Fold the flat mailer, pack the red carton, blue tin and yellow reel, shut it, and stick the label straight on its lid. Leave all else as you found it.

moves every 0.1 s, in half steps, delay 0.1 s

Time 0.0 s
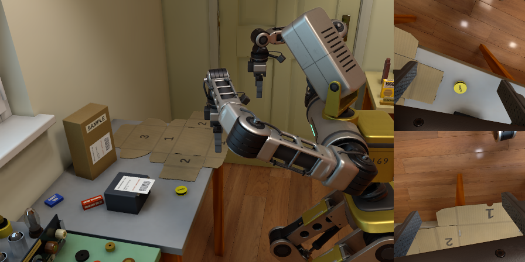C529 R557655606500600500490500401110e628602616 L512660518500600500490500400110e526615448

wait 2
L497500503501502501500
L492502509506504503500
L483504514509508506500
L475504520513512510500
L469504526516514513500e499502496
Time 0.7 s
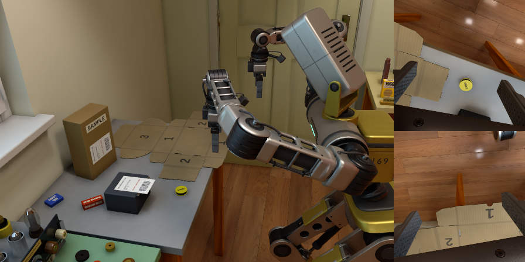C529 R557655606500600500490500400110e628602616 L510661520497600504486504401110e526616448

L465502530518516516500e500500494
L458500534520520520500e499504493
L451498538521526524500e496512493
L445494541523528531500e496510493
L441488545524532535500e497510489
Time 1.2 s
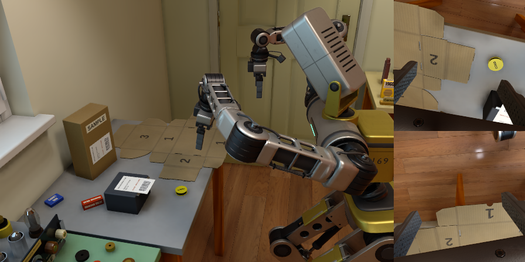C529 R557655606500600500490500400110e628602616 L498661530482595524465517408110e525617447

L438482545523534540500e496512490
L435474545523538545500e496514490
L434466547523540551500e496514487
L435458545521542558500e496516487
L442450544517544565500e496516487
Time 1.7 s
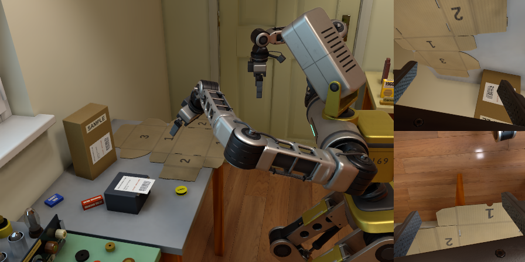C529 R557655606500600500490500400110e628602616 L482654542460575553430512430110e524621444

L449444540516544572500e494520486
L458438537513544578500e496518484
L470436533510544583500e496518487
L483432528509544588500
L497432523506542593500
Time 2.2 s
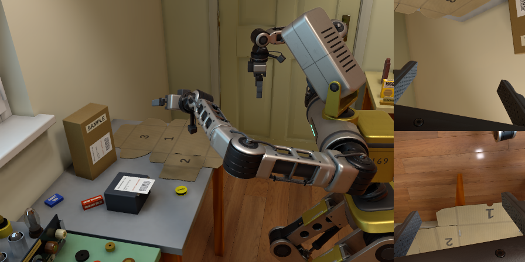C529 R557655606500600500490500400110e628602616 L470638552449534579416460463110e523625441

L510430518503540602500
L527432513499540612500
L541436507493538623500
L554444503490534634500e500506492
L565456500488532640500
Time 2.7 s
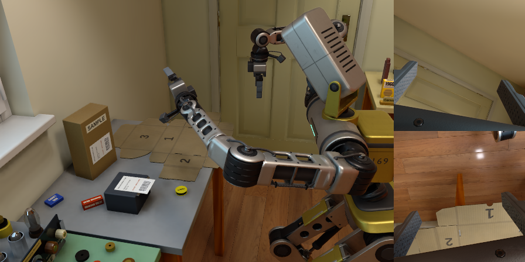C529 R557655606500600500490500400110e628602616 L477621556472492596484402487110e523629438

L569474496486530644500
L569494493483530647500
L564512487482532643500
L552524481481534639500e507470507
L537536474478534633500
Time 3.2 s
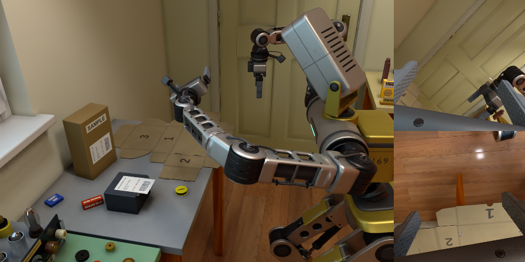C529 R557655606500600500490500400110e628602616 L495619553517501598594470484110e524625438

L520546466473536626500
L504552456471538617500
L489554446466540608500
L476552436462542598500
L464546428461542588500
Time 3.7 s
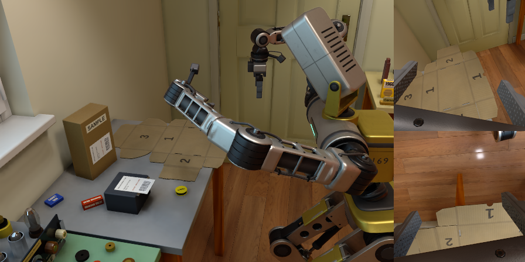C529 R557655606500600500490500400110e628602616 L496631542524547585572550451110e526618439

L457538421458540576500e510478507
L455530415455536568500e509480506
L454518412453534558500e510480507
L456508411455532548500
L459500414458528540500
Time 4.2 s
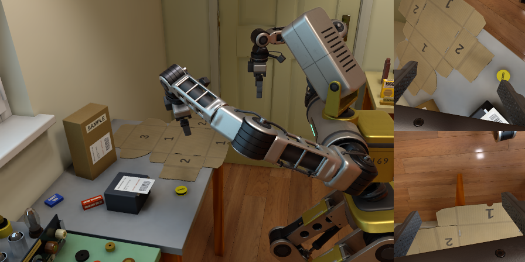C529 R557655606500600500490500400110e628602616 L483639517503588547507547412110e529610441

L463494418459524533500e509482506
L469488424460520526500e507486507
L474484432466518520500e507488507
L480484441470514516500e507488504
L486484449473510513500e506490503
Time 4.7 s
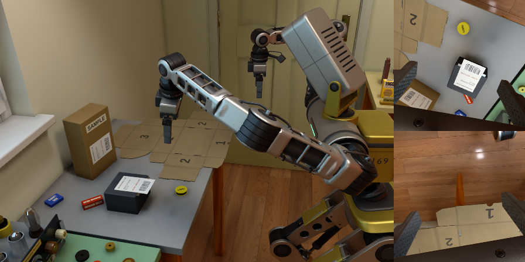C529 R557655606500600500490500400110e628602616 L475636499489597519483517403110e531607442

L489486458477508509500
L493488467483506506500
L496492479489502503500
L499496490
hold
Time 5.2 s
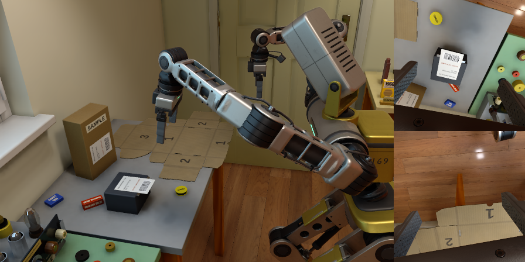C529 R557655606500600500490500400110e628602616 L473633490483599504477500403110e532605442

L499500499500500500500
hold
hold
B500500499
B498500493
B495500483
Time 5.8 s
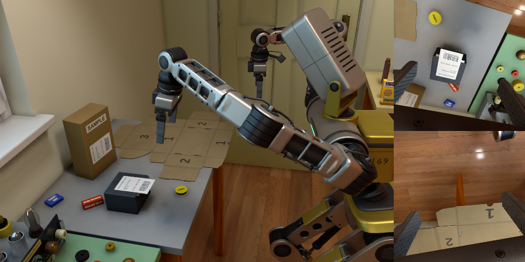C529 R557655606500600500490500401110e628602616 L473633490483599504477500403110e532604443

B492500471
L501500501 B490500461
R501500501 L500500503500502500500 B488501452
B485501443
R503500500 B483501435
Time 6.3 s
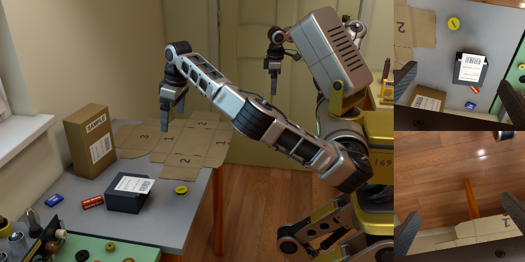C529 R576655612500600500476500403110e645602613 L477633508484599506463500407110e530605452

B481501429
L501500501 B480501425
B479502422
B479502420
B479502420
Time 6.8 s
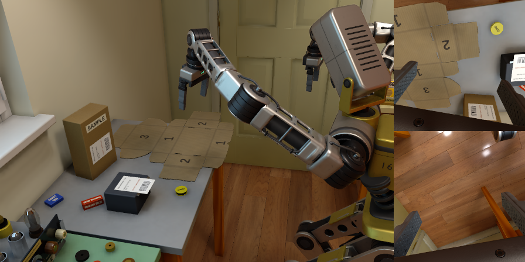C529 R618655615500600500451500413110e683602598 L494633543487599510439500420110e529605473

B480501421
B480501424
B481501428
B483501434
B485501441
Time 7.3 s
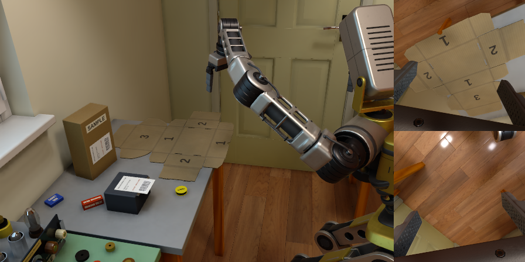C529 R662655605499600500427500432110e723603565 L523633574490599514418500443110e536605499

B487501450
L499500499 B489501459
B492500469
R499500501 B495500480
R499500501 L497500500 B498500491
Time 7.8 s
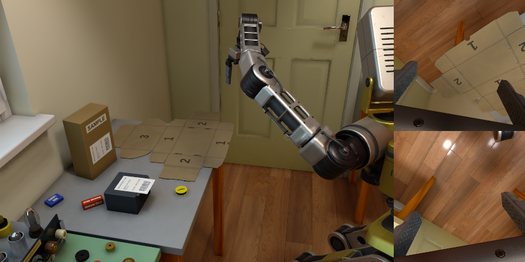C529 R681655596500600500418500443110e735602550 L538633584492599515411500454110e541605508

R496500501 B504500499
R497500500 B514500504
L499502501 B527500507
B539500509
B548500511
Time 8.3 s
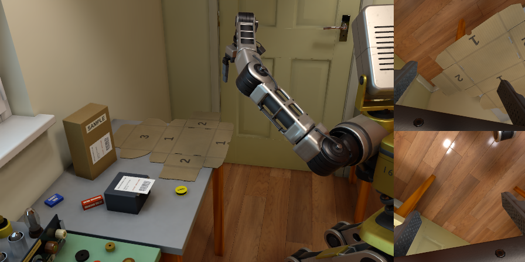C529 R676655603500600500418500442110e732602554 L533632589492598515411500454110e538605512

B556501512
B562501514
R499500501 B565501515
B566501515
B564501514
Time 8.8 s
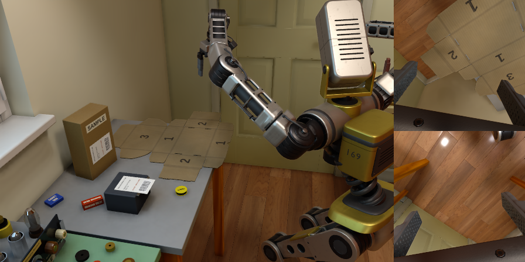C529 R648655633500600500422500438110e705602589 L507633612491599515414500449110e514605536

B560501513
B554500512
B546500511
B536500509
B524501506
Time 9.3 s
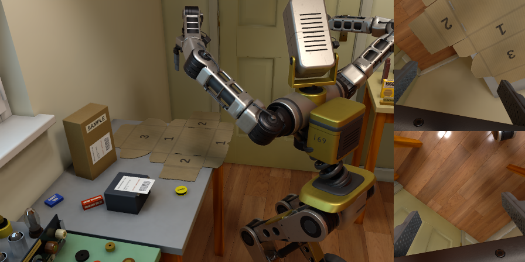C529 R626655656500600500425500434110e685602614 L485633629491599514416500445110e496605553

B512500503
hold
B500500500
B501500500
B503500500
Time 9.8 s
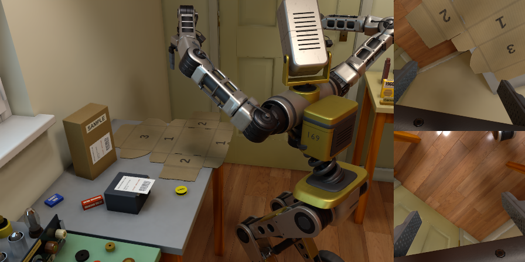C529 R623655658500600500425500434110e682602617 L483633630491599514417500445110e494605555

B505500501
B505500501
B506500501
B507500501
B508500502
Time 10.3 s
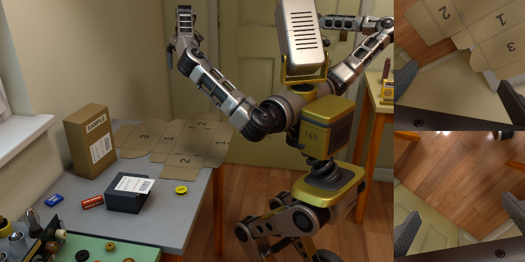C529 R621655660500600500425500434110e681602619 L481633632491599514417500445110e493605556

B508500502
B508500502
B509500502
B509500502
B510500502
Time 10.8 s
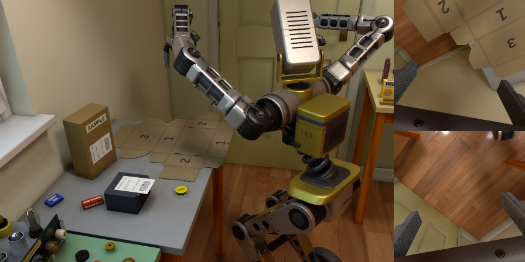C529 R617655664500600500426500433110e677602624 L477633634491599514417500444110e489605560

B510500503
B511500503
B511500502
B511500502
B511500503
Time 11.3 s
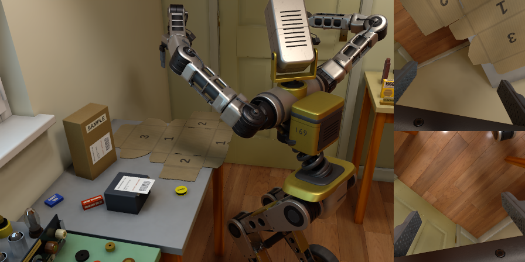C529 R612655669500600500426500432110e672602629 L472633638490599514418500443110e485605563

B511500503
B511500502
B510500502
B510500502
B510500502
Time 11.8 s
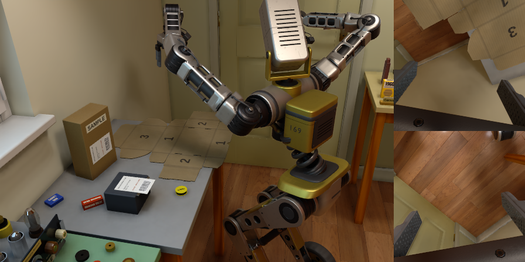C529 R607655673500600500427500432110e668602633 L468633641490599514418500442110e482605566

B509500502
B509500502
B508500502
B507500502
B507500502
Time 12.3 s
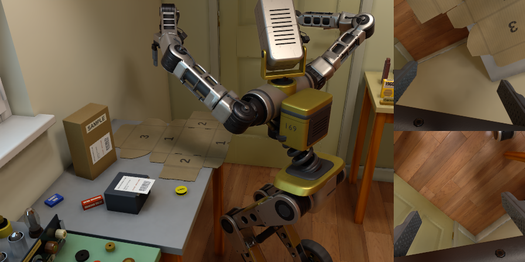C529 R603655676500600500427500431110e664602637 L464633643490599514419500442110e478605568

B506500502
B505500501
B504500501
B504500501
hold
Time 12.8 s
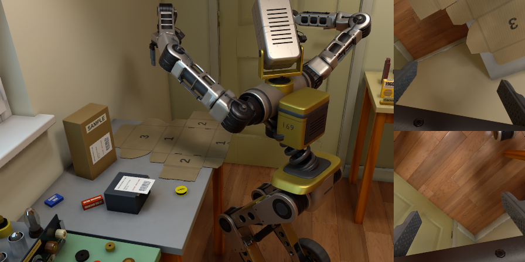C529 R601655679500600500428500431110e662602640 L462633645490599514419500441110e476605570

B502500500
hold
hold
hold
hold
hold
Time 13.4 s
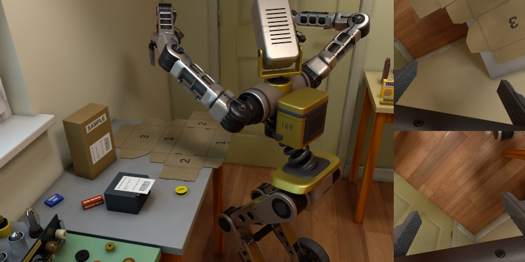C529 R600655679500600500428500431110e661602641 L461633645490599514419500441110e476605571

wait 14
B499500503
B496500514
B492500528
B487500543
R499500499 L499500496 B484499555
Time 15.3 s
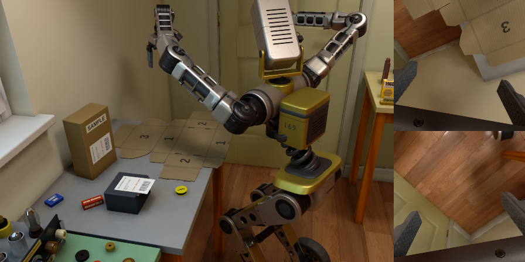C529 R595655679500600500432500427110e659602643 L459633637489599513422500437110e477605565

R497500500 B481499565
B479498570
B479498573
B479499572
R500500500 L500500500 B480499568
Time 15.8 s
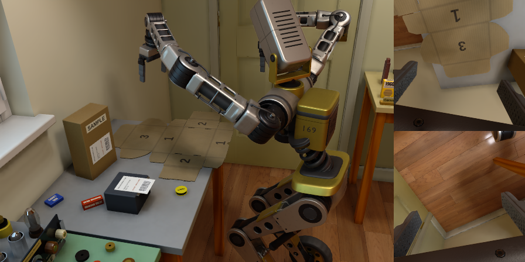C529 R574655673500600500452500412110e646602654 L453633598486598510441500420110e487605535

B482499561
B486499551
L500500503 B489500538
B493500523
R501500501 L500500503 B497500509
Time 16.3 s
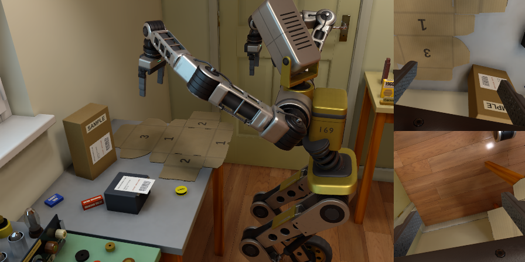C529 R560655665500600500470500405110e632602661 L455633568484598508458500409110e503605510

R503500503 L500500506
L499502504
hold
hold
hold
L497546497501496496492
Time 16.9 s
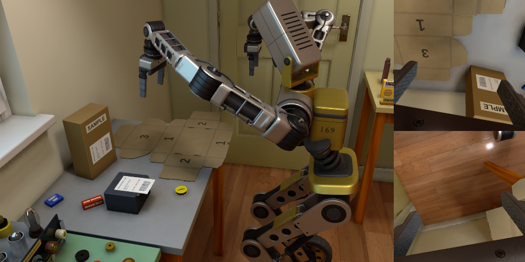C529 R560655666500600500470500404110e632602661 L455633568485599507458500409110e503605510

L497592494503492492484
L494614492503490489500
L496608493501488490492
L497608494501488490500
L494610494503490489492
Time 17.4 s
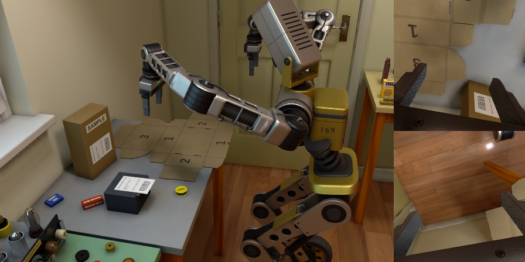C529 R560655665500600500470500404110e632602661 L454654567491599508464504407086e498614504

L493610493503490489500e483546489
L496610493503490489492e486544492
L496608493501490490500
L496602493501490490500
L496564496
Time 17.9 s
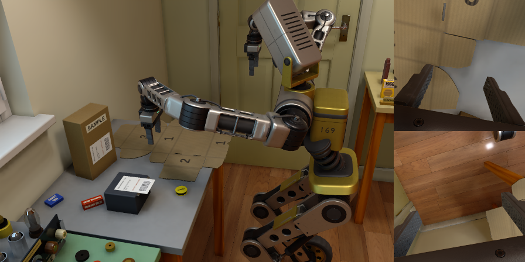C529 R560655665500600500470500404110e632602661 L453687565501600509475509404070e493630501

L499522499501498499500
hold
hold
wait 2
L500498500
hold
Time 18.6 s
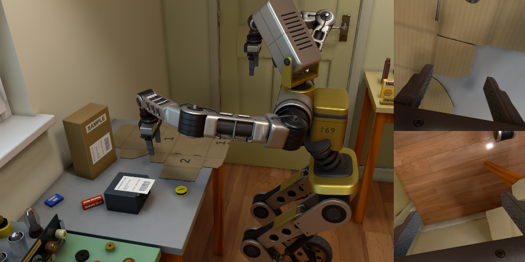C529 R560655666500600500470500404110e632602661 L452692565502599510477510403070e493631500

L499498501
hold
L501500501
hold
hold
R496502504500500503500
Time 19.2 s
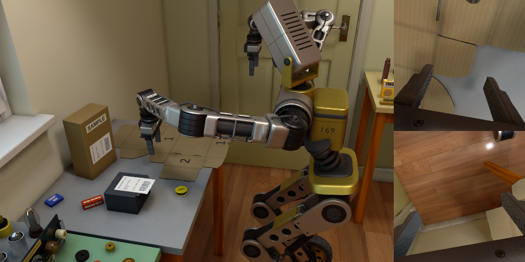C529 R560655666500600500470500404110e632602661 L452692565502599510477510403070e493631501

R490506513501500507500
R482510521503500511500
R475514528503498514500
R469520537504498518500
R461524545507498521500
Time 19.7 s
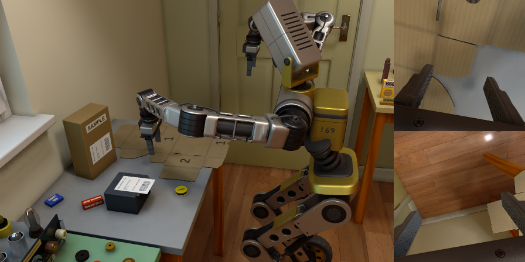C529 R556657670492600501471499404110e632605663 L452692565502599510477511403070e493631500

R453526552510496527500
R446530557511494528500
R439532561514492531500e497550531
R432534562516490532500e494558534
R425536564518488535500e490562533 L500500500
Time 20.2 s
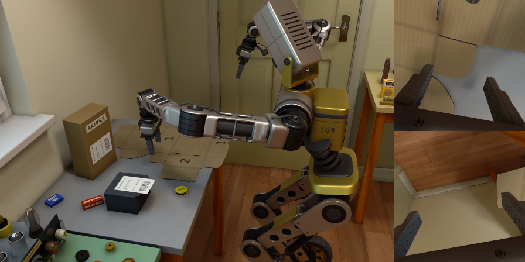C529 R543665684469595509475501403110e632615670 L452692565502599510477511403070e493631500

R418538560523484537500e483562531
R410538548526480537500e477566531
R403538536528476537500e470566530
R393538520533470538500e460568528
R385534499537464539500e453568527
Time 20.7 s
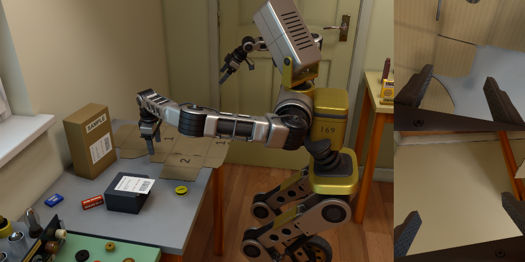C529 R521675698438576519489515402110e626633679 L452692565502599510477511403070e493631500

R381526475540458539500
R378510452548450539500
R382490437562444542500e435554514
R389462432578442546500e435544509
R399434428592440549500e435530506
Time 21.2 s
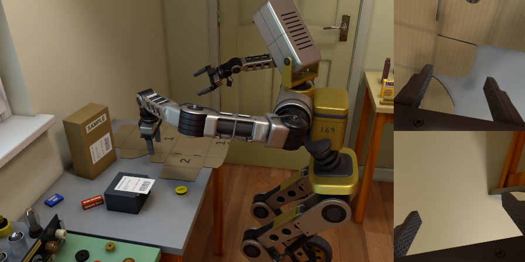C529 R486678688407537508518562424110e607652685 L452691565502599510477510403070e493631500

R414420422606442552500
R429414418616446556500
R443424407622450559500
R457438395623452560500
R471458384623452560500
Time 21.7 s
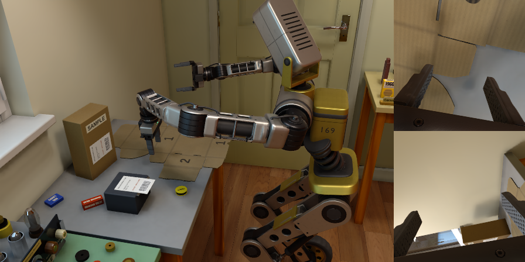C529 R467660668403498477496599511110e593656685 L452692565502599510477510403070e493631500

R483480381622452562500e433500487
R493504385619450562500e435490486
R501524394615448560500e435488483
R507540405610446559500e438488480
R511554421605444556500e442484479
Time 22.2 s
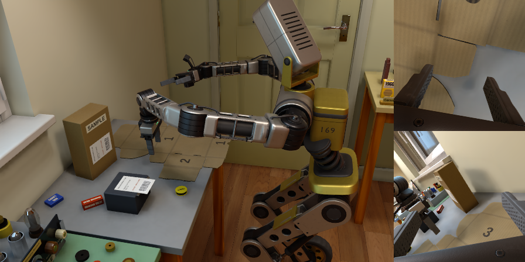C529 R463657638427501431433521571110e575656681 L452692565502599510477510403070e493631501

R514562441601442552500
R515568462595440546500
R514566483591438539500
R513562501584440532500
R513554516578442527500
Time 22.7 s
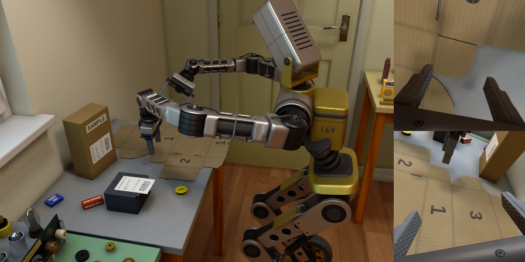C529 R467673624461547421419442506110e560651675 L452692565502599510477510403070e493631500

R511546528572444521500
R510536538565446514500e465478473
R509526542559452508500e465480473
R506516545554456506500e476478476
R506506545548462503500e479476479
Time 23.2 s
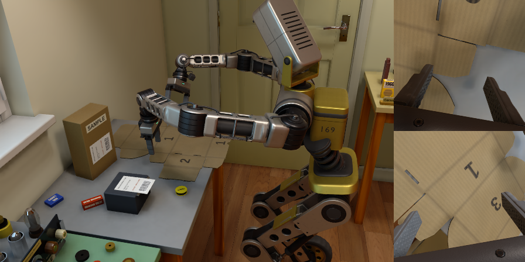C529 R469684632483585450446450432110e550644668 L452691565502599510477510403070e493631500

R506500542541466498500e479482479
R507494538535472496500e482486482
R504494533530478496500
R504492527523482497500
R503494520517486497500
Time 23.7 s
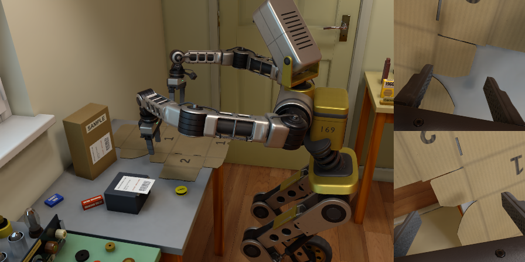C529 R471684643495598481471480406110e545639663 L452692565502599510477510403070e493631500

R501496513511492497500
R501498507
R500498503
R500500500500500500500
hold
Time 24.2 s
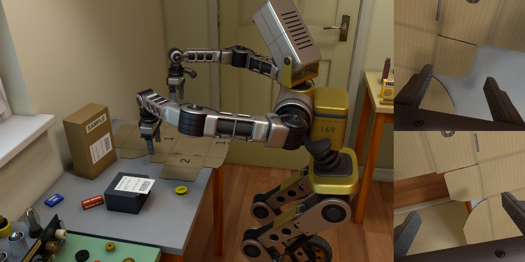C529 R471683646498599490477489403110e544637661 L452692565502599510477510403070e493631500

R500500500
R500512500500500500470 L501510499500500500483
R501544501499500501500 L501534496
R503572503497500500460 L501554493500500500485
R504582504497500500470 L500554494
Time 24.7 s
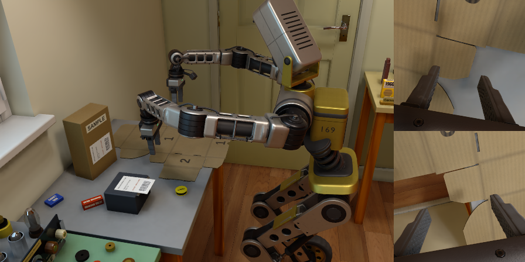C529 R472687646497599489477489403080e544639662 L453695564502599510477511403053e492632500

R503574500496500501488 L501546496
R501562499494500503500 L501536499
R500542497494500503500 L501528501
R501520499
hold
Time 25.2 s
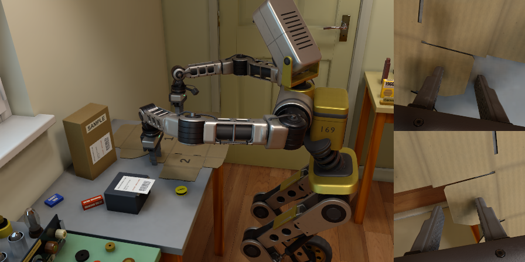C529 R472705646496599485478484404044e546648664 L453705564502599510477510403044e492637500

hold
hold
R497502494 L501504507
R494506489 L501502513
R496506487 L503500517
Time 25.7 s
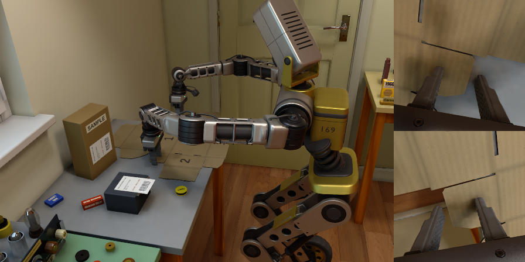C529 R472705645496599485478484404044e546648664 L453705564502600509477509403044e492637500

R499500490 L506500517
R499490493 L503492511
R497482494501500499500 L501482507
R497472492504500499500 L503472508
R497466486506498500500 L504464513
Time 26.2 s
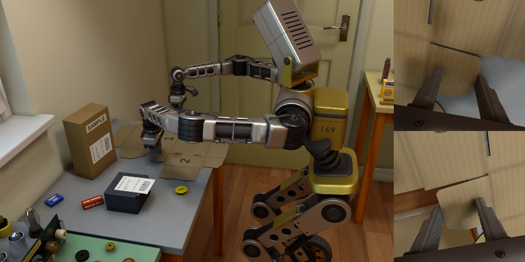C529 R471704644497599486477486404044e545648663 L453703566502600510477510403044e492637502

R496460479500498500500 L506458520506500497500
R494456472494500500500 L506456528511500497500
R491458463490500501500 L509458537514500497500
R490464456486498503500 L511462542514500497500
R487472451482498504500 L511470551518500496500
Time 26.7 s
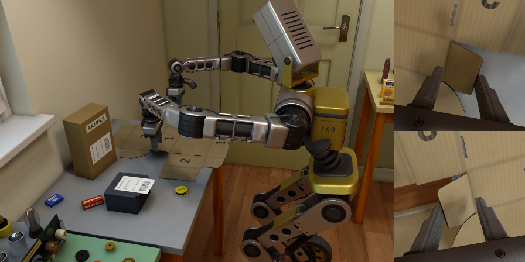C529 R470692638496599485477484404044e543643661 L454692572503599516478516404044e492633503

R487480448480500506500 L513480555520502494500
R487488445477500506500 L514490557523500494500
R487496445476500504500 L514496557524500496500e497510511
R487510448483500503500 L513510552518500496500
R489524452492500503487 L510524547510500499488
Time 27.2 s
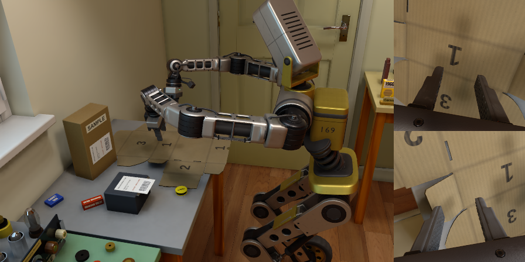C529 R467689624492594466479466409044e541644659 L458689586508594533478534409043e492635506

R493538465 L507538535503500500500
R496548476500500500482 L504546524496500501484
R496554484496500501500 L504552516
R496552490490500501500 L503550511
R499534496 L501532507
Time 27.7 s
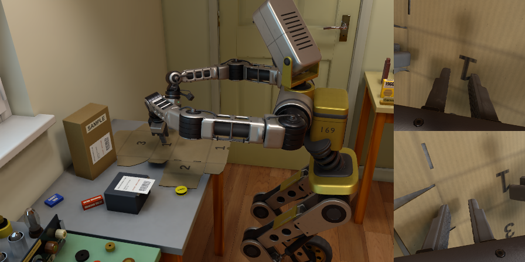C529 R465701616491592463479462410026e539651656 L460700593508594534479535409026e492640513

R500512497496500501500 L500512503
hold
R501502501501500499500 L499496496
R503476508508500497500 L497470492
R506448517513500496500 L496442482
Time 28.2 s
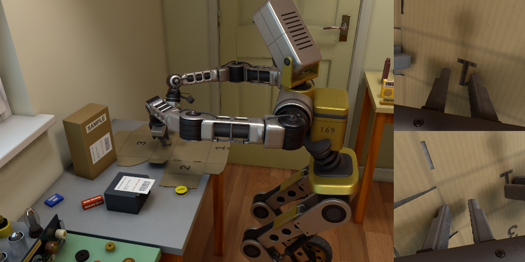C529 R465702616491592461479460411026e540653657 L460702594508594534479535409026e492642513

R507432530510500499500 L493434470
R510438541506500500500 L490440459
R511446551 L489448452
R513454549 L489454449
R507472533 L491474466
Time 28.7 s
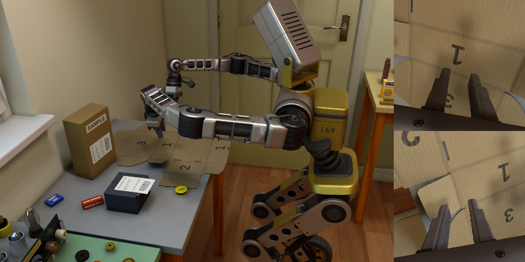C529 R467687626492594467479466408026e542645659 L457687584508594534479535409026e492635505

L499492487
hold
R500500500
R501502501501500499510 L497502494497500500506
R503514508513498496500 L494512463490498501500e504488482
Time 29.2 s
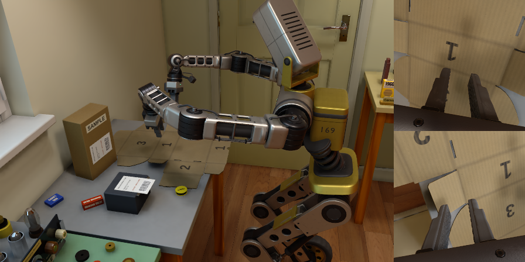C529 R468685629492594467479466408026e543643661 L457685580508594533479534408031e492633502

R504528516524496496517 L493520428483496503507
R504534518528494494500 L491524410482496504500
R504536516525494494500 L490526408480496506505
R503538508517496497500 L491530412480496503500
R501536501507500499500 L491534424482498501500
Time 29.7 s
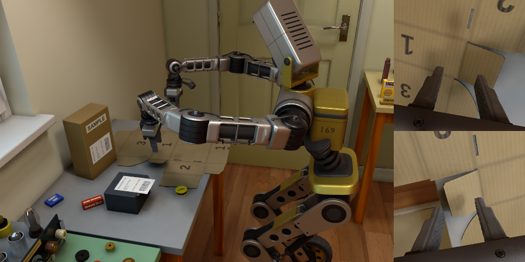C529 R469692633497599486482486403043e541643658 L455690561503598519481520404043e493632492

R500536500503500500500 L494546455487498501500
R499530496 L500554486
R499520493500500500500 L501538504
R499508490 L501514510
R497500489 L503500514
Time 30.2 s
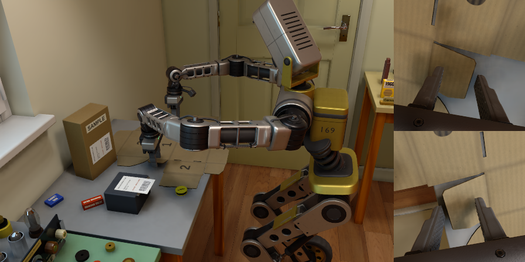C529 R469700632497599488482488402043e540646658 L454701553503599512482512402043e494635488

R497500489 L503500514
R497500492
R501500496 L503500506
R517502506500502500500e513494518 L511498517500504500500
R533502518500504500500e527494532 L523498528500506500500
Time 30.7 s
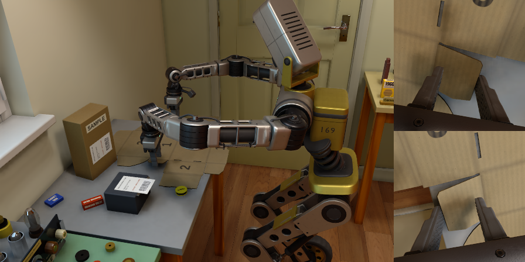C529 R469699630497599489481488402043e539646657 L454700555502599511482512402044e493635490

R540502523497506500500e533496538 L528496537503506500500
R537500520 L528494537503506500500
R520486503493502501500 L518482535507504499500
R501470482487502501500 L510470535511502497500
R490464462483500503500 L509464542517500494500
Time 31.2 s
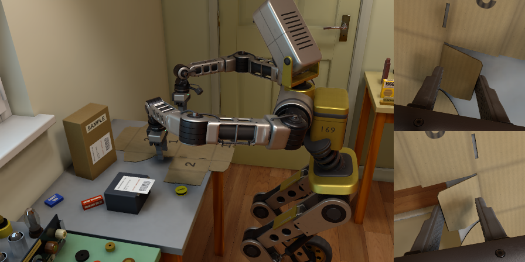C529 R477697634496599486477486404043e547645665 L460697563503599514477514404044e493634493

R487466451482498504500 L511466551520500494500e501492507
R487474445482500504500 L514474557521500496500
R486480441482500504500 L514480559520500497500
R486496441480500503500 L513496561518500496500
R486510443482500504491 L513510558518500496490
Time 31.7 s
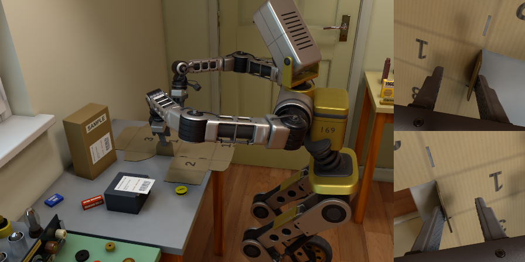C529 R473690621493595471478470407043e545644663 L463690577507595530478531407043e493633496

R489528452 L511528548
R491542460500500500492 L507542538500500500492
R493554473 L506556525
R496556484503500500500 L503558517496500501500
R499538493503500500500 L501538507
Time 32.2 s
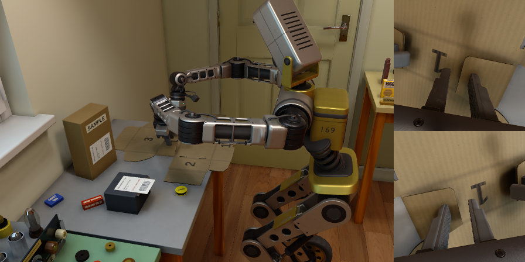C529 R471700610492594466478465409026e541649659 L465700587508594534479535409025e491639503

R501514499
hold
R501506501 L500504500
R503482508 L499478493
R504452518 L496450482
R507434533 L493434467e504464470
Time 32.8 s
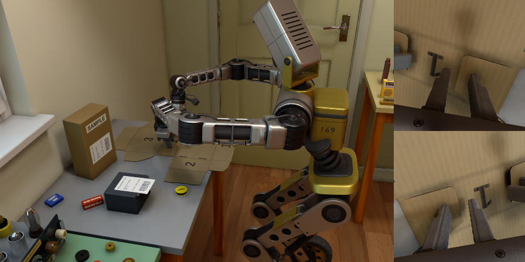C529 R471701610492594467479466408026e541650658 L465701587508594533478534408026e491640504

R511438540 L491438458e506464466
R513446549 L487446451
R511454551 L487454451
R506472534 L493472467
L499492487
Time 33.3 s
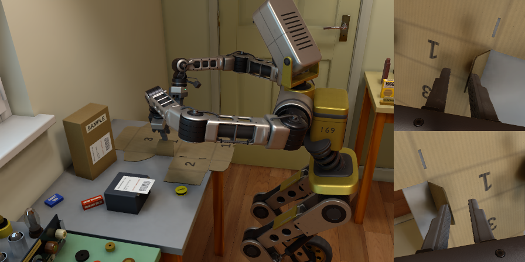C529 R474685622492594467479466409026e546643664 L462685575507594533478534409026e493632494

R500500500
hold
hold
hold
hold
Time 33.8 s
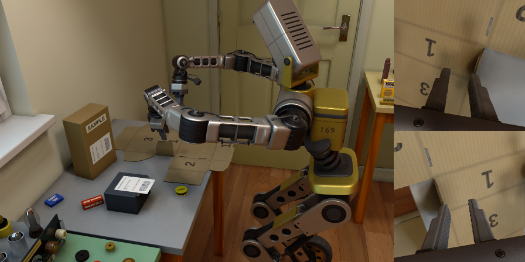C529 R474685623492594467479466408026e546643664 L462685575508594533478534408026e493632493

L500502500
hold
hold
hold
R537498528 L520498460
R574500556500500500506 L539498421500500500506
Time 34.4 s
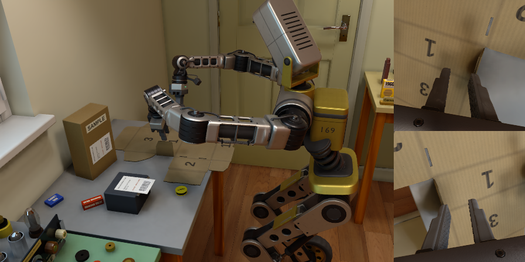C529 R474685623492594467479466408026e548644666 L463685574508594533478534409026e494632490

R589504569503500500500e589502566 L548502401497500500500
R585514568506500497516e585498553 L544514402492500500521
R578528572511500494500 L536530404483500503500
R571540573516500496518 L531542407477500506517
R565550573518500496500 L527550408475500506500
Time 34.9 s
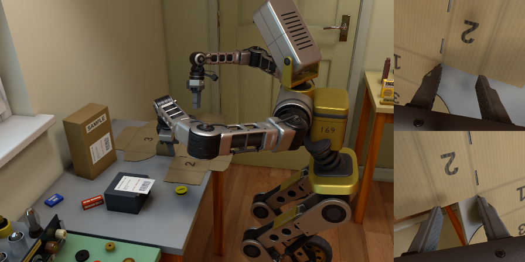C529 R494687640493595471478470407048e566644678 L473688551506596528478528407047e501632471

R560556571520500494504 L524556414473500504506e523502463
R541562547514500494500 L517562438477500503500
R523564520508500497500 L511562466486500503500
R508548503 L507546487493500501500
R500524497 L503522500
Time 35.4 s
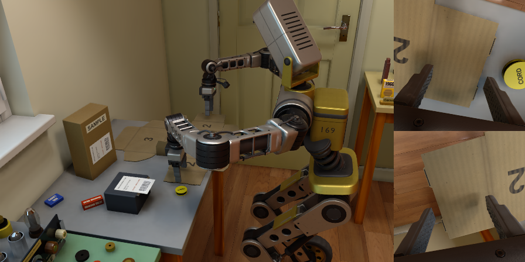C529 R508704654496599485477484404070e579649683 L479704532502600508477508403070e505635463

R497506494 L501506507
R497502492 L501504510
R497500489 L501504513
R497500489 L501502516
R499492493 L503494514
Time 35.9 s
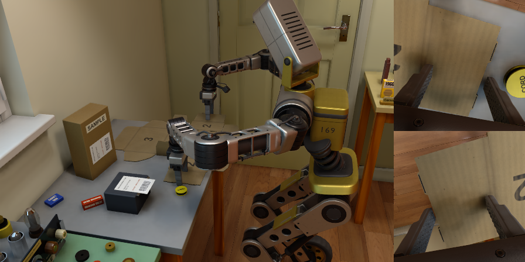C529 R507706652496599485477484404070e577649682 L479706533501600506477506403070e503635465

R499484496 L503486508
R499474493 L503474508
R497466489 L501466510504500499500
R496462484 L503462517507500499500
R494460477 L504458524
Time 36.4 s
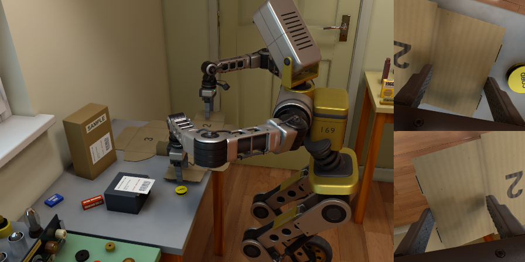C529 R507700651496599486477485404071e577647682 L479700535502600507478507403071e504633465

R491460469 L509458531507502499500
R490460462 L510458538
R490464453e477482492 L510464547
R489472449 L511472554
R487482448 L513480558503500500500
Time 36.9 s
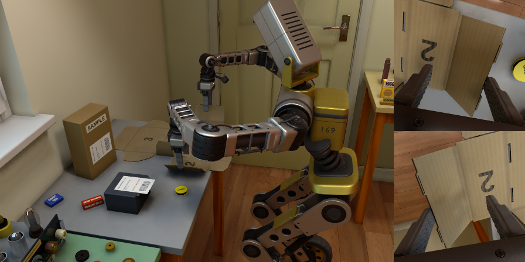C529 R505689643496599486477486404071e571643680 L481689543502600509477509403070e501628471

R489488449 L513486555500500500500
R493492467 L509492537
R497496492 L503498511504500499500
R504498524497500500500 L494500477511500497500e517508460
R511498551496500501500 L487500451518500496500e531518432
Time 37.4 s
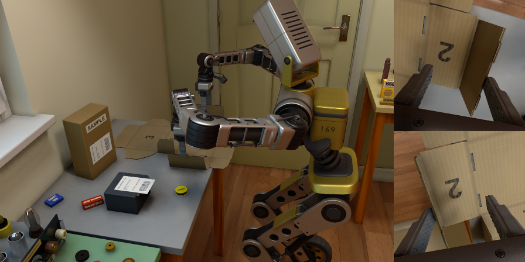C529 R503687635496599485477485404070e567642679 L483687551502600508477508403070e499627477

R514506562 L486506438514500497500e535522428
R514514559 L487514442507500499500
R509516537 L493514465
R504506513
hold
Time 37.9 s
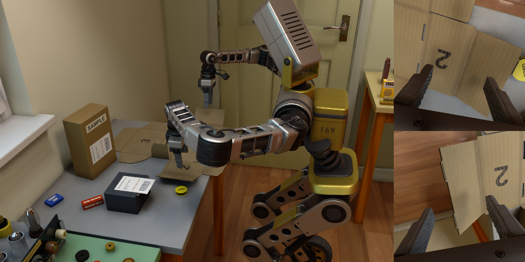C529 R506689648496598483477483404070e576644682 L480689538504598517477518404070e506631462

R500500500
R506500497 L504500499
R541496481 L533496496
R578492464e557490514 L566492493
R597490456 L585490491
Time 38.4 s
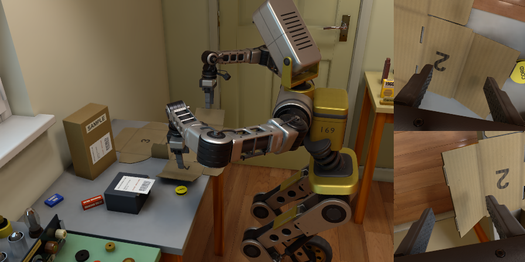C529 R509689647496599483477483404070e578644683 L483689537504598517478518404070e507631461

R595496450497500500489 L583496493500500500487
R575514439496502499500 L576518497504504499500
R554534423494504500480 L568540500507506496483
R528550415492506500500 L552558504507506496500e507520484
R512560419490506501500 L537564508508506497500e501520496
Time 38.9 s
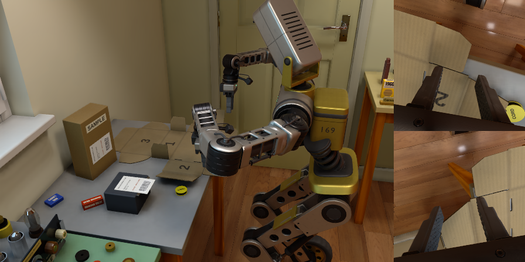C529 R532692629494598481475480405045e589645685 L505693536505598520475521405044e512635454

R504566442493504501500 L521564510
R500564466 L509556508
R497542483 L503532508
R497516489 L501512510
R497500492 L503500511
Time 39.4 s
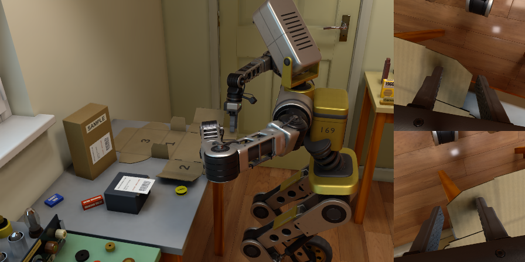C529 R532706618493597477473476407045e583650684 L509706539507597523473524407044e510638456

R496498490 L503498511
R497492492 L501492507
R499484499 L500484506
R500478511499500501497 L501480521
R499478524497500500497 L503478537
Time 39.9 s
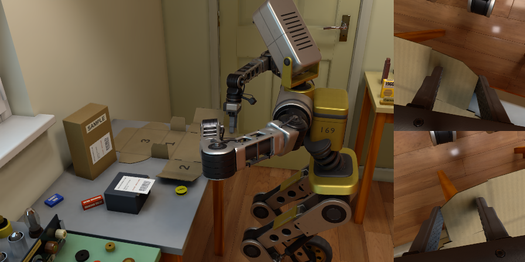C529 R532705616494597478473477406046e582650683 L509705540507597523473524407045e509638457

R497480531 L503478548
R497478528 L503478548
R497474508500500500500 L504472538
R494468486503500500500e480482497 L507468530500500500500e487472530
R490464470 L507464533
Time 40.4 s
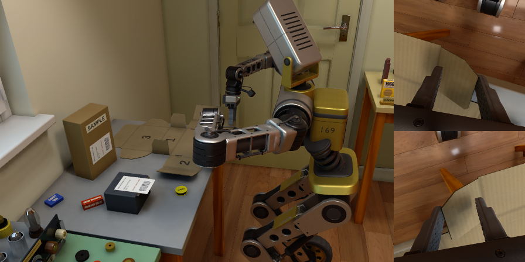C529 R531699623494597478473477407044e587647685 L510699550506597522473523406046e503634466

R489466463 L510466541
R487474453493498501500 L513472547507500499500
R484478448489500503500 L514478551511500497500
R483484446483500506500 L514484554516500496500
R484492448480500506500 L514492554520500494500
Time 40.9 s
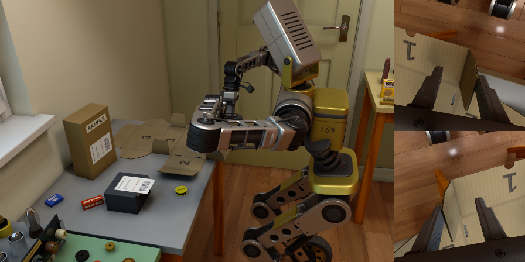C529 R528690611493596475473474407043e576644682 L513690562507596526474527407045e499628477

R486506449483500506500 L516506552517500494500
R486520452489500503488 L514520548511500497487
R490536462497500500500 L511536537503500500500e485508541
R493546473503500500495 L507546527497500500492e486508542
R496550482 L504550518496500501500
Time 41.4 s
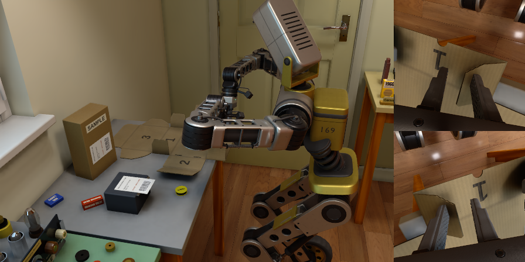C529 R524695599490593466474465410026e568648679 L517695573510593534474536410026e495631487

R496550487501500499500e484514493 L504550513
R499534493501500499500e490506496 L503534506
Re496504496
hold
R500502500 L500504500
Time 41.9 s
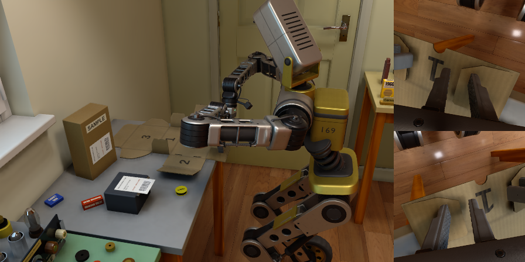C529 R524702597490594468474466410026e565650678 L518702576509594533474534410026e493633490

R501478507 L497480492
R504450518 L493450482
R509436531 L491434469
R513438541 L489438460
R514446548 L486448452
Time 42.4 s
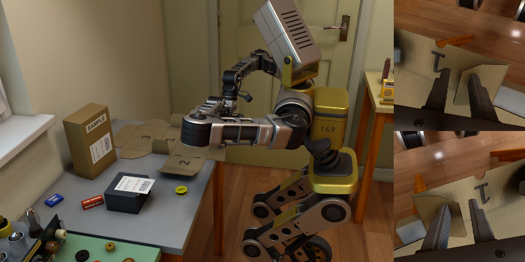C529 R525694601490594467474466410027e569647680 L516694572509594533474534410026e495630484

R513454549 L487456451
R509474531 L493474467
R503492511 L497490489
hold
hold
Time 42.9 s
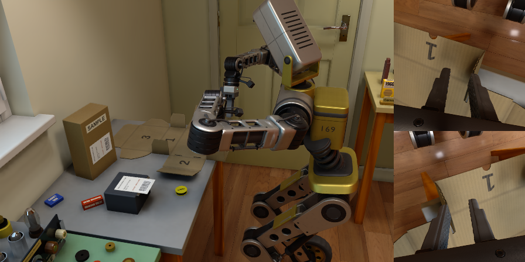C529 R527685610490594467474466410026e579643683 L514685563509594533474535410026e500628473

hold
hold
R467502504504526490500 L523510520489500506487
R435502506507554482500 L545520539477498514481
R419504507510564479500e428480471 L552526552475498517500e479450634
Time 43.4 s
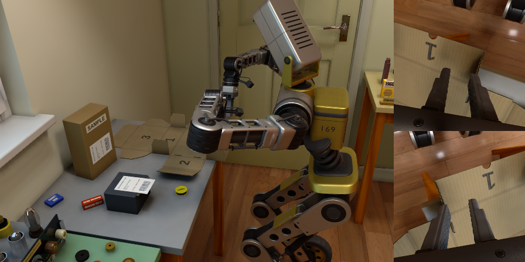C529 R523685611491595470461469413026e572643681 L517686565507596528473529408004e497624484

R422504507510564479509 L550524555477498514495e492460639
R424506509510564482500 L543520559482498510500e500474630
R426512512511566486525 L537518568486500506500e507486620
R429518514513566487500 L533520569489500503500
R432522517514566489540 L530520572493500501500
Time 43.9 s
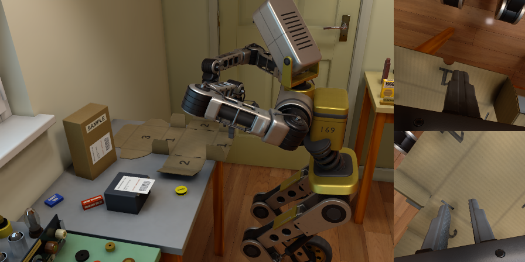C529 R504686613494598482418485445026e558639673 L528691580496599511473510404000e497617512

R432526517513566490540 L528520573494500500500
R432526517513566490526 L527520575493500501500
R425530521513564490500 L526518573493500501500
R418534526511558489508 L526520571494500500500
R412540529506546489500 L517522565497500500500
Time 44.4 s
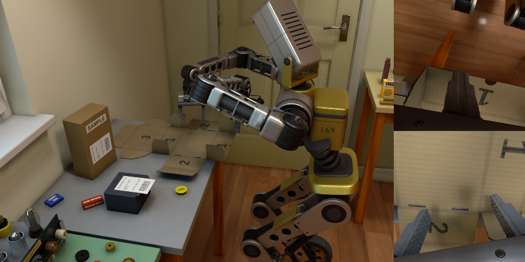C529 R485693618499600497400499502082e544639662 L535697599495600503473502404000e503621538

R417540533500532492500 L507524555
R452526543500516497500 L503516534
R494510551500504500500
R510502538
R504502516
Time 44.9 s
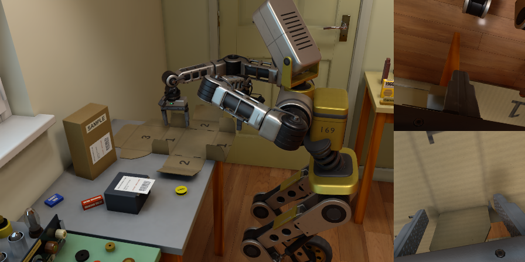C529 R471701628506600499404506527090e536643652 L538701611495600501473500404000e509626549

hold
hold
R511500497 L492500503501500504500
R520498494 L484500504501500507500
R516488496 L484492504
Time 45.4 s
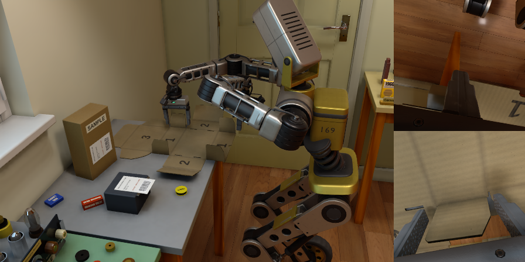C529 R473701629505600498404505527090e538643655 L537701611493600502473500404000e509626548

R510480499 L489482503
R511478494 L486476503
R514480494500500497500 L483476503500500503500
R518480493 L479476504503500508500
R521478493500496497500 L475478506503498514500
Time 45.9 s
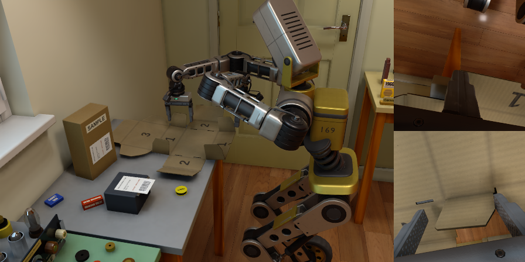C529 R475695629504600499404504527091e540640657 L535696612492600502472500404000e509623547

R527478490499494496500 L467478507504498518500e511470497
R532480490499492496497 L462478507507500521500
R540482489499492493500 L453478507509500525500
R544484484499490493496 L448482510507498530500
R548490483499490493500 L442488510507498530500
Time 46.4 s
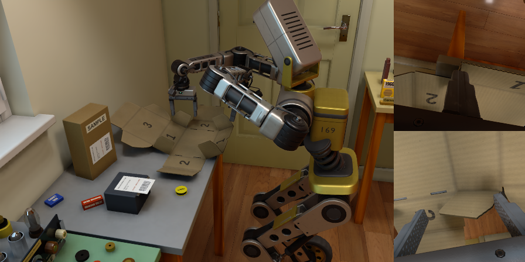C529 R481688627502600500402502522088e544636661 L528689613476597508472501404000e512615547

R547496484499490493500 L445496510506498528500
R532504490 L460502506
R517508494 L482506501500500506500
hold
L496508499
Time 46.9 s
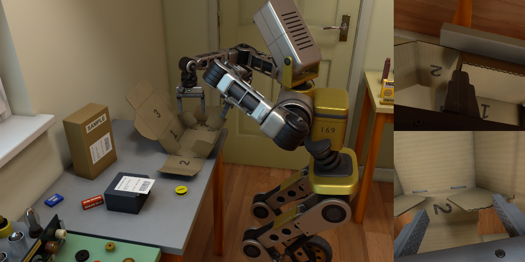C529 R488685624503600500401502517087e547635664 L520687615461592511472500404000e513613547

R506510497497498494497 L492508500500498503500
R510508496497496494500 L473504504503498511500
R517506491499494493495e506494503 L452500509504500521500
R527506487 L449504509504500524500
R534512486499498496496 L460510506504500521500
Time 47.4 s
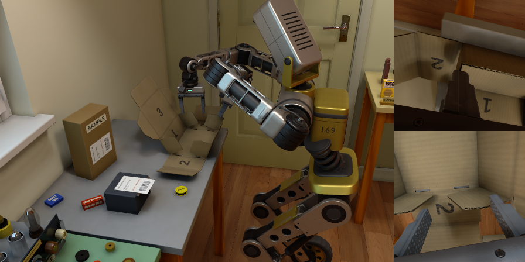C529 R489685624503600500401503515080e547635664 L516686616454588514473501404000e514612547

R537516486499498499500 L479512501
R534520489500500500495 L490512499
R521522490500502503500
R508520494499506504500
R501518496
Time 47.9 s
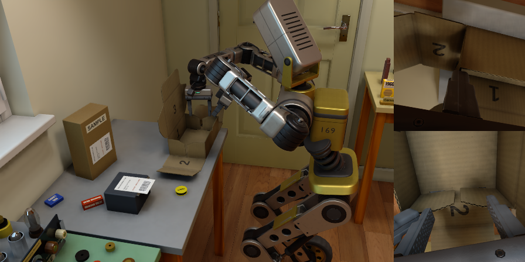C529 R497687620500600500401500515072e551635668 L511686618446583516472501404000e516611548

hold
hold
hold
L521488470
L538466439
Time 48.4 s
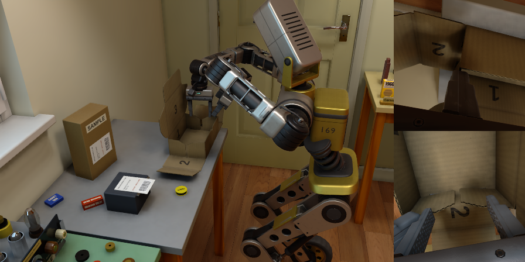C529 R497687620499600500401499517072e551635668 L511686617446583516473501404000e516611548

R500516500500500497500 L532460416501500496500
L514474404504502490500
L491488395508504483500e456478383
L473496394510504479500
L464500394510504479500
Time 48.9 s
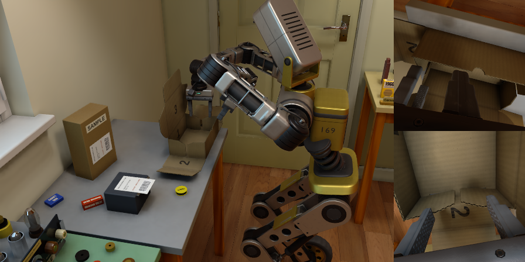C529 R497687620499600500401499517072e551635668 L515679593454586521471507405000e510602528

L463500395510504479500
L463500395511504477500
L463500395511506477500e508548325
L463502398510506479500
L463500398510504479500
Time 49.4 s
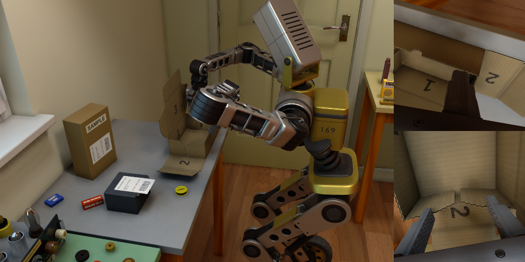C529 R497687620499600501401499517072e551635668 L506678565473591532469523408000e503611484

L460504398510504479500
L454506401511504480500
L445516408513504482500
L435524415513504482500
L428532425514502483500
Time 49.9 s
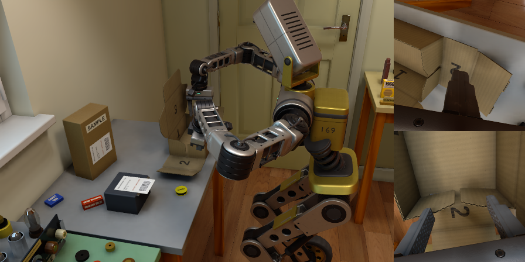C529 R497687620499600501401499517072e551635668 L494681539491590543471539413000e519631448

L423538432513502484500
L422546439514502486500
L426556452514500489500e493512504
L443574489513498496500e477508514
L463582523510498501500e470506521
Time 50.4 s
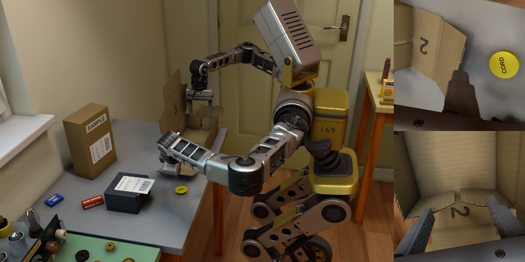C529 R497687620499600501401499517072e551635668 L474693523503583555477555419000e524640443

L485558524504498501500
L494520511501498501500
hold
hold
L504498530
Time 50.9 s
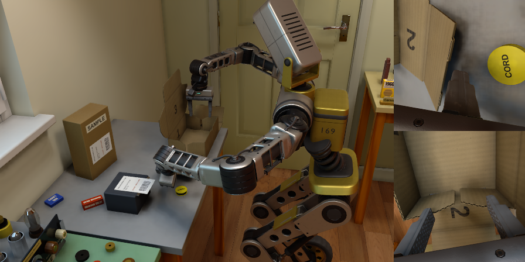C529 R497687620499600500401499517072e551635668 L471702527502581558478557421000e520641446

L504492558
L492476571501498504500
L479458569503494508500
L489444562503490511500
L503432557506486517500
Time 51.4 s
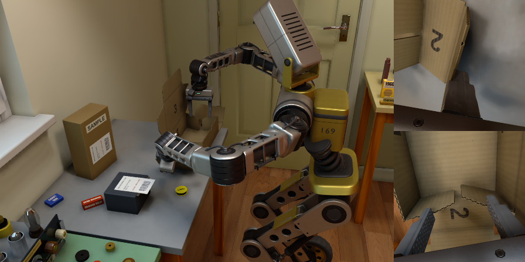C529 R497687620499600501402499517072e551635668 L469696541497581559478557421000e514638451

L514426559509484523500
L517434562506484525514
L519452572500488520500e477448540
L520470579492494511540
L520496579477498509530
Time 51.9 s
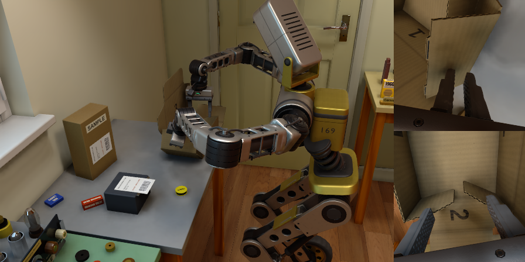C529 R497687620499600500402499517072e551635668 L474679558475577559477555420028e512629456

L519516572466498509530
L514538557456498513500
L509552537449500514509
L503564517446500514500
L500568506453500513477e486488610
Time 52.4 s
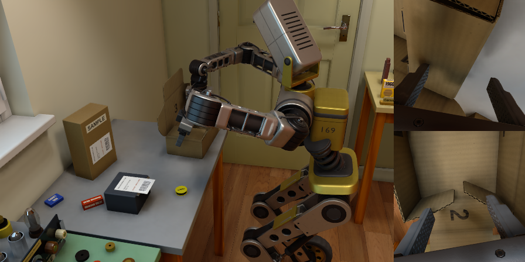C529 R497687620499600500402499517072e551635668 L478687573465590528473519406080e500615486

L500570497470500507500e489506574
L499566493489500503460e489520537
L499542493497500500500
L499516496500500500460
L496504487
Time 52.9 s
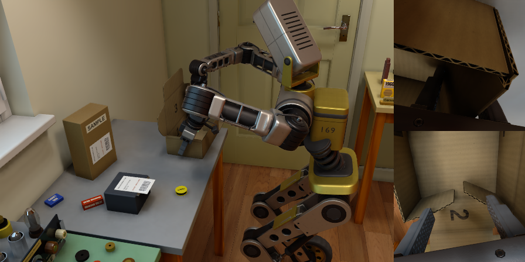C529 R497687620499600500401499517071e551635668 L478701573461591512473500404027e497616503

L493502482
L491500483
hold
hold
hold
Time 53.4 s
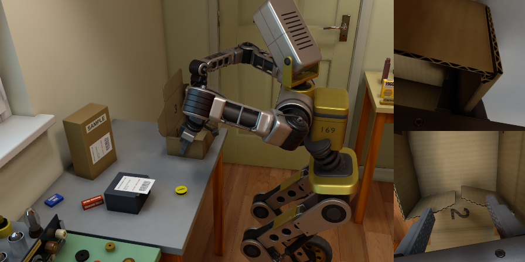C529 R497687620499600500401499517071e551635668 L477701570461591512471500404008e497616500

hold
R511490517496488501492
R521468532490472504476
R528464545483458511500
R534478554480448514484 L499500501500500500500
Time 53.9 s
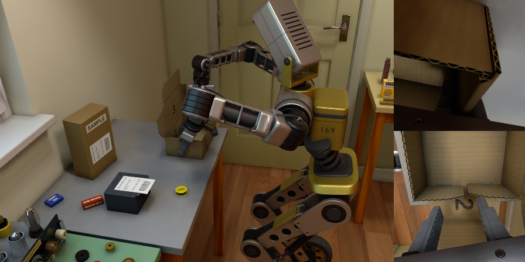C529 R499683624497600495400497504047e556635671 L477701569461591511473500404008e497616500

R538490561479444516500 L499500501
R537494562479442516488
R530498561482442518500
R520506562485444524493
R512516565489444528500
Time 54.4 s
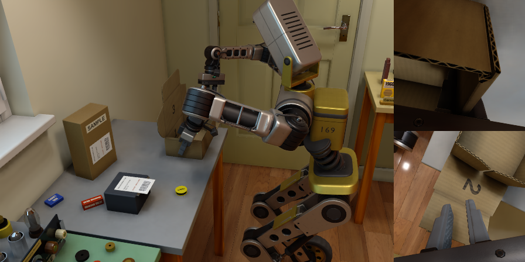C529 R508681641489596473413478456012e578641682 L477701569461591511473500404008e497616500

R503522565492446531496
R496526564493446535500
R493528564494448537494
R490536561494448537500
R486546551493452535500
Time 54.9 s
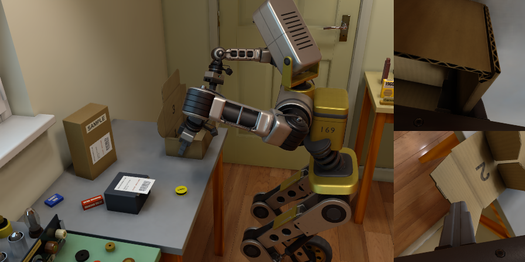C529 R508687658478588457454452425000e592646685 L477701569461591511473500404008e497616500

R476566521494470528500
R469576494497488517500e486520497
R477552486499498507500e484508499
hold
hold
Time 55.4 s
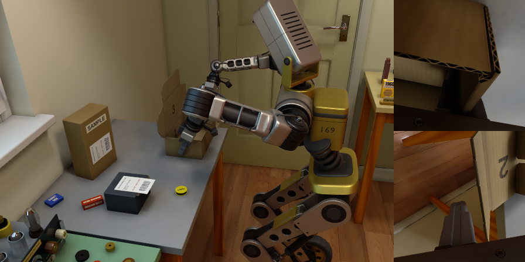C529 R503702661471581449477443421000e591651685 L476701569461591511473500404008e497616500

R501500499500500500500
R499502496
R484500479
R470494459
R467478448501502504500
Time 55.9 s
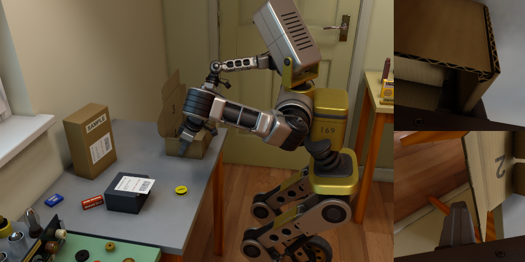C529 R501702658471581449478443421000e590651685 L477701569461591511473500404008e497616500

R474460444503506508500
R480442446503510514500
R484434451504512518500
R484438448506516520500
R483448441507516521512
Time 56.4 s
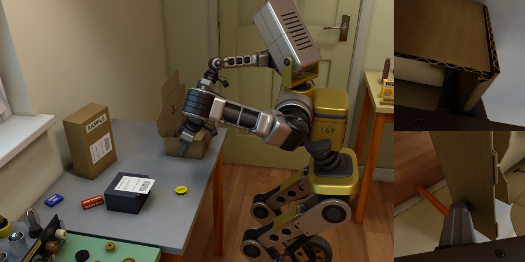C529 R495689644458579455478443421000e588649685 L476701569461591511473500404008e497616500

R480464432509512517500
R479480425514506508533
R479500425525502497500
R481516431538502490533e398474469
R486530449549502484500e395466461
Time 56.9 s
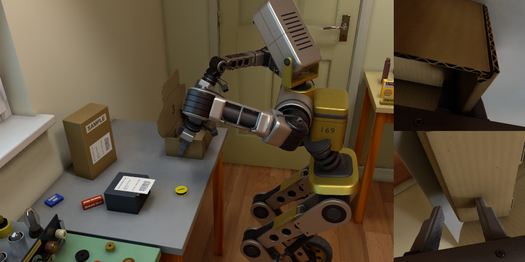C529 R490683626450582472476455414058e579646683 L477701569461591511473500404008e497616500

R491538469555500484504
R497550489551500486500
R500556500541500487478
R503564506525500491500
R503560508510500496475
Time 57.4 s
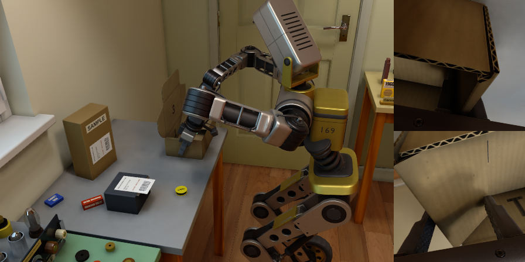C529 R488695620460591510473498404055e556640672 L477701569461591511472500404008e497616500

R504540516
R506516520500500500490
R509504525504500499481
R507500530507500499490 L499500493500498500510
R504500521506500497490 L493500487497498500508
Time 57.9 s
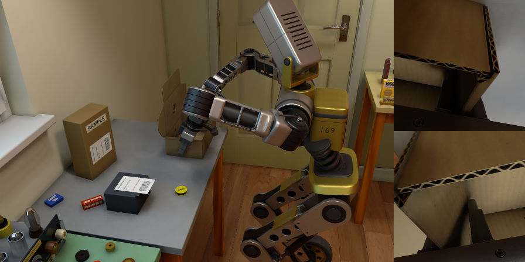C529 R489701623461591513473502404023e556644672 L477701570460591511472500404008e497616501

R501498513503500500492 L490500482494500500500
L490502482
hold
hold
hold
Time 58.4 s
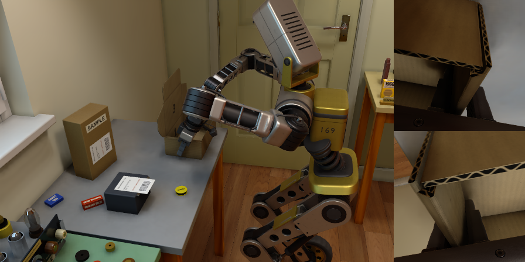C529 R489702625462591514473503404017e556643673 L476701568460591510472499404018e497616500

L496502490496498501500
hold
hold
hold
hold
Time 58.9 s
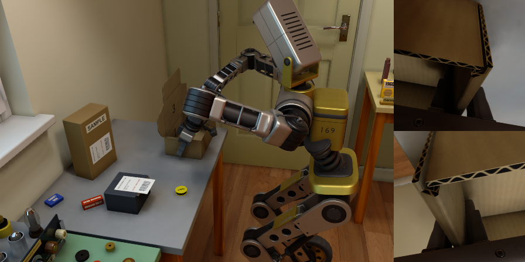C529 R489702625462591514473503404017e557643673 L476701568460591510472498404018e497616500

hold
hold
hold
R501508507 L497512492
R501516507 L497522492
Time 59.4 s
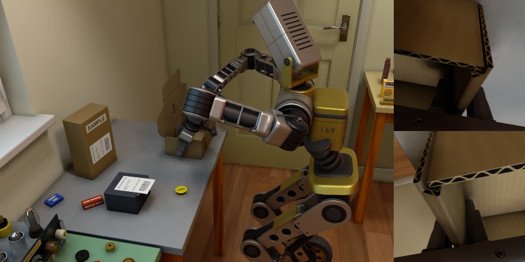C529 R490702625462591514473503404017e557643673 L476701568460591510472498404018e497616500

R500518506 L497530492
R500520506 L499532490
R501520507 L499540490
L499544490
L497542489
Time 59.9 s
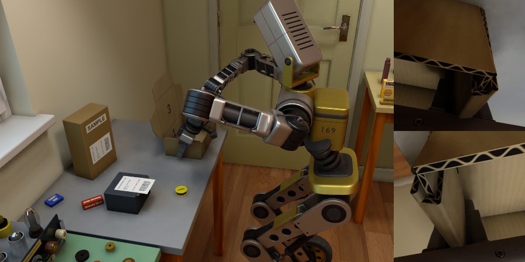C529 R490703625461591513473503404016e556644673 L476703569460591510472499404017e497617500

R500518506 L497542489
hold
hold
hold
R500518506 L493536490
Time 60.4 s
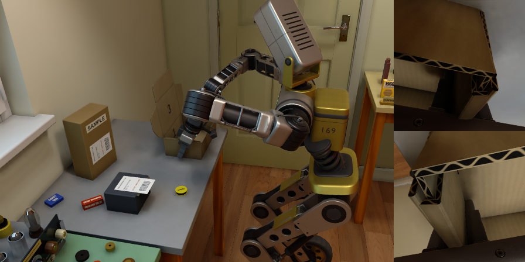C529 R490703625461591514473503404016e556644673 L476704568462592510472499404016e497618500

R500530506 L493524490
R501542507 L493512490
R501542507 L494508492
hold
R500540508 L493510493
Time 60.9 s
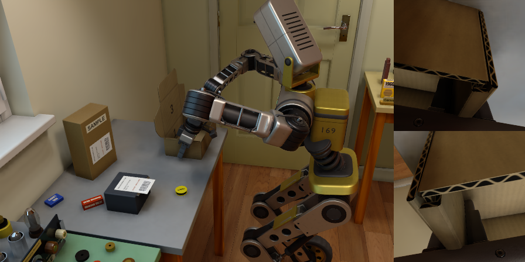C529 R490704625462592513473502404016e556645673 L476704568463592509472498404017e497618500

hold
hold
R497524506503502503508 L493502496500500506507
R496506501500502503516 L493492501501500504515
R493490499499502507500 L493484507504500504500
R493476496497502508500 L496480510506502503500
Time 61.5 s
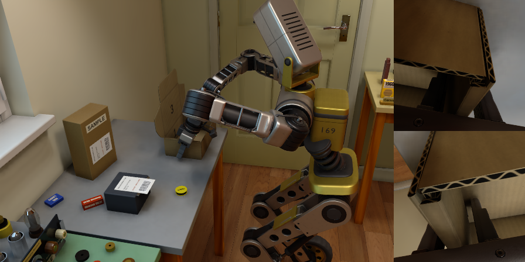C529 R490703624464592512473502404032e556645673 L475703568462592510472498404032e497617500

R496478496 L500486506
R499490499500502503500
L499502501
hold
R499494499 L500494500
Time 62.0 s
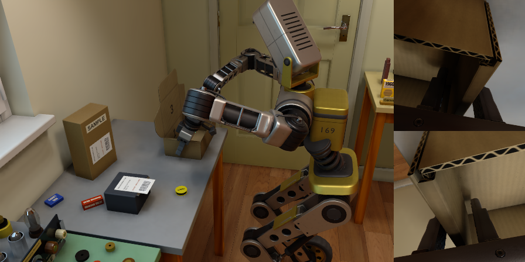C529 R489700624461591512471500404032e557644673 L475700570461591512471500404032e497616499

R499458499 L500460500e511474494
R500418500 L500422497
R509402506496504499500 L503404489500500497500
R514408514492514497500 L503416475499500493508
R530430530480530494500 L501454445496500487500
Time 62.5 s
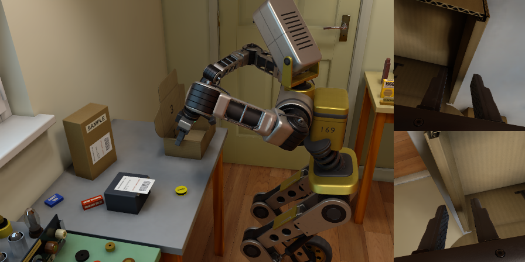C529 R490686624461591511470499405032e558637673 L475686569461591512471500404032e501610495

R544454544470544490500 L503496415494500483507
R550470552466550489500 L505518401494500480500e518520417
R545472551465552490503e565498528 L507520400493500479506
R535470547466554489500 L507520400493500479500
R520468540467554485500 L507520400493500479507
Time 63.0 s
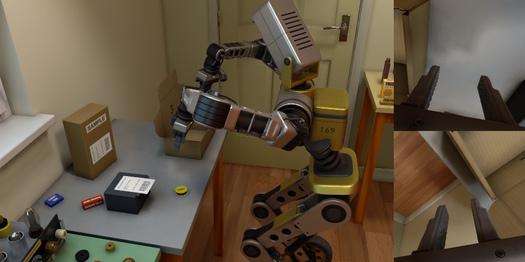C529 R500672635470596500436480426035e572635680 L476683547476597508471500404053e506612475

R502466533469554483500 L505522401493500479500
R486464528470554482500 L505520401491500480506e528550432
R469462523472552480500 L507520400491498480500e531548438
R458460517472552480500 L505518407493498482500e531544446
R446458514473552479500 L503512443497500489500
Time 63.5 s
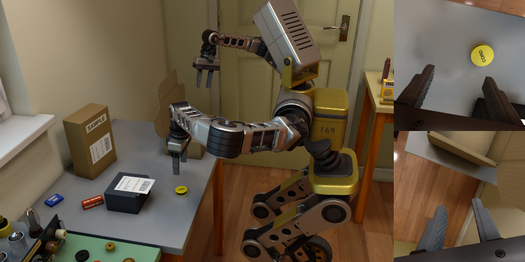C529 R499663644482597483406478473035e573633680 L478688520495600502471500404066e514623456

R438456511473552476500 L500506480
R434456510473554476500 L499500499499500499500
R439460510476550479500
R463474506484532487500
hold
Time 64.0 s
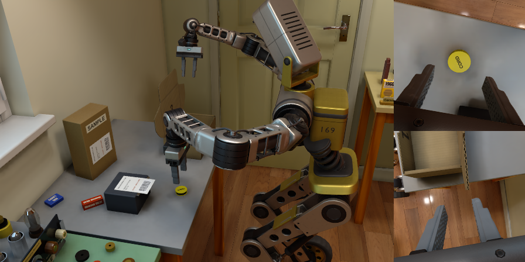C529 R483650647490593465404500527035e555626668 L478689513500600500471500404066e516627452

L501500501
hold
hold
hold
R500502503
hold
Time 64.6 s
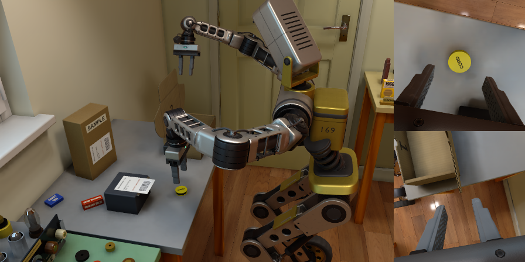C529 R482650647489593464404500529035e555626668 L479689513500600500471500404066e516627452

R499500501
hold
hold
hold
L499526499500500500503
L499552499500500500504
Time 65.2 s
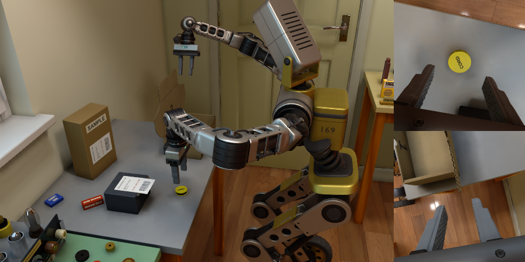C529 R482650648490593464404500529035e555626668 L479689513500600500471500404066e516627452

L500560500
L500552500e493526499
L501544499
L500538500
L500522500
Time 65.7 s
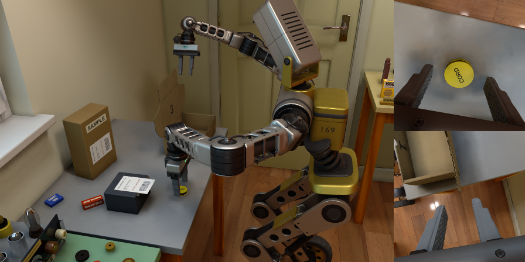C529 R482650647489593464404500529035e555626668 L478703513500600500471500404070e514632452

hold
hold
L500500500500500500496
hold
L500500500500500500496
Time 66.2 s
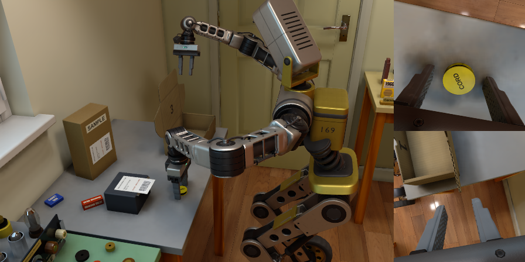C529 R482650647489593464404500529035e555626668 L478706513500600500471500404066e514633452

hold
L500500500500500500496
hold
L500500500500500500496
hold
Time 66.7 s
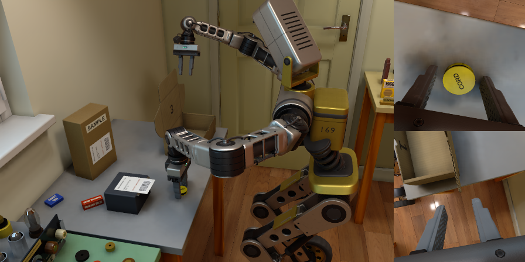C529 R482650647489593464404500529035e555626668 L478706513500600500471500404055e514633452

L500500500500500500496
hold
L500500500500500500496
hold
L500500500500500500496
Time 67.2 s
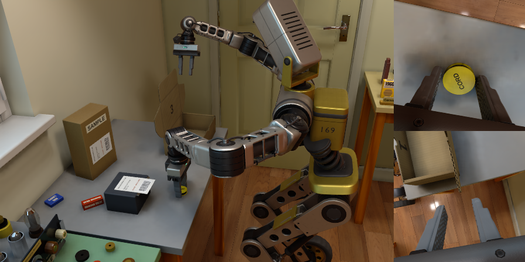C529 R482650647489593464404500529035e555626668 L478706513500600500471500404047e514633452

hold
L500500500500500500496
hold
L500500500500500500496
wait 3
L500468503
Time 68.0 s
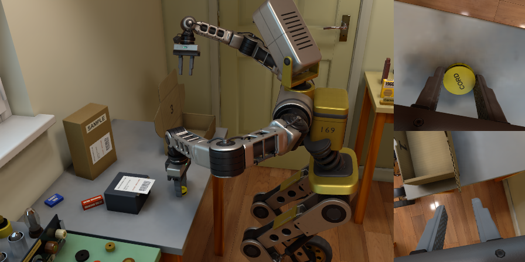C529 R482650647489593464404500529035e555626668 L478706513500600500471500404039e514633452

L500436511
L503428540
L504440569
L507448589
L507452598e461456574
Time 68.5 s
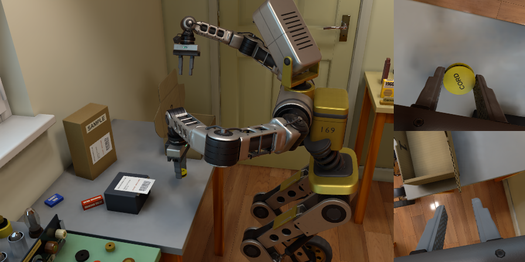C529 R482650647490593464404500529035e555626668 L479691523500600500471500404039e511628457

L506456599e463458579
L506460599e468462584
L506466602
L505472603
L502484606
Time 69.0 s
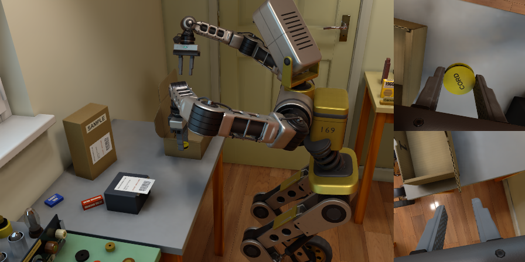C529 R482650647489593464404500529035e555626668 L481680550500600500471500404039e501618479

L499492606
L497502607e488496603
L497512602e493502600
L497542576
L497572548
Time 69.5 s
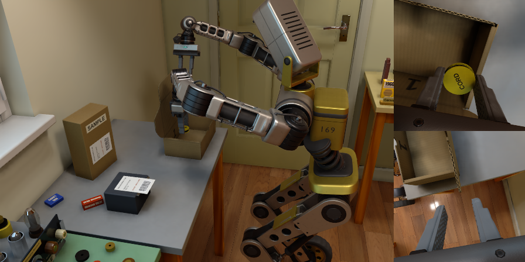C529 R482650648489593464404500529035e555626668 L481680578500600500471500404039e497616506

L497592523
R500500500 L499594507
L500580500
L501556499
L501530499
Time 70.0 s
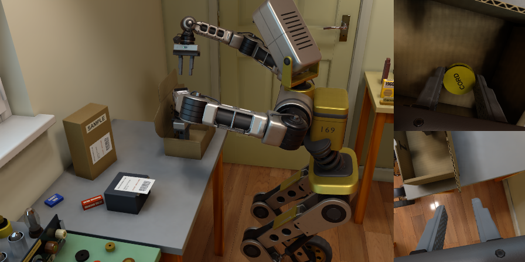C529 R482650647489593464404500529035e555626668 L481703583500600500471500404039e494627514

L499510499500500500516
L499500499
hold
hold
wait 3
L500456500e507472499
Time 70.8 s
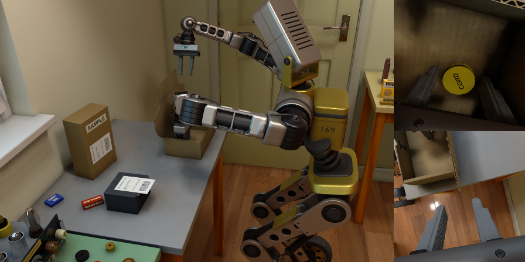C529 R482650648489593464404500529035e555626668 L481705582500600500471500404055e493629514

L500414500
L500394500
L497402494
L490424468499492501500
L481450436499484501500
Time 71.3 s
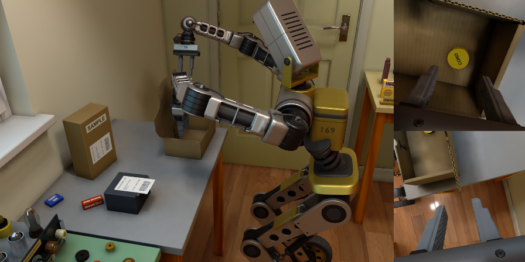C529 R482650648489593464404500529035e555626668 L480683581500600500472500404055e496620512

L473474414499480501500e508480424
L470490405499478501497e510488419
L469498404500476503500e511496418
L464498403500476503500e513502422
L460498404499476501500e515504431
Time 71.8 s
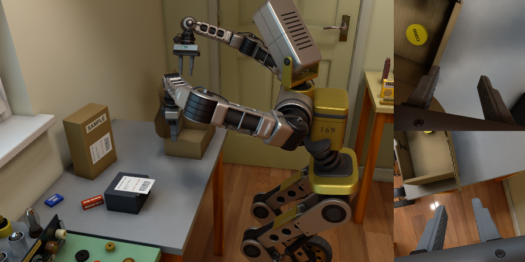C529 R482650647489593464404500529035e555626668 L471678555498600500494500400052e499616488

L456496408497478503500
L450496411497478503500
L445496414500476503500
L440496415500476503500
L440496418499476504497
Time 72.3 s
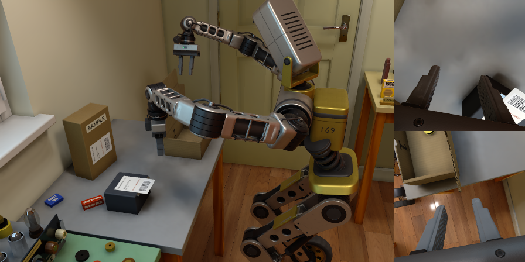C529 R482650648489593464404500529035e555626668 L459677533496600499514499401052e503618476

L438496421499476504497e508504480
L436496420500478503500
L436494420500478503500
L438498418500476503500
L438496418499476504500
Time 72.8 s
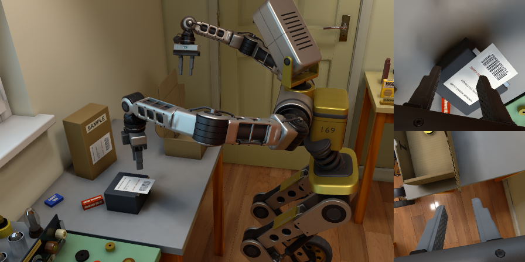C529 R482650647489593464404500529035e555626668 L443676512494600497534500406049e504621470

L442496425499480504500
L463498455499488501500
L487500484
hold
hold
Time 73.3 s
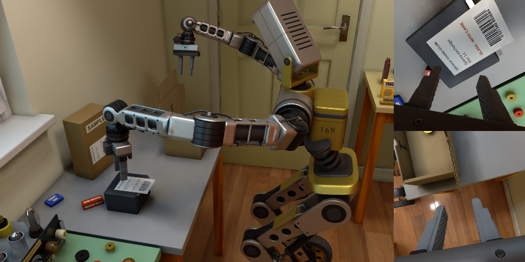C529 R482650648489593464404500529035e555626668 L433675499493600496546500411049e503623472

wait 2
L501500499 B500500499
R501500501 L503500497 B501500498
R504500504 L506500494500498500500 B502500495
R504500507500502500500 L506500491 B502500493
R506500508 L508500489500498500500 B502500490
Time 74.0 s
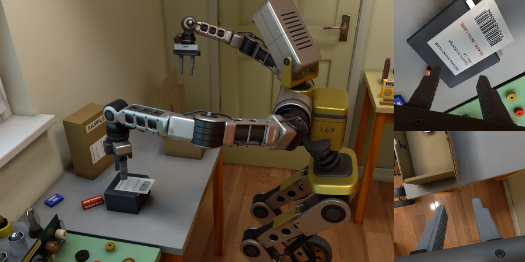C529 R483650649489593464404500530035e556627669 L432675500493600496545500411049e502623471

R509500508500502500500 L511500483500496500500 B503500488
R509500508500502500500 L514500477 B504500486
R507500507500502500500 L517500472500496500500 B505500485
R506500506500502500500 L518500467500494500500 B505500483
R504500507500502500500 L521500465500494500500 B505500481
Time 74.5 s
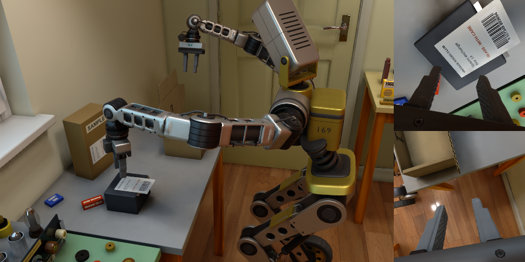C529 R487650656487593465406500535035e561627673 L432675502492600496544500410049e500623471

R506500508500502500500 L523500460500494500500e525498463 B505500479
R507500507 L525500455500492500500 B506500478
R506500503 L527500453500492500500 B507500477
R503502503500502500500 L528500449500492500500 B507500477
R503500503 L528500446500492500500 B506500476
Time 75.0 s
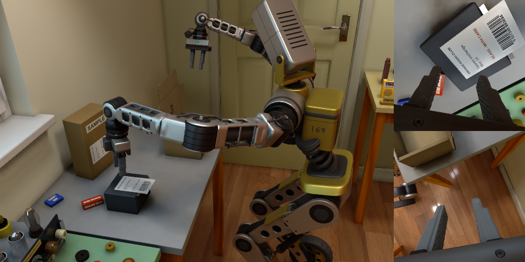C529 R494650667484593466410500544035e569627677 L431675505492600496543500410049e496624469

L530500445500492500500 B506499476
L530500445500490500500 B507499476
L528500443499490499500 B507500477
R499500499 L527500442499490499500 B506500478
R497500497 L528500443500492500500 B506500478
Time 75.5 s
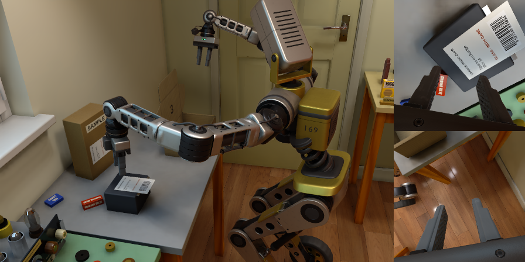C529 R502650677480593468415500552035e578627680 L431675505492600496542500409049e494630466

L527500448500492500500 B506500479
R496500499 L524500450500492500500 B505500480
R496500496500498500500 L524500450499492499500 B505500482
R496500496 L522500455500492500500 B504500484
R493500496500498500500 L520502460500492500500 B504500486
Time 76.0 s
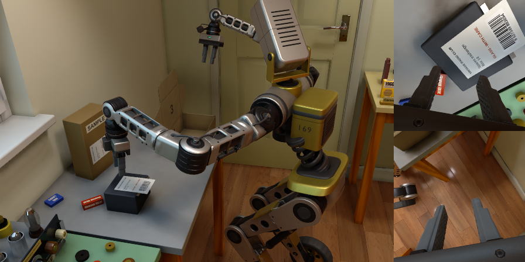C529 R508650684478593469419500558035e584627682 L431675504492600496542500409049e492638465

R493500496 L518500462500492500500 B503500488
R491500494500498500500 L517500466 B503500491
R491500494 L514500472499496499500 B502500493
R491500494500496500500 L510500479499496499500 B502500495
R492500497 L507500484500496500500
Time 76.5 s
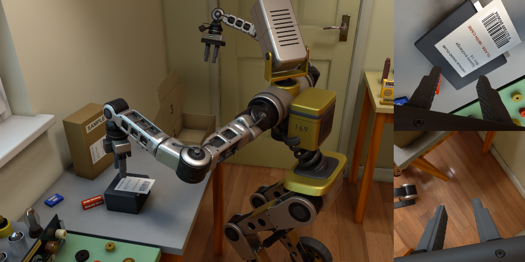C529 R510650687477593470420500560035e585627682 L432675502492600496544500410049e492645465

R490500496 L506500489
R491500494 L504500490500498500500
R494500497500498500500
R496500499 L501500496
R499500499
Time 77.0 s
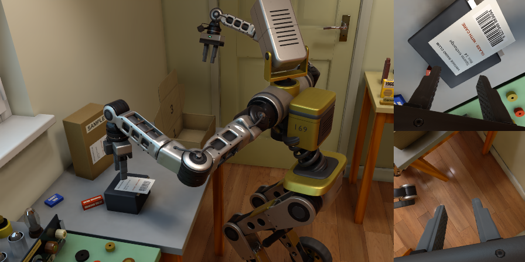C529 R508650686478593470419500559035e583627681 L432675500492600496546500411049e493647464

hold
hold
L494502500
L460510500
L425520499500500500503
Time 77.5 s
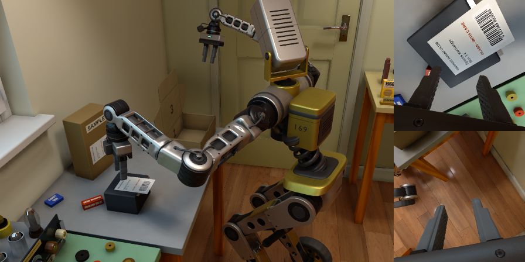C529 R508650686478593469419500559035e583627681 L432675499492600496546500411049e493647464

L408526499
L405526499500498500504
L405526499
L411524499
L443516500
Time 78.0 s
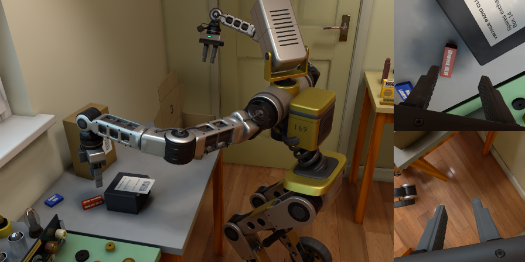C529 R508650686478593469419500559035e583627681 L410681499493600496547499411055e481635477

L479506501
hold
hold
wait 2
L500498497
hold
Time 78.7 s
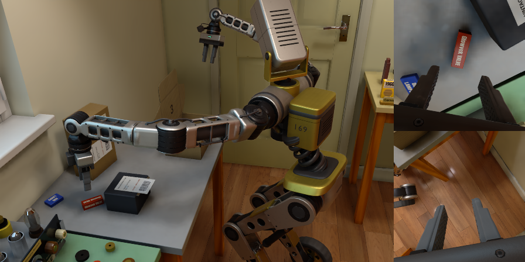C529 R508650686478593469419500559035e583627681 L402683499492600496546500411055e476633484

hold
hold
L503534503503500494497
L506568506506500491500
L506580506506498489497
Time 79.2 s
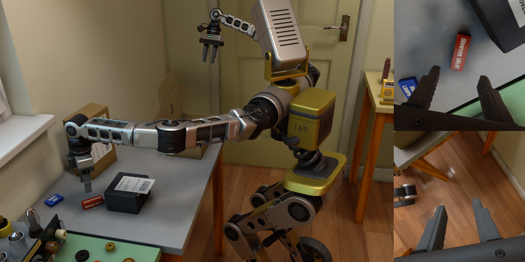C529 R508650686478593469419500559035e583627681 L403688499495600497546500411052e476634484

L507570504506498491500
L504560504503500497497
L501550499501500499500
L500530500
hold
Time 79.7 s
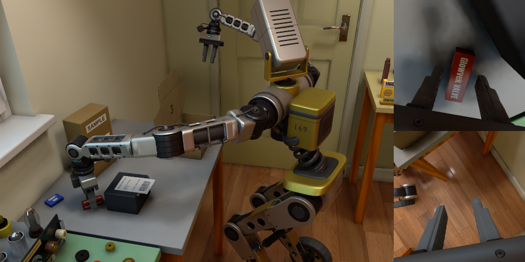C529 R508650686478593469419500559035e583627681 L404704500500600500547500412046e474639486

hold
L500498500500500500497
hold
L499500499500500500497
hold
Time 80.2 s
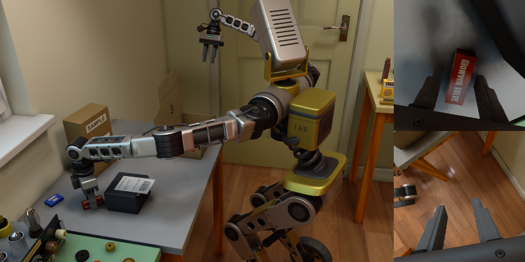C529 R508650686478593469419500559035e583627681 L404705500500600500547500412040e474640486

L500500500500500500497
hold
L501500499500500500497
hold
L500500500500500500497
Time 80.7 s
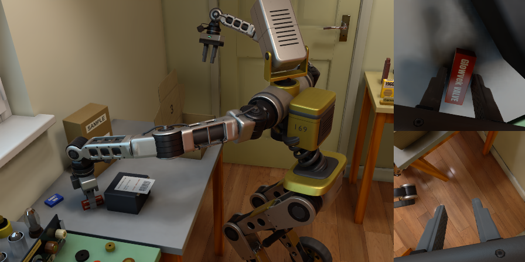C529 R508650686478593469419500559035e583627681 L404705500500600500547500412034e474640486

hold
L500500500500500500497
hold
L500500500500500500497
hold
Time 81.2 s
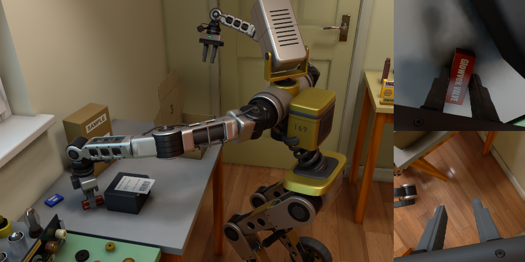C529 R508650686478593469419500559035e583627681 L404705500500600500547500412025e474640486

L500500500500500500497
hold
L500500500500500500497
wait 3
L501466501
L503428503
L510402510
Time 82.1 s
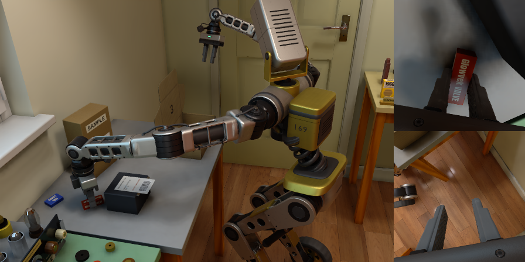C529 R508650686478593469419500559035e583627681 L404700500500600500547500412022e475638485

L520400517500498500500
L544418530500492500500e521478470
L571442542500488500500e531492455
L589470549499484499500
L595490552499480499500
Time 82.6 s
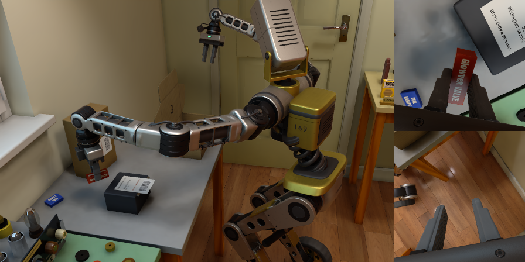C529 R508650686478593469419500559035e583626681 L413680506500600500551500414022e480634479

L598500555501480499500
L598500555501480499500
L601500555501478499500
L601500555500478497500
L601498555500480497500
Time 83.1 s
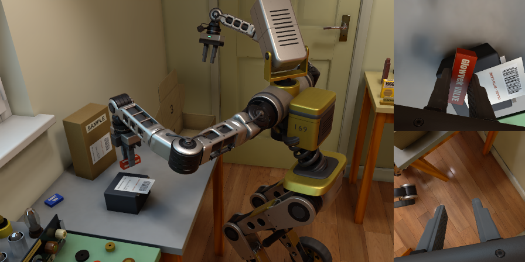C529 R508650686478593469419500559035e583627681 L439678520499600500566500425022e487641469

L599498556500480497500
L596500559501480499500
L592500566501480499500
L585502576501480496500e475460531
L574502587501480496500
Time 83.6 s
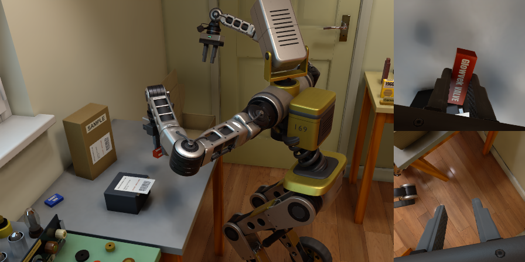C529 R508650686478593469419500559035e583627681 L467677537499600499580501440022e485638471

L560500596501480499500
L550502603501482499500
L541504609501482499500e456430601
L537504610500482497500e464436610
L536504609501484496500e473446617
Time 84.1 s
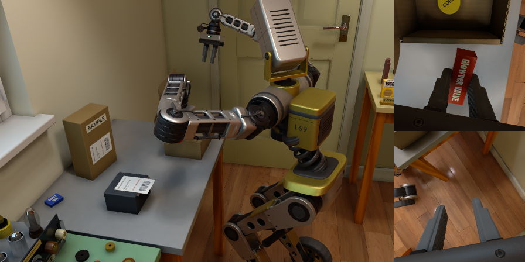C529 R508650686478593470419500559035e583626681 L479677560499600499588501453022e476623489

L536504612503484497500
L536504612503482500500
L534512607501484499500
L527538586501488499500
L520568562501490499500e495514576
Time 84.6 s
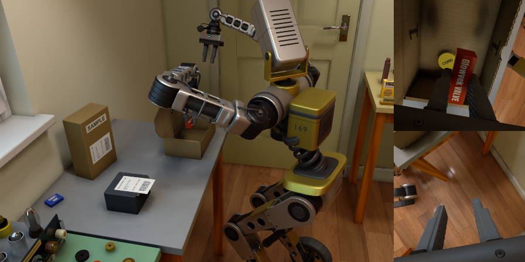C529 R508650686478593469419500559035e583627681 L489679591499600499595500468022e471613524

L510592532e490526550
L504598513
L503584503
L503562500
L500534500
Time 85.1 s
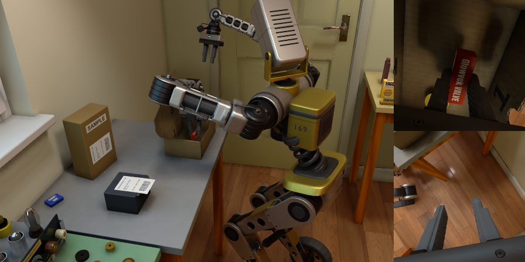C529 R508650686478593469419500559035e583627681 L491700597500600499596500471022e469619533

L500512500501500499513
hold
L500500500500500500500
hold
hold
hold
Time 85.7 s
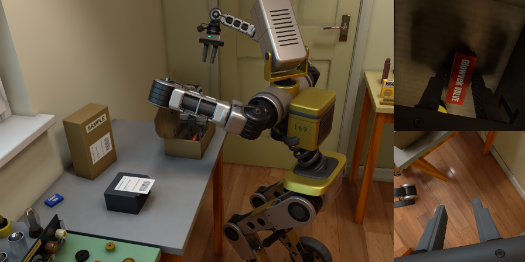C529 R508650686478593469419500559035e583627681 L491704597500600500596500471035e469622534

L500454500
L500408500
L500390500e518450473
L497398492500500500503e518454470
L487426459497498500500
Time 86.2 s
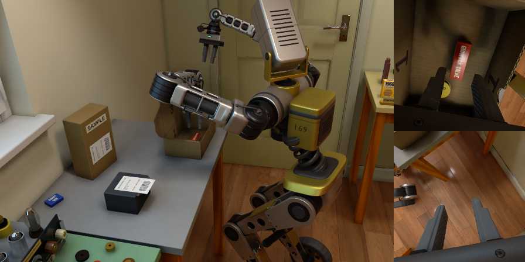C529 R508650686478593469419500559035e583627681 L491686596500600500596500471035e471615530

L476458422493494501500
L470484403490492501500
L469496398490492501505
L467500394490494501500e511522407
L466500395490494501503e517526407
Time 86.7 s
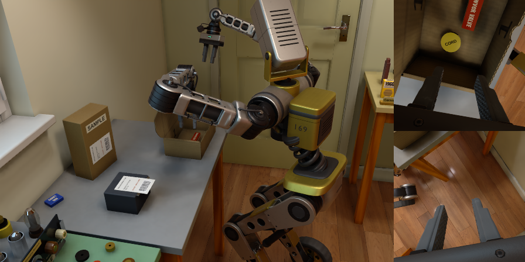C529 R508650686478593469419500559035e583627681 L484677575499600494597500477043e472613510

L467500397490492501500e521532408
L466500395490492501503
L459500397492490503500
L450500403494484503503
L438500412497478503500
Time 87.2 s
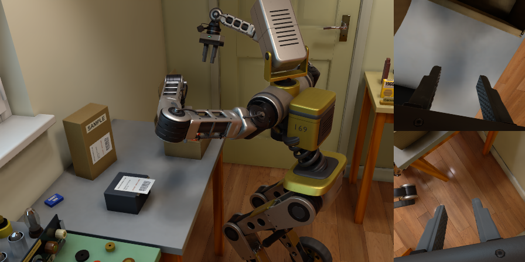C529 R508650686478593469419500559035e583627681 L473677545498599487599500487052e480627480

L426498421501474504504
L415498430506468506500
L406498438509464506504
L402500445510462507500
L401500449510460507503
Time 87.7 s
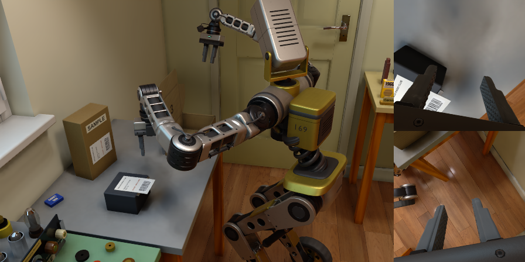C529 R508650686478593469419500559035e583627681 L453676528498600492599503512060e486638471

L399498448511460508500
L399498448511460508504
L399500448511460508500
L399500451511460508503e489482514
L398502452514462511500e487480516
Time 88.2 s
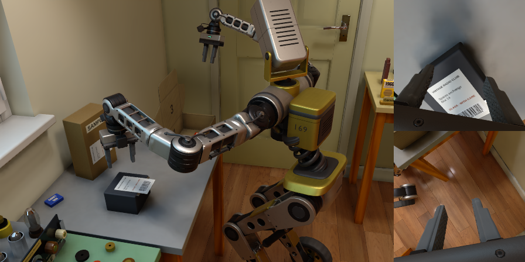C529 R508650686478593469419500559035e583627681 L427676515494600502588504547070e486639470

L397504454518462516500e489488514
L397512459524464521500
L394520468528468528500
L392528475531470534500
L394534479537472539500
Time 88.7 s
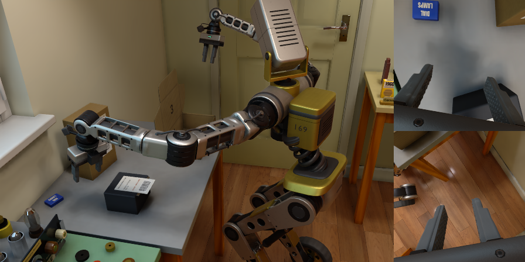C529 R508650686478593469419500559035e583627681 L401679504475595519568504573070e483637474

L394536482538474544500
L401534483537476542500
L435520489523484528500
hold
L494500500
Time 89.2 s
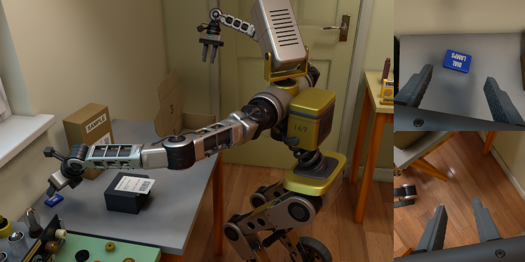C529 R508650686478593469419500559035e583627681 L379687501444575535553499585070e482641475

hold
L496506501499500501503
L482524510
L466546520
L460558526500498500500
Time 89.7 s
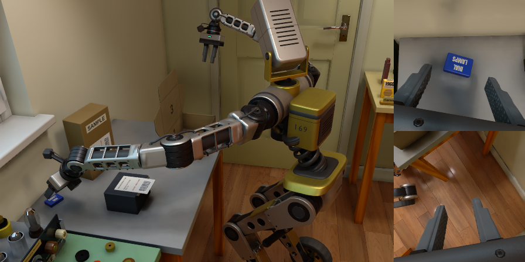C529 R508650686478593469419500559035e583627681 L375692503443575535552500585073e478642480

L463556523
L472550517
L482542513
L492526506
hold
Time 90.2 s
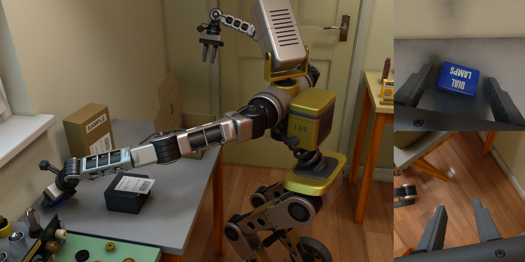C529 R508650686478593469419500559035e583627681 L369703507443574535552500586073e471647491

hold
L500498500500500500496
hold
hold
L500500500500500500496
hold
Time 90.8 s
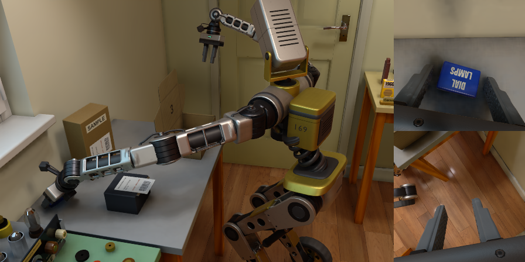C529 R508650686478593469419500559035e583627681 L369704507443574535552500586069e471648491

L500500500500500500496
hold
L500500500500500500496
hold
L500500500500500500496
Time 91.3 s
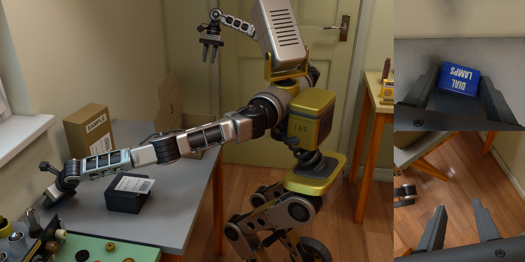C529 R508650686478593469419500559035e583627681 L369704507443574535552500586057e471648491

hold
L500500500500500500496
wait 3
L500500500500500500496
hold
hold
L508468497
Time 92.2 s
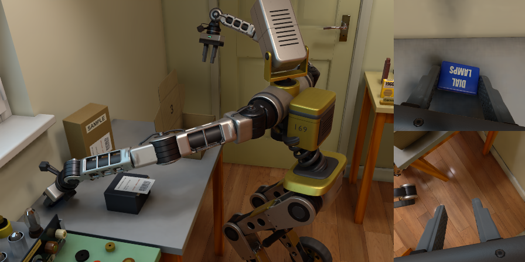C529 R508650686478593469419500559035e583627681 L369704507443574535552500586052e471648491

L521438493499500499500
L548428494496500490500
L571438500490500482500
L588446505486498475500
L599452508484496470500
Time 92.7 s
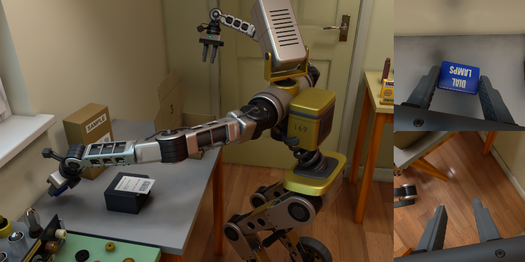C529 R508650686478593469419500559035e583627681 L378690506448579532551500586052e478640480

L603456510483496469500
L603458512483496469500
L603464518484498470500
L605472525486498475500
L606482532489496477500
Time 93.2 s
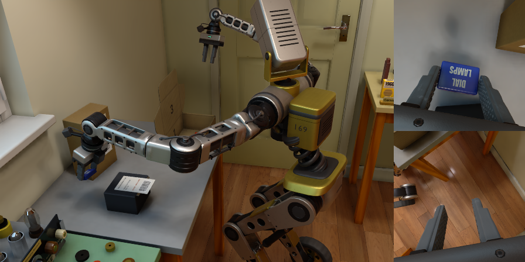C529 R508650686478593469419500559035e583627681 L405679509469593517548500588052e486640470

L606490541491496480500
L603496546491498483500
L603500549493498484500
L605504551494496486500
L602504551496496487500
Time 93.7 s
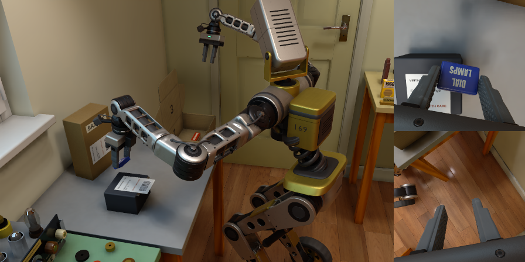C529 R508650686478593469419500559035e583627681 L432676520483598508545501589052e490644467

L602504553496496487500
L599504556497496489500
L594504565
L585502576501496499500
L575500586503494506500e469448537
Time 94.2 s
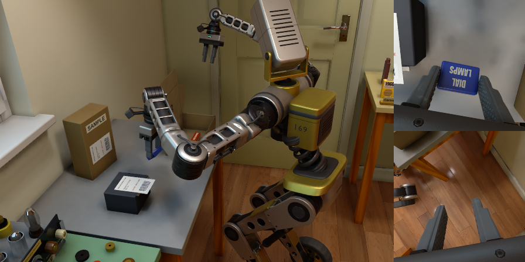C529 R508650686478593469419500559035e583627681 L458677534490599504542500591052e489642468

L565500593506494511500
L555500600509494517500
L550502603510494518500
L541502606507496518500
L533502609507496518500e465422620
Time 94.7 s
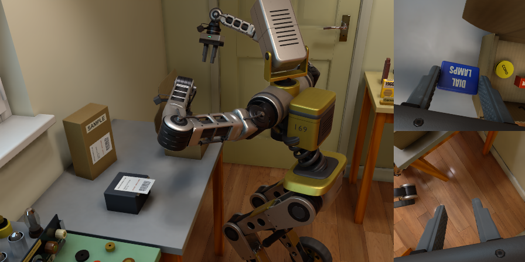C529 R508650686478593469419500559035e583627681 L474677559477597508536501593052e479626483

L523502613509494517500e476430632
L514502616509494517500e485446637
L510504617509494517500e495460639
L507510612507496518500
L505534592506496514500
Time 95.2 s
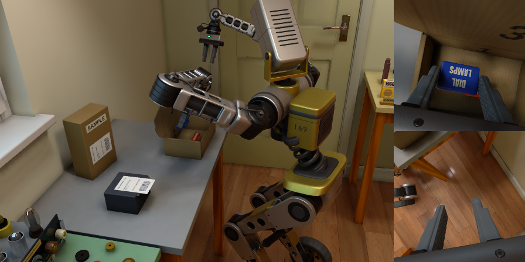C529 R508650686478593470419500559035e583627681 L479677591458590513530501595052e474608524

L502564566504498510500
L497590537
L497598514501500501500e487546547
L499584504e489538531
L500562503e493530524
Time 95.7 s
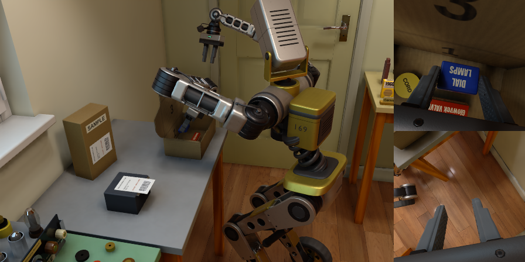C529 R508650686478593469419500559035e583627681 L479697603452586514529500596052e472617541

L500534500
L500512500500500500511
hold
hold
hold
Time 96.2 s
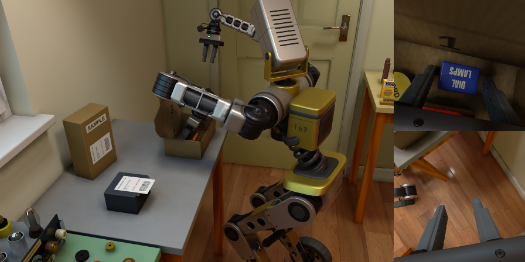C529 R508650686478593469419500559035e583627681 L479703603452586515529500596063e471619543

hold
hold
L501462499
L506424497
L508406497500502497500
L508412497499506496496
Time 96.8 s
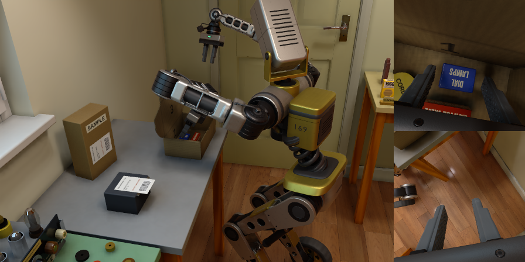C529 R508650686478593469419500559035e583627681 L479695603452586515529500596063e472615539

L511420491496518490500e511464449
L518428484490534482496
L524440479487544476500
L523454480487544476496
L513476487493528484500
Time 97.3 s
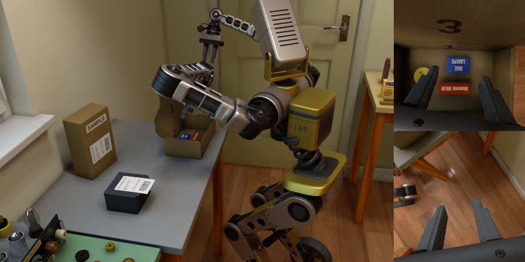C529 R508650686478593469419500559035e583627681 L483674600467593518549501587055e474608525

L504492496497510494496
hold
L500500500500500500496
hold
L500502500500500500496
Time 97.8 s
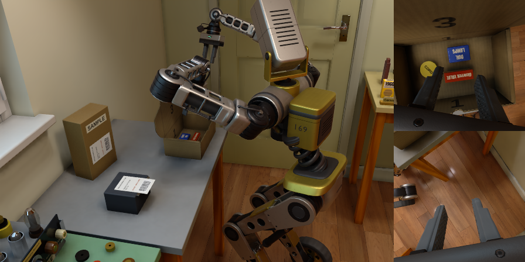C529 R508650686478593469419500559035e583627681 L485671598476595519560500580043e473610521

hold
L499500501500500500497 B499500501
B495500509
L500500500 B488500525
R500498497 B479499542
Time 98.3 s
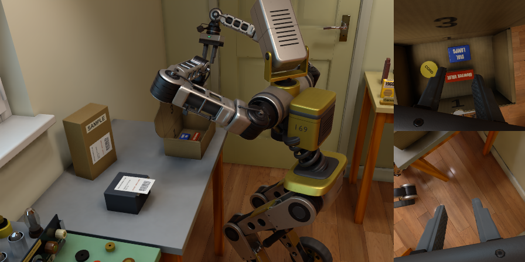C529 R507650685478593469419500558035e583627681 L485671597476595518559500581036e474610519

R499498496 L501500496 B471499556
B467498564
R499500499 L500498497 B466498567
B467498564
R500500500 B471498556
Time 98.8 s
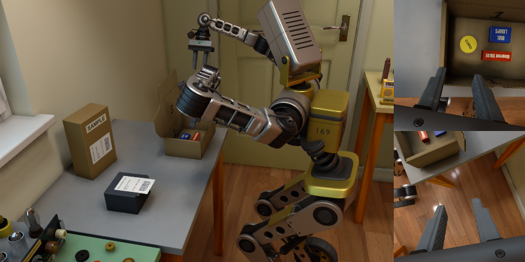C529 R495650656486593465408500538035e568627668 L494671565472595512539499592036e504610484

B478499543
B487499527
R500502503 L497502503
R501502504 L499502504
hold
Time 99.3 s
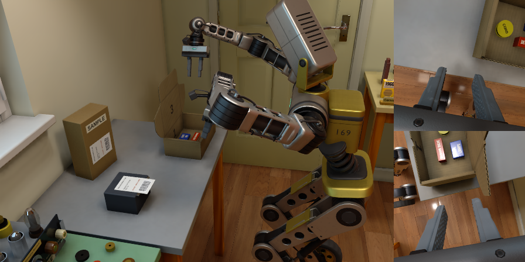C529 R492650641490593464404500527035e564627663 L501671551471595509528499596036e516610474

R500500500
hold
hold
L469498494504526499500
L439496487507554499500
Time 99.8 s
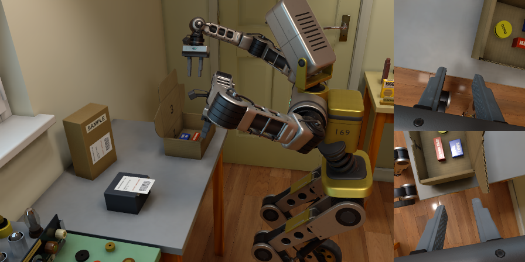C529 R492650642490593464404500528035e564627663 L500671552471595510531499595036e516610475

L425496485510564499500
L426494486510566499500
L426492489508566500500
L428492490510566501500
L431488496511566503500
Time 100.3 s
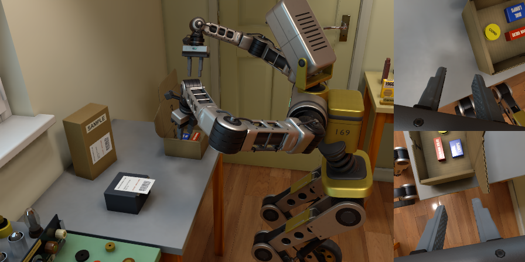C529 R492650642490593464404500528035e564627663 L479669548487594533582491557036e514624464

L434484499513564504500
L436480507514564506500e479514533
R494500500 L439474516517564508500
R463506503 L444468526520562511500
R432514503500502500500 L448470533521560513500
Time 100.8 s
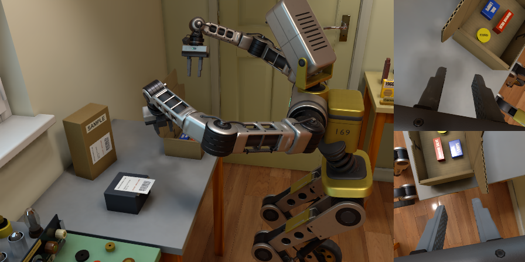C529 R491650642489593464404500528035e564626663 L464664550505588547599491506036e510628470

R438534492 L458490543521550513500
R463552483 L473514550516538510500
R483558480 L492534548509522506500
R490554479501500501494 L503544540503508503494
R497532486 L504534518
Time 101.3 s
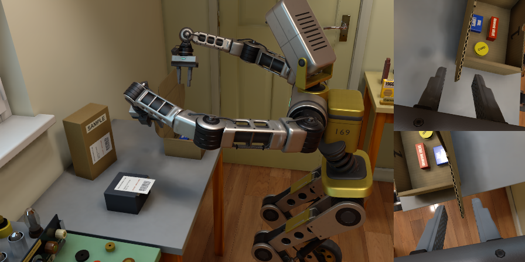C529 R479662638489593464404500529035e555631656 L457667562517582555596500471032e503634488

R500512494500500500500 L503512506500498500494
R501500501500500500494
L500498500500500500494
R500500500500500500494 L500500500
L500500500500500500494
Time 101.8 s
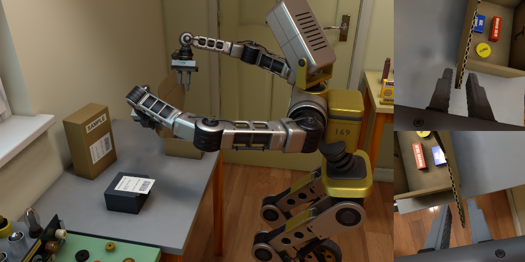C529 R479664638489593464404500529017e555632656 L457669563517582555596500471020e503635488

R500500500500500500494
L500500500500500500495
R500500500500500500497
L500500500500500500497
R500500500500500500497
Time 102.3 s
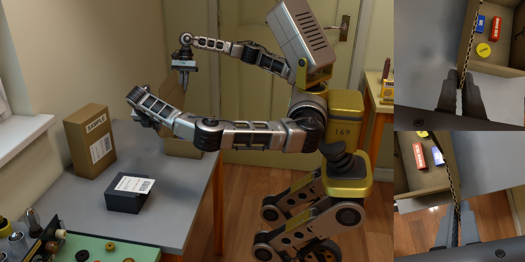C529 R479664637489593464404500529006e555632656 L457669563517582555596500471002e503635488

L500500500500500500497
hold
hold
L500500500500500500504
R500500500500500500504
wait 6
L499500501
hold
hold
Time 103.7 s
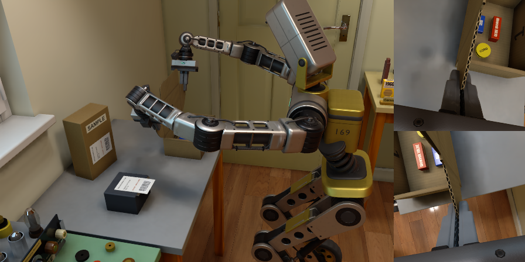C529 R479664637489593464404500529002e555632656 L457669563517582555596500471002e503635488

hold
R510500496500526500500 L510500499500472500500
R521500490500554500500 L523500497500446500500
R527498484500566500500 L533500498500434500500
R524498482500568500500 L533500501500432500500e527468439
R520498477500570500500 L533500507500430500500e524458462
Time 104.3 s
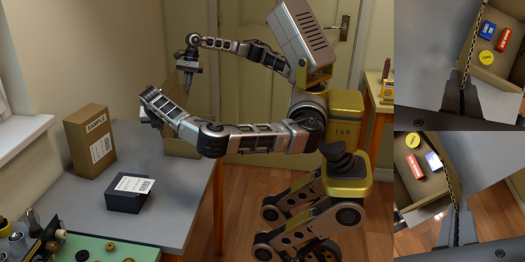C529 R483664635477593471421500562003e566632666 L461669563494582557600500509002e508631472

R518498476500570500500 L533500510499432499500e518454484
R515500473500570500500 L531500514500432500500
R514500472500568503500 L528502517501432501500
R513502470500568506500e504474496 L527502521503432503500
R511504469500568508500 L526504523503432506500
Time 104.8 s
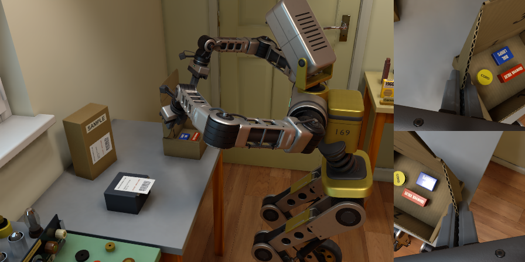C529 R488664629463592489468499595003e570629668 L469669565463581546579501562002e512622471

R510506467499568513500 L527506524506432508500
R510510467500564520500 L526510523510436516500
R518520470503552534500 L526522517516448530500
R528530477507534549500 L527530507519464544500
R534538486513514558500 L527538499519484555500
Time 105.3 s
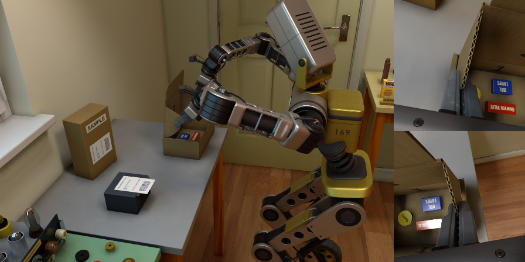C529 R491666621449584515526499597003e569624666 L476671571432570522532501595002e510613489

R531542491517500559500e516530518 L521542493516498558500e482536555
R523530494513496541500e507518510 L514528494511504540500e489528540
L506510497504502516500
R501500499500500503500
hold
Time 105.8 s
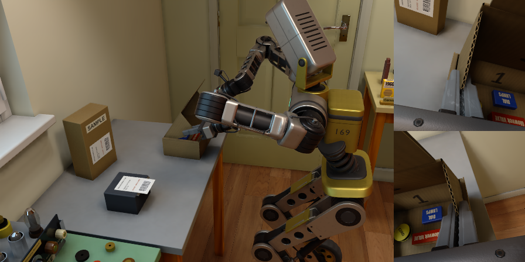C529 R498674619421556525530500595003e572629669 L481679570410536527528499596002e506619500

hold
hold
hold
R499500499499500501520
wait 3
R510490499501498499500
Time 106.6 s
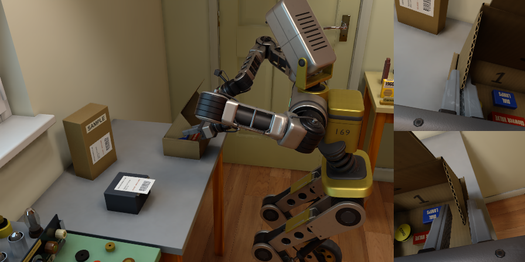C529 R498674619421556524530501595023e572629669 L481679570411537526528499596002e506619499

R537470494503496494500
R551452497507490484503
R537450511517478469500
R518454524521466456504
R507456530522460452500
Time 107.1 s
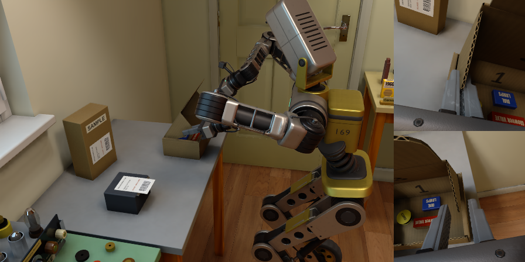C529 R506666619426564522521492597026e579624671 L481679570411536526528499596002e506619500

R501458527521458453504
R493462521520454455500
R484464518517450458504
R476468516514446460500
R470472510514444463505
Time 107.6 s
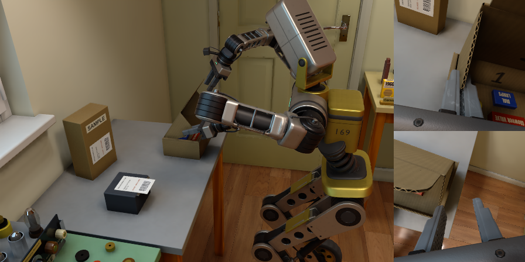C529 R505655626452587511474474593037e582618670 L481679570411536526528499596002e506619500

R466474509511444466500e450480465
R463476506510444467505
R462476504510444467500
R462478490510444467503
R462482465506448472500
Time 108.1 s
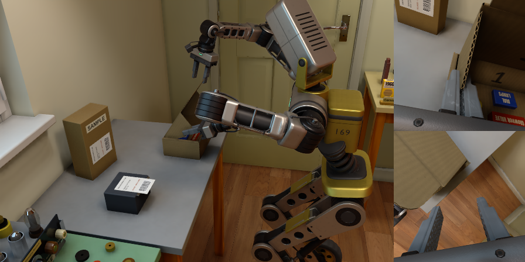C529 R495647627483598502421485560050e564613656 L481679570411536526528499596002e506619500

R464490436503454477500
R467498417501464482500
R481510417499474487500
R511522446
R534534477
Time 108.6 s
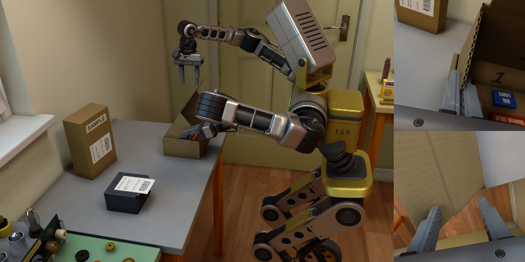C529 R488646611500600500405500530050e551612640 L481679570411537526528499596002e506619500

R534546491
R520558494
R501562501 L499500501
R489558506501500501500
R484546507503500503500e499512504
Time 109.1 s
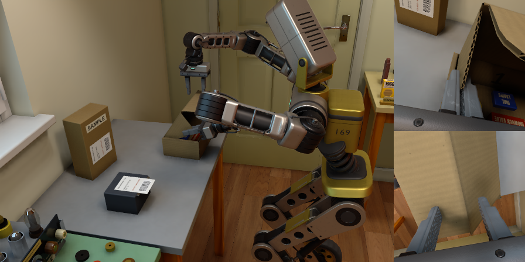C529 R494657607500600499404500529051e553617646 L481679570410535526528499596002e506620500

R486532506504500510491
R487520504507500524500
R486514506510502535482
R486510506511502540500 L501498501500500500500
R490510504509500534490
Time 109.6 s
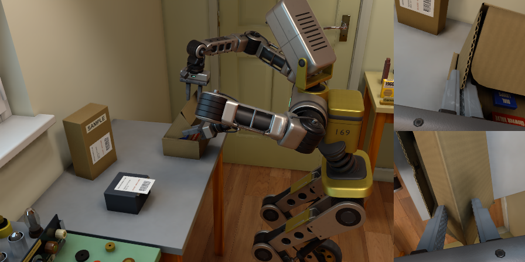C529 R490663608485599505405485529032e555617649 L481679570410536526527499596002e506620500

R494508503506500520490
R499508501503500506495
R499508501500500500500
hold
hold
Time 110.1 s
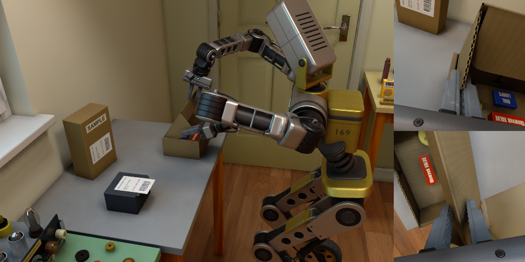C529 R489663609470595509409468527021e558616653 L481679570410536526527499596002e506620500

L500500500500500500518
hold
L500500500
hold
L510496496497508494500
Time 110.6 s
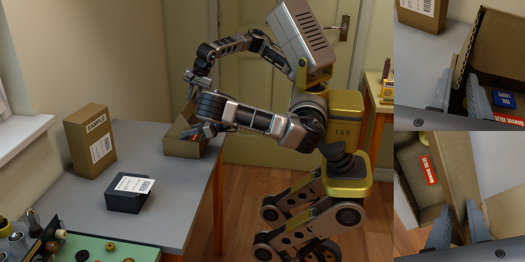C529 R489664608470595509409468527021e558616653 L481679570410536526527499596020e506619500

L538482487490526479500
L552474476491542466500
L537480463506548460503e549486332
L510492453518546459504e563518317
L496498451524542459500e570548333
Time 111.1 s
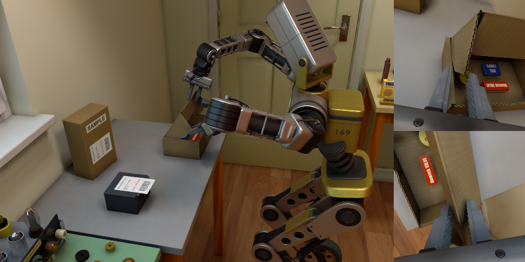C529 R489664608470595509409468527021e558617653 L489674564433555549554490584024e513614477

R501508501501502501500 L490498451527536462503e572550371
R507516501503502511500 L484498453527524470500e561544411
R513524499507502521496 L483498455524510476500e546540439
R516530499510500527509 L484504456521502476500e538542450
R520534497510500532500 L479508448527496473500e544560448
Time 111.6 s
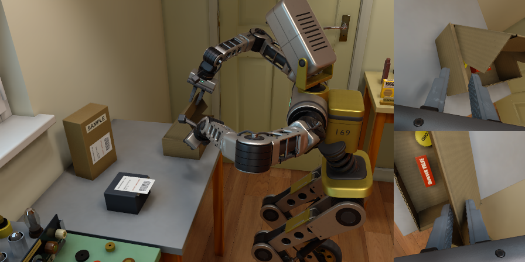C529 R491666608459590513414457526019e560616655 L486674551463556574562455565027e529626445

R517534497509502531500 L479510445525488474500e542564457
R510522499504502518500 L489506466
R503510503501500504500 L497502492
R500504503 L499500501500500500500
hold
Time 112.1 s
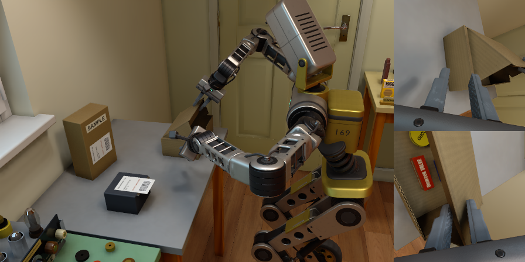C529 R494671607444581518422441523021e563617658 L482675542466550580551439560027e537636437

hold
R506512500503500511500 L491504480508492491500
R511524497506500523500 L481508456518484482503
R517538497510502535500 L473512431527478470500
R518544496511502537500 L466516415534474463500
R521538493500500503500 L462518405539472460500
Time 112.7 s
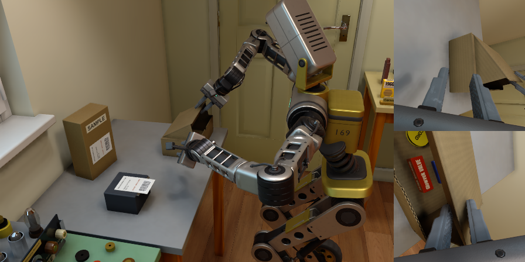C529 R496675607432570521433429521021e563619659 L479677534464545582537426557030e543642433

R524524493487500462514 L462516405541472459500
R525516494480500441500 L462516405542476457500
R524518493480500438514 L462516405542478457504
R527530490481500442500 L462516405544478456500
R527538490483500449506e483516492 L466514412541478459500
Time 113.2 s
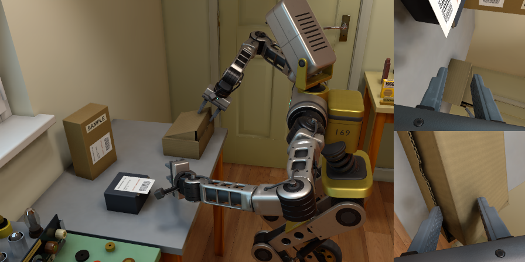C529 R502682605459590513414457527050e561622659 L468682505457527586488404524034e554649428

R517528494490500468500e489510494 L477508446525486474500
R507514499 L490502482
R503512500
R503518500 L501500501
R503520500
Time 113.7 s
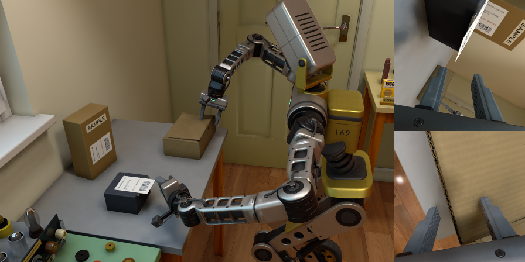C529 R505687604477597507407476529056e560623658 L464683496454520586472404507034e554649428

R501520501
R500516500
hold
hold
hold
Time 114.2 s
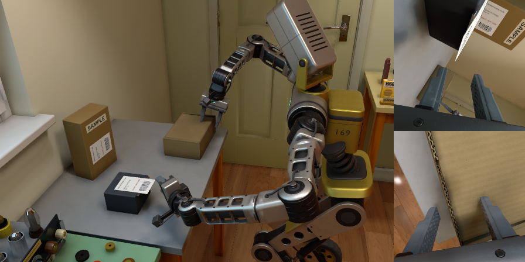C529 R505689604475597508408474529056e560624658 L464683496454520586472404507034e555649428

hold
L499502501
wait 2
R496480507497512494500 L484506504
R487450516494528494496 L469510509
R476446524490546496500 L463510509
R473468530490558496495 L466508509
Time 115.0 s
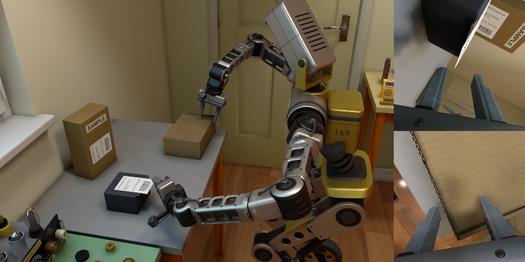C529 R503682606478597508412477542052e560623658 L460684497454520586472404507034e551648429

R470484533490564496500 L466510509
R472488534490566496500e494492492 L467510507
R472488534490566496500e494492492 L482506504
R470488533490564496495e493496490 L493502501500500500466e496504501
R472490534490564496500
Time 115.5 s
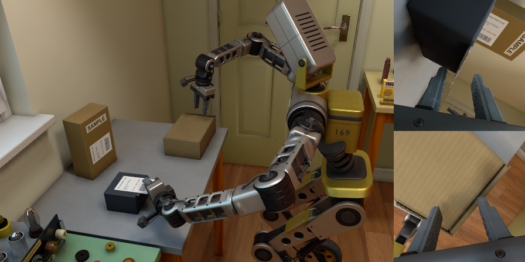C529 R496678614488599508451487586045e559621656 L453686499454520586472404507033e541645434

R472488534490564499500
R470488533490564499500
R470490533490564496495
R470490533490564496500
R473490530490560496500
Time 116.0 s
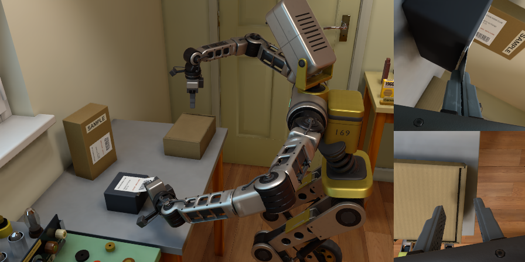C529 R488675623495600504508497600040e556621653 L452686499454519587473404507000e541646433

R482494518494538497500
hold
hold
hold
hold
hold
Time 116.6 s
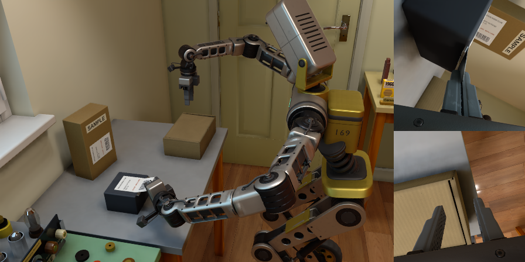C529 R485674627497600501531500595040e554622651 L452686499454519587473404507000e541646433

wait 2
L508484497500500503500
L514460497501500507500
L520442494503498511500
L521440496503498514500
L533440498506500520500
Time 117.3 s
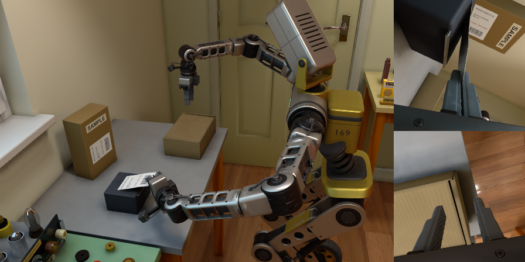C529 R485674627497600501530500595040e554622651 L455677498452515586479402506000e549647430

L547442510507502524500
L548460539506502520500
L543480573504502513500
L537498593501502507500
L536504597500502503500
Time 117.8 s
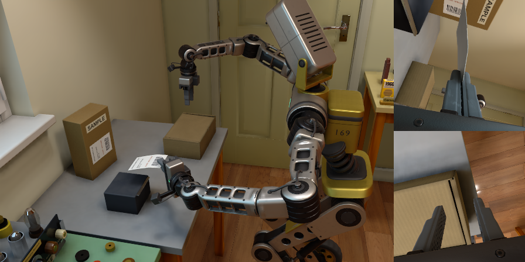C529 R485674627497600501530500595040e554622651 L465667506451504587494400501000e556649428

L533506597501502501500
L531506596
L530506589500502500500
L527504578
L524506572500502500500
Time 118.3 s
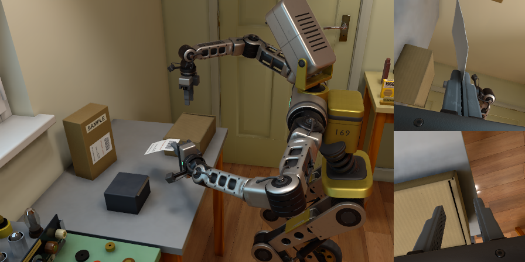C529 R485674627497600501530500595040e554622651 L475668534453503588496400501000e544646432

L523506571
L523504571e448500530
L526502576500502503500e439492538
Re500500500 L529502588e427484554
L530508595
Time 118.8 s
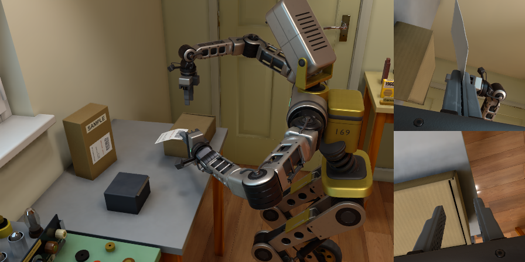C529 R485673627497600501530500595040e554621651 L481669551455502589496400500000e533646439

L530508597499500499500
L531508596
L530508597497500497500
L530510597499500496500
L530508597499500496500
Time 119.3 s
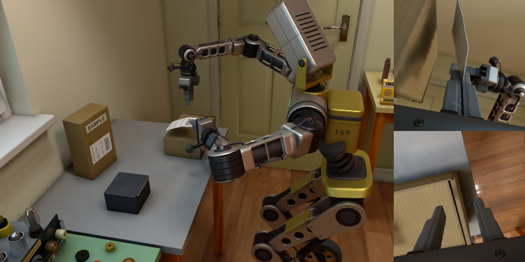C529 R485674627497600501530500595040e554622651 L490671580455504589495400502000e509641468

L526508576
L514502537
hold
L499498499
hold
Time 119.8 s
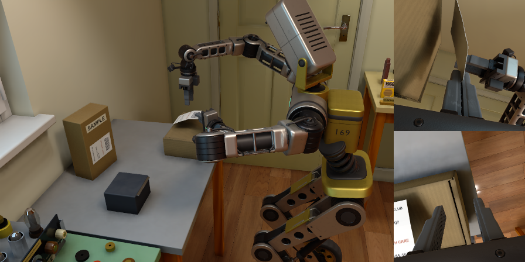C529 R485674627497600501530500595040e554622651 L495672593455505589494400502000e505640479

R493502479 L501514499500502497500
R481504439 L504536496497502492500
R471506410 L506548494494500486500
R469508404 L510544496494500480500
R471522410 L510528499494500483500
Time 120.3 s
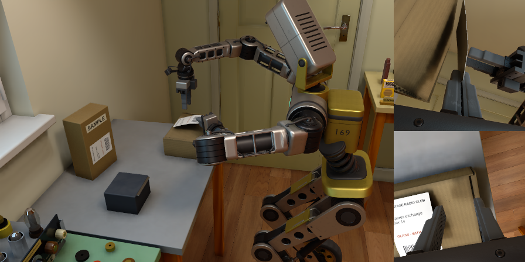C529 R481675613497600501530500595040e547622641 L495679592456510589486401505000e505643479

R474546418 L504514499497500492500
R481556442
R490556473 L500500500
R497540494
hold
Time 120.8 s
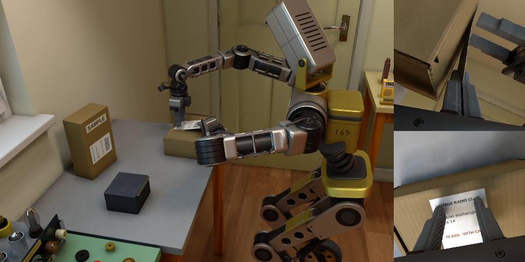C529 R476685598498600501530500595040e541628632 L496682592457514589480402506000e504643479

hold
R501514501
hold
hold
L500496500500502500512
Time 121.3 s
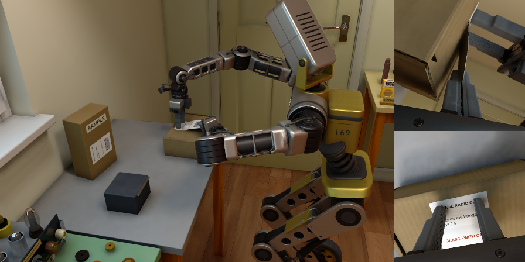C529 R476686598497600501530500595040e541628632 L496682592457514589480402506000e504643480

L503492497
L514490480
R501512501 L527492459
R503502500 L528494449
R508492500 L528494455
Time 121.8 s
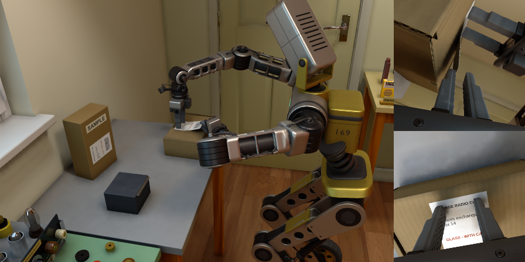C529 R476686598497600501531500595040e541628632 L500680586458514589480402506012e506642475

R523492494 L518494473
R531496491e514482520 L507498490
R523510494
R507518499
R500514500
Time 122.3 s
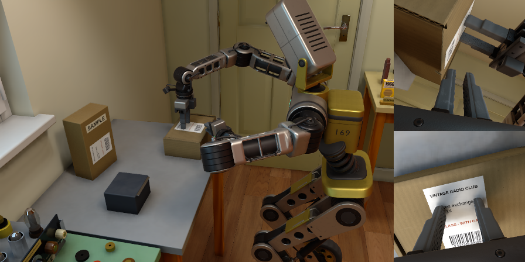C529 R481686597497600501530500595040e543625635 L503679581458514589481402506012e508642469

hold
R501502499
R507492499
R521490493
R530496490
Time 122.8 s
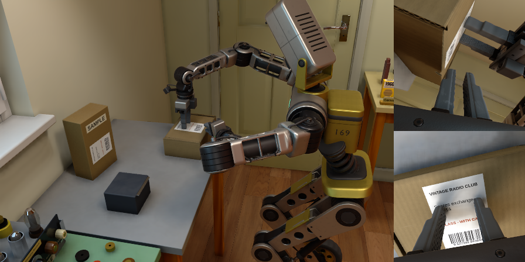C529 R482685596497600501530500595040e543625636 L503679581458514589480402506012e508642469

R523512494
R508520497
R500516500
R500510500
R503500500
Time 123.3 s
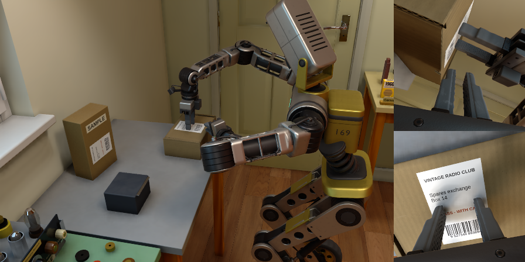C529 R486686595497600501530500595040e545624638 L503679581458514589481402506012e508642469

R508490497
R521490493
R530498490
R521512493
R507520499
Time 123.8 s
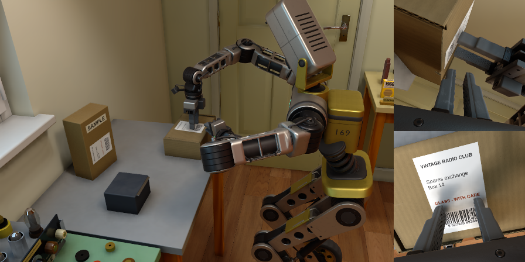C529 R491685594497600501530500595040e546623640 L503679581458514589480402506012e508642469

R501516501
R501510501
R503500500
R508488497
R523488494
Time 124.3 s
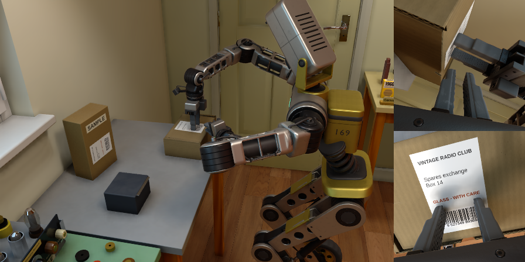C529 R491686593497600501530500595040e546623641 L503680581458514589480402506012e508642469

R532496490
R525514491
R510522496
R501518501
R500512500
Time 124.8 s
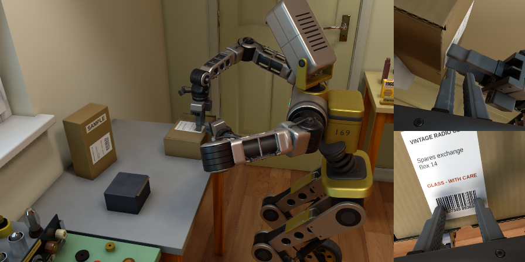C529 R497687592497600501530500595040e548622643 L503679581458514589481402506012e508642469

hold
hold
R504472513500496500500 L499490501500500500507
R510436527500490500506 L500478500500500500515
R521432555500480500500 L501472499
R533456581500472497505e552484558 L500474500500500500507
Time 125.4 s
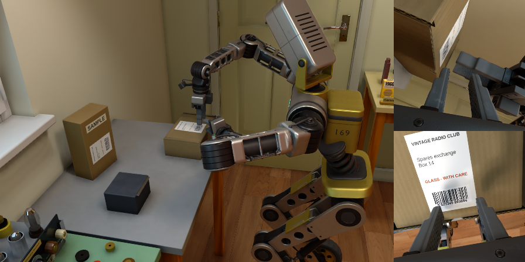C529 R498678596496600501525500597046e550620645 L503676581458514589481402506027e509640469

R538470595499468496500 L499476501
R540472596500468497505 L500474500500500500508
R540474596500468497500 L500474500
R538474597500466497504 L500474500500500500508
R538474597501466499500 L500476500
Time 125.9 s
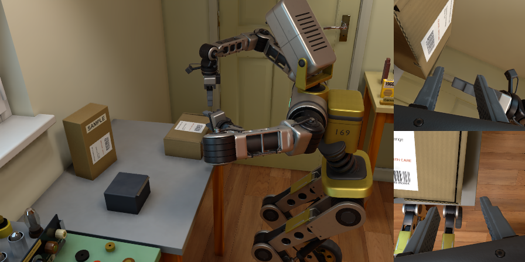C529 R508670621499600499496500600060e566619661 L503669581458514589480402506050e510634467

R537476590501470499500 L500478500e506472503
R524486555500482497500 L500486500e504478504
R509494520 L500494500e501492499
R500498500501498499500
hold
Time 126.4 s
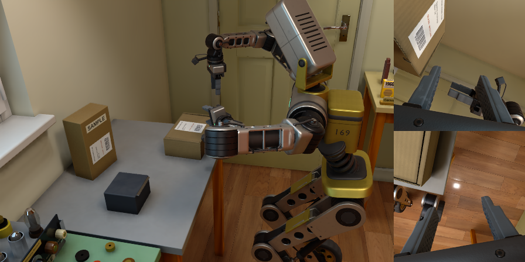C529 R515666636500600499479501598060e578622670 L503665581458514589480402506050e511629467

hold
hold
hold
hold
hold
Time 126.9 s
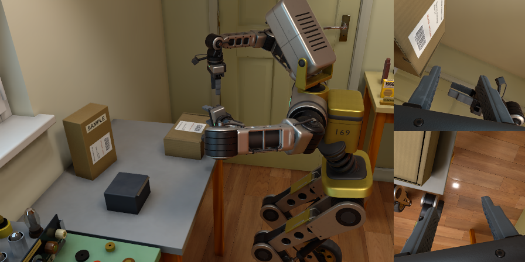C529 R515666636500600500478500598060e578621669 L503665581458514589481402506050e511630467

hold
hold
hold
hold
hold
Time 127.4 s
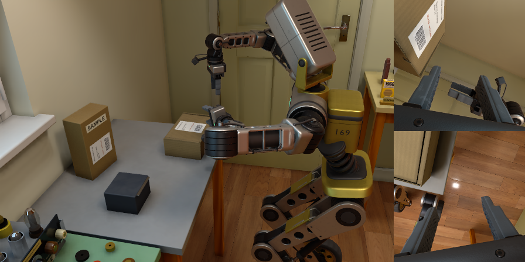C529 R515666636500600500478500598060e578621669 L503666581458514589481402506050e511630467

done
